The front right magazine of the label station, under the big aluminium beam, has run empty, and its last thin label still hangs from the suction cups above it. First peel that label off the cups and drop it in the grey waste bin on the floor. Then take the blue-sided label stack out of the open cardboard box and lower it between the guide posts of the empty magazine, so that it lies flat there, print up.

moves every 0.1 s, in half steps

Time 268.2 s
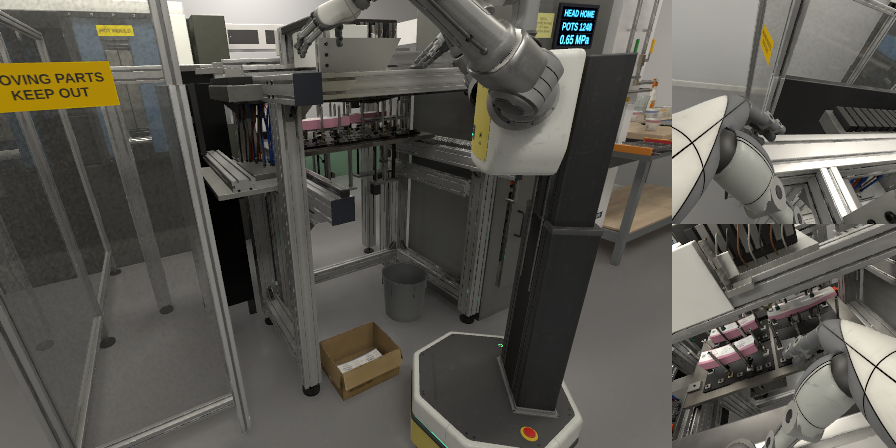C522 R585490622425564483493518598104t509490633i525612635m507613635r489613631e564429559 L492480525470565570587488548104t509510633i525388635m506387635r489387631e522453418

R502498498 L502498498
R512490500 L505490493
R526478504 L507478483
R544464501500502500500 L509462467500502500500
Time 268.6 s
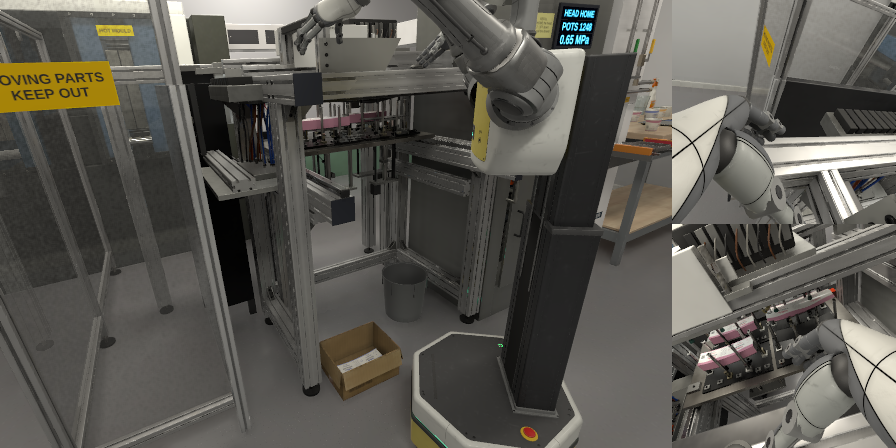C522 R587488623426565483493518598104t509490633i525612635m507613635r489613631e566428559 L492479523470565570587488548104t509510633i525388635m506387635r489387631e522453417

R559454495498506498500 L509452455500504498500
R566448480497512491500 L499462439503508496500
R564448465498516490500 L483484429507514493500
R556452452496520485500 L465504424509520491500
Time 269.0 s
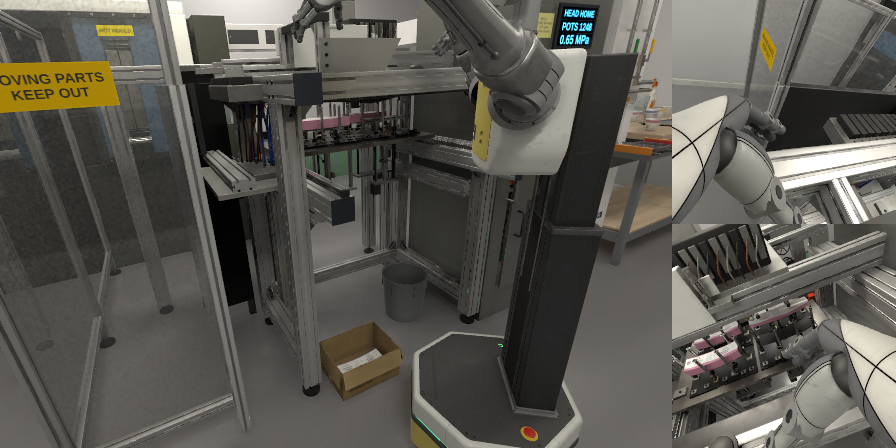C522 R600478620427567488502520598104t509490633i525612635m507613635r489613631e570425557 L492472513476565572589485543104t509510633i525388635m506387635r489387631e526456404

R553456446494524485500 L459516425512522490500
R547466443492524485500 L461520427509522495500
R544478440490524484500 L464516430506522503500
R536492437490524484500 L468512432501520508500
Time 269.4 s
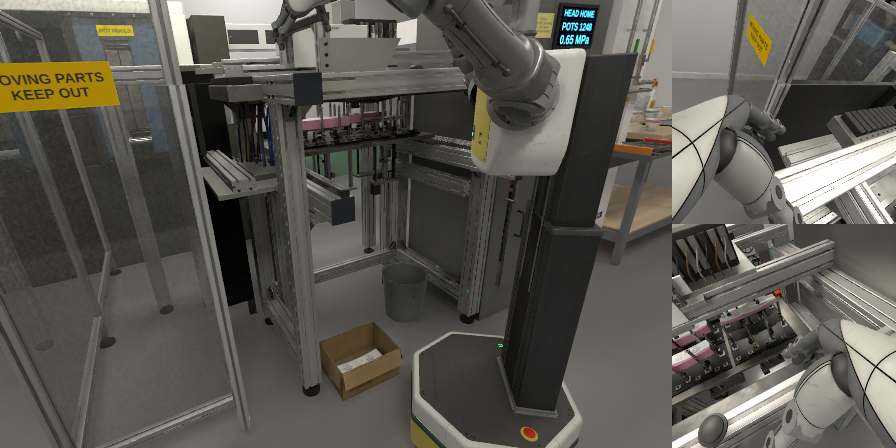C522 R611471607435576498524524594104t509490633i525612635m507613635r489613631e566427551 L483476496491561579595481525104t509510633i525388635m506387635r489387631e529469385

R525506433488524486500 L468514434494518511500e531536442
R513518431486522488500 L467518440490514515500
R505526432485520490500 L468520446486508514500
R501526443487518490500 L474516458486506510500
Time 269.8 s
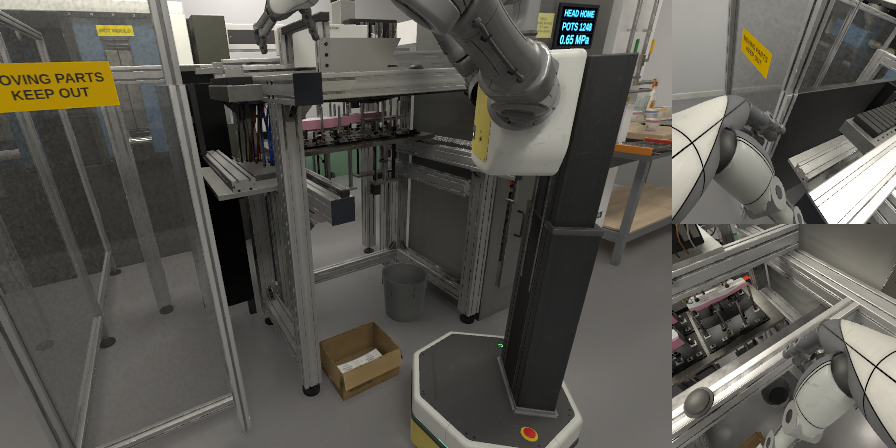C522 R613475593441580501541529587104t509490633i525612635m507613635r489613631e557434546 L476480483492566575598491518104t509510633i525388635m506387635r489387631e535475375

R500520460491512493500 L485510469489504506500
R501514478493506495500 L492504485493502505500
R503506492 L501500496
R504502501498500500500
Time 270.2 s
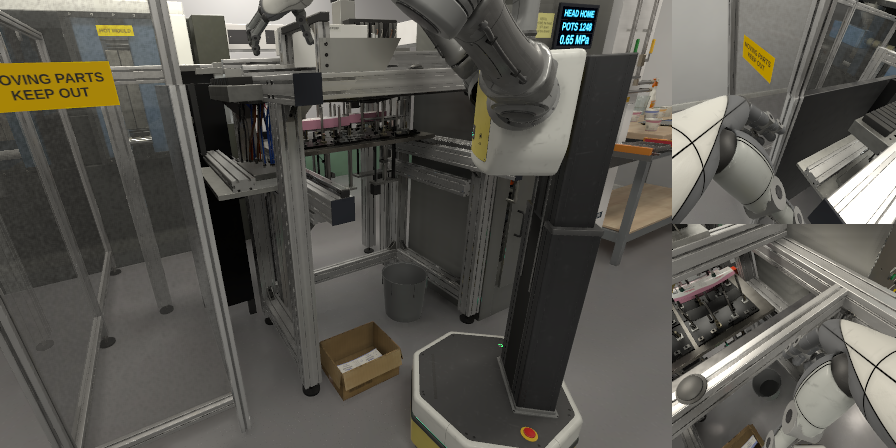C522 R613477588443582501546530584104t509490633i525612635m507613635r489613631e553439545 L474481480492569572599495516104t509510633i525388635m506387635r489387631e537476373

hold
hold
L502498500
R504500503
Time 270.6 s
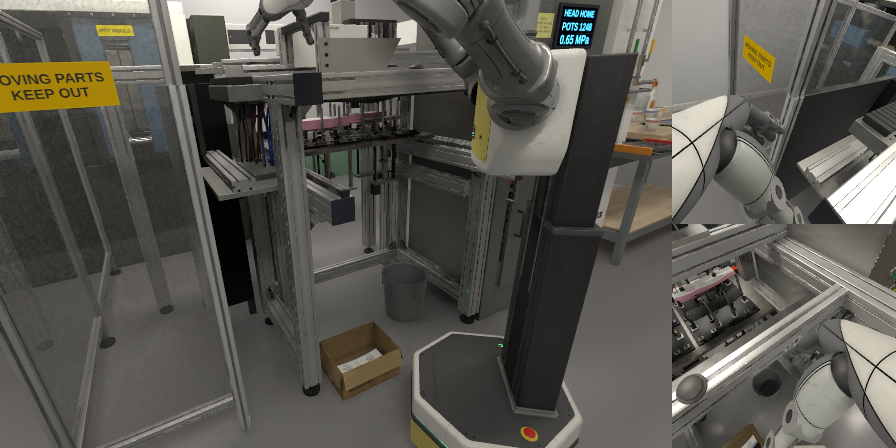C522 R613477588443582501545530584104t509490633i525612635m507613635r489613631e553439545 L474481479492569572598495516104t509510633i525388635m506387635r489387631e537476373

R506500503 L506496503
hold
R506500503
hold
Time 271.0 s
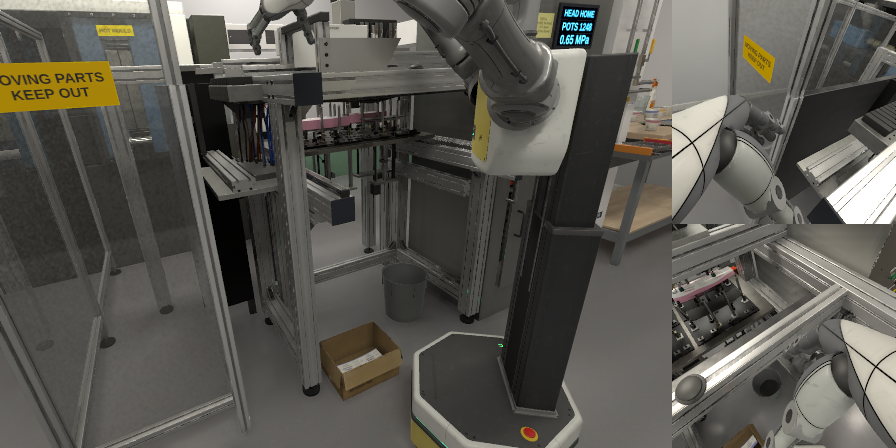C522 R613477588443582501545531584104t509490633i525612635m507613635r489613631e553438545 L474481480492569572599495516104t509510633i525388635m506387635r489387631e537476373

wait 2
R504504503 L502502502
R504510503e494516499 L504508503e497508504
R504516503e494524499 L504514503e497518504
R502522502e494532499 L504520503e497526504
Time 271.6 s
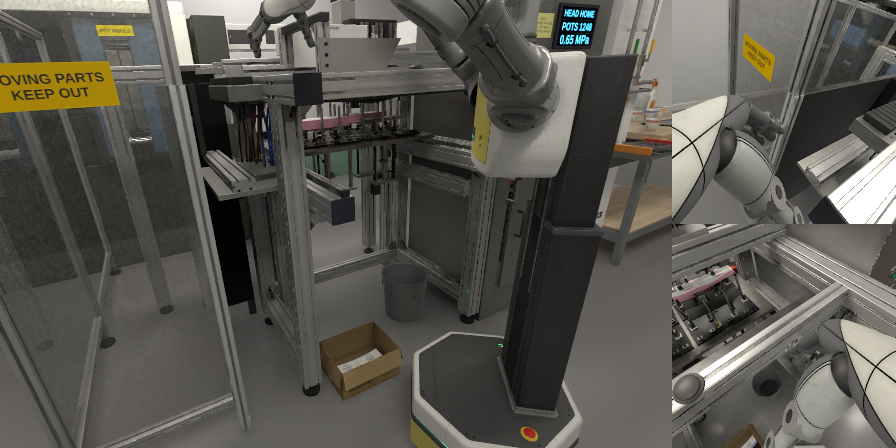C522 R613479588443582501545530584104t509490633i525612635m507613635r489613631e553440545 L474483480492569572599495516104t509510633i525388635m506387635r489387631e537478373

R502530502e494536499 L502528502e498530502
R504538503e496542499 L504536503e498538502
R504542503e496546499 L504540501e498544502
R504548503e494548501 L504546501e498546502
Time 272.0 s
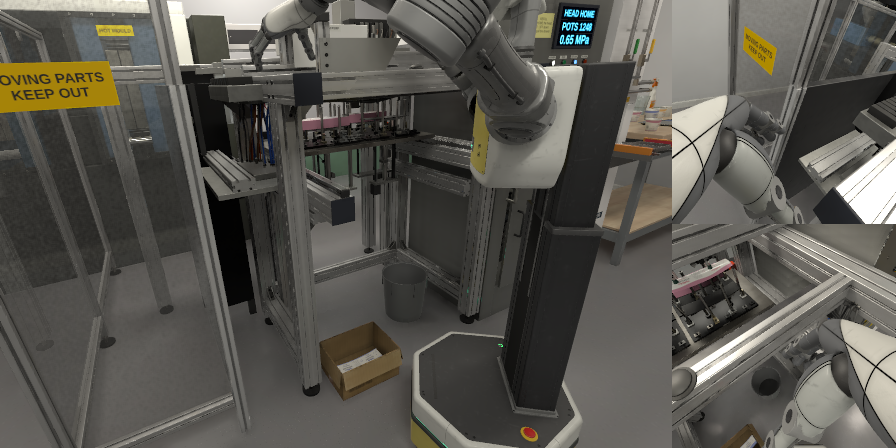C522 R613486588443582501545530584104t509490633i525612635m507613635r489613631e553448545 L474489480492569572599495516104t509510633i525388635m506387635r489387631e537485373

R504554503e494550501 L504552503e498548500
R504554503e494550501 L502552502e498548502
R504546503e494550499 L502544502e496546501
R504544501e494550499 L504542503e496546501
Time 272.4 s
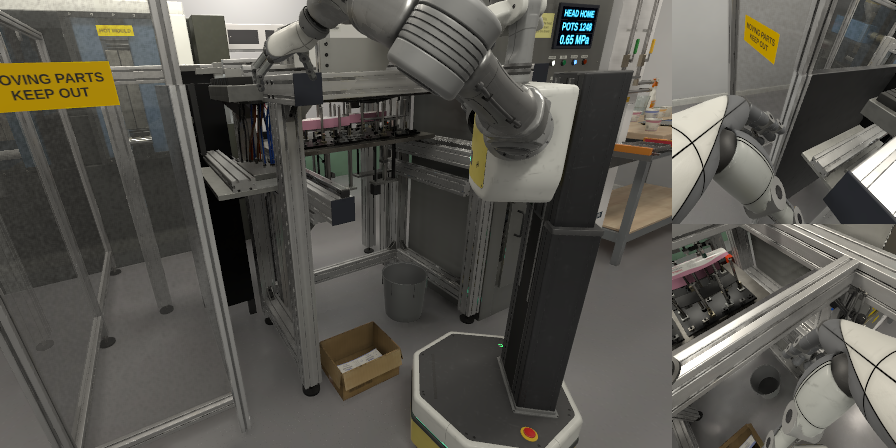C522 R613498588443582501545531584104t509490633i525612635m507613635r489613631e553457545 L474501480492569572598495516104t509510633i525388635m506387635r489387631e537495373

R504542501e494550499 L504542503e495546503
R504542503e494550501 L504542503e498546502
R502542502e494550501 L504540503e498544502
R502546502e494550501 L504542503e498544502
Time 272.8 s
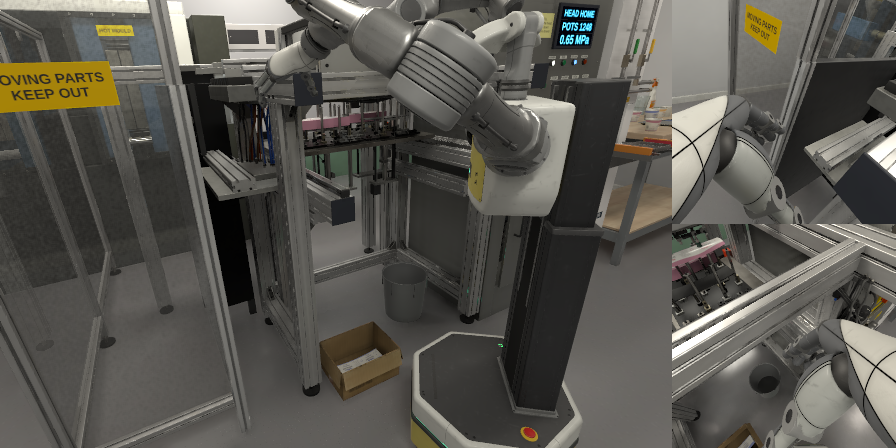C522 R613507588443582501545530584104t509490633i525612635m507613635r489613631e553466545 L474511480492569572599495516104t509510633i525388635m506387635r489387631e537505373

R504544503e496548499 L504540501e498544502
R504544503e496548499 L502542500e498546502
R504546501e496548499 L502544502e496546501
R504544501e494548499 L504542503e495544503
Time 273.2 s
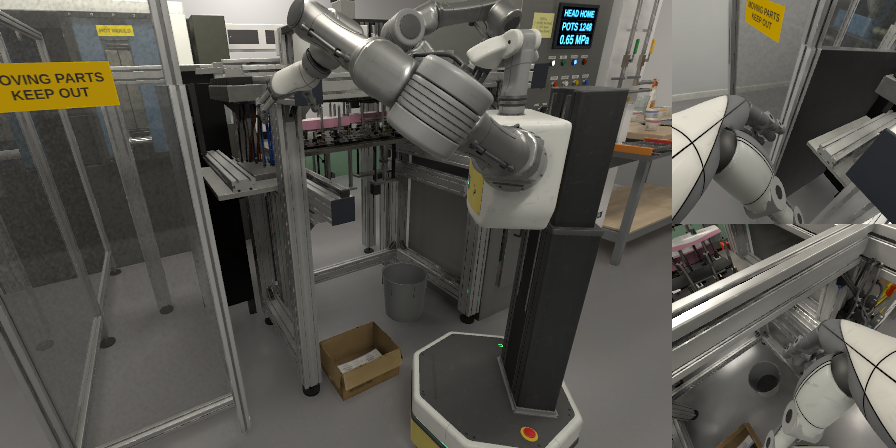C522 R613516588443582501545531584104t509490633i525612635m507613635r489613631e553476545 L474520480492569572598495516104t509510633i525388635m506387635r489387631e537514373

R504542503e494548499 L504540503e498544502
R504544503e494550501 L504542503e498544502
R502544502e494550501 L504542503e498546502
R502542502e494548499 L502540502e498544502
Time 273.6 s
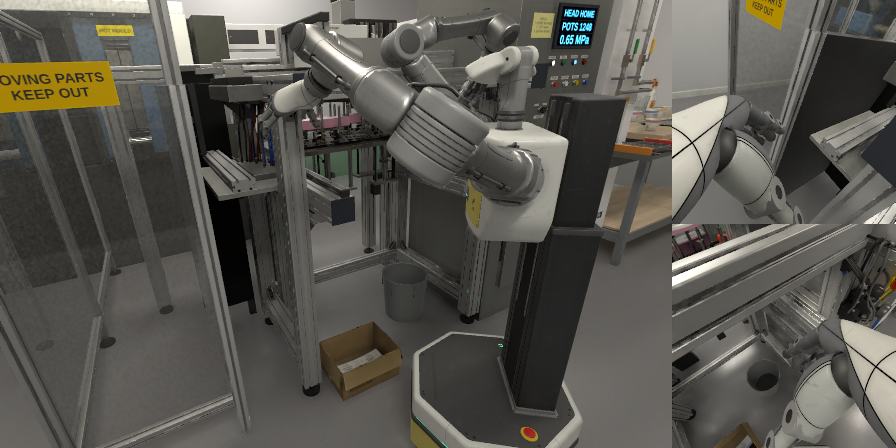C522 R614524588443582501545530584104t509490633i525612635m507613635r489613631e553485545 L474528480492569572598495516104t509510633i525388635m506387635r489387631e537523373

R504540503e496546499 L502540500e498544502
R504544501e496548499 L504542501e498546502
R504544501e496550499 L504542501e498546502
R502546502e494550499 L502544502e497546504
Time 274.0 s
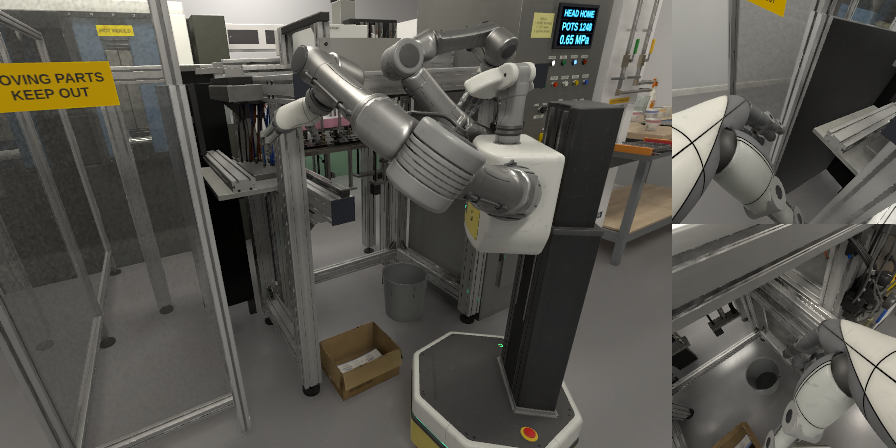C522 R614534588443582501545530584104t509490633i525612635m507613635r489613631e553494545 L474538480492569572598495516104t509510633i525388635m506387635r489387631e537532373

R502544502e494548501 L502542502e495544503
R502542502e496546501 L504540503e495542503
R504540503e496546499 L504538503e498542502
R504542503e496548499 L504540503e498544502
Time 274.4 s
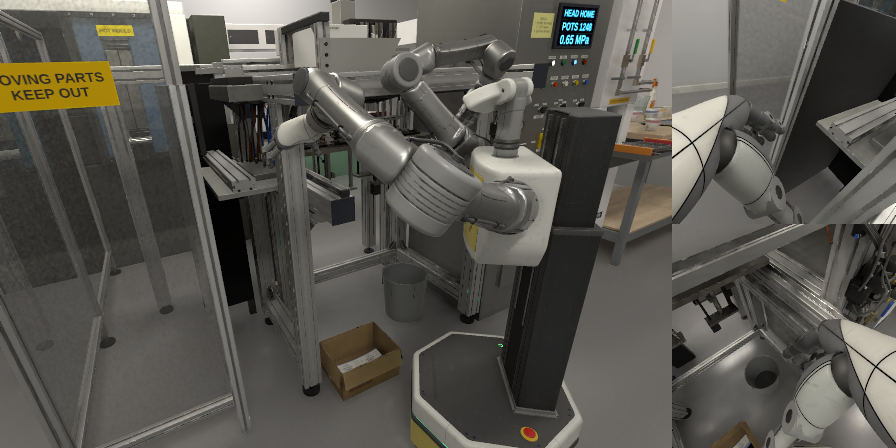C522 R613543588443582501545530584104t509490633i525612635m507613635r489613631e553503545 L474547480492569572598495516104t509510633i525388635m506387635r489387631e537541373

R504544501e496550499 L502542500e498546502
R502548500e494550501 L502546500e498546502
R502544502e496548499 L502542502e498544502
R504544503e496548499 L504542503e498544502
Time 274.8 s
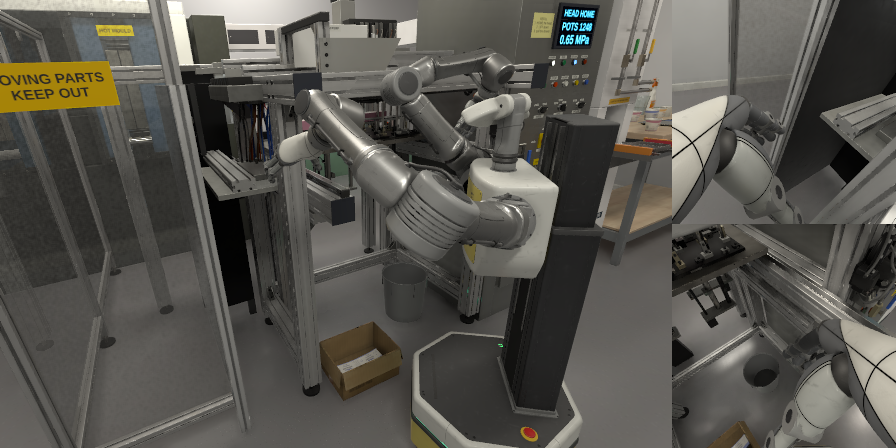C522 R613553588443582501545530584104t509490633i525612635m507613635r489613631e553512545 L474556480492569572598495516104t509510633i525388635m506387635r489387631e537550373

R504544503e496548499 L504542503e498546502
R504546501e496550501 L502544500e498546502
R502544500e496550501 L502542502e495546503
R502544502e496550499 L502542502e496546501
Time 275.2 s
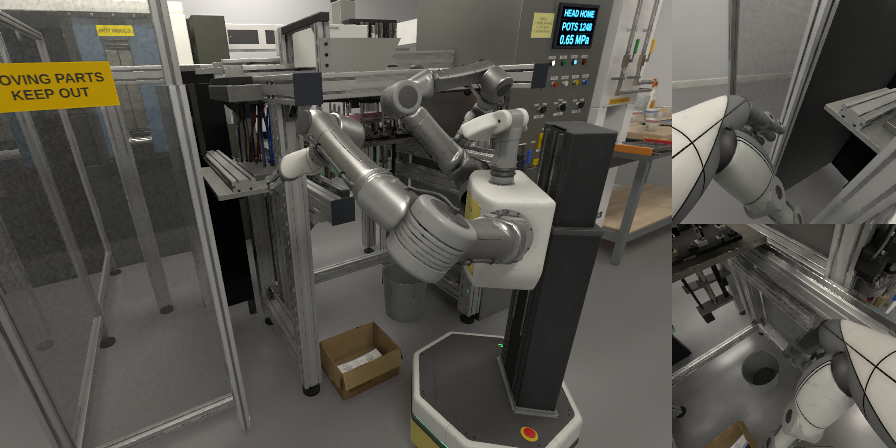C522 R614562588443582501545530584104t509490633i525612635m507613635r489613631e553522545 L474566480492569572598495516104t509510633i525388635m506387635r489387631e537560373

R502544502e496548499 L504542503e498546502
R504544503e496548499 L504542501e498544502
R504542501e496548499 L502540500e498544502
R502538502e496548499 L502536500e497544504
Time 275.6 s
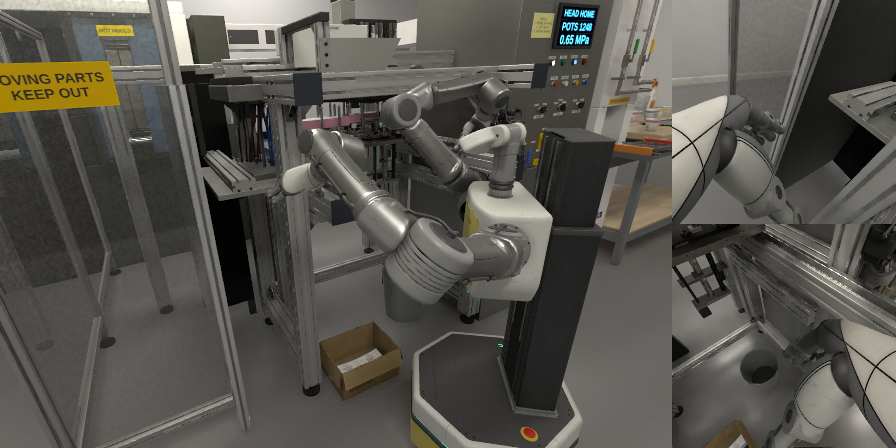C522 R614571588443582501545530584104t509490633i525612635m507613635r489613631e553531545 L474575480492569572598495516104t509510633i525388635m506387635r489387631e537569373

R502532502e496546499 L502530502e495540505
R502524502e496536499 L502522502e497530504
R504518501e496524499 L504516503e498520502
R504512501e496514499 L504510501e498512502
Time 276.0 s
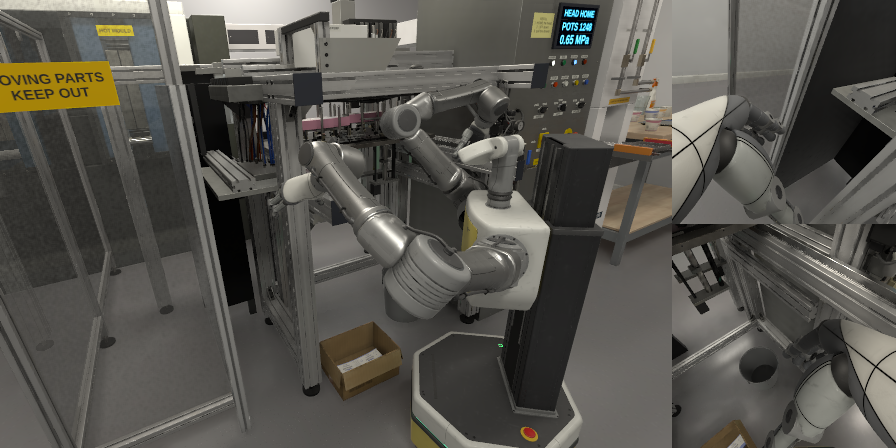C522 R613576588443582501545530584104t509490633i525612635m507613635r489613631e553538545 L474580480492569572599495516104t509510633i525388635m506387635r489387631e537575373

hold
hold
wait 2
Ri499500500m500498500
Ri497500500m499479498r499489501
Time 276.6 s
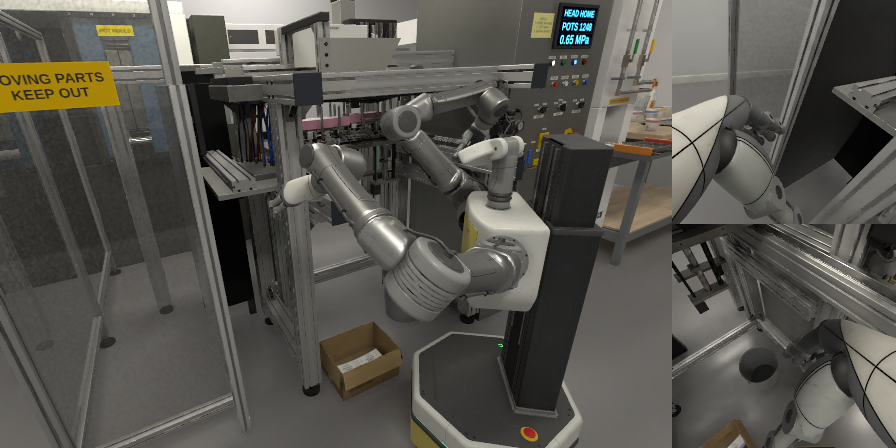C522 R614577588443582501545530584104t509490633i525612635m507612635r489613631e553538545 L474581480492569572598495516104t509510633i525388635m506387635r489387631e537576373

Ri494500500m498453484r499455493
Ri493500500m500441458r500436468
Rm501457453r501445443
Ri497500500m502481466r502474449
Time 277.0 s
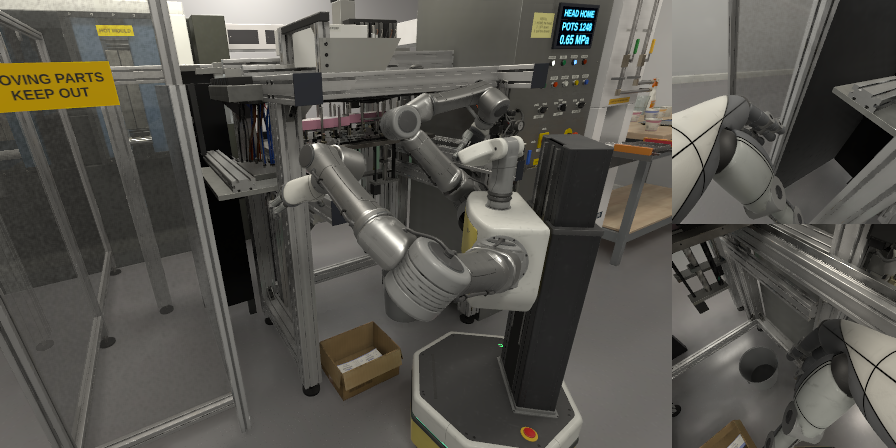C522 R614577588443582501545530584075t509490633i518612635m506551598r488548601e553538545 L474581480492569572598495516104t509510633i525388635m506387635r489387631e537576373

hold
Rm500499493
Rt500502501i499497501m500500495r500500497
R496502514504502499500t501506501i500493501
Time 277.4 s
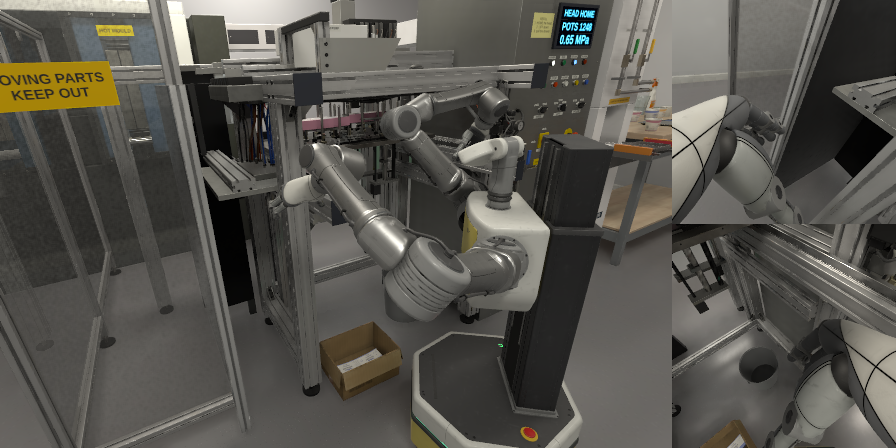C522 R614577588443582501545530584073t509490633i516612634m506547582r489543573e553538545 L474581480492569572598495516104t509510633i525388635m506387635r489387631e537576373

R489502531510502498500t501509501i500490501
R478504553519502495500t501510500i500490500
R467506572528504492500i500490500
R460508585534504489500i500490500
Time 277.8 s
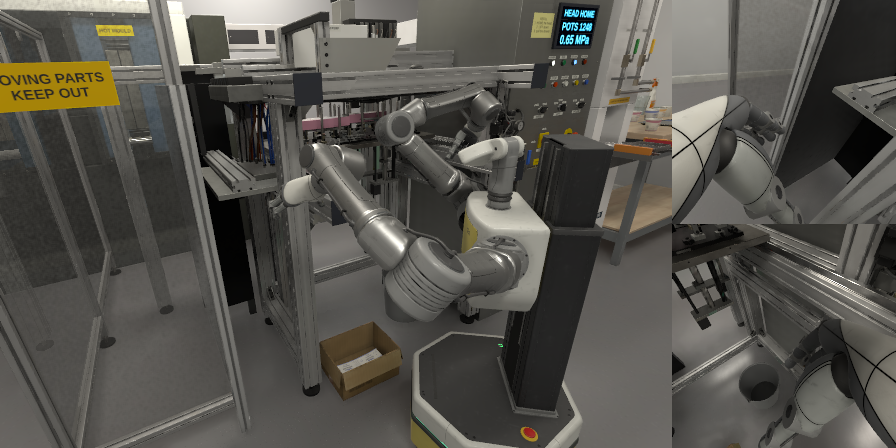C522 R609578599446584512548518586055t510502635i516598635m506547581r489543571e547544547 L474581480492569572598495516104t509510633i525388635m506387635r489387631e537576373

R457510593538504490500t500502499i500489500
R457510594540506490500t501505500i500489500e443582528
R457508593540506490500t501509500i500489500e437600555
R457508593538504490500t502510500i500489500e441606556
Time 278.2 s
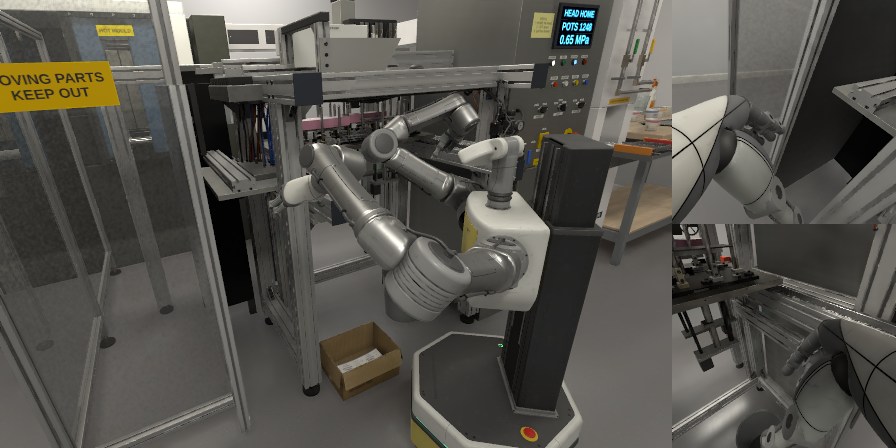C522 R600580618454581536551491586043t511506634i516585636m506547581r489543571e535560554 L474581480492569572598495516104t509510633i525388635m506387635r489387631e537576373

R457506593540504490500t502510500i500489500e451608539
R458502589540504490500t502510500i500494500e458608524
R458498585540504490500t502509500i500494500e461618528
R457494584540502490500t501508500e468634550
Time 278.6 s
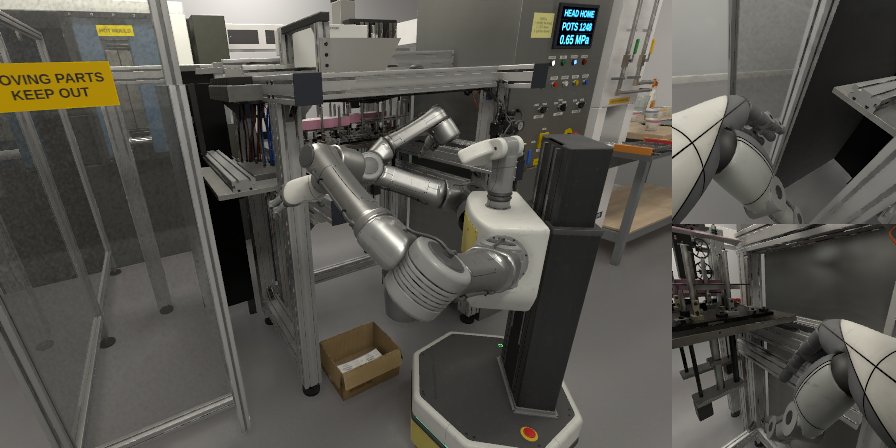C522 R591580638461572557551465579027t513519634i516575636m507547580r489543571e527581561 L474581480492569572598495516104t509510633i525388635m506387635r489387631e537576373

R455490580540500490500t502509500e478636551
R456482576540498490500t500499500i500497499
R457476568538496490500t501511498i502486497m500500498r500500498
R458470564538496488500t500501500i500499500m500500499r501500500
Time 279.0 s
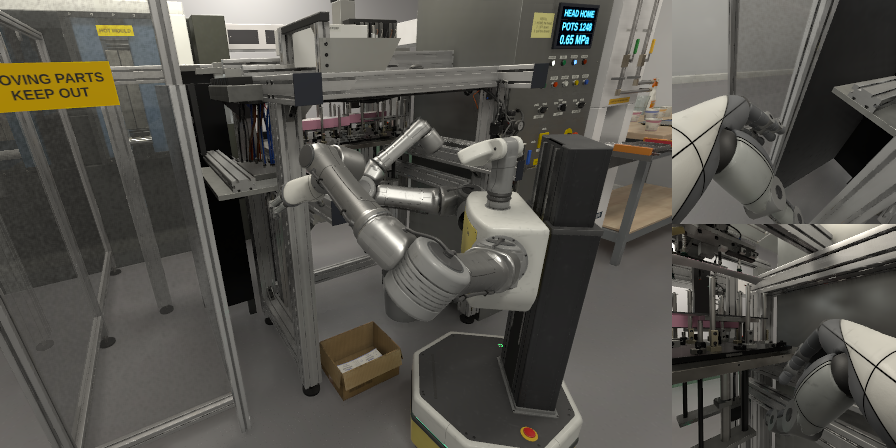C522 R582576654466558574546442567018t514524634i517569635m507547580r489543571e524604570 L474581480492569572598495516104t509510633i525388635m506387635r489387631e537576373

R462464561538494488500t500504500m500500501r500500501
R467456556539492486500t500504500i499500500m500500501r500500501
R476450553537492485500t500502500i499503500
R482446550537490483500
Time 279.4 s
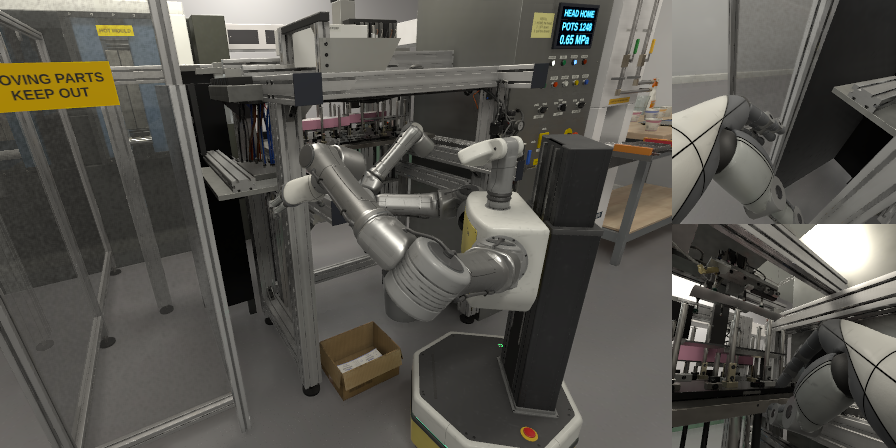C522 R575567666467541585536422551011t515530634i517568635m507547580r489543571e525617578 L474581480492569572599495516104t509510633i525388635m506387635r489387631e537576373

R491442547535488481500
R497436542533486481500
R504430539531486481500
R508428538532484479500
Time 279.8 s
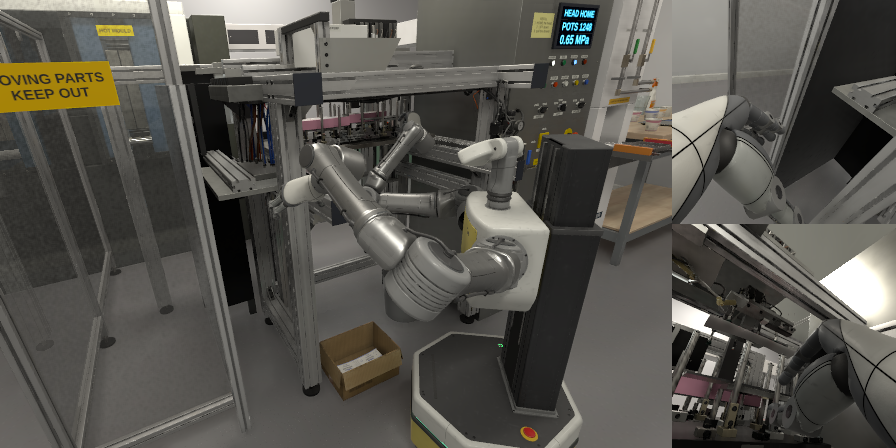C522 R573554676464526590520408535013t515530634i516571635m507547580r489543571e531619595 L474581480492569572599495516104t509510633i525388635m506387635r489387631e537576373

R513426536530484476500i500501500
R515430535528484478500
R515434531525486480500
R512446524523488485500
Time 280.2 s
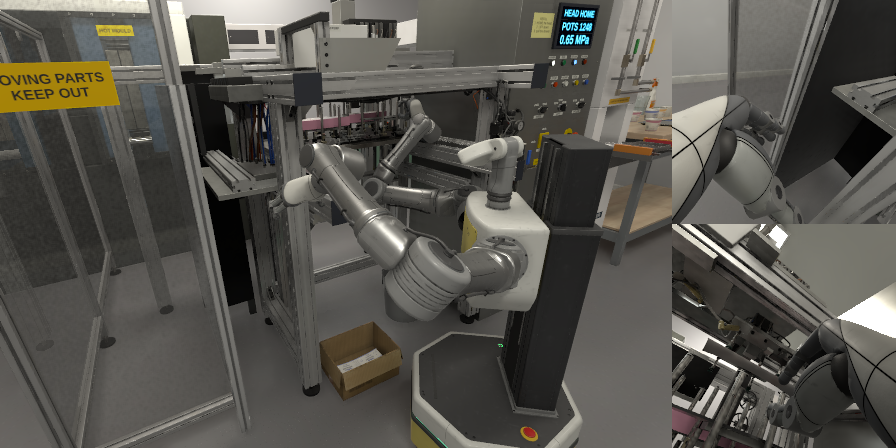C522 R575539683458516590502402518014t515530634i517572635m507547580r489543571e542615613 L474581480492569572599495516104t509510633i525388635m506387635r489387631e537576373

R510458516518492489500
R507476509511494494500
R504488503
hold
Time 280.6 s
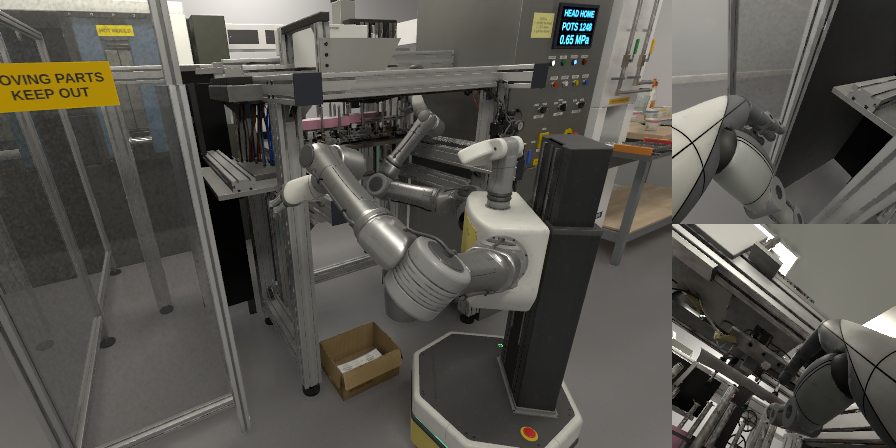C522 R576534685455511589495401510014t515530634i517572635m507547580r489543571e547613619 L474581480492569572599495516104t509510633i525388635m506387635r489387631e537576373

R502498498500500500500
hold
hold
R497492508502500502500e493498493
R490482523504500503500e495494495
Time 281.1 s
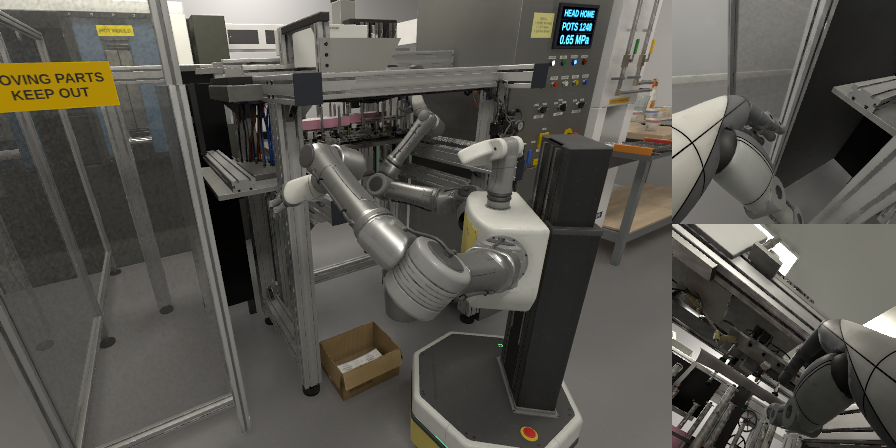C522 R576533686455510589496401509014t515530634i517572635m507547580r489543571e547613619 L474581480492569572599495516104t509510633i525388635m506387635r489387631e537576373

R482472538508500503500
R478466547510500504500
R476470553507500505500
R476474551507502505500
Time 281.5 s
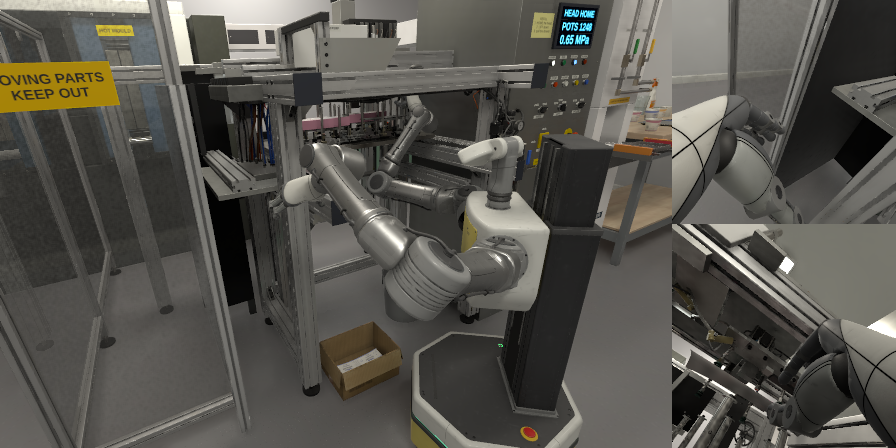C522 R571527696455505589498400505014t515530634i517572635m507547580r489543571e548611620 L474581480492569572599495516104t509510633i525388635m506387635r489387631e537576373

R478482547
R481488542
R484492538502500500500
R485496534e503498505
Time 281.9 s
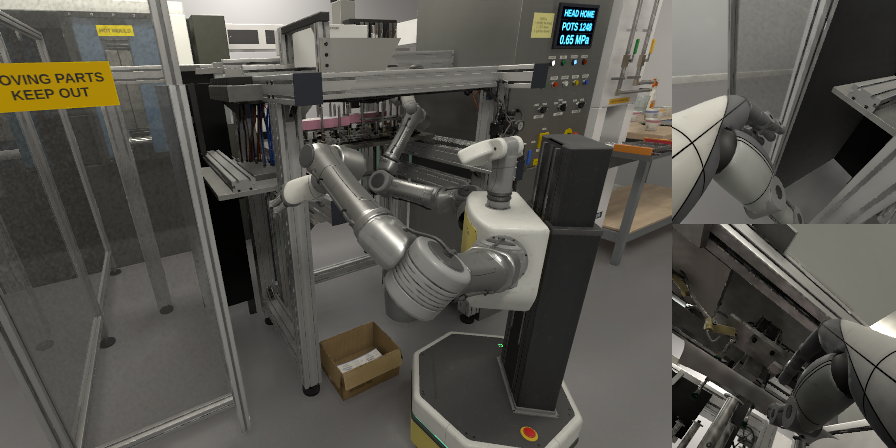C522 R566524705455503589499400502014t515530634i517572635m507547580r489543571e550611622 L474581480492569572599495516104t509510633i525388635m506387635r489387631e537576373

R485498530e500496500
R488496526
R491496519
hold
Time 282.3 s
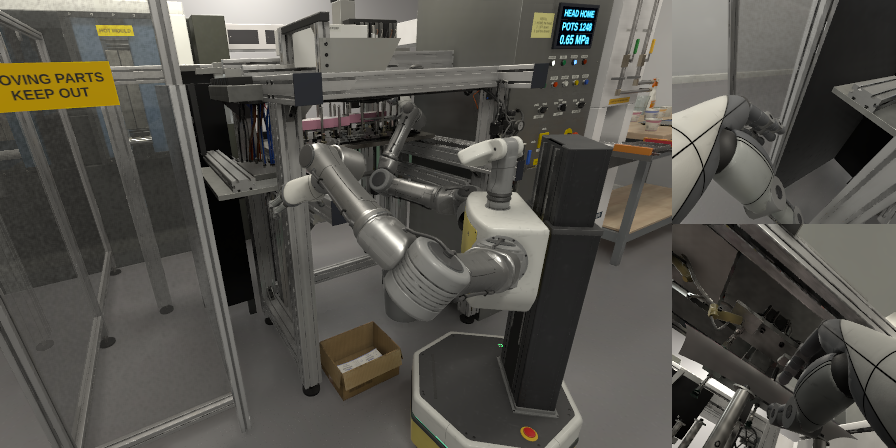C522 R563524711455502589499400502014t515530634i517572635m507547580r489543571e551610623 L474581480492569572598495516104t509510633i525388635m506387635r489387631e537576373

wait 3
R502498498
hold
R503496496
hold
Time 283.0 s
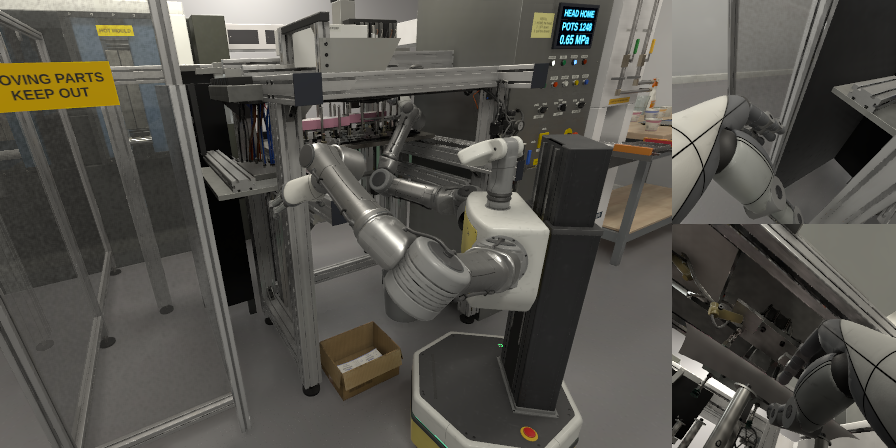C522 R563524711455502589499400502014t515530634i517572635m507547580r489543571e551610623 L474581480492569572599495516104t509510633i525388635m506387635r489387631e537576373

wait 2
Rt500501500i500499500
Rt501504500i500496500
hold
Ri500496500
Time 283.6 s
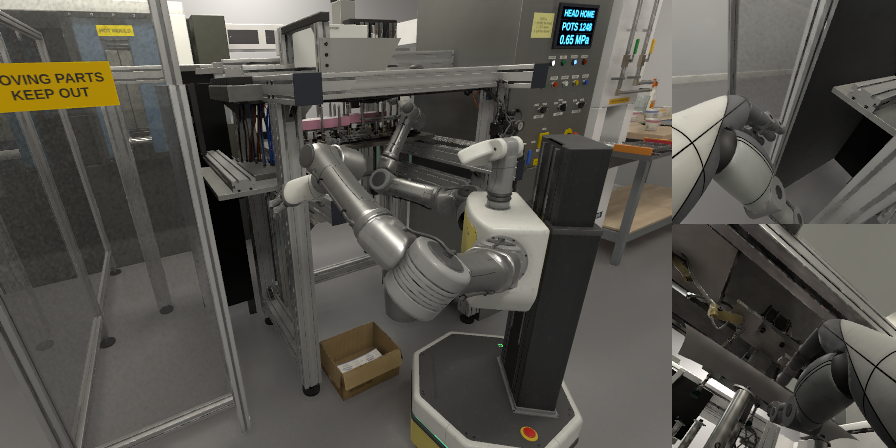C522 R563524711455502589499400502009t516533634i517569635m507547580r489543571e550610623 L474581480492569572599495516104t509510633i525388635m506387635r489387631e537576373

Rt500502500i500496500
Rt500502500i500496500
Ri500496500
Rt500503500i500496500
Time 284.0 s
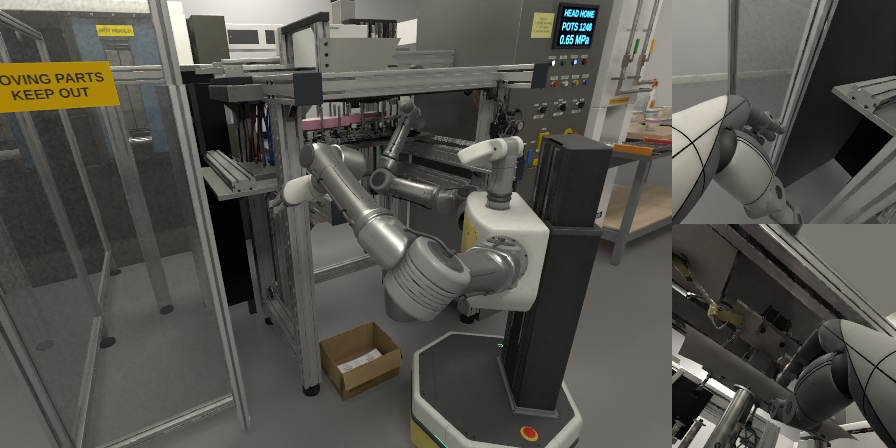C522 R563524711455502589499400502005t516535634i517565635m507547580r489543571e550610623 L474581480492569572599495516104t509510633i525388635m506387635r489387631e537576373

Ri500496500
Rt500503500i500496500
Rt500503500i500495500
Ri500495500
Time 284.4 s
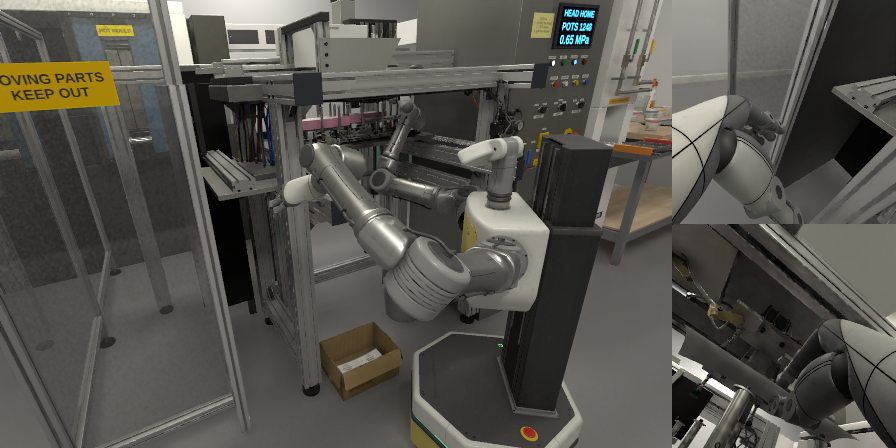C522 R563524711455502589499400502000t516538634i517560636m507547580r489543571e550610623 L474581480492569572599495516104t509510633i525388635m506387635r489387631e537576373

Rt501503501i501495500
Ri501495499
Rt501504501i501495499
Rt501506500i501495499
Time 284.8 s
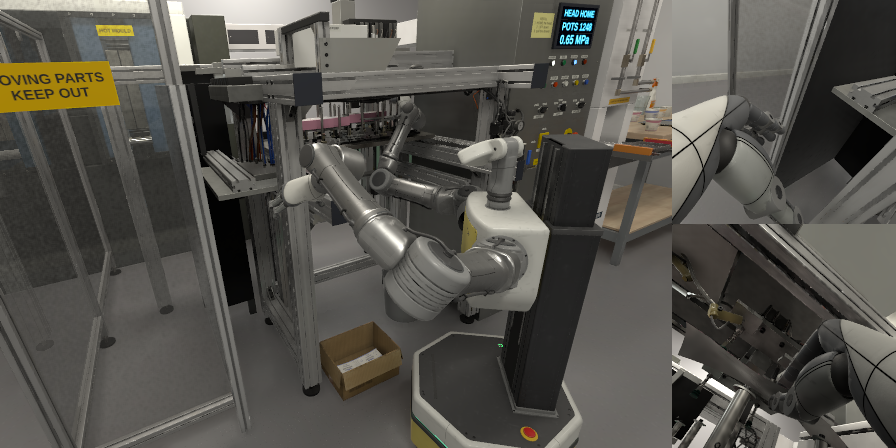C522 R563524711455502589499400502000t517540635i518556636m507547580r489543571e550610623 L474581480492569572599495516104t509510633i525388635m506387635r489387631e537576373

Rt501507500
Rt501508499
Rt502514495i502488496m500500499r500500499
Rt504531486i505470486m500500497r500500497
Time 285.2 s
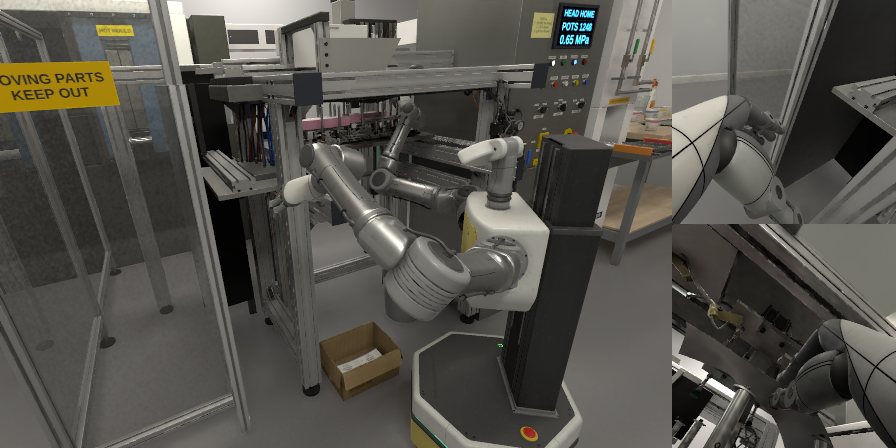C522 R563524711455502589499400502000t517542636i518557636m507547580r489543571e550610623 L474581480492569572599495516104t509510633i525388635m506387635r489387631e537576373

R503498496t507545474i509457473m500500496
R508500485t507548472i509456470r500500497
R514504474t507549471i510455469m500500497r500500497
R520506465t507548471m500500497r500500497
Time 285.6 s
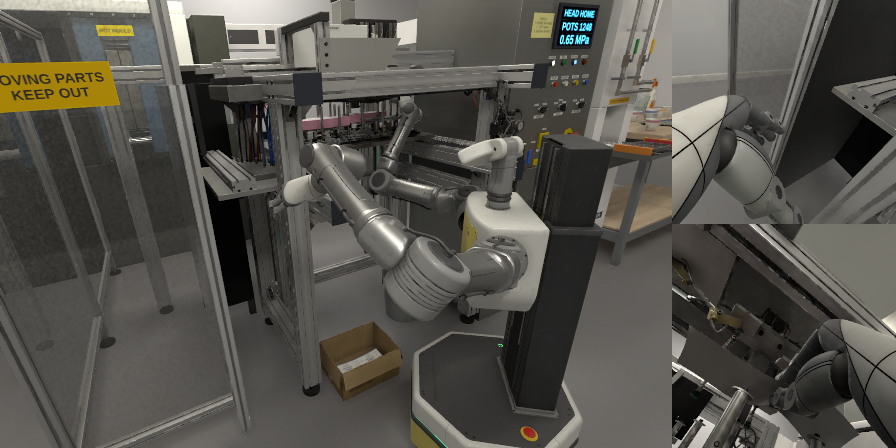C522 R564525708455502589499400502000t517543635i518556636m507547576r489543567e550611622 L474581480492569572599495516104t509510633i525388635m506387635r489387631e537576373

R523504459t507548472m500500497r500500497
R525504453t507548472m500500497r500501497
R526504447t507548472m500500497r500501497
R529506444t507548472m500500497r500501497e486502486
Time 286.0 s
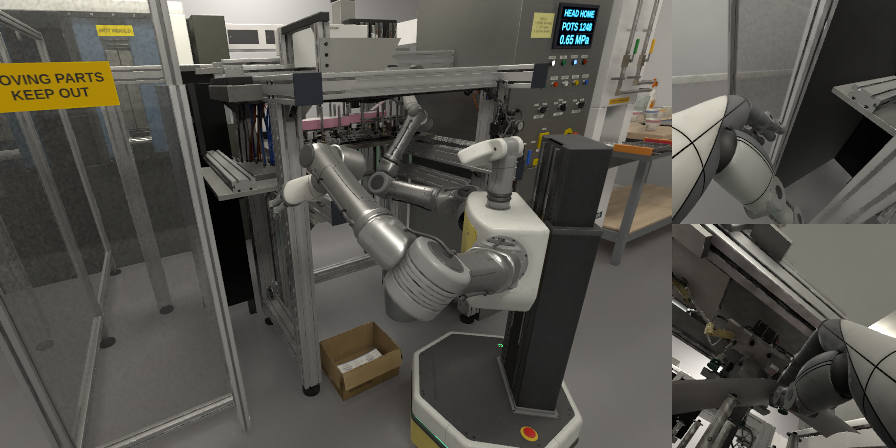C522 R569526699455502589499400502000t517543635i518556636m507547572r489544564e549613621 L474581480492569572599495516104t509510633i525388635m506387635r489387631e537576373

R532508440t507548472i510454469m500500497
R534514440498500500500t507548472m500501497r500501498
R531518442t507548472
R526518451t507548472r500502499
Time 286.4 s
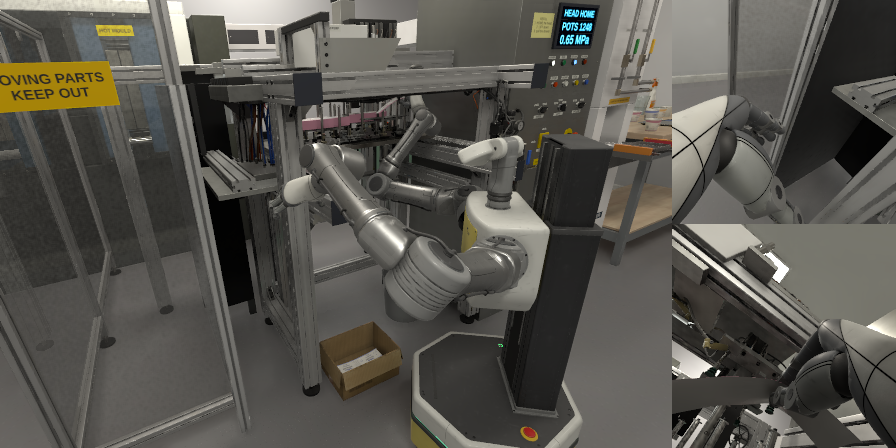C522 R575529687455502589499400502000t517543635i518556636m507548568r489545561e547614619 L474581480492569572599495516104t509510633i525388635m506387635r489387631e537576373

R522514463498500500500t507548472m500501499
R514508478t507547472
Rt507547472
Rt507547472
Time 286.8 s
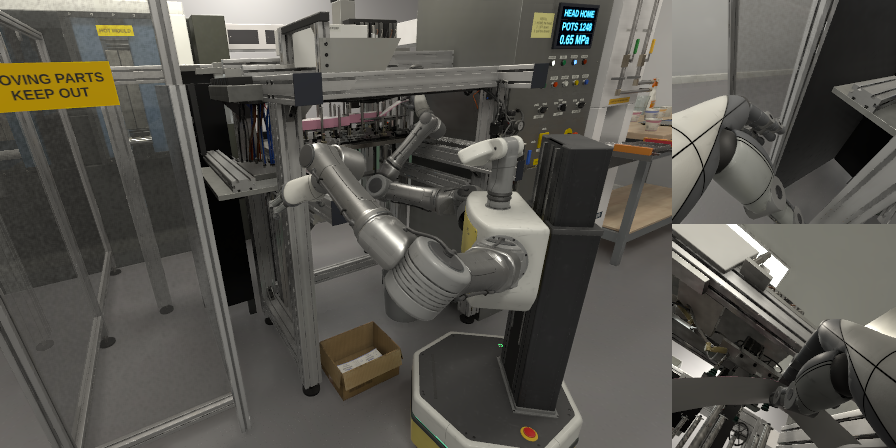C522 R578531682456503590499400503000t517543635i518557636m507549568r489547560e546615618 L474581480492569572599495516104t509510633i525388635m506387635r489387631e537576373

Rt507547472
R502500498498500500500t507547472
R500510484494502499500t507547472
R497522467488506496500t507547472
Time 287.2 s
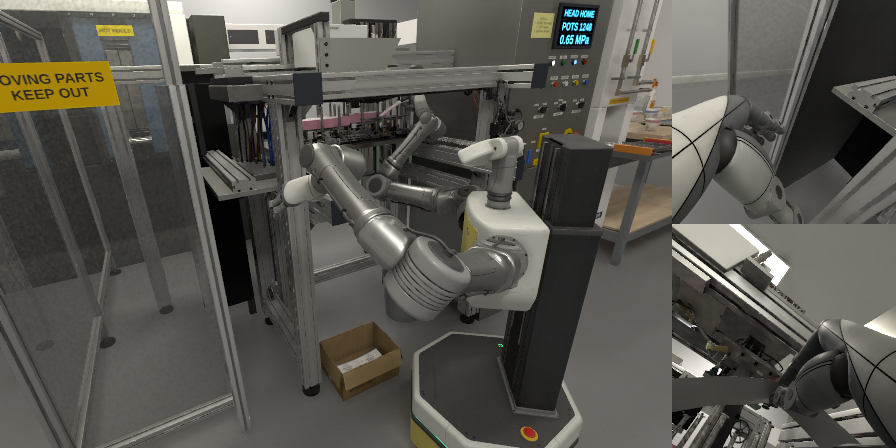C522 R578532681456505590499400505000t517543635i518557636m507549567r489547560e546615618 L474581480492569572599495516104t509510633i525388635m506387635r489387631e537576373

R490540448481510495500t507547472e468508459
R486552435473514494500t507547472e460510447
R485560425468516495500t507547472
R486566423466518495500t507547472
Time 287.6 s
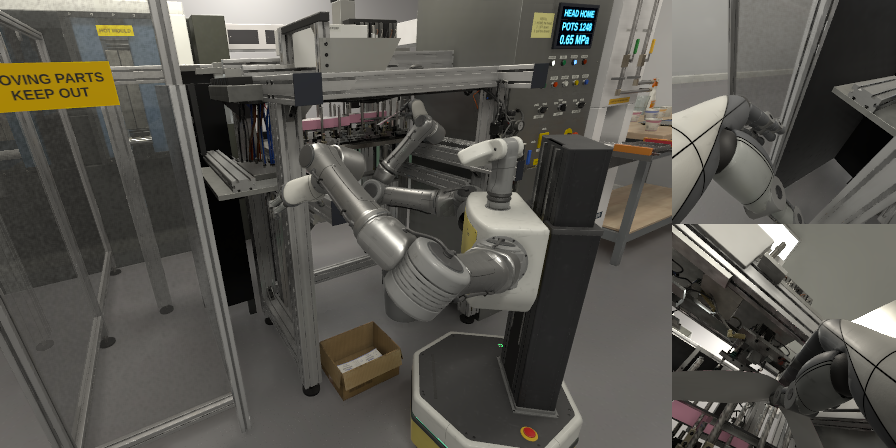C522 R576542670463519591497402519000t517544635i518557636m507549567r489547560e539617609 L474581480492569572598495516104t509510633i525388635m506387635r489387631e537576373

R485576427468518497500t507547472
R486582433470520497500t507546472
R487588439475520502500t507546472
R490594446479522505500t507546472
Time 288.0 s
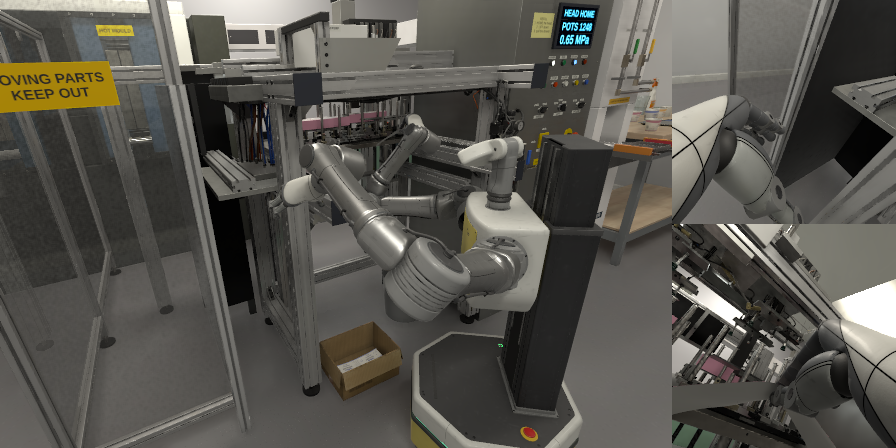C522 R573561654477540589501409541000t517545635i518558636m507549567r489547560e533628596 L474581480492569572598495516104t509510633i525388635m506387635r489387631e537576373

R491600456482522509500t507546472
R492604462488524512500t507546472
R493606469492524513500t507545472e553666444
R494608473496524516500t507544473e596684481
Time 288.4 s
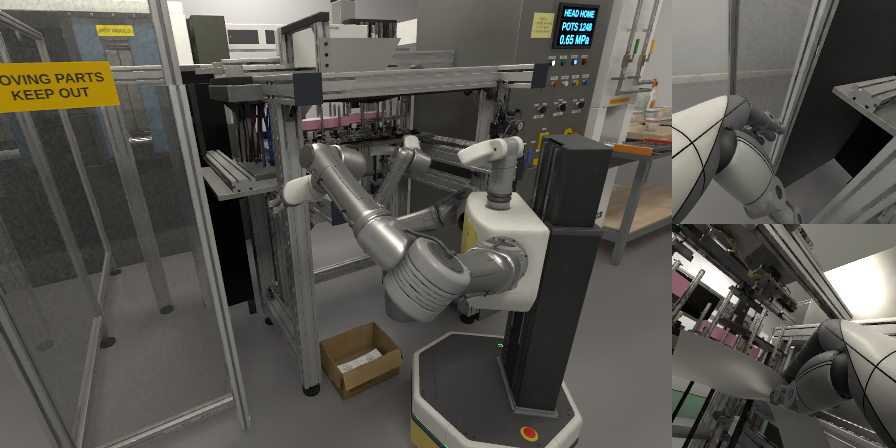C522 R571583645487546588516413547000t518547634i518559637m507549567r489547560e536655581 L474581480492569572598495516104t509510633i525388635m506387635r489387631e537576373

R497612483498524516500t507544473e631686502
R494614489499520518500t506544473e653670506
R491614495503516519500t506544473e672648513
R490616500505512519500t506543474e682622516
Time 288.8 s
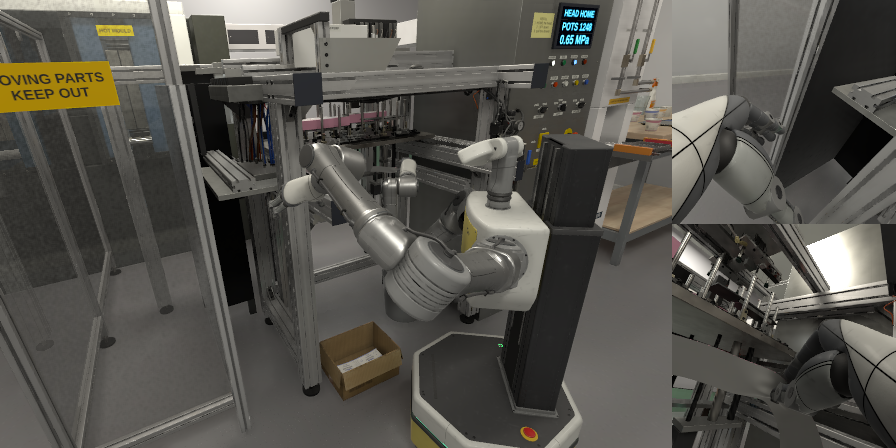C522 R570603641494545589532416544000t518548634i517560637m507549567r489547560e566690582 L474581480492569572599495516104t509510633i525388635m506387635r489387631e537576373

R488614512507506519500t506542474e686596513
R484612524511498520500t506541474e683572506
R482610536513492520500t506541474e674556491
R483608544515486521500t506541474e659538482
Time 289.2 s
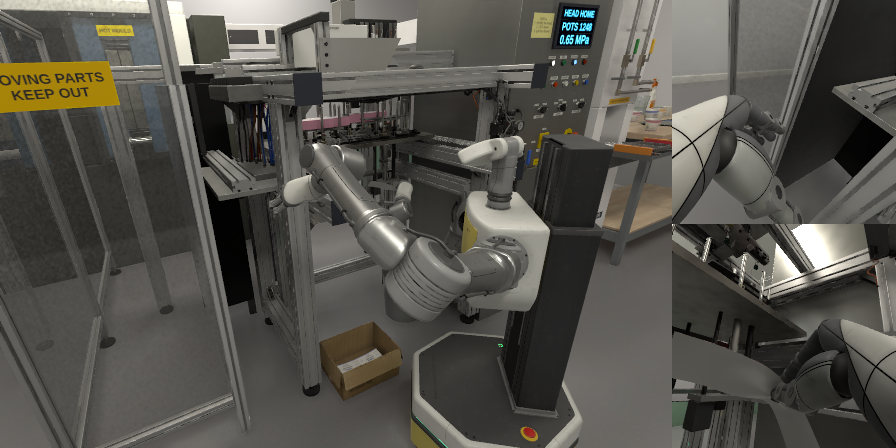C522 R567626644491537593545419537000t518549634i517561637m507549567r489547560e604706582 L474581480492569572599495516104t509510633i525388635m506387635r489387631e537576373

R492604549511482522500t506541474
R504604549505482523500t506541474
R513602547496484524500t506541474
R520602544490486525500t506541474e585500477
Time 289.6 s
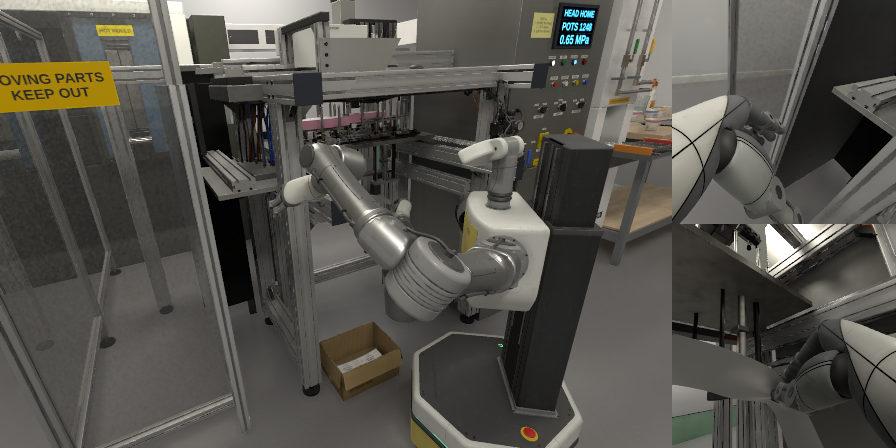C522 R565650655474528592554425538000t518549634i517561637m507549567r489547560e629710577 L474581480492569572599495516104t509510633i525388635m506387635r489387631e537576373

R526600542484486526500t506541474e584492493
R530600541482486526500t506541474e587486501
R535600538478486527500t506541474e574488491
R539598538476488527500t506541474e562490479
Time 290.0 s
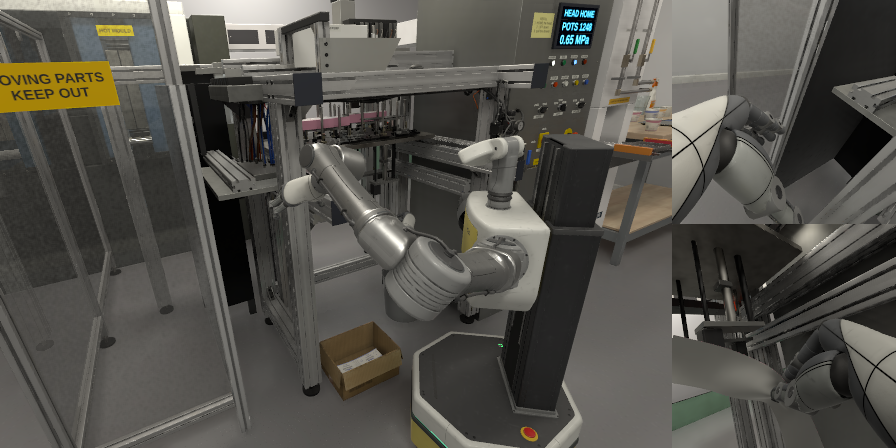C522 R570669663461531587561439550000t518549634i517561637m507549567r489547560e647707575 L474581480492569572599495516104t509510633i525388635m506387635r489387631e537576373

R539596536474488524500t506541474e553490474
R541596537472488524500t506541474e550488475
R543598535472488526500t506541474e550488479
R543596535472488526500t506541474e547486485
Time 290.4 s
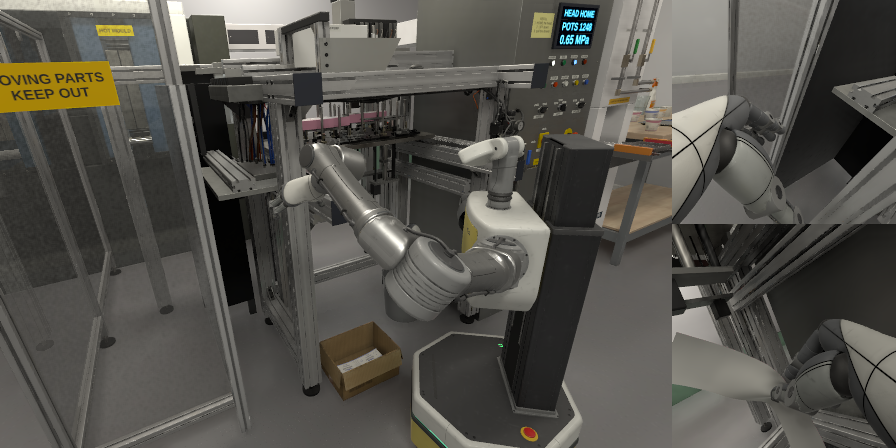C522 R578692671445538574566465567000t518549634i517561637m507549567r489547560e658705570 L474581480492569572599495516104t509510633i525388635m506387635r489387631e537576373

R541596535472488524500t506541474e542484490
R541596537472490524500t506541474e537484496
R539590534474490522500t506541474e532486501
R538582530477490519500t506541474e519494495
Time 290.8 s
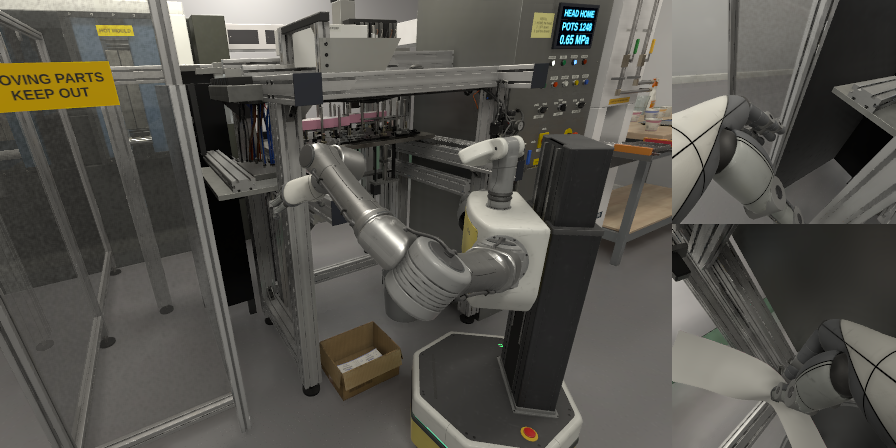C522 R586712678433540562564490576000t518549634i517561637m507549567r489547560e666702569 L474581480492569572599495516104t509510633i525388635m506387635r489387631e537576373

R529562523483492516500t506541474e507498495
R518544515488496510500t506541474
R509522507493498505500t506540474
R504506503t506540474
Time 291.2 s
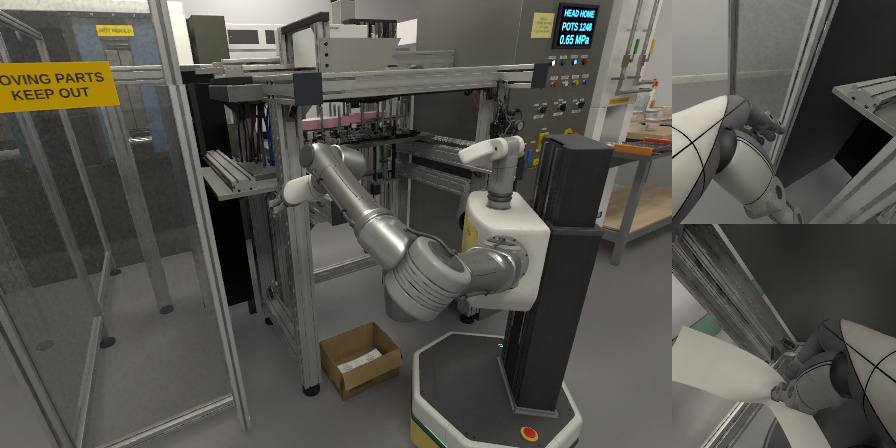C522 R590722681427540555561502579000t518550634i517561637m507549567r489547560e667701568 L474581480492569572599495516104t509510633i525388635m506387635r489387631e537576373

Rt506540474
Rt506540475
Rt505540475
Rt505540475
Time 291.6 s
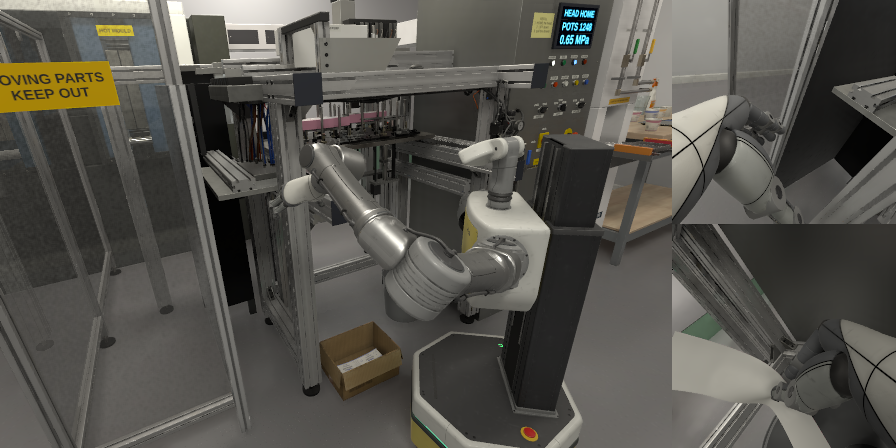C522 R590722681427540555561502579000t519550633i517561637m507549567r489547560e667701568 L474581480492569572599495516104t509510633i525388635m506387635r489387631e537576373

Rt505540475
R498500502t505540475
Rt505540475
Rt505540475
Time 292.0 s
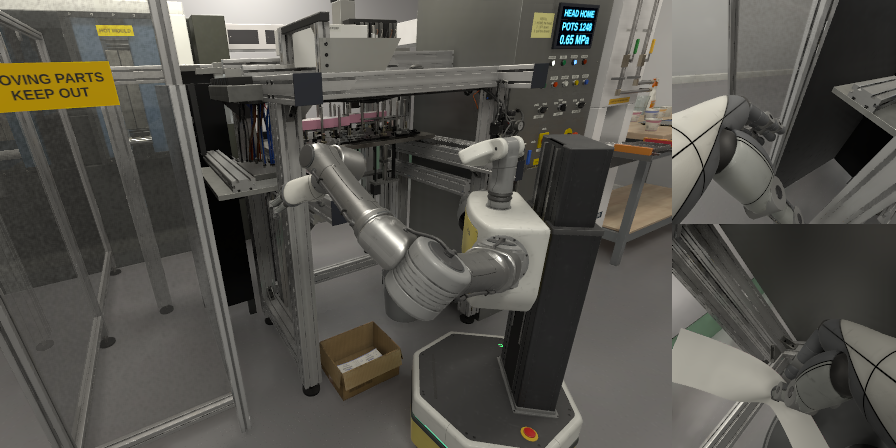C522 R590723681427540555561502579000t519550633i517561637m507549567r489547560e667702568 L474581480492569572599495516104t509510633i525388635m506387635r489387631e537576373

Rt505540475
Rt505540475i511449468
Rt505540475
Rt505540475
Rt505540475
Rt505540475
R500508500t505540475e500508500 L502506500e498508502
R500522500t505540475e500522502 L502522500e498522502
R500538500t505540475e498538500 L502538500e500538500
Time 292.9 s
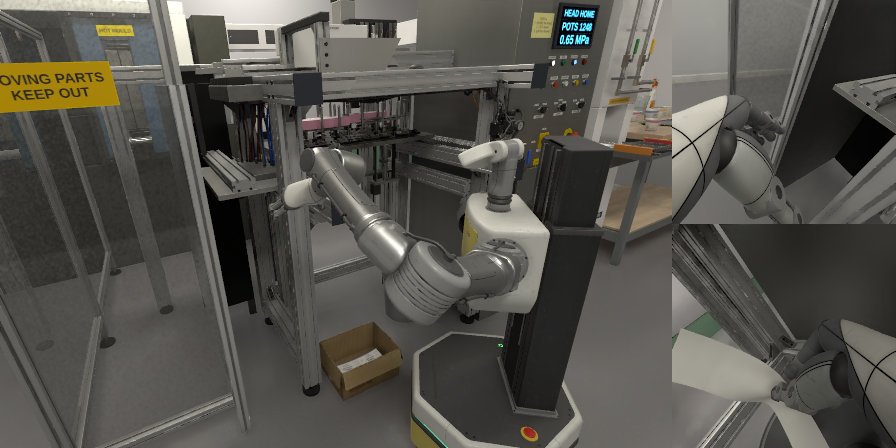C522 R589725681427540555561502579000t519550633i517561637m507549567r489547560e667703568 L474583480492569572599495516104t509510633i525388635m506387635r489387631e536578373

R502550500t505540475e495546495 L502550498e500546498
R502550500t505540475e495546495 L502550498e500546500
R500544500t505540475e496544497 L502544500e498544500
R500540500t505540475e500542500 L502538500e498542502
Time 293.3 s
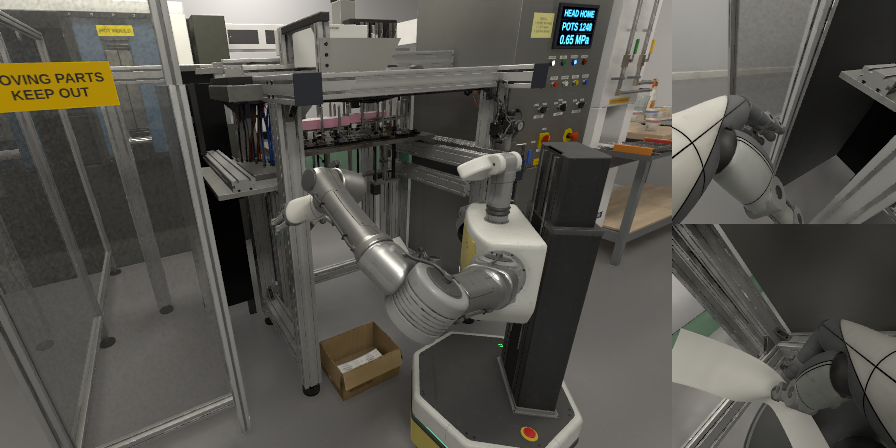C522 R589736682427540555561502579000t519550633i517561637m507549567r489547560e666713568 L474595480492569572599495516104t509510633i525388635m506387635r489387631e537588373

R500540498t505540475e502542500 L502538500e498542502
R500540498t505540475e502542500 L502540500e500542502
R500542500t505540475e500544500 L502542500e500542502
R502536500t505540475e503542505 L500534498e498542502
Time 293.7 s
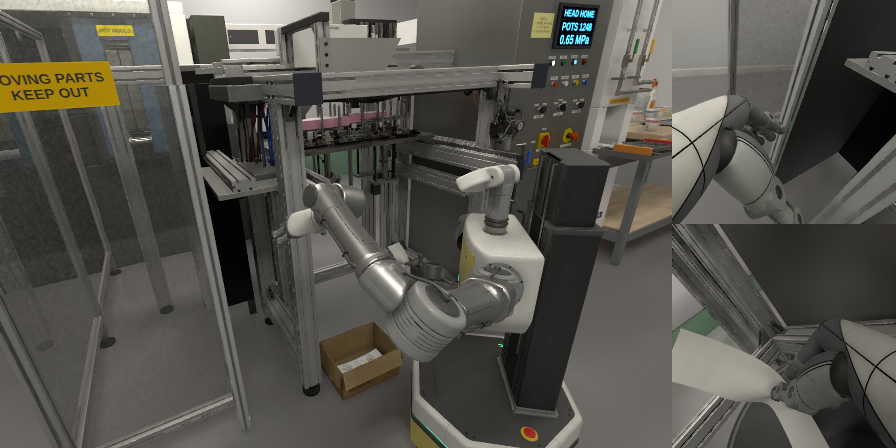C522 R589745681427540555561502579000t519550633i517561637m507549567r489547560e666722568 L474603480492569572598495516104t509510633i525388635m506387635r489387631e537596373

R502520500t505540475e507530507 L500520498e497532504
Rt505540475
Rt505540475
R500500500t505540475
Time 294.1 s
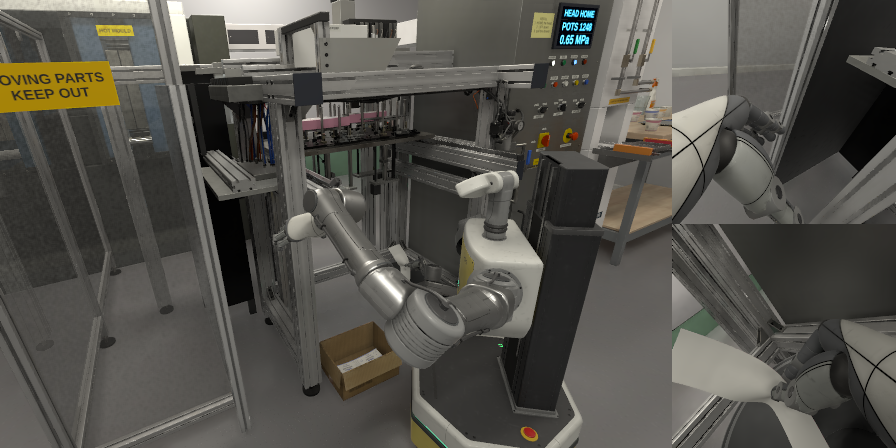C522 R590746681427540555561502579000t519550633i517561637m507549567r489547560e667725568 L474605480492569572599495516104t509510633i525388635m506387635r489387631e537600373

Rt505540475 L502500500
Rt505540475
Rt505539475i510452471
Rt503528484i508461479m500500502r500499502
Rt499502497i502487494m500498507r500499506
Rt497484501i499509499m500497509r500497510
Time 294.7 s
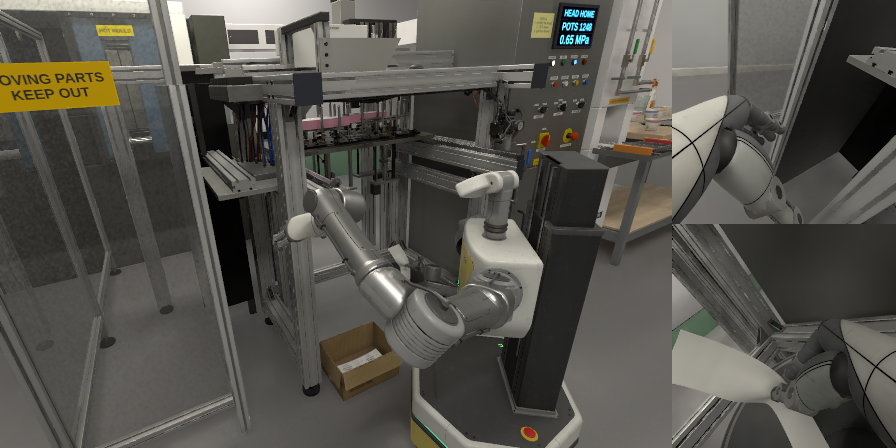C522 R589747681427540555561502579000t518549633i517560637m507549568r489546562e667725568 L474605480492569572599495516104t509510633i525388635m506387635r489387631e536600373

Rt497482501i499511499m500499509r500497507
Rt497481501i499512499r500499505
Rt498492501i499506500m500500502r500500502
Rt500499500i500501500m500500502
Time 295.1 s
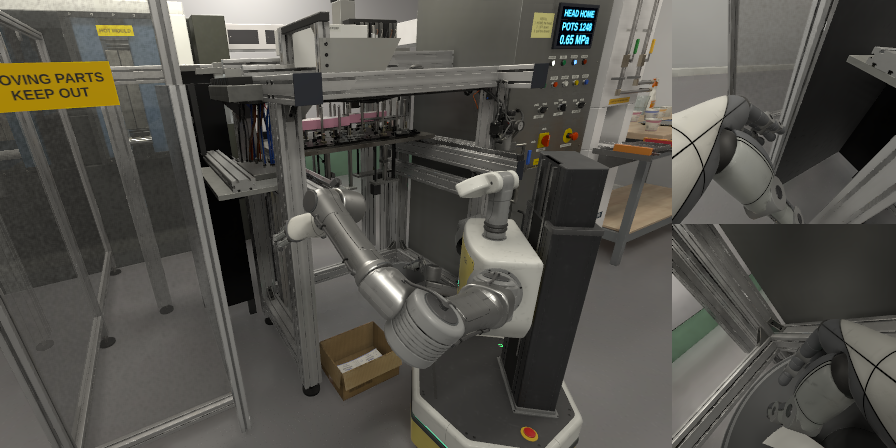C522 R589747681427540555561502579013t515529634i516571635m507547579r489544571e667725568 L474605480492569572599495516104t509510633i525388635m506387635r489387631e536600373

Ri500499500
hold
Rt500501500i500499500
hold
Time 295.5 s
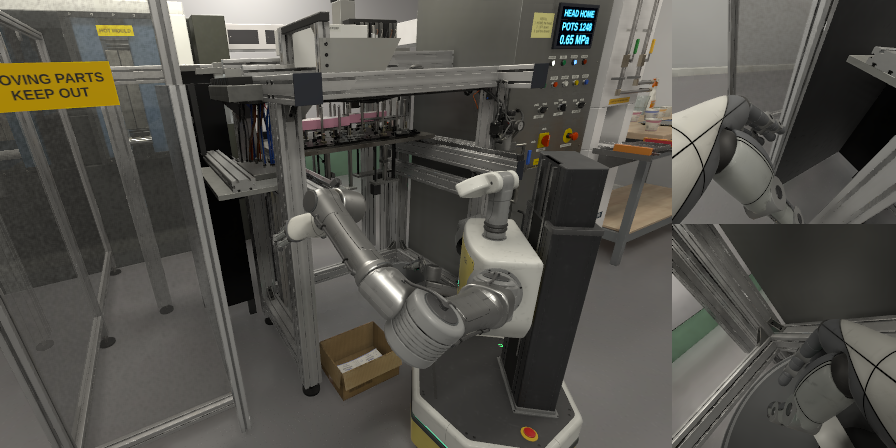C522 R589747681427540555561502579011t515531634i517570635m507547580r489544571e667725568 L474605480492569572599495516104t509510633i525388635m506387635r489387631e536600373

hold
hold
R488494484499494496500t500498500i500501500
R475486464498488490500t499495500i499505500
R458480443497482483500t499491500i500508500e534480515
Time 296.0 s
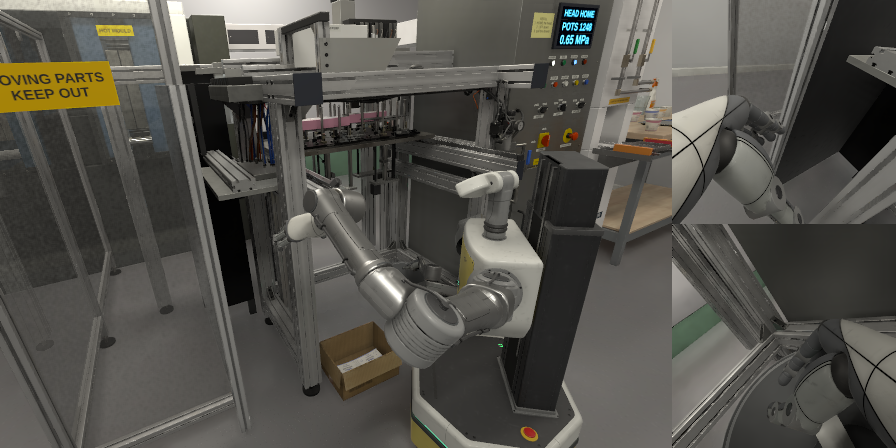C522 R587746678426543552558501582013t515530634i517571635m507547580r489544571e669724569 L474605480492569572599495516104t509510633i525388635m506387635r489387631e536600373

R448476429495476481500t498490500i499511500e538474526
R440472420494472477500t498489500i500511500e537472538
R436470415494470475500t498489500i500511500e529472545
R433472413494468475500t498489500i500511500e516476551
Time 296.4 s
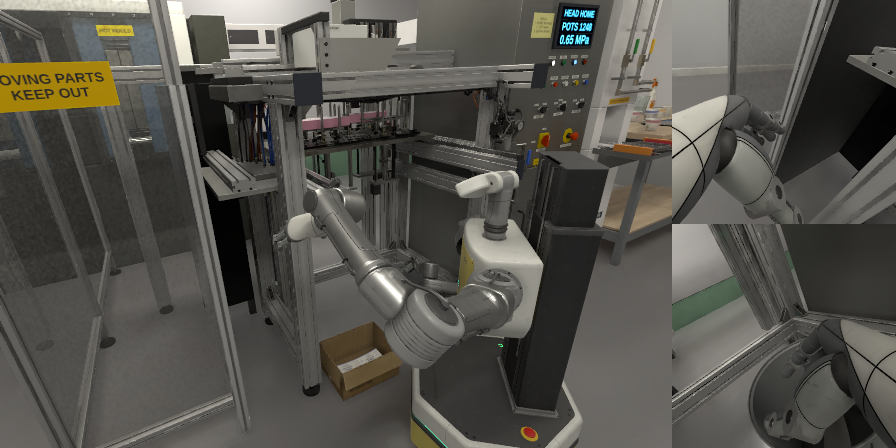C522 R577742664426555539545497589030t513519634i516583635m507547580r489544571e676719575 L474605480492569572598495516104t509510633i525388635m506387635r489387631e536600373

R433476411494468475500t498489499i500511500e504480555
R433484411494470473500t498489499i500511500e489488555
R433490409496470473500t498488500i500511500e473496555
R433496409496470473500t498491500i500509500e458506548
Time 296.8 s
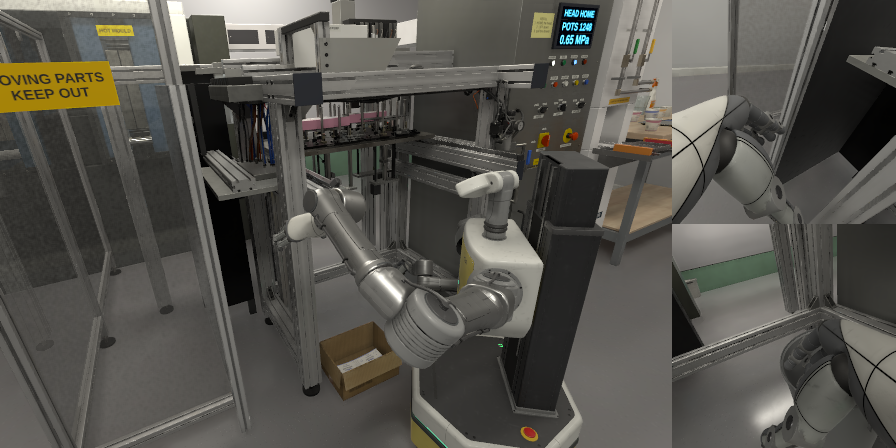C522 R563738645431570522524494597050t511506634i516597636m507547580r489544571e674717585 L474605480492569572599495516104t509510633i525388635m506387635r489387631e536600373

R434504407496472471500e445514542
R434512407498472471500e434518536
R434518407501472470500e425522529
R435524409501474470500e418526520
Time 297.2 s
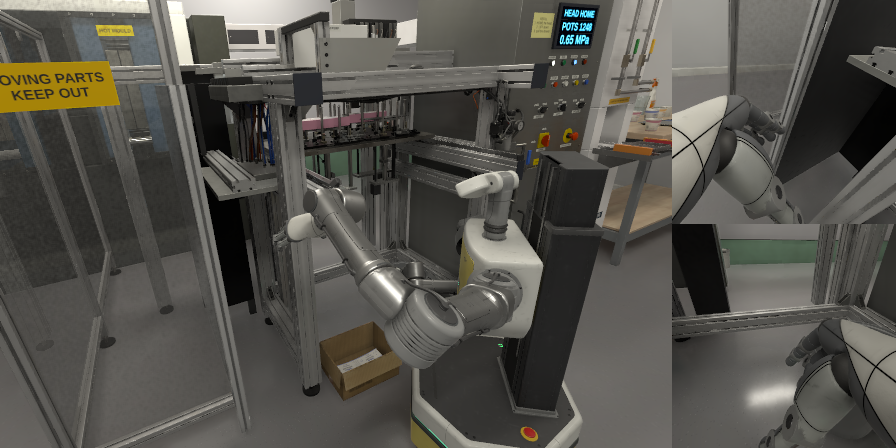C522 R548741622446584508501491600061t510499634i516604636m507547580r489544571e661721592 L474605480492569572598495516104t509510633i525388635m506387635r489387631e536600373

R437530409501474470500e411528510
R439536410503474470500e411528502
R439538410503474470500e408526494
R441542410504476472500e407522488
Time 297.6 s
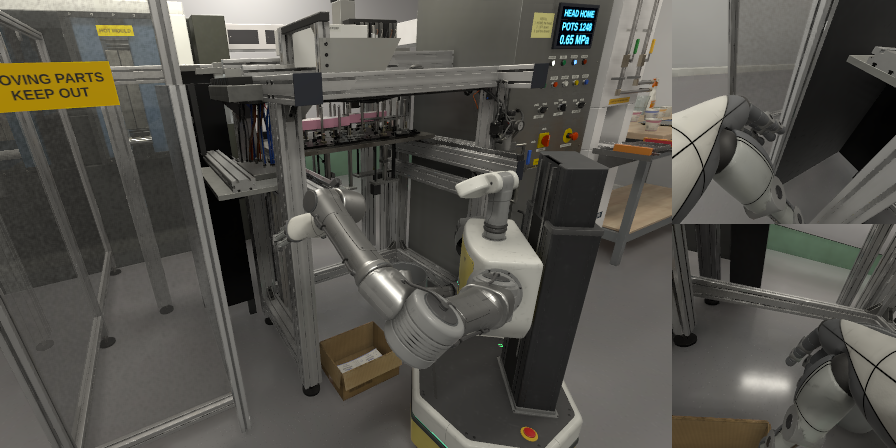C522 R538748606462593502484491598061t510499634i516604636m507547580r489544571e643727592 L474605480492569572598495516104t509510633i525388635m506387635r489387631e536600373

R441544410504476472500e408520482
R441544410505476470500e405518475
R443542410503478470500e404514469
R448540417502480474500e414510468
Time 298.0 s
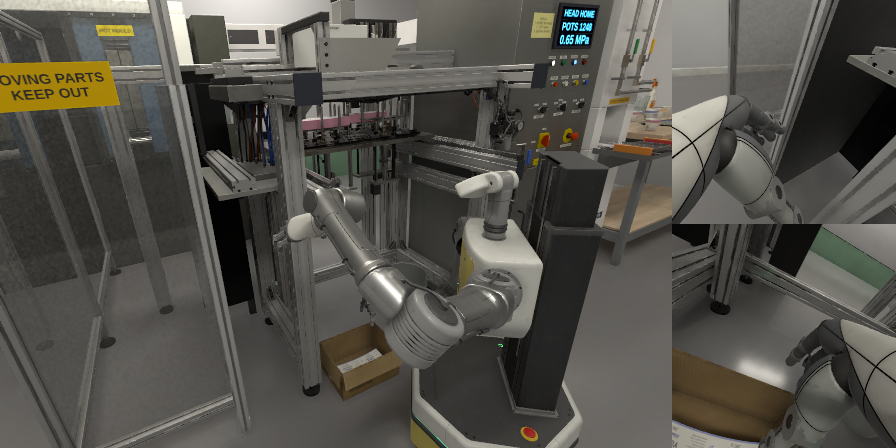C522 R525759585485599501464493593061t510499634i516604636m507547580r489544571e623731587 L474605480492569572598495516104t509510633i525388635m506387635r489387631e537600373

R453536428501480478500
R464528444503484482500
R476518462502490488500
R489508480
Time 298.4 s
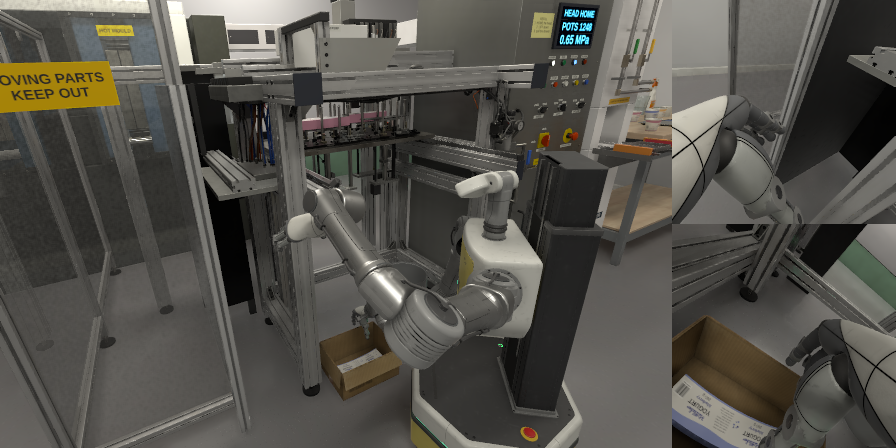C522 R518765573498600503454496589061t510499634i516604636m507547580r489544571e610732582 L474605480492569572598495516104t509510633i525388635m506387635r489387631e537600373

hold
hold
hold
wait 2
Rt500499500m500500501
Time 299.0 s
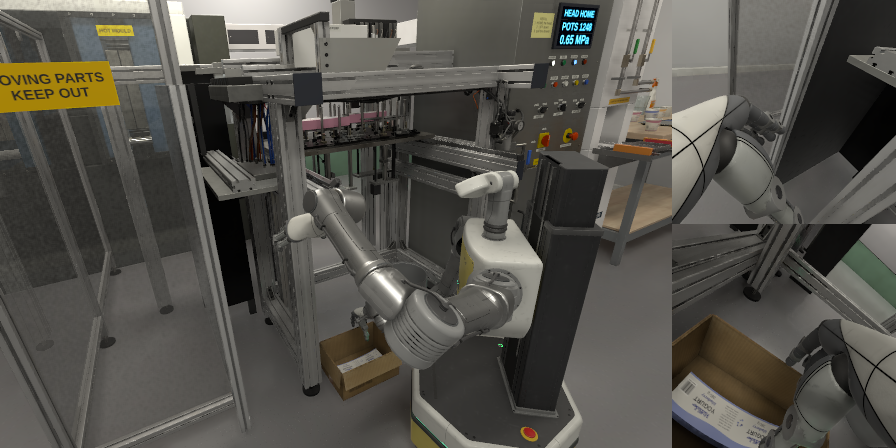C522 R517765571499600502453497588061t510499634i516604636m507547580r489544571e610732581 L474605480492569572598495516104t509510633i525388635m506387635r489387631e537600373

Rt500497500i502502500m499501512r500499505
Rt499495500i506506500m498510534r499501526
Rt499493500i507507500m499540550r498529554
Rt499494499i507505499m500556542r498558554
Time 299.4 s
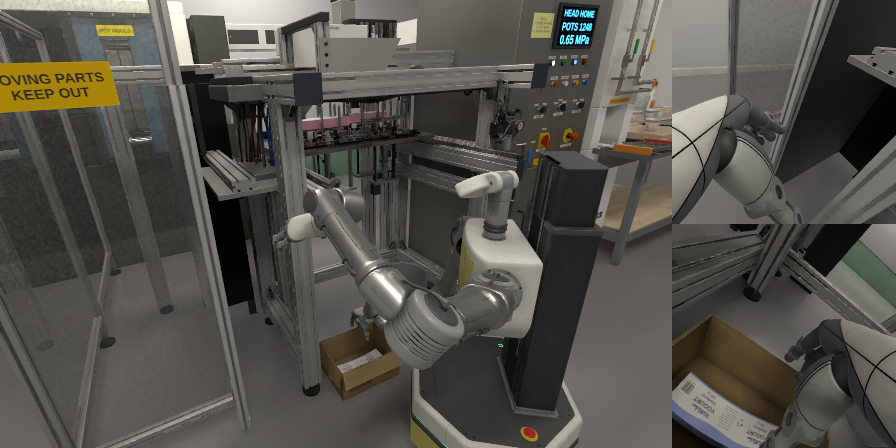C522 R517765571499600502453497588069t509494634i520609636m506550604r489542587e610732581 L474605480492569572598495516104t509510633i525388635m506387635r489387631e537600373

Rm501548520r500560533
Rm501528503r501540508
Rm501515500r501521499
hold
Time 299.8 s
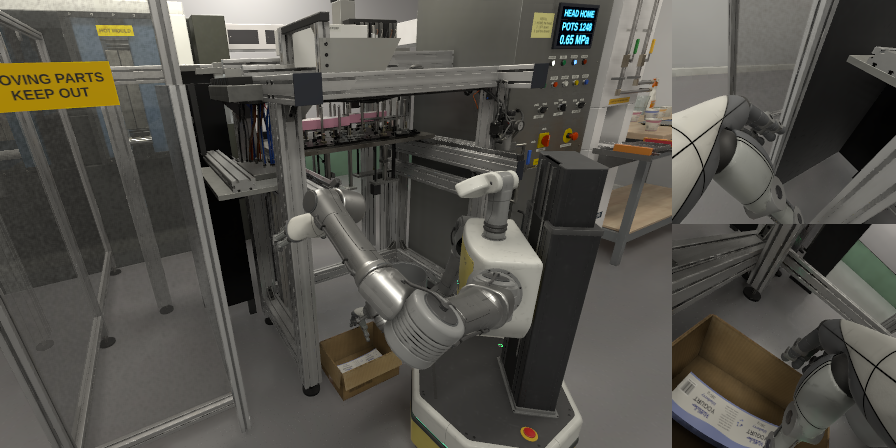C522 R517765572499600502453497588102t509490633i525607636m506608635r488607632e610732581 L474605480492569572598495516104t509510633i525388635m506387635r489387631e537600373

hold
R498520502496500497500t501506501i500502499m500496500r500497499
R498544502492500497500t501507501i500500499
R497568504491500495500i500501499e504502501
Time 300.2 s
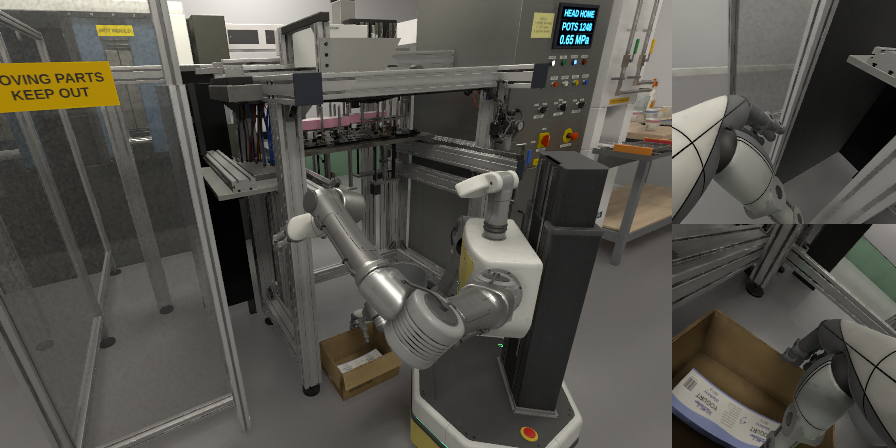C522 R517768572500600501453499588099t509493634i525606637m507610636r488610632e610732581 L474605480492569572598495516104t509510633i525388635m506387635r489387631e537600373

R495584503489500494500t501504500m500496500r500496500e502500500
R495594505487500494500t500502500i500504498m500496500e498500498
R495596503487500494500i500504498e497500493
R495594503487500494500t500505501i500505499m500499500e491502493
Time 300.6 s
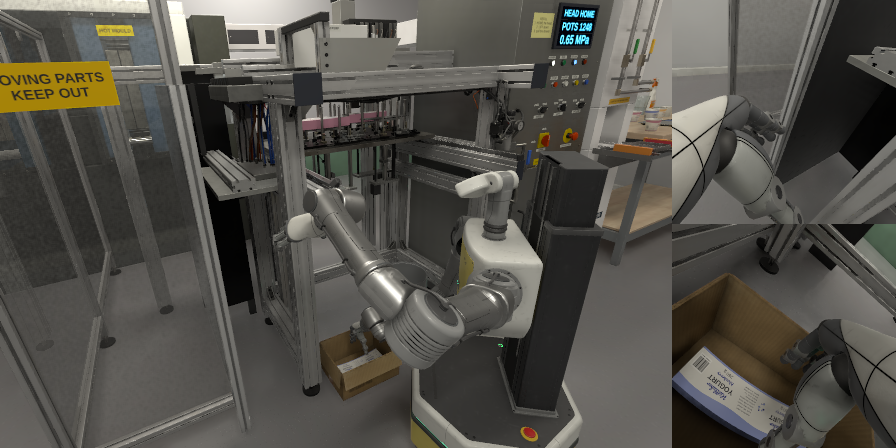C522 R516786572505600492453509588090t510498634i524603637m506605635r488605631e610732580 L474605480492569572598495516104t509510633i525388635m506387635r489387631e537600373

R496588501488500496500t500520501i500497501m500496500e489502492
R498578502492500499500t500499500i501506498m500500499e489500492
R500570502494500499500i501503498m500501500
R500560502m500502500
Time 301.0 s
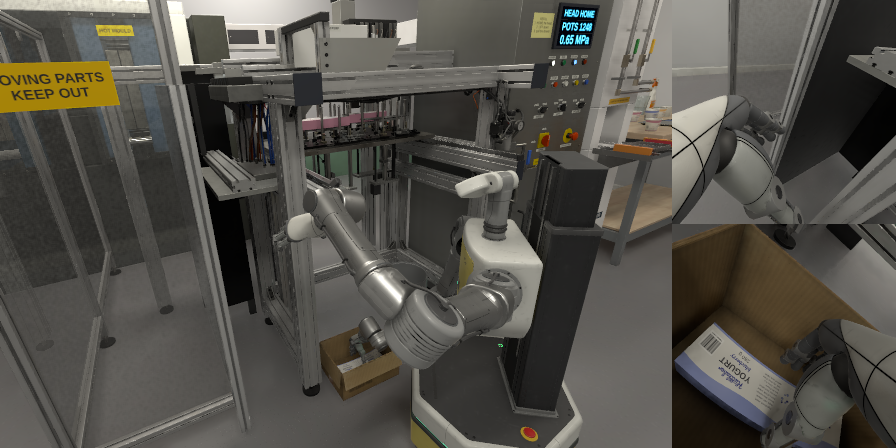C522 R515806572508599485453517587085t511503635i525603637m506603635r488605631e607732578 L474605480492569572599495516104t509510633i525388635m506387635r489387631e537600373

R500552500i500504498
R500542498i500504498
R502534498i500505498
R500520500t500510501i500503499m500496500
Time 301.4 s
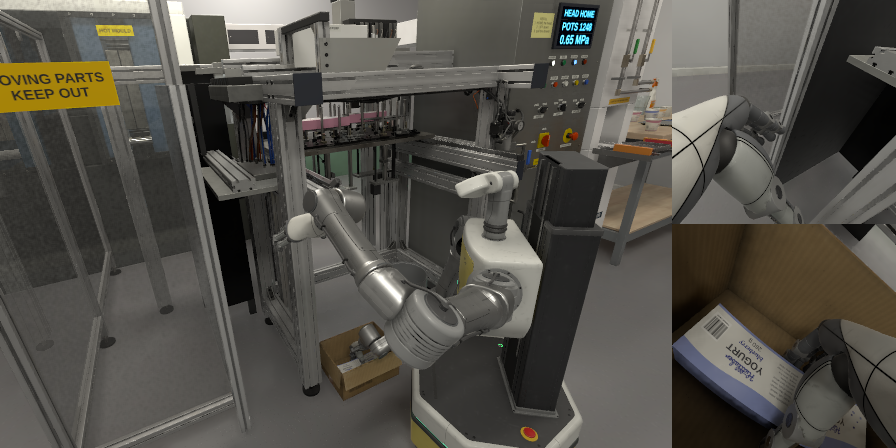C522 R515816572509598485453518587089t510498634i525603637m506604635r488605631e605732576 L474605480492569572598495516104t509510633i525388635m506387635r489387631e537600373

Rt501529500i500493501m500491500
Rt503546495i499482502m500486499
Rt502538494i499483501m500488499r500496500
Rt497482498i500507496m500508500r500499500
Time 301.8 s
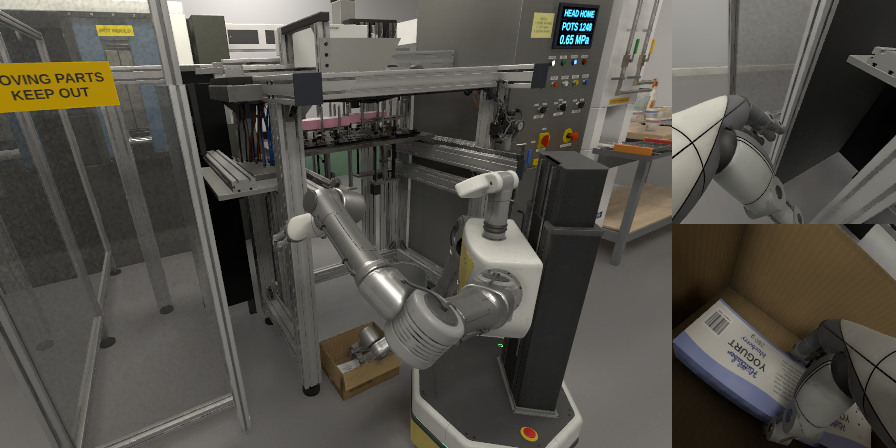C522 R515817572508598485453518587066t512514635i525597639m506595635r488605631e604732575 L474605480492569572599495516104t509510633i525388635m506387635r489387631e537600373

Rt499507498i500506499m500496500r500497500
Rt501526494i499495500m500489499r500496500
Rt504546488i499482502m500482498
Rt503539490i499480502m500483498r500497500
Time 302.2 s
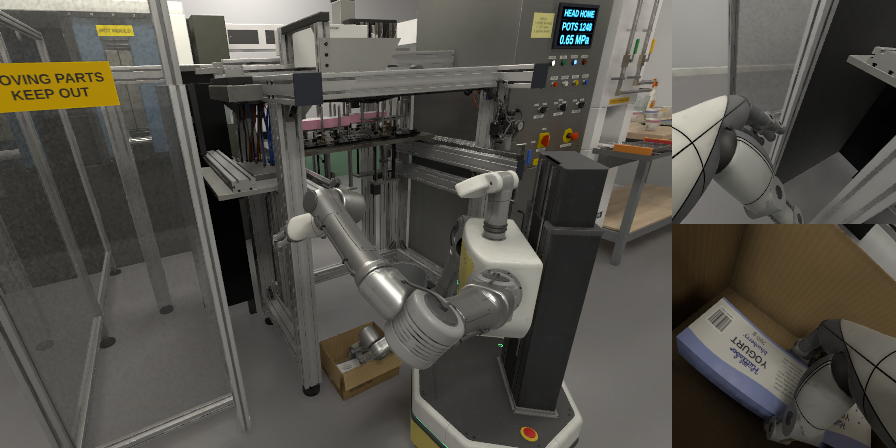C522 R515817572508598485453517587064t513517634i524599638m507597635r488600631e604732575 L474605480492569572598495516104t509510633i525388635m506387635r489387631e537600373

Rt503540487i499478498m500475496r500496500
Rt503540487i499476498m499474496r500493500
Rt503541487i499478498r500493500
Rt503542487m499476496r500493500
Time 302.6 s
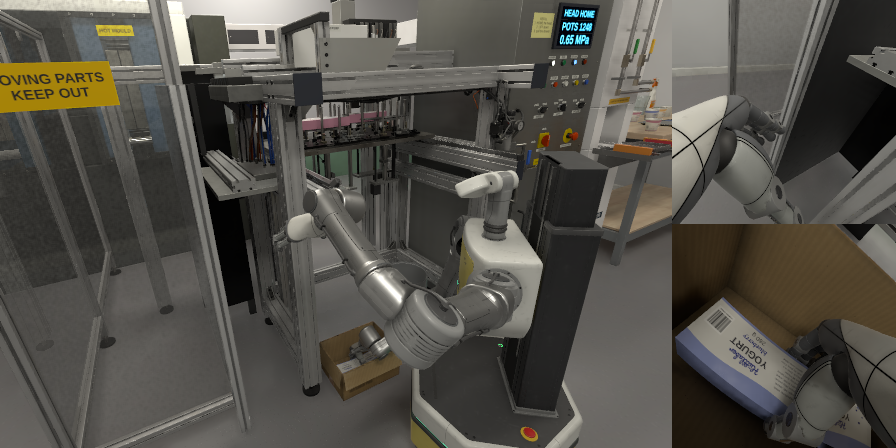C522 R515817572508599485453517587063t513516634i524596637m506595635r488597631e604732575 L474605480492569572598495516104t509510633i525388635m506387635r489387631e537600373

Rt503543486i499481499
R500496500t503543486 L502500502t500498500i500502500m500502500r500502500
R500478500t503543486 L503516505501500494500t501495501i500505501m500505500r500505500
R500456502t503543487 L503536509500502488500t501492500i500508500m500508500r500508500
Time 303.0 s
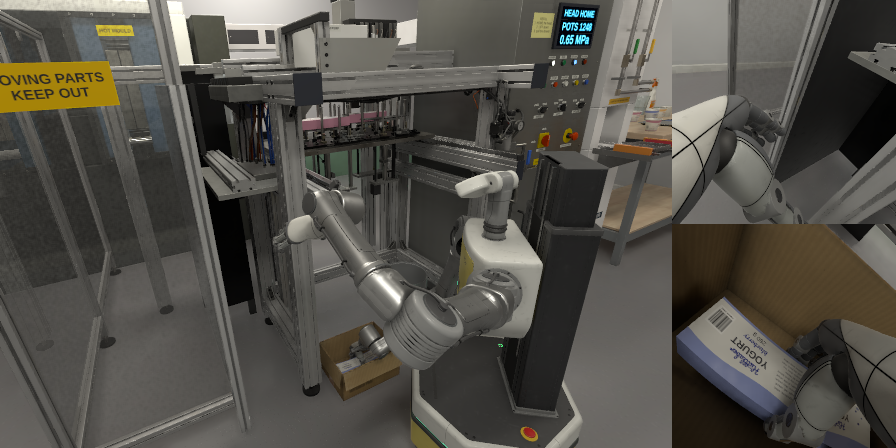C522 R515814572508598485453517587063t513516634i524596637m506596635r488596631e605732575 L474607480494569572598492516099t509506634i525391636m506391635r489390631e536601373

R500432500t503543487e515498521 L502560514501502480500t502491500i500509500m500510500r500510500
R500416500t503543487e513498522 L499576518502502474500t502490500i500510500m500511500r500511500
R498404500t503543487e511498520 L501590522505502470500t500496500i500502500m500501500r500506500
R500400502t503543487e506496515 L503596523505504470500t501487501i500507501m500504500r500506500
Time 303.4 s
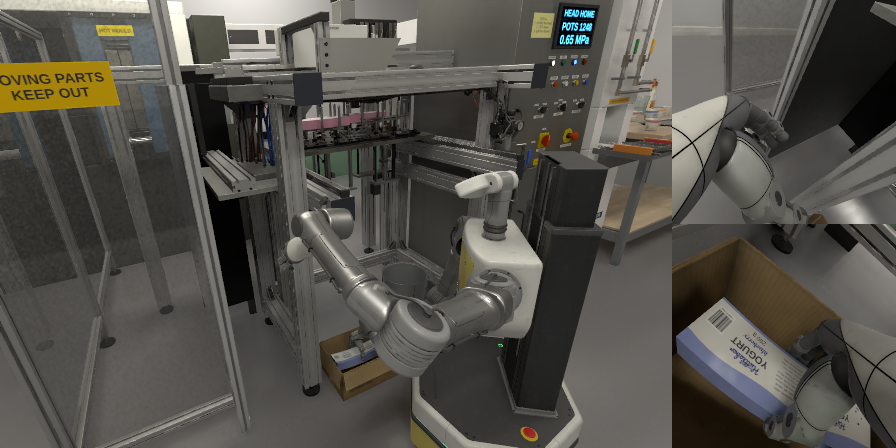C522 R515797572508599485453517587063t513516634i524596637m506595635r488596631e608732580 L475624484508567574595473514081t511497634i525400636m506399635r489401631e532606375

R500398500t503543487e500496514 L506598525505504468500t500498500i500501500m500502500r500501500
R500398500t503543487e494496511 L510596528507504469500t501497500i500503500m500505500r500504500
R498398500t502543487e488496510 L515594533511502469500i500502499m500504500r500502500
R500400502500498500500t502543487i500480500e484494510 L521594536513502470500t500489500i500505500
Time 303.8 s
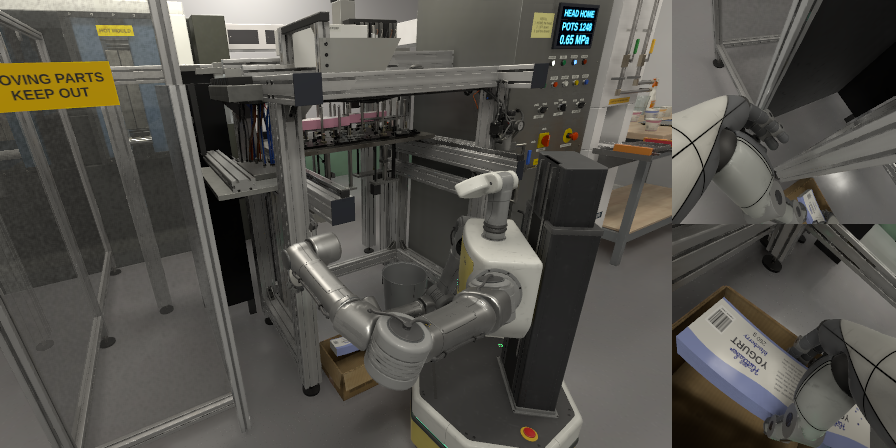C522 R515779572508599485453517587063t513516634i524596637m506595635r488596631e608731582 L477642490522560576588454510073t511493634i525404636m506404635r489405631e527615377

R501400508502494500500t502543487e485492518 L524592540514500472500t502471497i499514500m500508500
R503398517504488503500t502543487e487488528 L528590543516500472500t500498500i500502500m500501500
R506400529503480505500t502543487e495484544 L528590543518498473500t498510500i500497500
R508406542505474507500t502543487e505478559 L526590540516496472500
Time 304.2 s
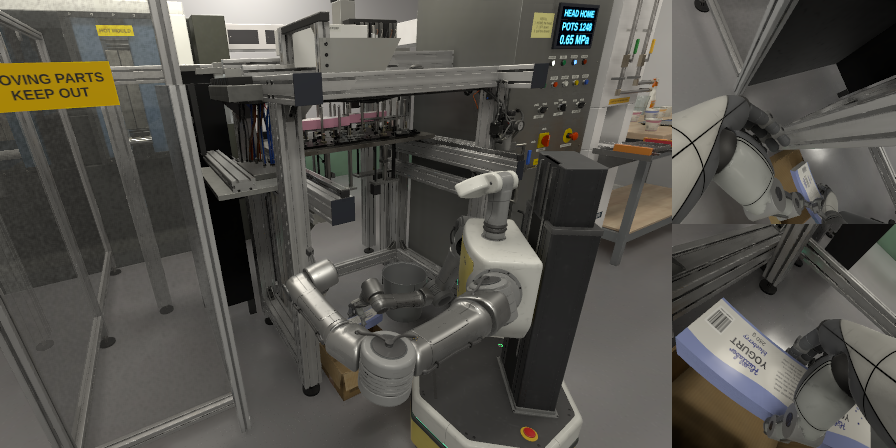C522 R516756577506599488444514582063t513516634i524596637m506595635r488596631e607729588 L483663500534543583575434503064t512487634i525408636m506406635r489405631e522627379

R510414542507468507500t502543486e512474565 L524592540514494472500
R511420536507466509500t502543486e514472563 L522592540513494472500
R505426517507466509500t502543486r501494500e510474554 L518596537513492472500
R499430494504466511500t502543487e497478542 L518594537513492472500
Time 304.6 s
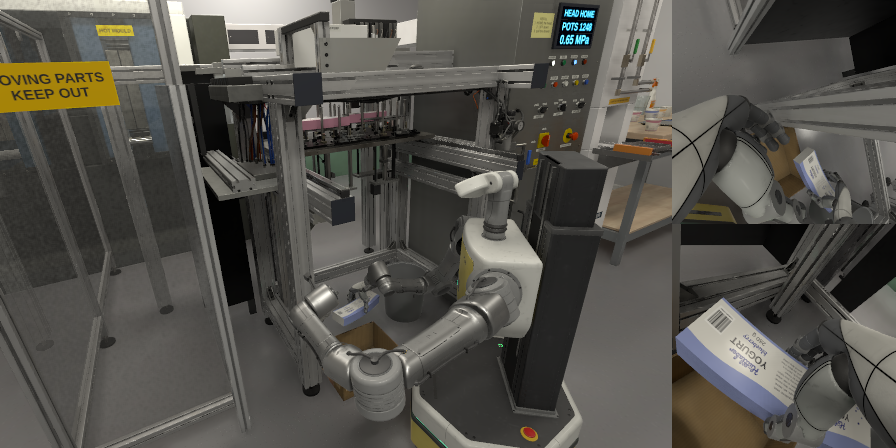C522 R517740582502600494425505566063t513516634i524596637m506596635r489596631e610724601 L488682508538527588560420499070t512492634i525406636m506406635r489405631e519641383

R494432463504464511500t502543487 L517596537511492469500
R491434442502466510500t501543486r500494500 L517596537511492469500
R488440431503470509500t501543486 L517596537511490469500
R490450434501474508500t501543486 L517596537511490471500
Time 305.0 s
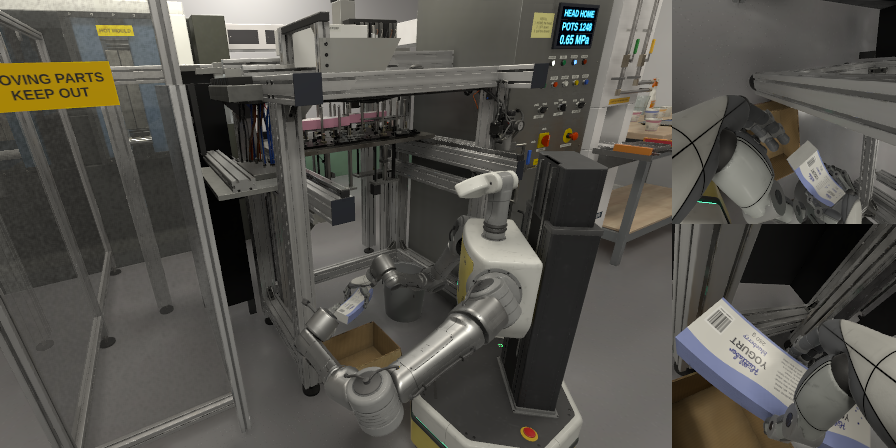C522 R515728571496600496412498547063t513516634i524596637m507595635r489596631e605721603 L491702516537512592540409495070t512492634i525406636m506406635r489405631e518659389

R490462448501480506500t501543486 L516592539511490471500
R494474463499486504500t501543486 L520588542508490473500
R497486481500492502500t501543486 L523574548507492479500e505564543
Rt501543486 L524556554504494484500e499548546
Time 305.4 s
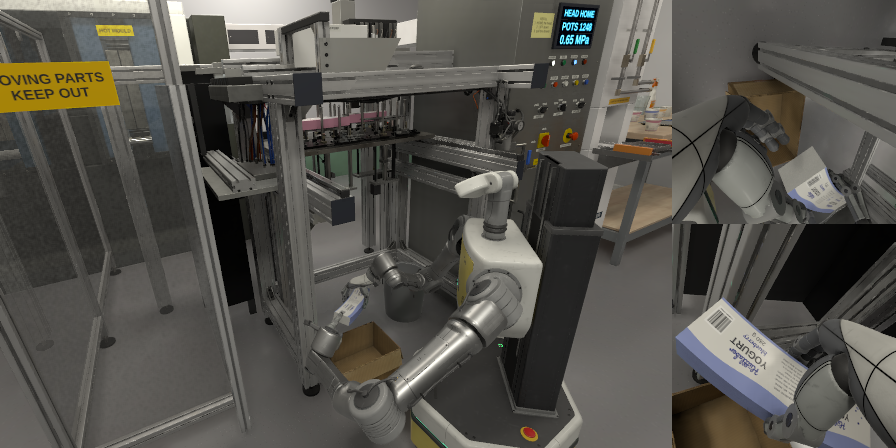C522 R514724564494600496408496539063t513516634i524596637m507595635r489596631e600721602 L495718526533499594524403491070t512492634i525406636m506406635r489405631e520677397

Rt501543486 L525538559502496490500
Rt501543486 L525522559501498494500
Rt501543486 L525510559
Rt501543486 L526504557
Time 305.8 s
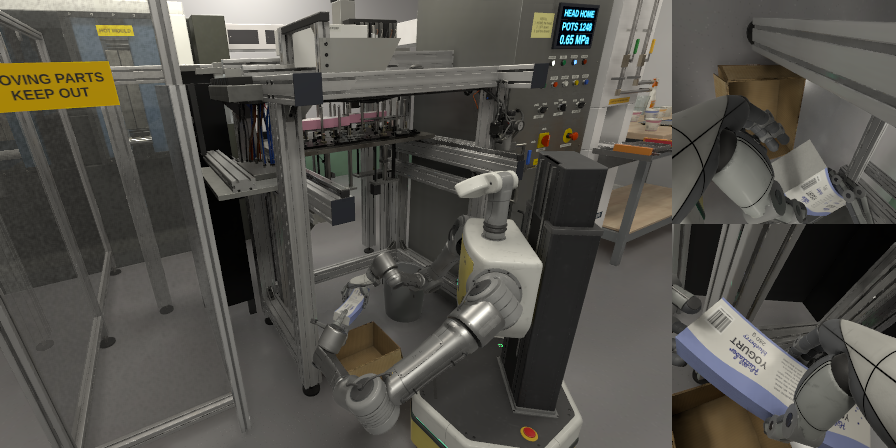C522 R514724564494600496408496539063t513516634i524596637m507595635r489596631e600721602 L499723536532497595520402490070t512492634i525406636m506406635r489405631e518682407

Rt501543486 L524500554
Rt501543487 L522502552
Rt501543487 L520500544
Rt501543487 L517500533
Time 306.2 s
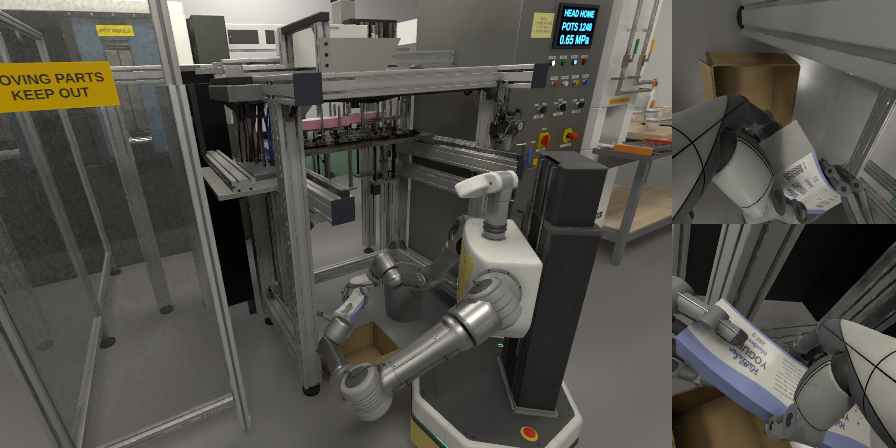C522 R514724564494600496408496539063t513516634i524596637m507595635r489596631e600721602 L504724548532497595520402491070t512492634i525406636m506406635r489405631e515682415

Rt501543486 L507498517
Rt501543486
Rt501543487m500477495
Rt500543487
Rt500543487
Rt500543486 L502498500
Rt500543486 Lt500497500i500502500m500503500r500504500
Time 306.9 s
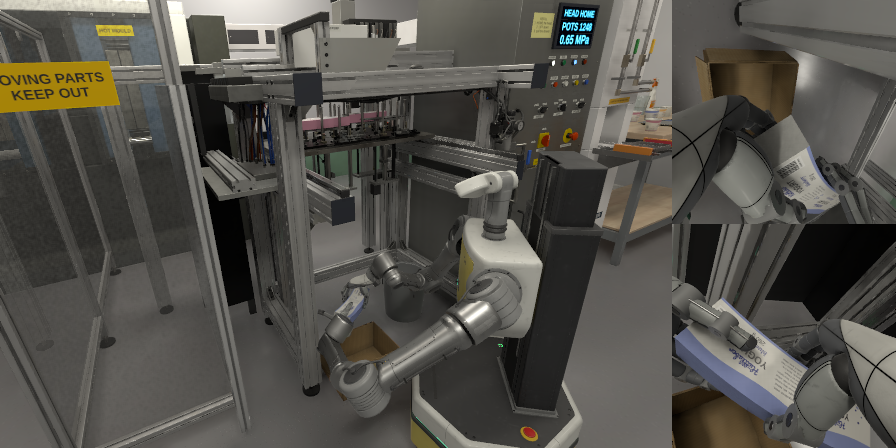C522 R514724564494600496408496539063t513516634i524596637m507595635r489597631e600721602 L505724549532498595520402491070t512492634i525406636m506406635r489405631e514682418

Rt500543487 Lt501496500i500504500m500505500r500505500
Rt500543487 Lt501496500m500505500r500505500
Rt500543487 Lt501496500i500504500m500505500r500505500
Rt500543487 Lt501496500i500504500m500505500r500505500
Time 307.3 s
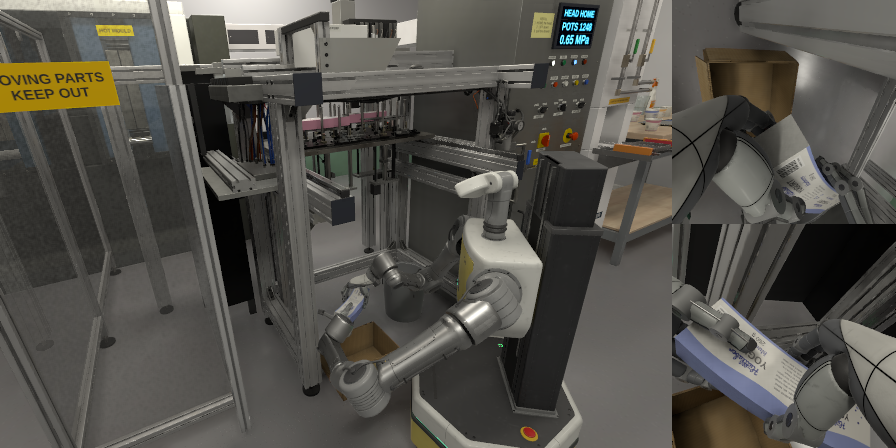C522 R514724564494600496408496539063t513516634i524596637m507595635r489597631e600721602 L505724550532498595520402491060t512487634i525411636m506412635r489411631e514682418

Rt500543487 Lt501496500i500504500m500505500r500505500
Rt500543487 Lt501496500i500504500m500505500r500505500
Rt500543487 Lt501496500i500505500m500505500r500505500
Rt500543487 Lt501496500i500505500m500505500r500505500
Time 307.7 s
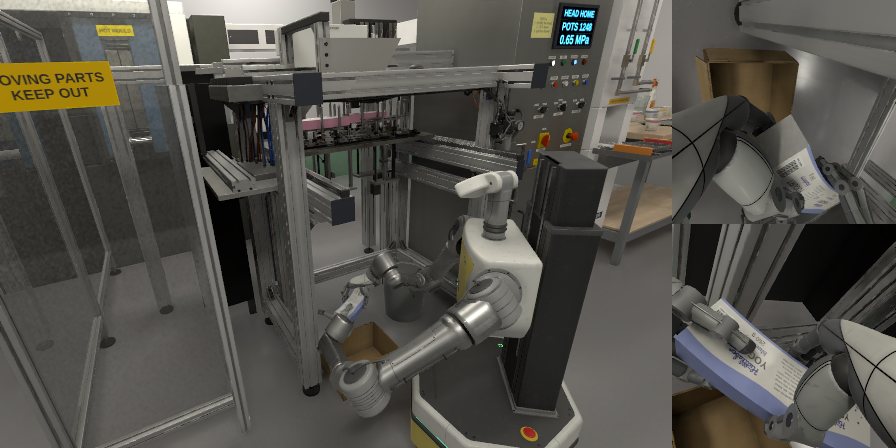C522 R514724564494600496408496539063t513516634i524596637m507595635r489597631e600721602 L505724550532498595520402491049t513483634i524416636m506418635r489418631e514682418

Rt500543487 Lt501496500i500506500m500505500r500505500
Rt500543487 Lt501496500i500506500m500505500r500505500
Rt500543487i500480499 Lt501496500i500506500m500505500r500505500
Rt500543487 Lt501496500i500506500m500505500r500505500
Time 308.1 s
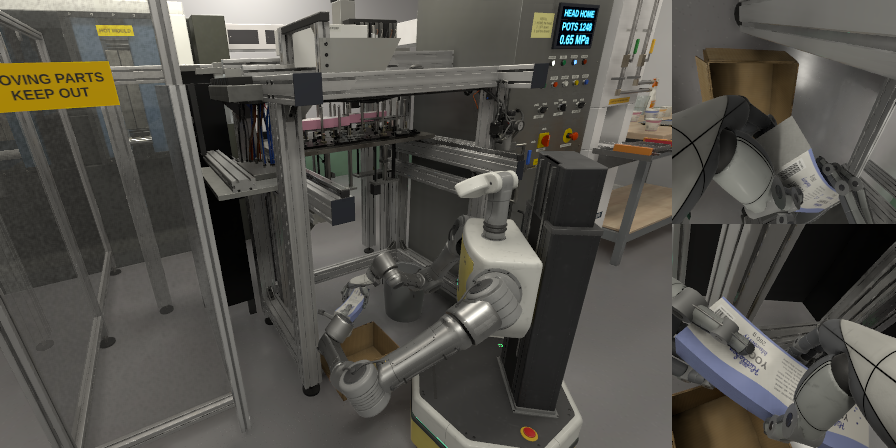C522 R514724564494600496408496539063t513516634i525596637m507595635r489596631e600721602 L505724549532498595520402491039t514478634i525423636m506424636r489424631e514682418

Rt500543487 Lt501496500i500506500m500499500r500505500
Rt500543487 Lt501492499i500505499m500502499r500505500
Rt500543487 Lt502474493i499514496m500507497r500503499
Rt500543487 Lt505458485i498522492m500513496r500506498
Rt500543487 Lt505455482i498525491m500513496r500507498
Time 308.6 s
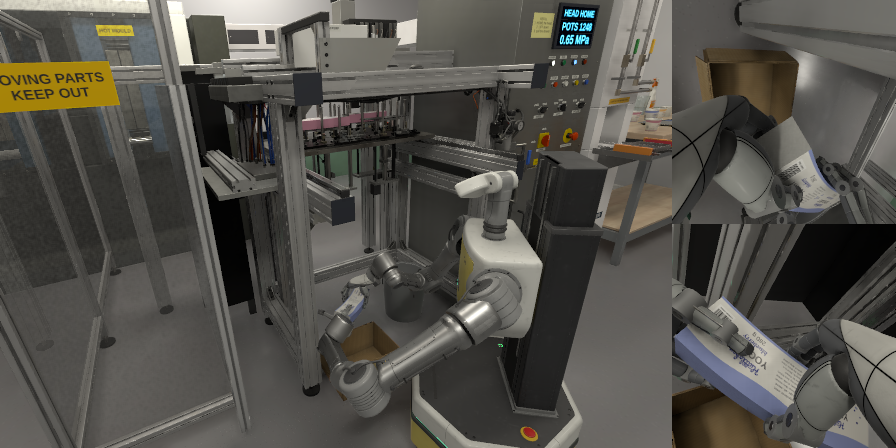C522 R514724564494600496408496539063t513516634i525596637m507595635r489597631e600721602 L505724549532498595520402491035t514476634i525425636m506425635r489426631e514682418

Rt500543487 Lt505455481i497527490m500514495
Rt500543487 Lt505455481m499514495
Rt500543487 Lt505455481
Rt500543487 Lt505455481
Rt500543487 Lt505455481
Rt499523496i500490500m499488498r500497500 L500498498500500498500t505455481
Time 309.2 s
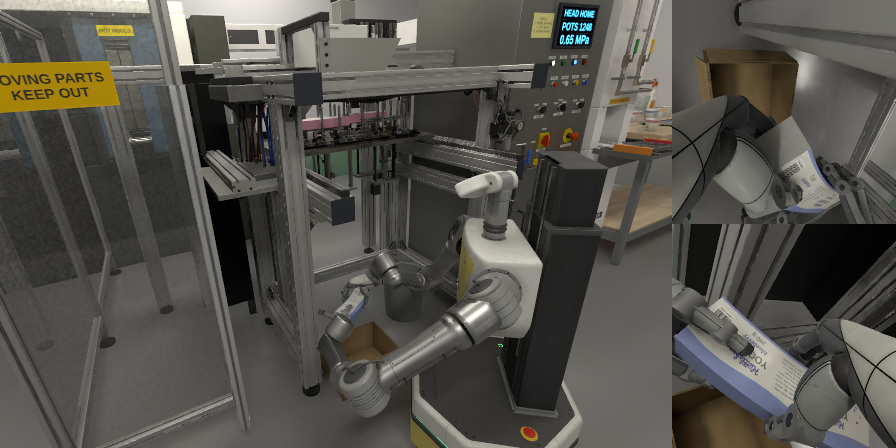C522 R514724564494600496408496539063t513516634i525596637m507595635r489597631e600721602 L505724549532498595520403491034t514476634i524425635m506425635r489426631e514682418

Rt500501500i500500501m500499500r500499500 Lt505455481
Rt500499500i500501500m500501500r500501500 Lt505455481
Lt505455481
Rt500500499i500501500m500501500r500502500 Lt505455481
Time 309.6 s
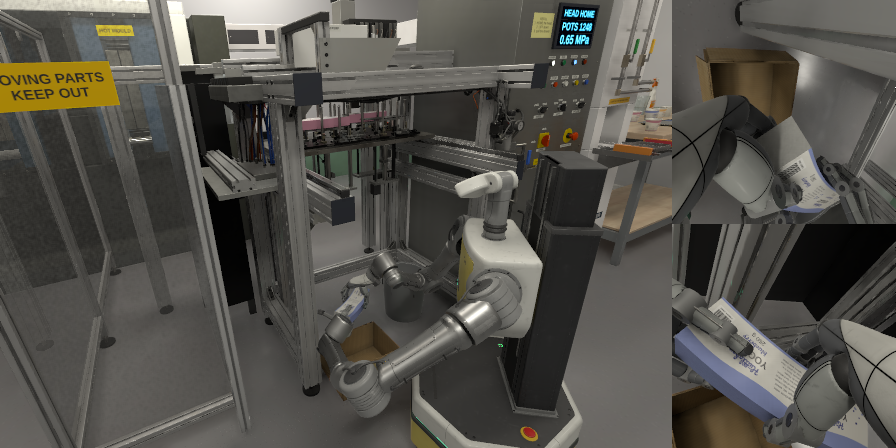C522 R514724564494600496408496539068t513513634i525598637m507597635r489598631e600721602 L505724549532498595520402491034t514476634i523425635m506425635r489426631e514682418

Ri500501500m500501500 Lt505455481r500507498
Rt499496500i500505501m500505500r500505500 Lt504455481
Rt499491500i500510499m500508500r500508500 Lt504455481
Rt498488500i500511498m499507500 Lt504455481
Rt498490500i500508498 L502496500t504455481
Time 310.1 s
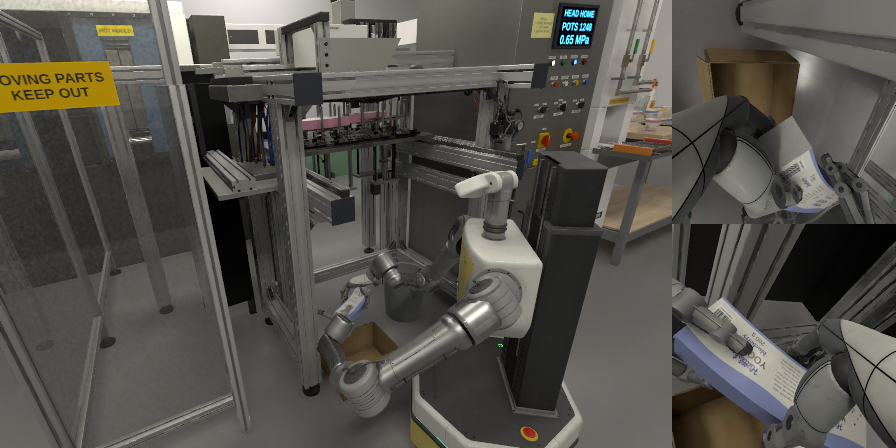C522 R514724564494600496408496539084t511506634i525608636m507604636r489605631e600721602 L505724549532498595520402491034t514476634i523425635m506426635r489427631e514682417

Rt499495500m499500500r500499500 Lt504455481
Rm500498500 Lt504455481
Ri499501500m500497500r500497500 Lt504455481
Ri499499500m500497500r500497500 Lt504455481
R502492498501500504500i500498500m500497500r500497500 L500494500t504455481
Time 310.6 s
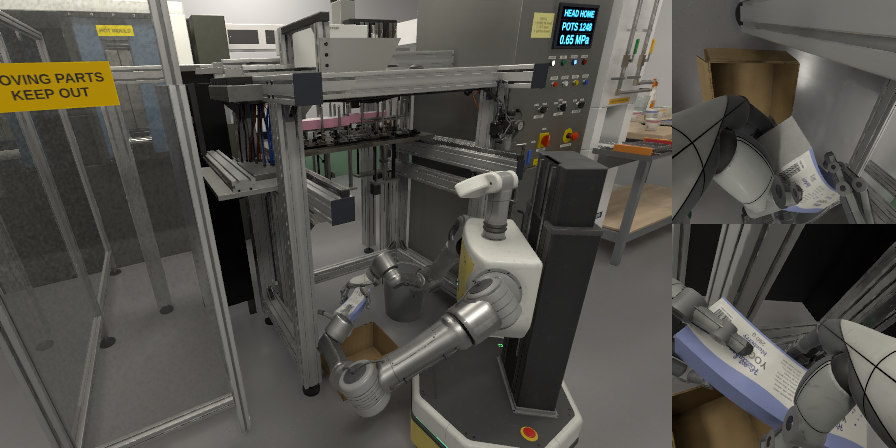C522 R514724564494600496408496539090t510501634i525611635m507603635r489603631e600721602 L505724549532498595520402491034t514476634i523425635m506426635r489427631e514682418

R502478498506500513500i500498500 L500490502501498496500t504455481
R504468499511500518500i500498500e502494512 L500484502501498492500t503455481
R504464499513500520500i500498500 L500482502501498492500t503455481
R504466499513500522500i500497500 L500480502503498492500t503455481
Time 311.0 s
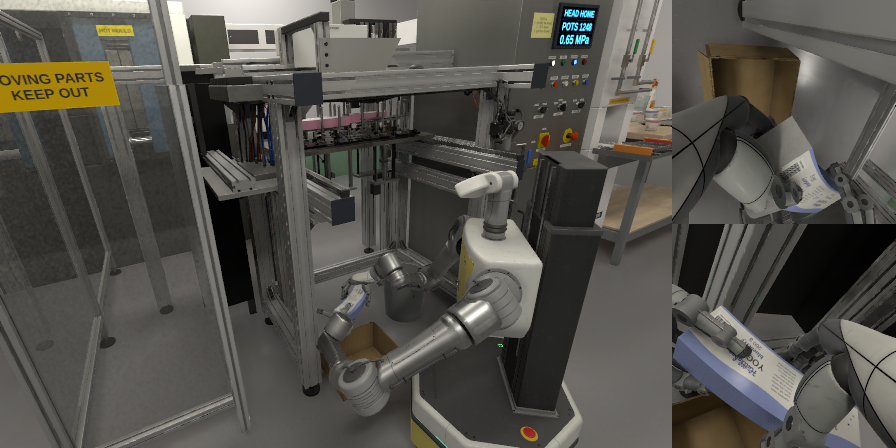C522 R514718564483598502409483539087t510501634i525608635m507601636r489602631e600720604 L504722550530497595516402491034t514476634i523425635m506426635r489427631e514681418

R504468499512500524500i500497500 L499478504504498490500t503455481
R506470499514500525500i500497500 L497478504502498490500t503455481
R506472499514500526500i500498500 L497478504502498490500t503455481
R507474497514498528500i500498500 L500478502502498490500t503455481
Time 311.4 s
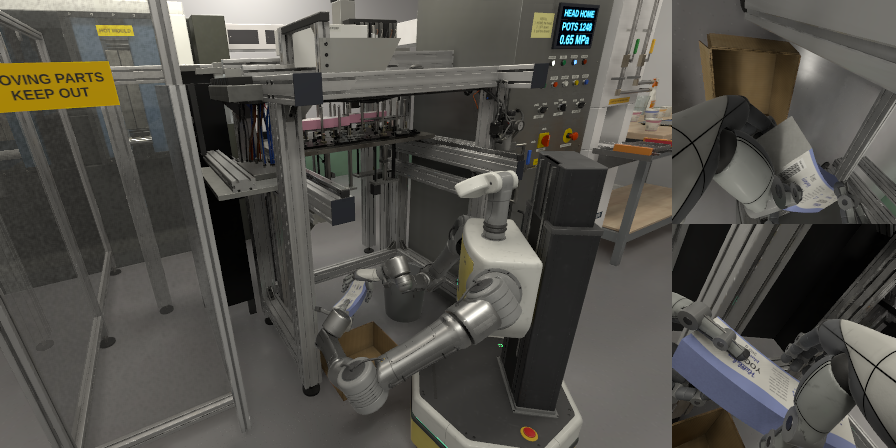C522 R514712565465593512414463536085t510501634i525604636m507601636r489602631e603720605 L504717551529494596509401491034t514476634i523425635m506426635r489427631e513680418

R507476497516498529500i500498500 L500478502502498488500t503455481
R509476497515498531500i500497500e530494517 L497474504502498488500t503455481
R509478497517498533500i500498500e533494519 L497474504502496488500t502455481
R510480498517498533500e538494518 L499474504502496488500t502455481
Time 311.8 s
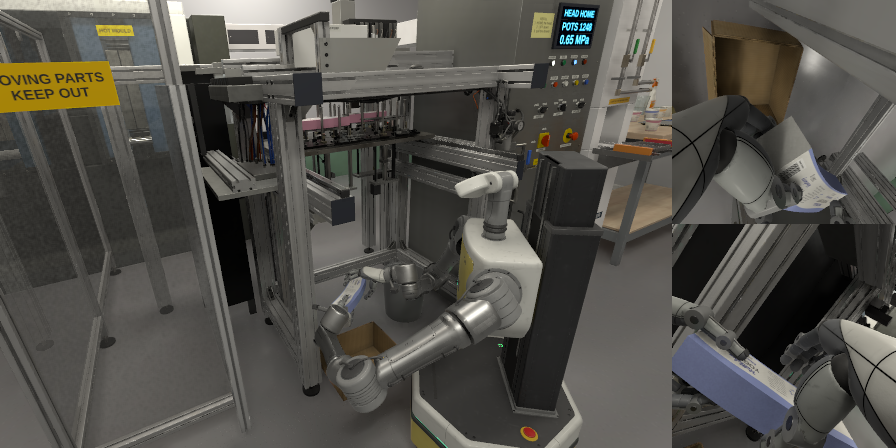C522 R515706565446581522424442529084t510501634i525601636m507601636r489601631e610720608 L503713551526491596501400491034t514476634i523425635m506426635r489427631e512678418

R510484498517498533500e538494516 L499474504502498488500t502455481
R509486497517496533500e537492520 L499472504502498488500t502455481
R508488499515496535500e535490520 L499474504502498488500t502455481
R508488499515496535500e529486521 L499474504502498488500t502455481m500514496
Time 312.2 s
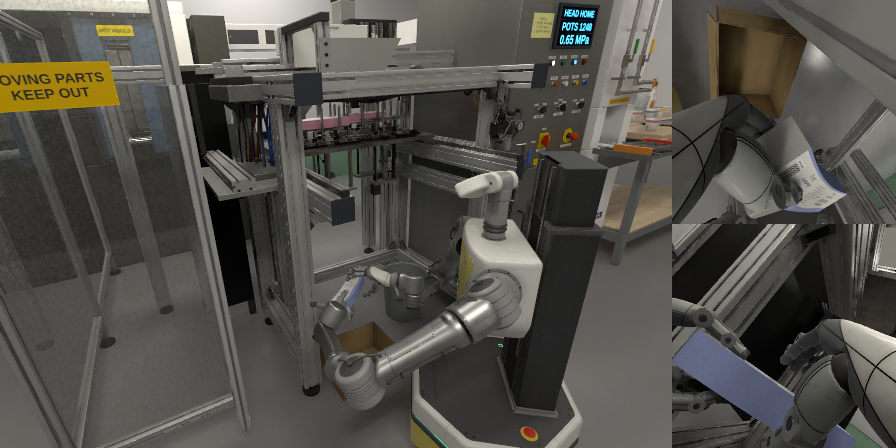C522 R516702565428563530440422520084t510501634i525601636m507601636r489601631e617718611 L502708552523489597493401490034t514476634i523425635m506426635r489427631e511677418

R506488499515496533500 L499474504502498488500t502455481
R504488503515496531500 L499474504502496488500t502455481
R502488502514496528500 L500476502502496490500t502455481
R500488502512494528500 L500478502504498490500t502455481
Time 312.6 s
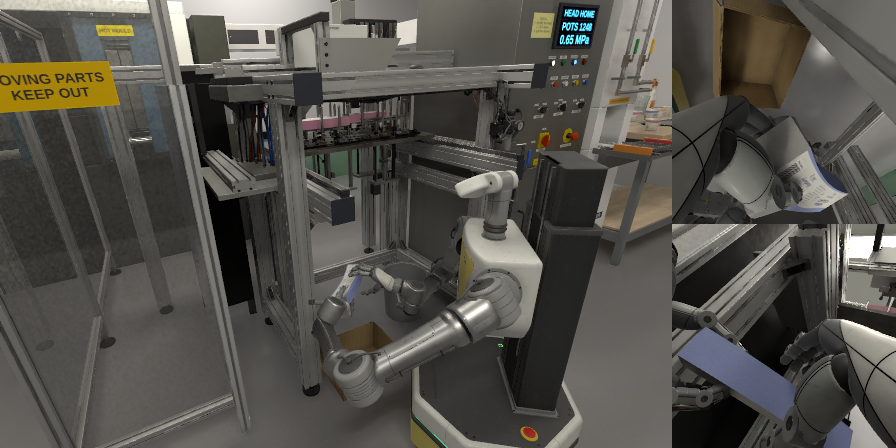C522 R516699565415542533459409509084t510501634i525601636m507601636r489601631e621715615 L502703553520487597485402490034t514476634i523425635m506426635r489427631e510675419

R498488502510494526500 L500478502504498490500t501455481
R497488504510496524500 L500480502501498492500t501455481
R495488505510496524500 L500480502501498492500t501455481
R493488505508496524500 L500482502501498492500t501455481
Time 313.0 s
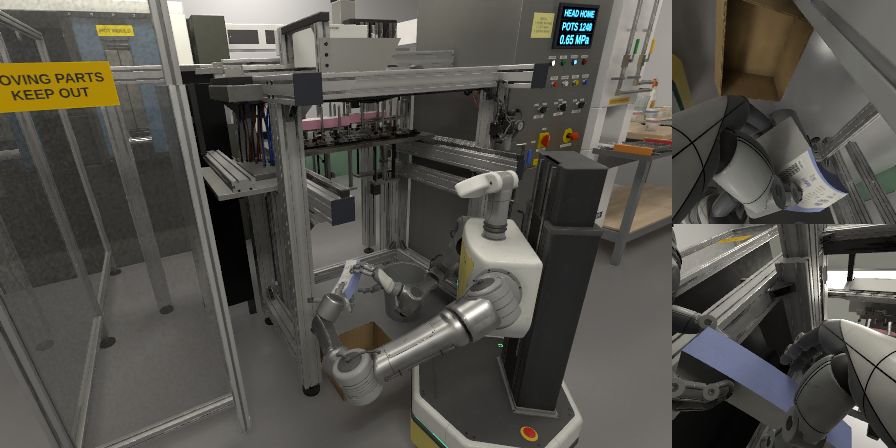C522 R516696565409525533474404502084t510501634i525601636m507601636r489601631e620712618 L502700553518485597480403489034t514476634i523425635m506426635r489427631e510674419

R491488505509496522500e477484515 L500482502501498492500t501455481
R493490503508498515500 L500484502t501455481
L502492500503500496500t501455481i499526491
L502496498502500498500t501455481
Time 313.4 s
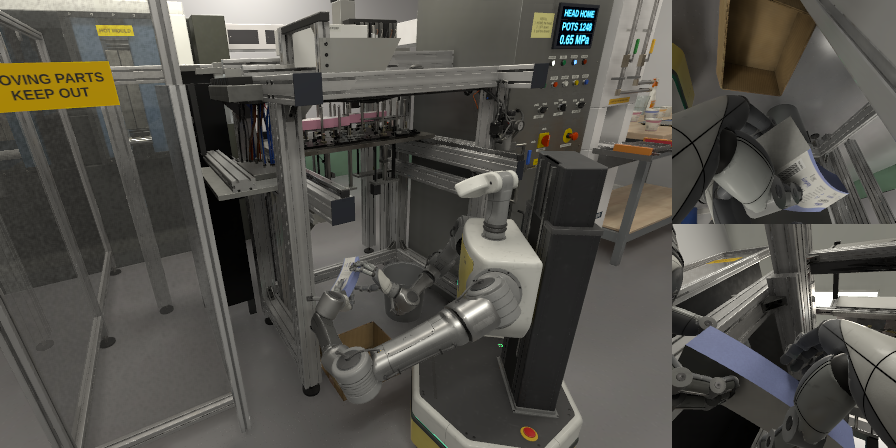C522 R514694566406511532487401496084t510501634i525601636m507601636r489601631e617710621 L501697554516485597476404489034t514476634i523425635m506426635r489427631e510673419

R500498500500500500500 Lt501455481
L500496500t500455481m500514495
R502498498 Lt500455481
R502498498t501505500i500497500m500497500r500496500 Lt500455481
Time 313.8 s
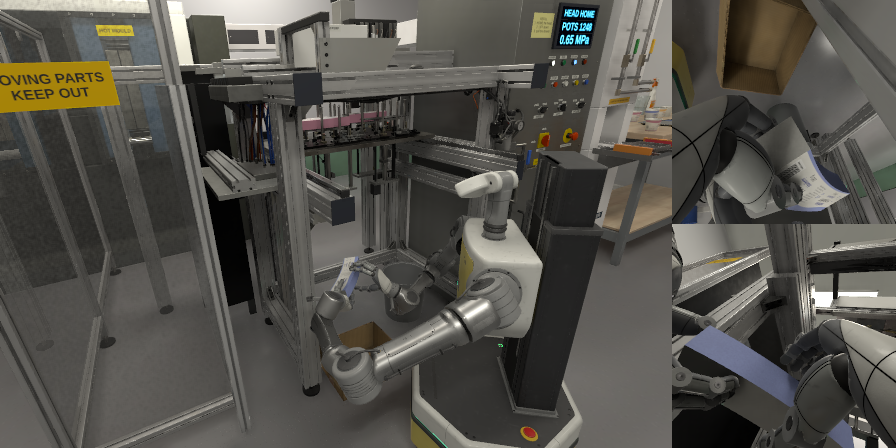C522 R514694566406511532487401496084t510501634i525601636m507601636r489601631e617710621 L501697554516484597475404489034t514476634i525426636m506426635r489426631e510673419

R500496500500498498500t501506500i500496500m500495500r500495500 Lt500455481
R497496504500496498500t501506500i500496500r500495500 Lt500455481
R497494504501496496500t501506501i500496500m500495500r500495500 Lt500455481
R498494502499496496500t501506501i500495500m500495500r500495500 Lt500455481
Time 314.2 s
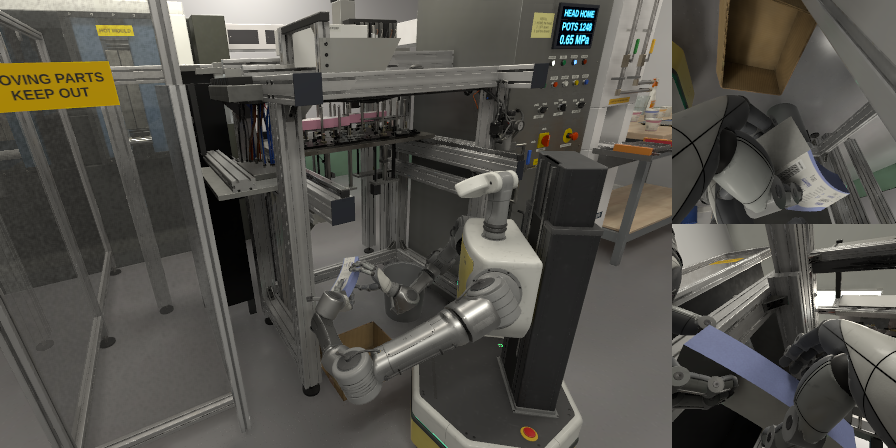C522 R513694567405513530485401495072t512507634i525596635m506596636r489596631e618709622 L501697554516484597475404488034t514476634i525426636m506426635r489426631e510673419

R498494502499496496500t501505500m500495500r500495500 Lt500455481
Ri500495500m500495500r500495500 Lt500455481
R500498500t500503500i500495500m500495500r500495500 Lt500455481
Rt501504500i500495500m500495500r500495500 Lt500455481
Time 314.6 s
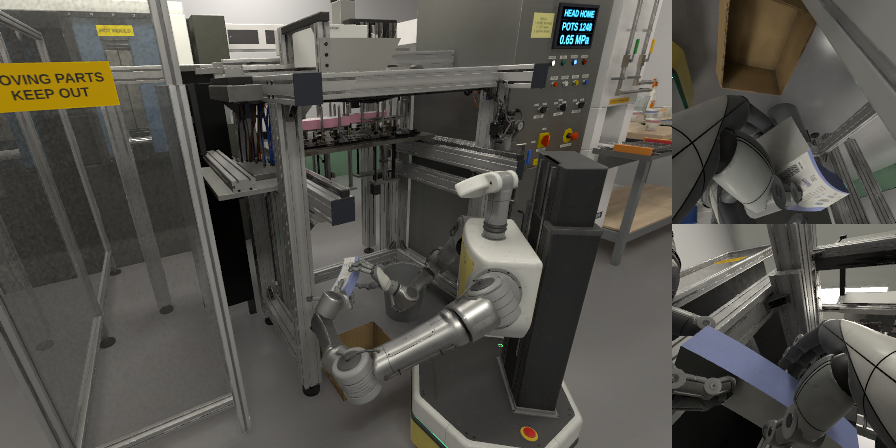C522 R513693567405515528483401496062t512512634i525591635m506590636r489590631e618708623 L501697554516484597475404488034t514476634i525426636m506426635r489426631e510673419

Ri500495500m500495500r500495500 Lt500455481
Rt501504500i500495500m500495500r500495500 Lt500455481
Rt501504500i500495500m500495500r500495500 Lt500455481
Rt501504500i500495500m500495500r500495500 Lt500455481
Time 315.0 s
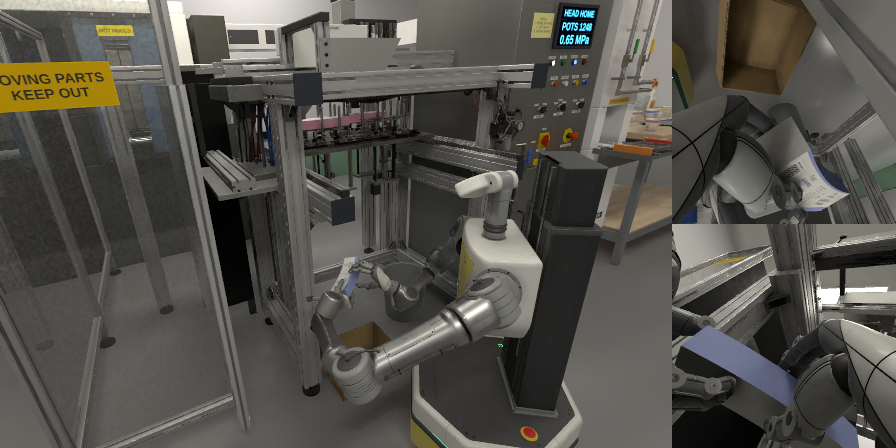C522 R513693567405515528484401496050t513517634i524584636m506583636r489583631e618708623 L501697554516484597475404488034t514476634i525426636m506426635r489426631e510673419

Rt501504500i500495500m500495500r500495500 Lt500455481
Rt501504500i500495500m500495500r500495500 Lt500455481
Rt501504500i500495500m500494500r499495500 Lt500455481
Rt501504500i500495500m500499500r499495500 Lt500455481
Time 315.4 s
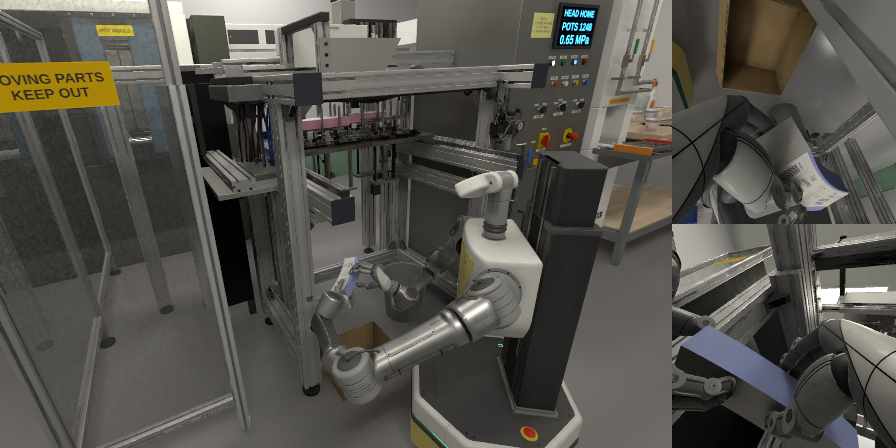C522 R513693567405515528484401496040t514522634i524578636m506578636r489578631e618708623 L501697554516484597475404489034t514476634i525426635m506426635r489426631e510673419

Rt501504501i500495500r499500500 Lt500455481
Rt500506499i500496499m500496499r500499500 Lt500455481
Rt502524494i499486496m500491497r501496499 Lt500455481
Rt504539485i498477492m500486495r501493498 Lt500455481
Rt505543482i498474491m500485495r500492498 Lt500455481
Rt505544481i498473491m499484495 Lt500455481
Rt505543482 Lt500455481
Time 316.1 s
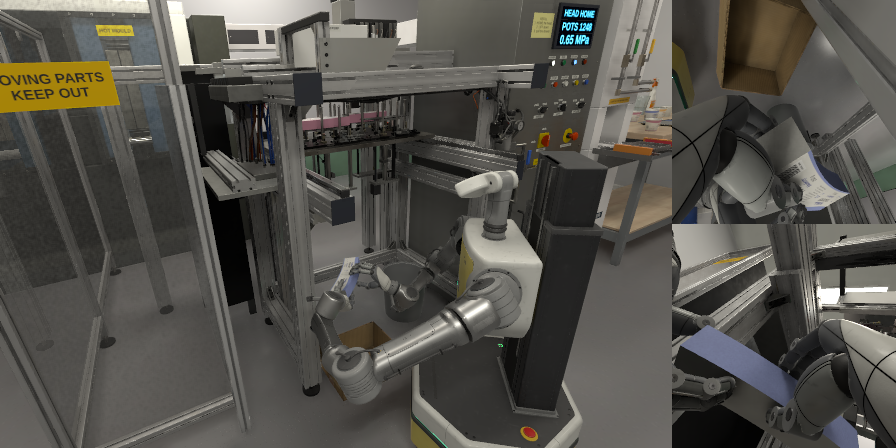C522 R513693567405515528483401496034t515526634i526575635m507576635r489576631e618708623 L501697554516484597475404489034t514476634i525426635m507426635r489426631e510673419

Rt505543482 L502498500500500500500t499465488i498520494m500511496r500506498
Rt505543482 Lt499488498i499507499m500504499r500502500
Rt505543481 Lt500501500i500499500m500499500r500499500
R500498498502498500500t505544481m500485495
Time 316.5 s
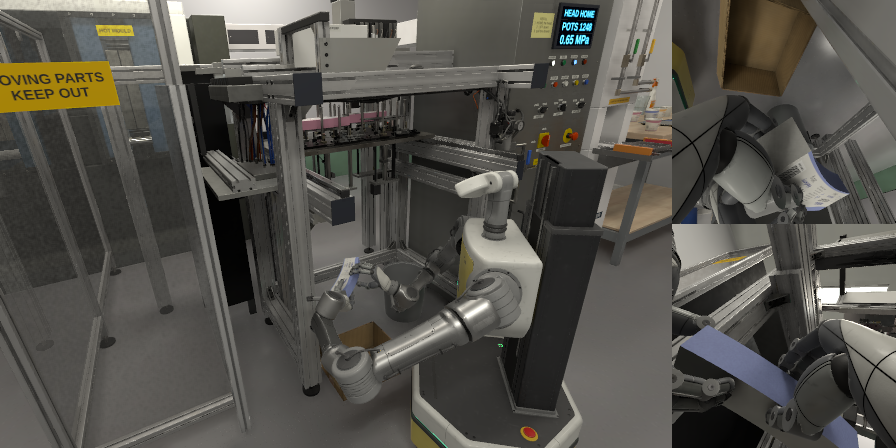C522 R513693567405515528483401496034t514525634i526575635m506575635r488575631e618708623 L501697554516485597476404489036t514477634i525425636m507425635r489425632e509673419

Rt505544481 Li500499500m500499500r500499500
Rt505544481 Lt500500499r500499500
R500498498500500500500t505544481 Lt500502500i500498500m500498500r500497500
Rt505544481 L500498498t499506500i500494500m500494500r500493500
Rt505544481 Lt499507500i499490499m499489499r500491499
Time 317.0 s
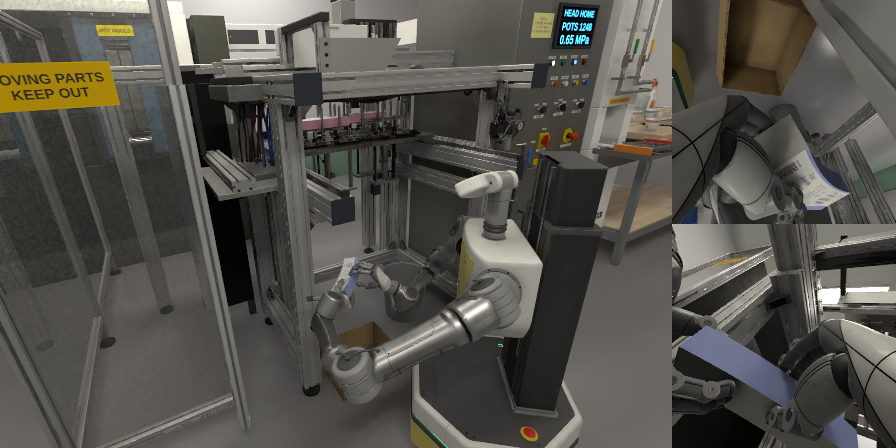C522 R513693567405515528483402496034t514525634i526574635m507575635r489575631e618707624 L501697554516485597475404489043t514480634i526421636m507421636r489421632e510673419

Rt505544481 L500498498t499508500i499488499m499488499r500490500
R502496500t505545481i496475491 Lt499508500i500490500m500489500r500490500
Rt505545481 Li500494500
Rt505545480 Lm500498500
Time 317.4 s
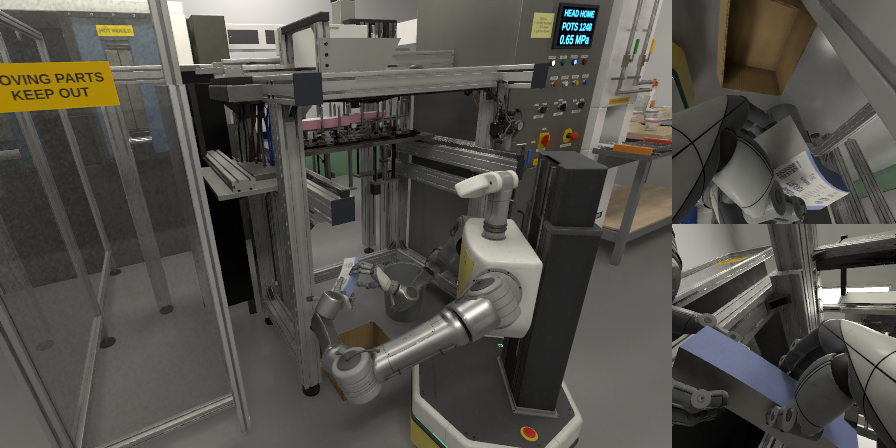C522 R513693567405515528483402495034t514525634i524574635m507575635r488575631e618707624 L501697554516484597475404489065t512489634i525408636m506407635r489409632e510673419

Rt505545480
Rt505545480 Lm500501500
Rt505545481
Rt505544481
Rt505545481
Rt505545480 L501498496
Rt505545480 L497500479
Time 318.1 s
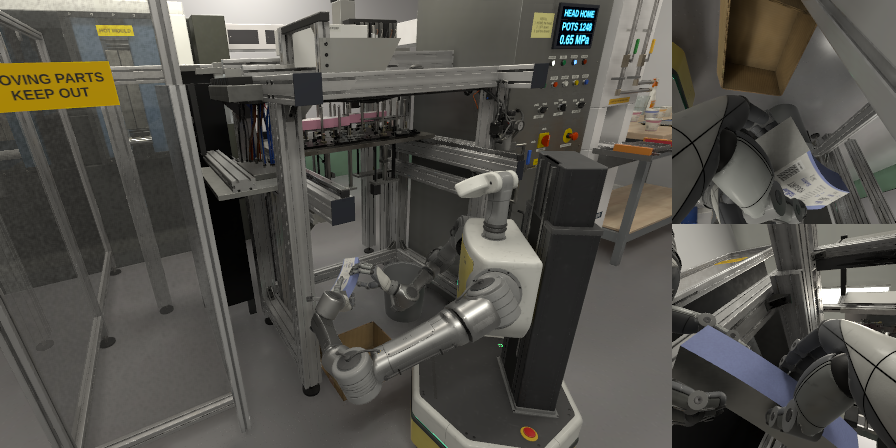C522 R513693567405515528483402495034t514525634i524575635m507575635r488575631e618707624 L501697554516485597475404489067t512491634i525408635m506408635r489408632e510673419

Rt505545480 L491502456e510500463
Rt505545481 L483504427e517500440
R502494500t505544481 L480504410
R504482511502506502500t505544481 L478506406
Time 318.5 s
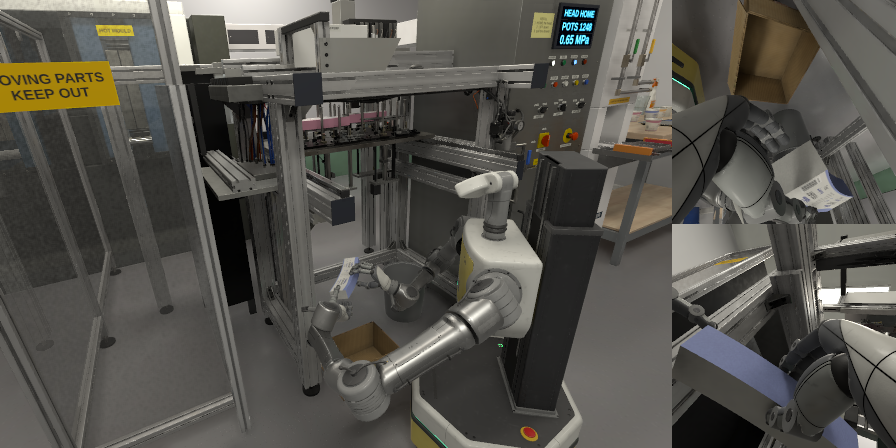C522 R513693568405515528483402495034t514525634i524575635m507575635r488575631e618707624 L498698538516485598475404489067t512491634i525408635m506408635r489408632e513673408

R508464524502514502500t505545481 L481506412
R514444539501520504500t505545480 L484504431
R517428549501526506500t505545480e502496502 L489502452
R519418558501530506500t504545481e495496503 L495500477
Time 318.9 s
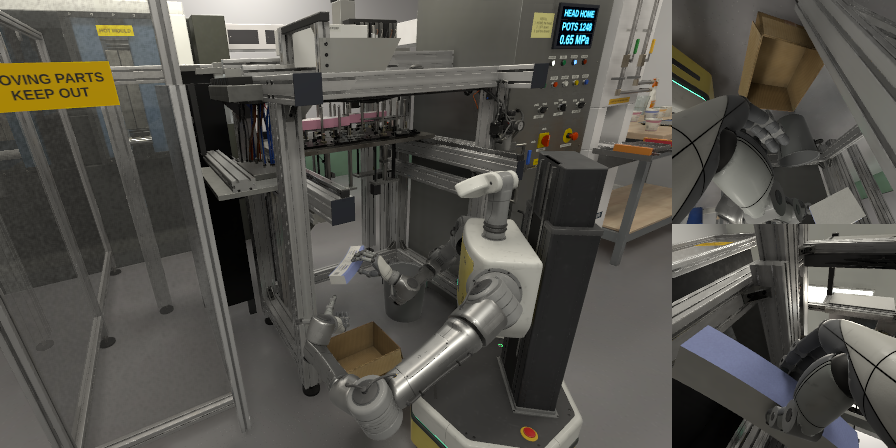C522 R516681577410512542485401497034t514525634i524575635m507575635r488575631e619707624 L494699525516485598475404489067t512491634i525408635m506408635r489408632e518673396

R519414560501532506500t504545481e492498501
R521412562503534507500t504545481e486500500 L502498500
R521410560503534509500t504545480e478498501
R521410560503534509500t504545480e471496502
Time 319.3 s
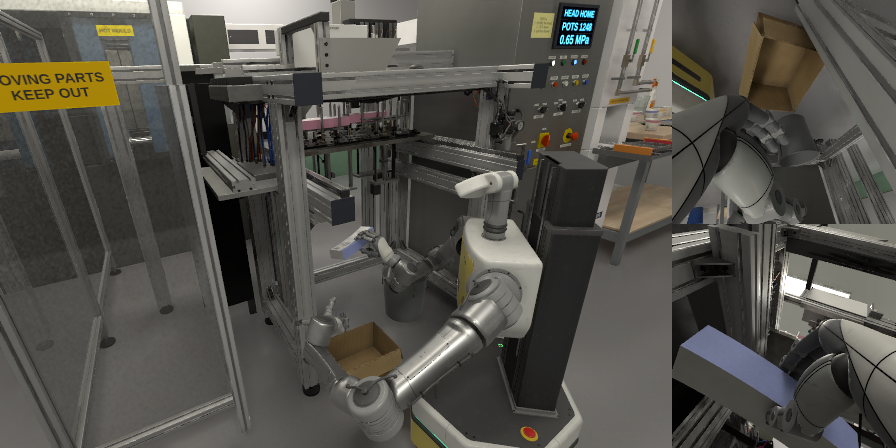C522 R520665589420509560488401499034t514525634i524575635m507575635r488575631e617706625 L494699525516484597475404489067t512491634i525408635m506408635r489408632e519674396

R521410560501532506500t504545480e467492503
R521410560501532506500t504545481e463488506
R521408558503532507500t504544481e458484510
R523406558503532507500t504545480e454478511
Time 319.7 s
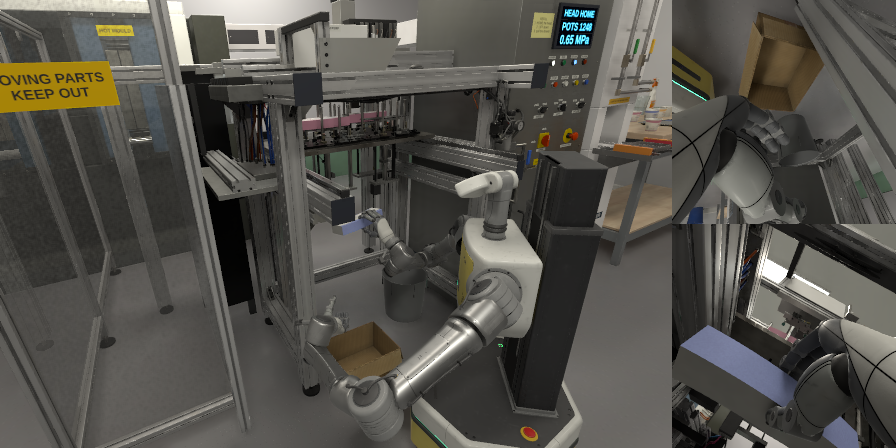C522 R525645604437505578492400500034t514525634i524575635m507575635r488575631e610703627 L494699525516484597475404489067t512491634i525408635m506408635r489408632e519673396

R526408557501530506500t504545480e451472515
R526406555501528506500t504545480e451466519
R526404555501528506500t504545481e452460521
R528404553501528504500t504545481e452454521
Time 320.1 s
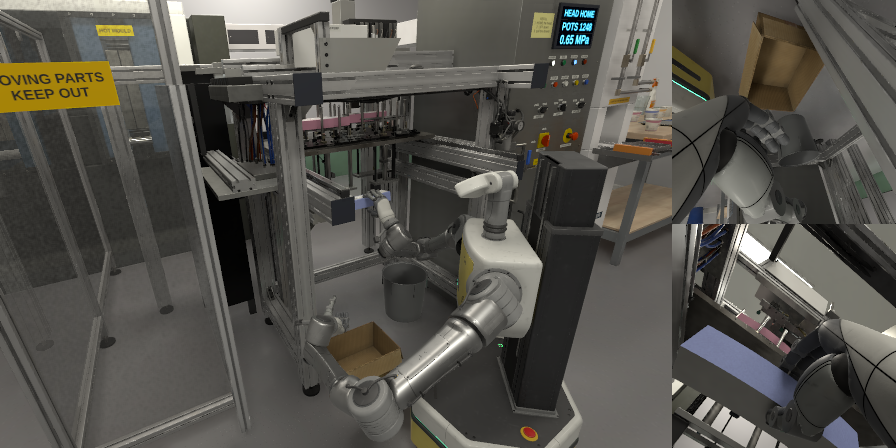C522 R530628615451504587495400502034t514525634i524575635m507575635r488575631e601696630 L494699525516484597475404489067t512491634i525408635m506408635r489408632e519673396

R530404551501526504500t504545481e458446524
R533404550501524504500t504545481e465442529
R535404550503520505500t504545481r501493498e479438529
R539404551503516505500t504545481e493438531
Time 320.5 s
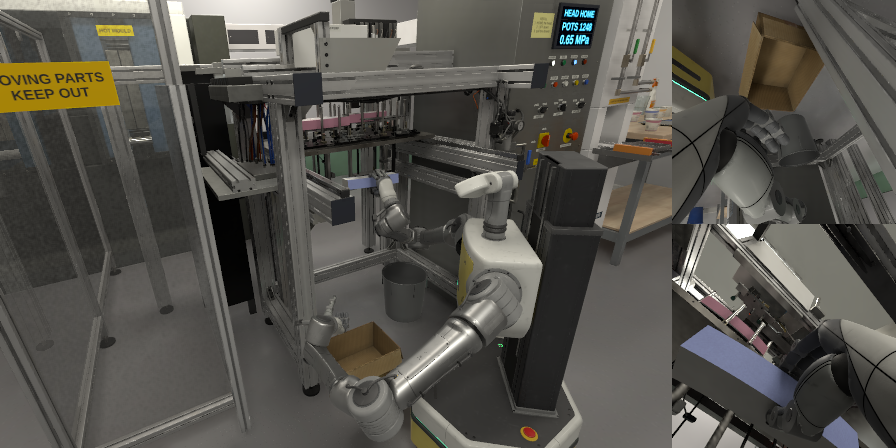C522 R538607627468502595498400502034t514525634i524575635m507575635r489575631e594685636 L494699525516484597475404489067t512491634i525408635m506408635r489408632e519674396

R543404549501512504500t504545481e499438530
R545404548501508504500t503545481r500494499e511438532
R548406546t503545481e523442532
R551408546t503545481e532450531
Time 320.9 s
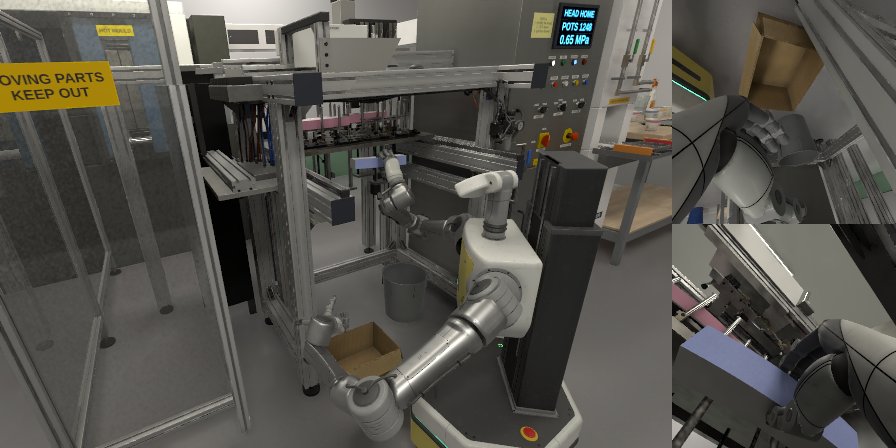C522 R548588638472502596499400502034t514525634i524575635m507575635r489575631e596672642 L494699525516484597475404489067t512491634i525408635m506408635r489408632e519673396

R555408547504498503500t503545481r500493498e536454526
R558410545504494503500t503545481e539460522
R560410544504492503500t503545481e538464518
R560410546504490503500t503545481e532466513
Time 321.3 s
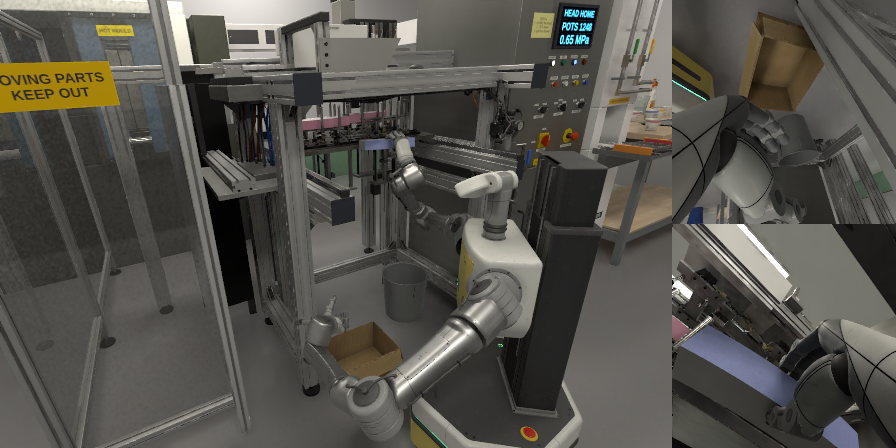C522 R558573646468501595500400501034t514525634i524574635m507575635r489575631e603663647 L494699525516484597475404489067t512491634i525408635m506408635r489408632e519673396

R559410548504488503500t503545481e528472513
R557412549504488503500t503545481e523470510
R555410551504490503500t503545481e517464509 L500498498
R553410553504490503500t503545481i498475492e517460509
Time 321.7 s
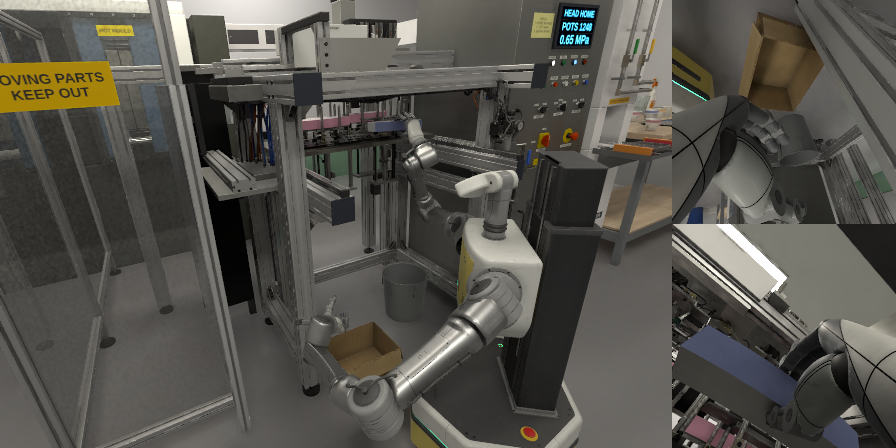C522 R570553658460500592501400500034t514525634i524575635m507575635r489575631e608655649 L494699525516484597475404489067t512491634i525408635m506408635r489408632e519673396

R546412558504490503500t503545481e517462509
R536414566504494503500t503545481e515462508
R523418570504496501500t503545480m499486495e513460506
R511426573t503545480e514456504
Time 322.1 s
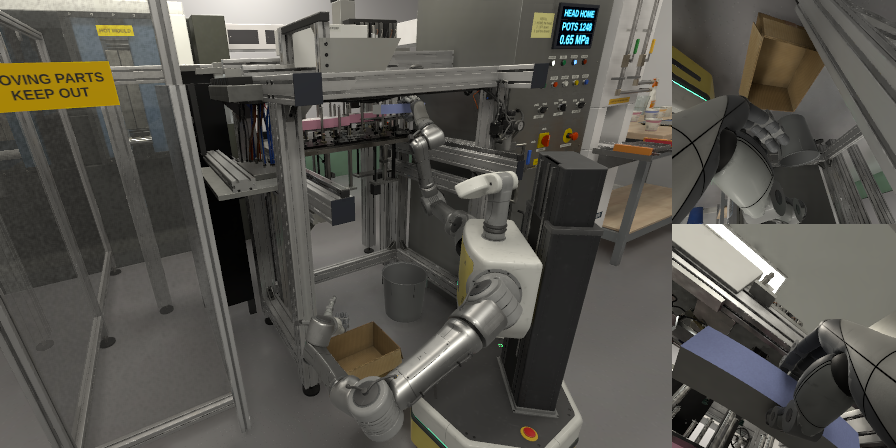C522 R576536673455499589501400499034t514525634i524575635m506575635r489575631e612646651 L494699525516485597475404489067t512491634i525408635m506408635r489408632e519674396

R501430571502498500500t503545480
R492442564496500497500t503545480
R485450554494500497500t503545480
R484460540494500497500t503545480
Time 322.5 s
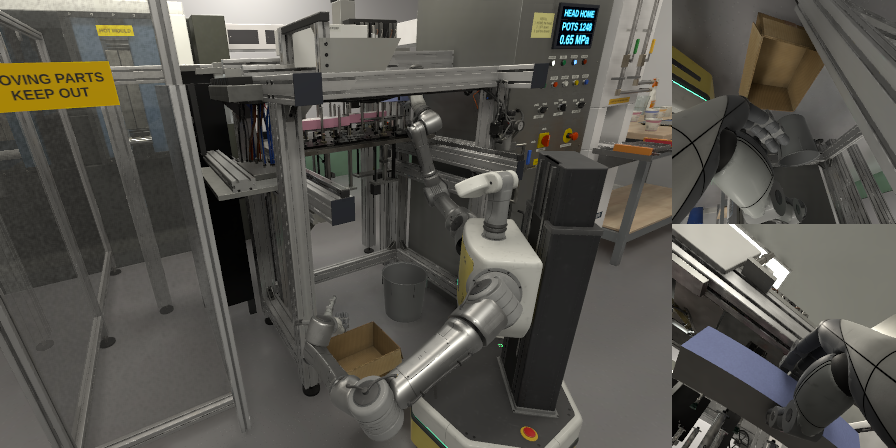C522 R574525686455503589499400502034t514525634i524575635m506575635r488575631e615635651 L494699525516484597475404489067t512491634i525408635m506408635r489408632e519674396

R485470530494500497500t503545480
R492482513t502545480
Rt502544480
Rt502544480
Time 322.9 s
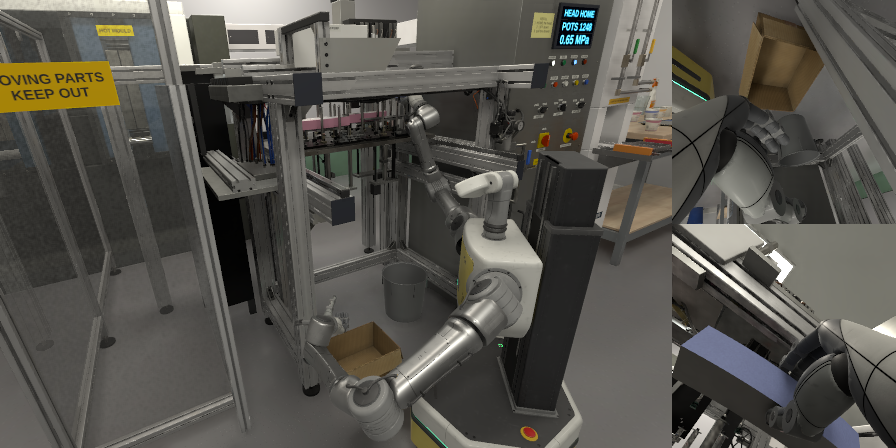C522 R572523689455505589497400504034t514525634i524575635m506575635r488574631e617629651 L494699525516485597475404489067t512491634i525408635m506408635r489408632e519674396

Rt502545480
R502496498t502545481
Rt502545481
Rt502545481 L500498498
Rt502545481
Rt502545481
Rt502545481 L500498498
Rt502545481
Rt502545481m500487496
R500496498498500498500t502545481
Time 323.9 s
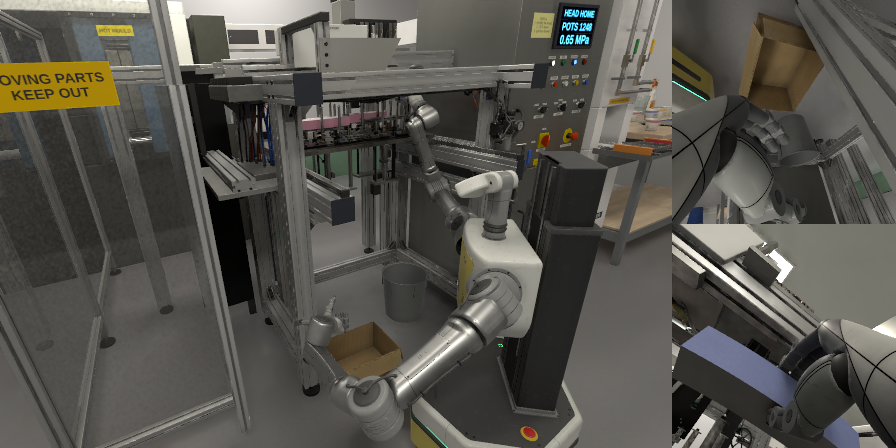C522 R572523689455505589497400504034t514525634i524575635m506575635r488574631e617629651 L494699525516485597475404489067t512491634i525408635m506408635r489408632e519673396

R498494502497500495500t501545481
R497492506495500495500t501545481
R497494508493498495500t501545481
R499492508493498495500t501545481
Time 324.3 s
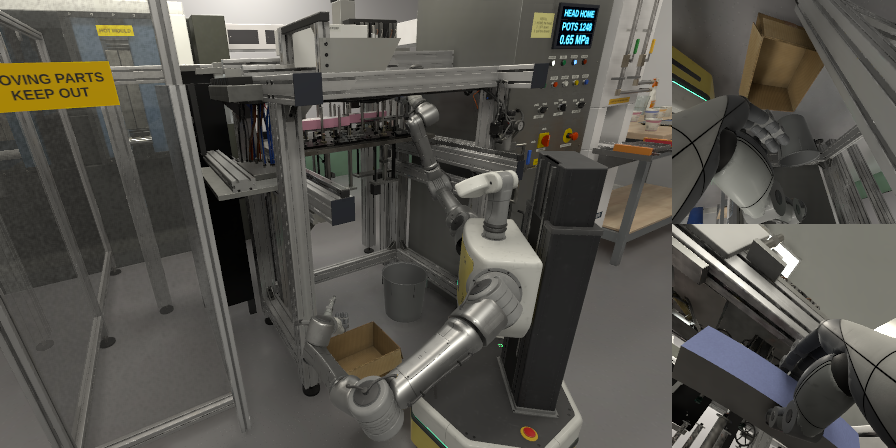C522 R571523691455510589494401509034t514525634i524575635m506575636r488574631e619626651 L494699525516485597475404489067t512491634i525408635m506408635r489408632e519673396

R499492508493498493500t501545481
R497492508495500493500t501545481
R495494507495498493500t501545481
R495496509495498495500t501545481
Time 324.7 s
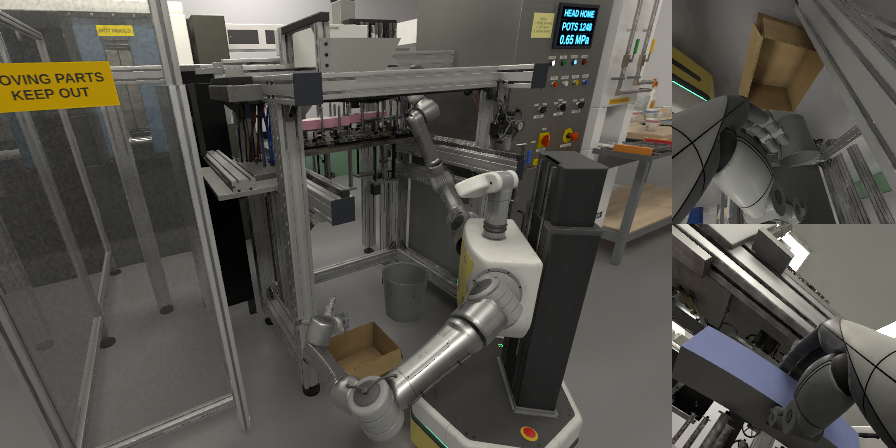C522 R570522693455517587489402513034t514525634i524575635m506575636r488575631e621622650 L494699525516484597475404489067t512491634i525408635m506408635r489408632e519673396

R494496511494500497500t501545481
R494498511496500497500t501545481
R494498511496500497500t501545481
R494500513t501545481
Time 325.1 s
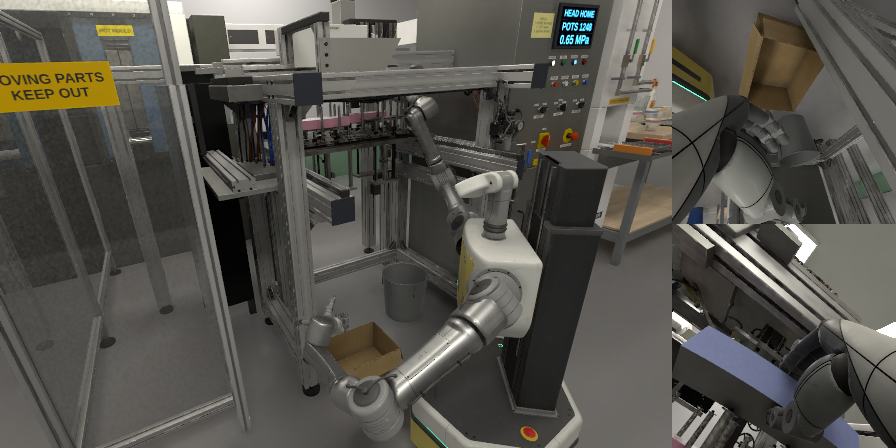C522 R568522696455521587487402517034t514525634i524575635m506575636r488575631e623619649 L494699525516485597475404489067t512491634i525408635m506408635r489408632e519673396

R494500513t501545481
R494502513500500500500t501545481
R492502511t500545481
R492502511t500545481
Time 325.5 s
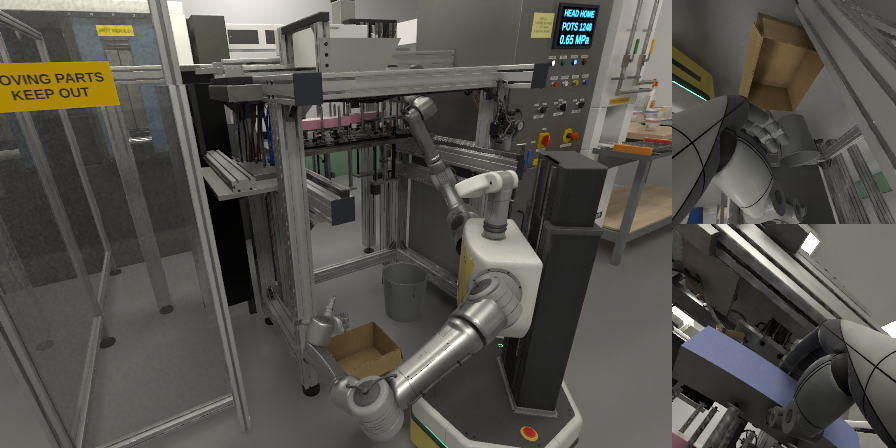C522 R566524699455523586486403518034t514525634i524575635m506575636r488575631e623619649 L494699525516485597475404489067t512491634i525408635m506408635r489408632e519673396

R494502513t500545481
R494502515t500545481
R492504515504500503500t500544481
R492504515t500544481
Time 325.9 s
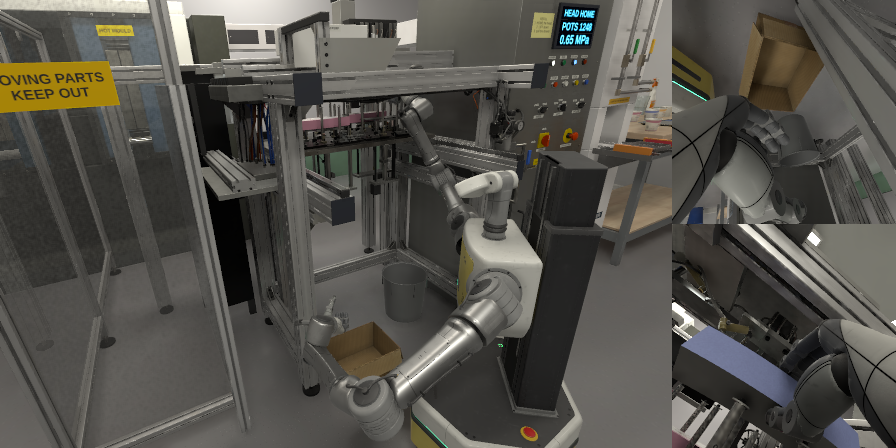C522 R564524703455522586486403518034t514525634i524575635m506575636r488575631e622620650 L494699525516485597475404489067t512491634i525408635m506408635r489408632e519673396

R490506515506500503500t500544481i499475491
R492504513508500503500t500545481
R494504511508500503500t500545481
R496504510506500503500t500545481
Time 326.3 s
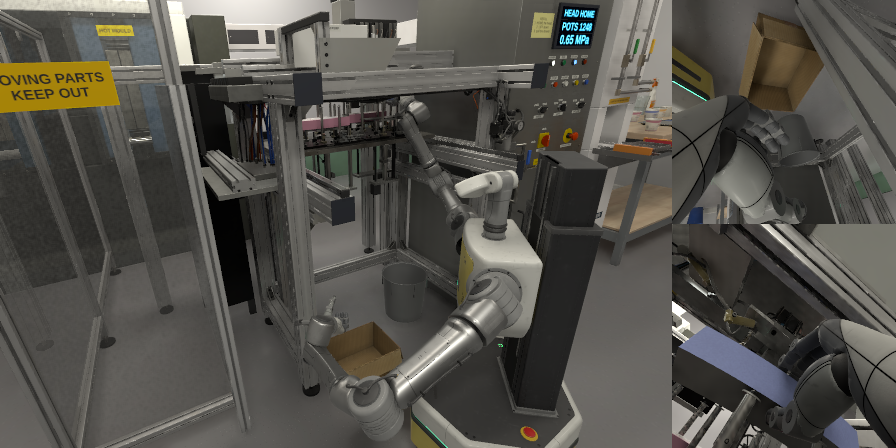C522 R562526707454518587488402514034t514525634i526574635m506575636r489575631e619623650 L494699525516485597475404489067t512491634i525408635m506408635r489408632e519673396

R499500504506500503500t500545481i497476492
R500500502506500503500t500545481
Rt500545481
Rt500545481
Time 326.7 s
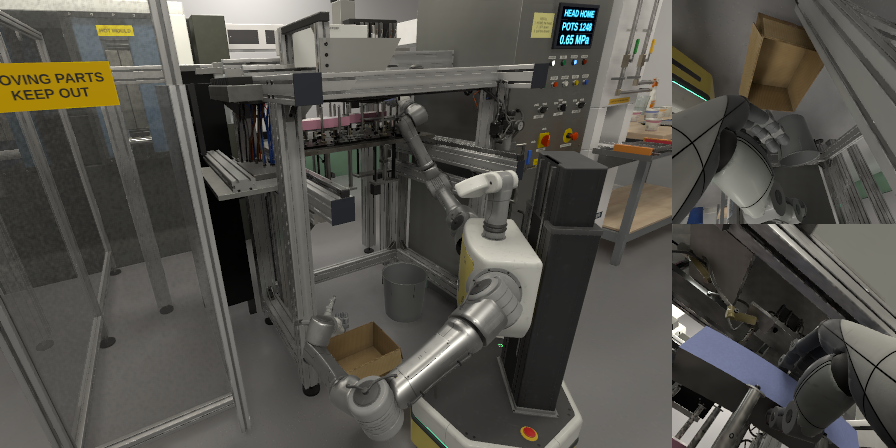C522 R561527708454514588490401511034t514525634i526574635m506575636r489575631e618626651 L494699525516485597475404489067t512491634i525408635m506408635r489408632e519673396

Rt500545481
R501496496t500545481
R501498496502500502500t500545481
R503500496504500503500t500545481
R503502496505500505500t500544481
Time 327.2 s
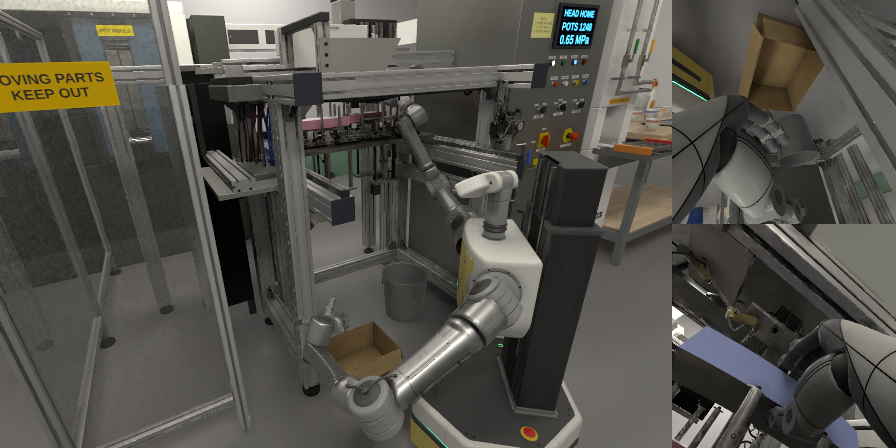C522 R561527708454513588491401510034t514525634i526574635m506575636r489575631e617627651 L494699525516485597475404489067t512491634i525408635m506408635r489408632e519673396

R503504496505500505500t500544481
R502504498505502505500t500545481
R503504496505502505500t500545481
R501504496505500505500t500545481
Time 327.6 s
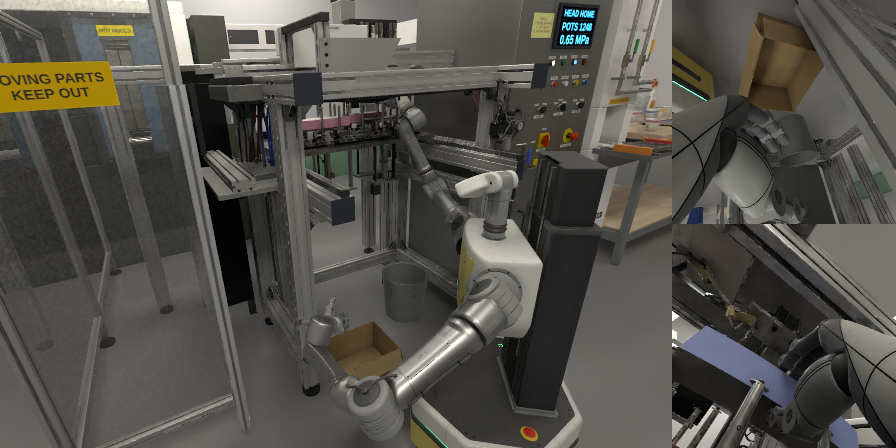C522 R561528708454509589494400507034t514525634i526574635m506575636r489575631e614631651 L494699525516485597475404489067t512491634i525408635m506408635r489408632e519673396

R501504496506500503500t500545481
R503504496506500503500t500545481
R503504496505500505500t500545481
R503506496505500505500t500545481
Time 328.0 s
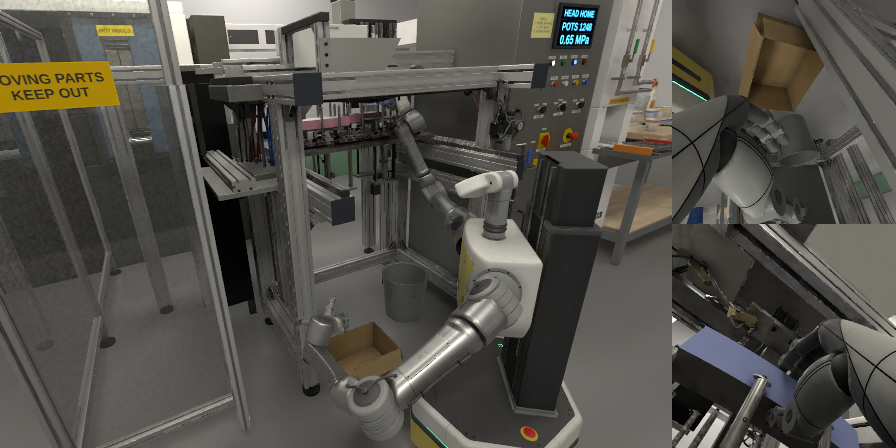C522 R561530707454504589497400503034t514525634i526574635m506575636r489575631e612635651 L494699525516485597475404489067t512491634i525408635m506408635r489408632e519673396

R501508496507502505500t500545481
R501510496508500503500t500545481
R500510498506500503500t500545481i497476491
R502510498506500503500t500545481
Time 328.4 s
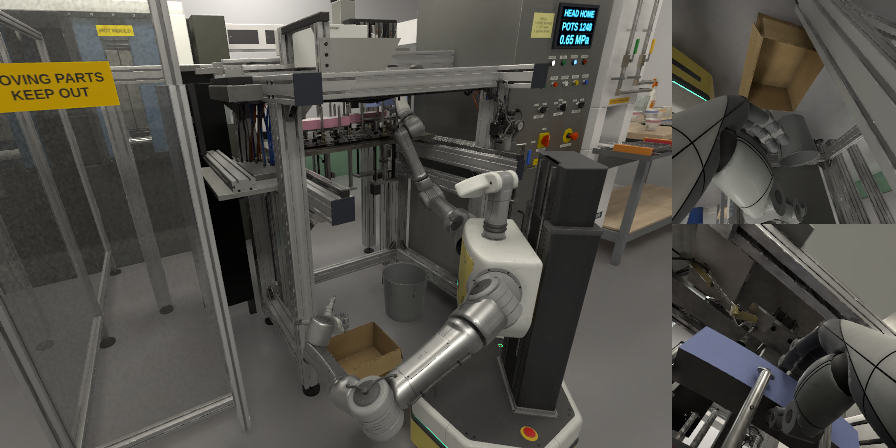C522 R562532707455499589499400498034t514525634i526574635m506575636r489575631e610640651 L494699525516485597475404489067t512491634i525408635m506408635r489408632e519673396

R503510496506500503500t500545481
R503510496t500545481
R503508496t500545481
R503508496t500545481
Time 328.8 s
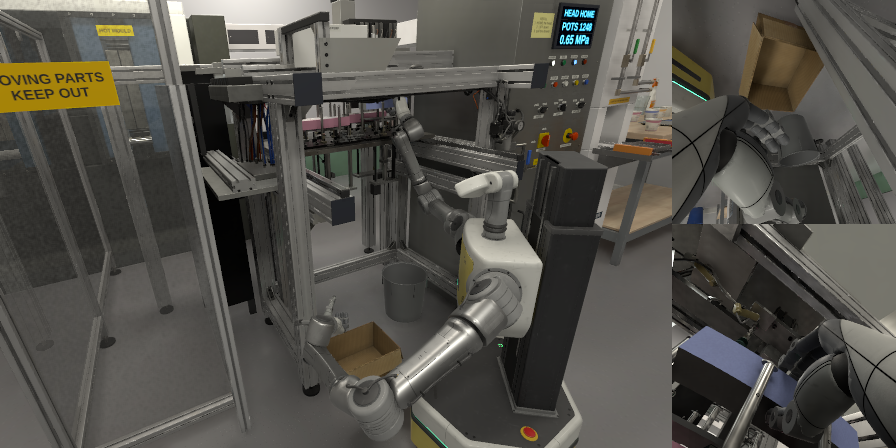C522 R562535707455496589501400496034t514524634i526574635m506574636r489575631e609644651 L494699525516485597475404489067t512491634i525408635m506408635r489408632e519673396

R503508496502500502500t500545481m500487495
R500508498t500545481
R500508498500500500500t500545481
R503508496t500545481e506506501
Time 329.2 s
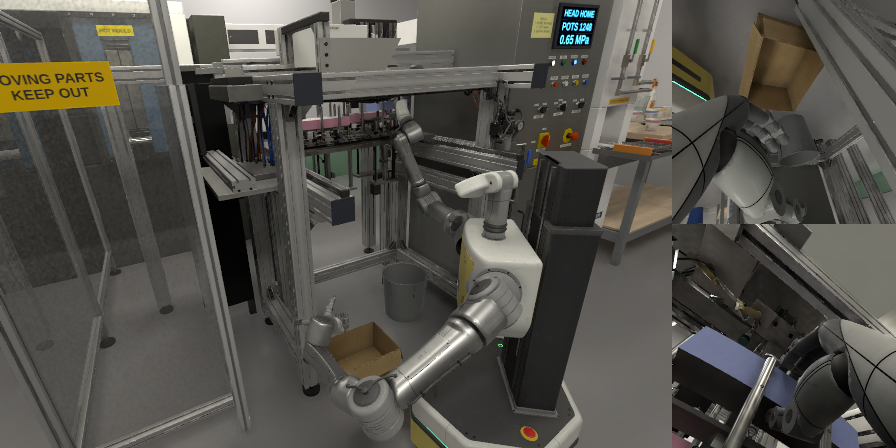C522 R562537707455496589501400496034t514524634i526574635m507574635r489575631e608647650 L494699525516485597475404489067t512491634i525408635m506408635r489408632e519673396

R502508498t500545481e506506501
R502508498498500500500t500545481
R503508496496500497500t500545481
R501508496496500497500t500545481
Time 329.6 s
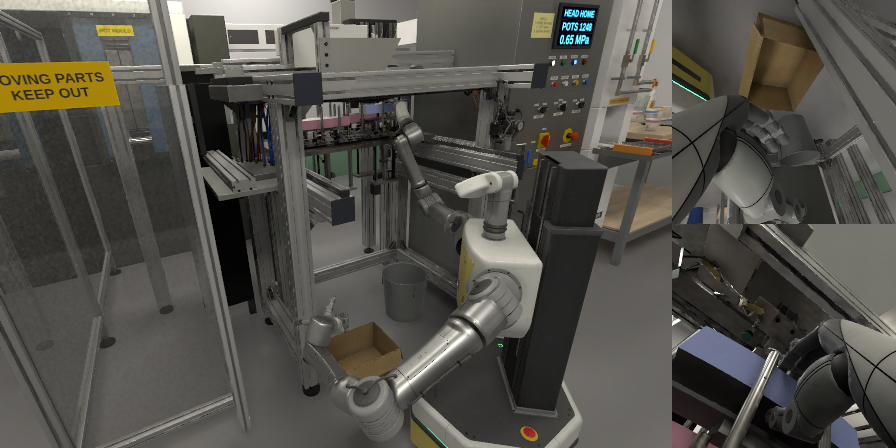C522 R562540707455498589500400498034t514524634i526574635m507574635r489575631e610648650 L494699525516485597475404489067t512491634i525408635m506408635r489408632e519674396

R500506498496500497500t500545481r501494499
R500502498496500497500t500545481
Rt500545481
Rt500545481r500493498
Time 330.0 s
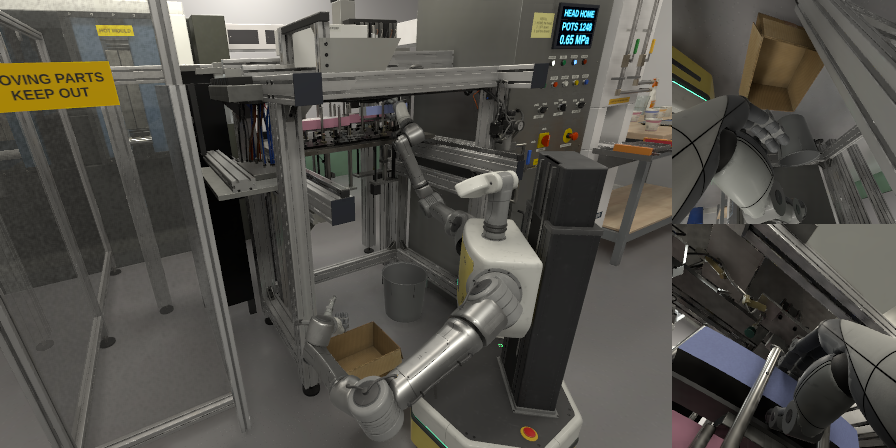C522 R562541707455501589499400500034t514524634i526574635m507574635r490575631e611648651 L494699525516485597475404489067t512491634i525408635m506408635r489408632e519674396

Rt500545481
Rt499531490i498484495m500491497r500496499
R500494498t499508499i499496500m500498500r500499500
R500492498t500499500i500501500m500501500r500501500
R503492496
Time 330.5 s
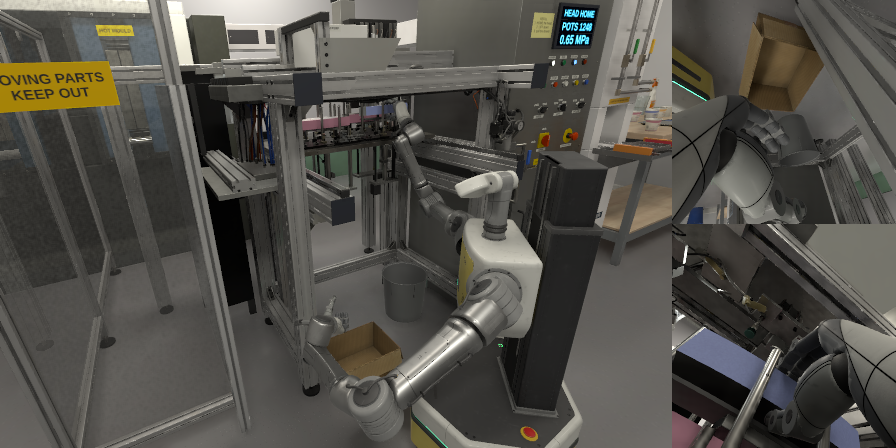C522 R562541707455501589499400500037t514521634i525574635m507575636r490575631e611648651 L494699525516485597475404489067t512491634i525408635m506408635r489408632e519674396

R503492496i500502500m500502500r500502500
R505494493t500501500r500502500
R508494489t500499499i500504500m500504500r500504500
R508496485t500497499i500506500m500506500r500506500
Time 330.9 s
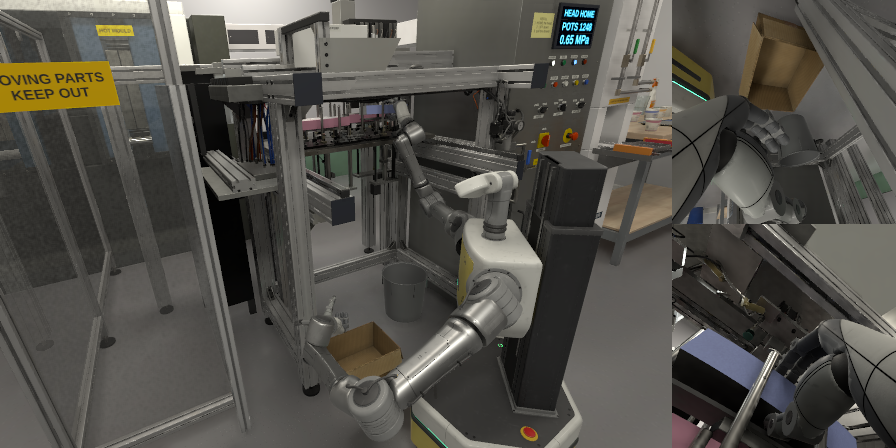C522 R562540706455501589499400500043t513518634i525577635m507578635r490578631e611647651 L494699525516485597475404489067t512491634i525408635m506408635r489408632e519674396

R509500483t500499500i500505500m500504500r500504500
R509504481t500502500i500502500r499502500
R511506483t501504501m499500500
R511506483t501504500i499500500
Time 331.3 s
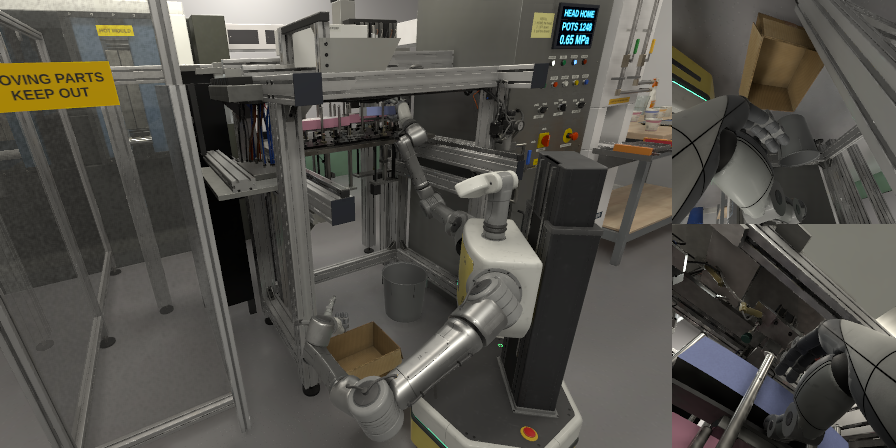C522 R564541703455500589499400500047t513518634i525581635m507581636r489581631e612649651 L494699525516485597475404489067t512491634i525408635m506408635r489408632e519674396

R509506481
R512502478t501504500
R514500472t500501500
R520498463
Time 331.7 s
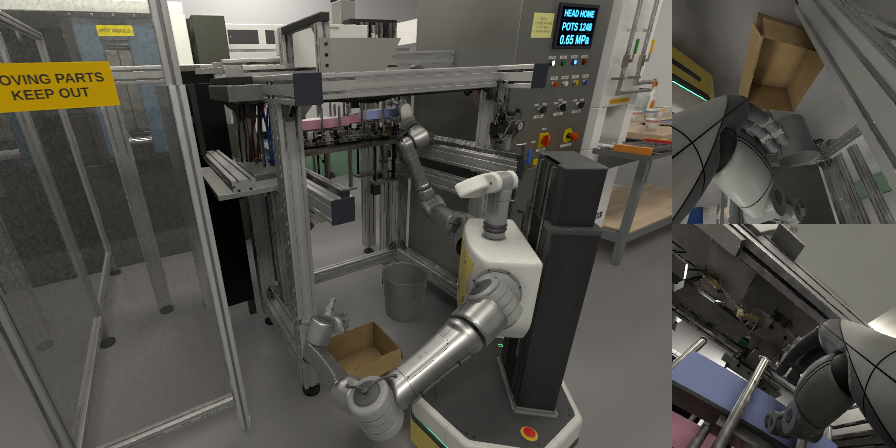C522 R566543698455500589499400500043t514522634i525581635m506581636r489581631e613651650 L494699525516485597475404489067t512491634i525408635m506408635r489408632e519674396

R524496451t500499500
R532492440
R537488431
R540488425
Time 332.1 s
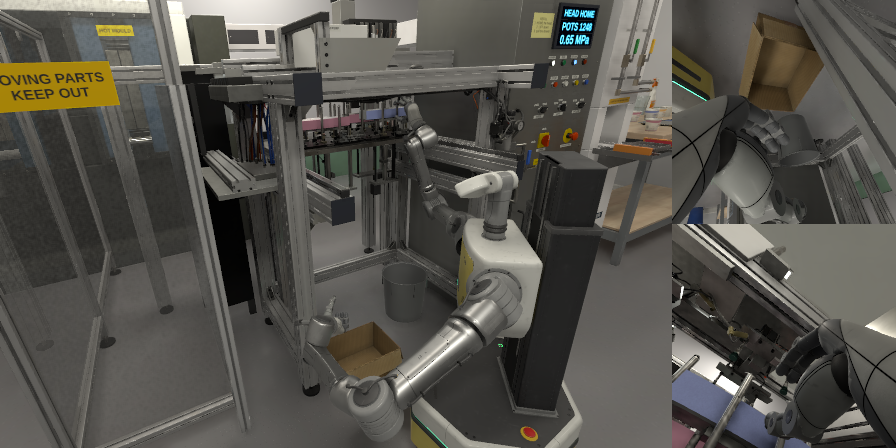C522 R573542685455500589499400500044t514521634i524581635m506581636r489581631e615651651 L494699525516484597475404489067t512491634i525408635m506408635r489408632e519674396

R538490425e518488503
R535492431e516486502
R531492442e514484502
R523494459e510486502
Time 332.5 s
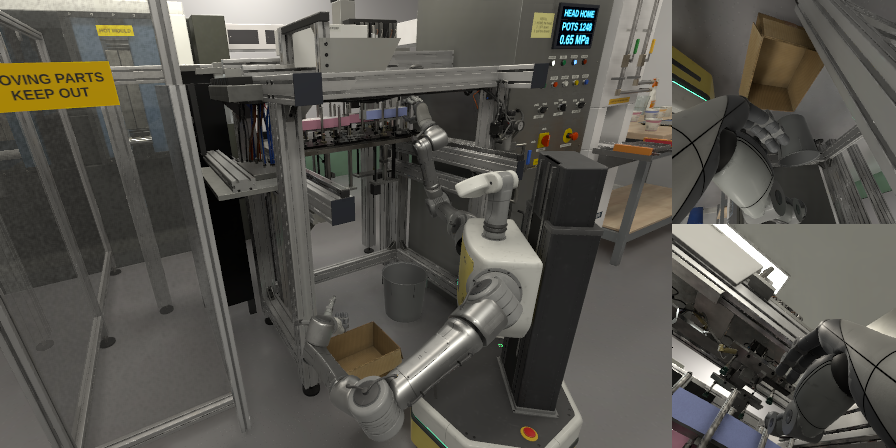C522 R579541673455500589499400500044t514521634i524581635m506581636r489581631e618648651 L494699525516484597475404489067t512491634i525408635m506408635r489408632e519673396

R514494474
R506496487
hold
hold
R502498498
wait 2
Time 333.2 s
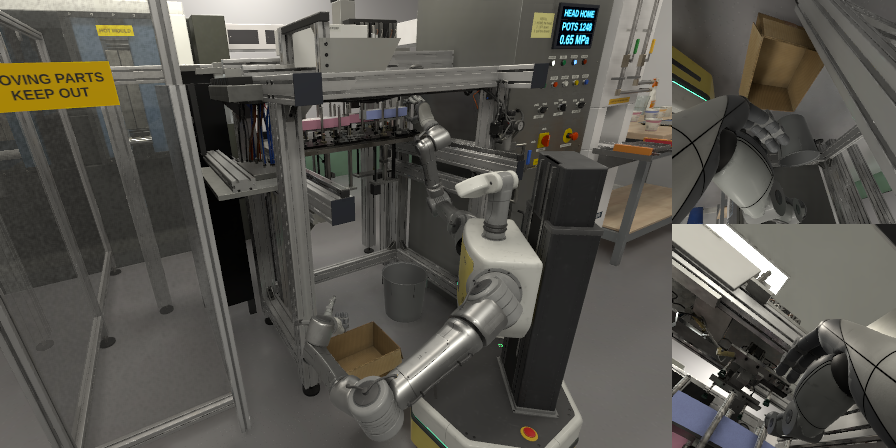C522 R580540670455501589499400500044t514521634i524581635m506581636r489581631e619647651 L494699525516485597475404489067t512491634i525408635m506408635r489408632e519674396

R505496497
hold
hold
R503498496
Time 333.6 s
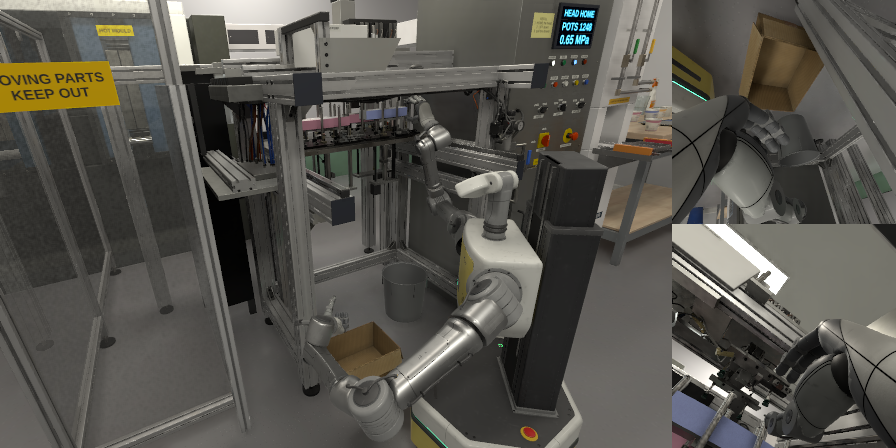C522 R581540670455501589499400500044t514521634i524581635m506581636r489581631e619647651 L494699525516485597475404489067t512491634i525408635m506408635r489408632e519674396

hold
hold
hold
hold
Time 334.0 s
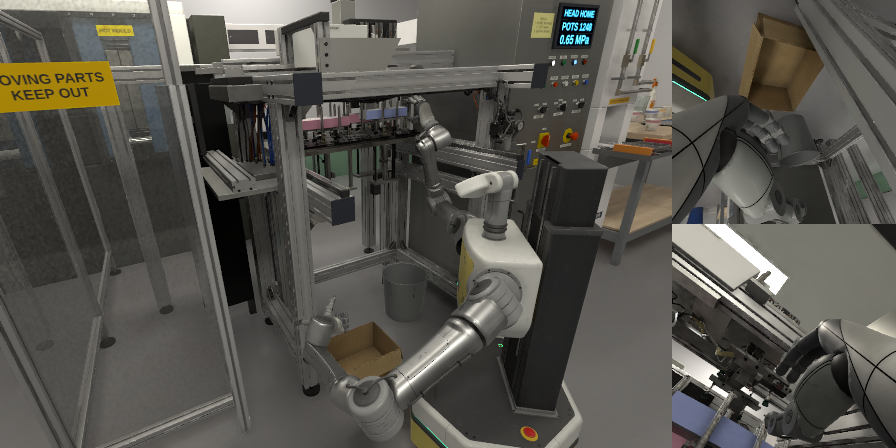C522 R581540670455500589499400500044t514521634i524581635m506581636r489581631e619647651 L494699525516485597475404489067t512491634i525408635m506408635r489408632e519674396

hold
hold
hold
hold
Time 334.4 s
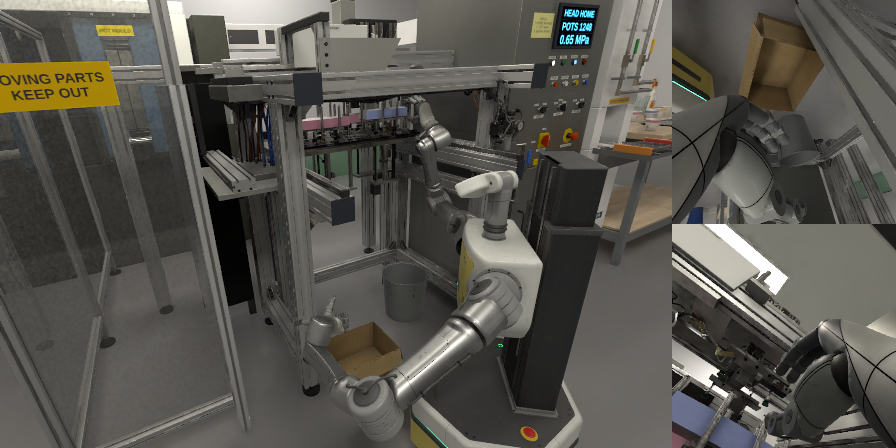C522 R581540670455501589499400500044t514521634i524581635m506581636r489581631e619647651 L494699525516485597475404489067t512491634i525408635m506408635r489408632e519674396

done
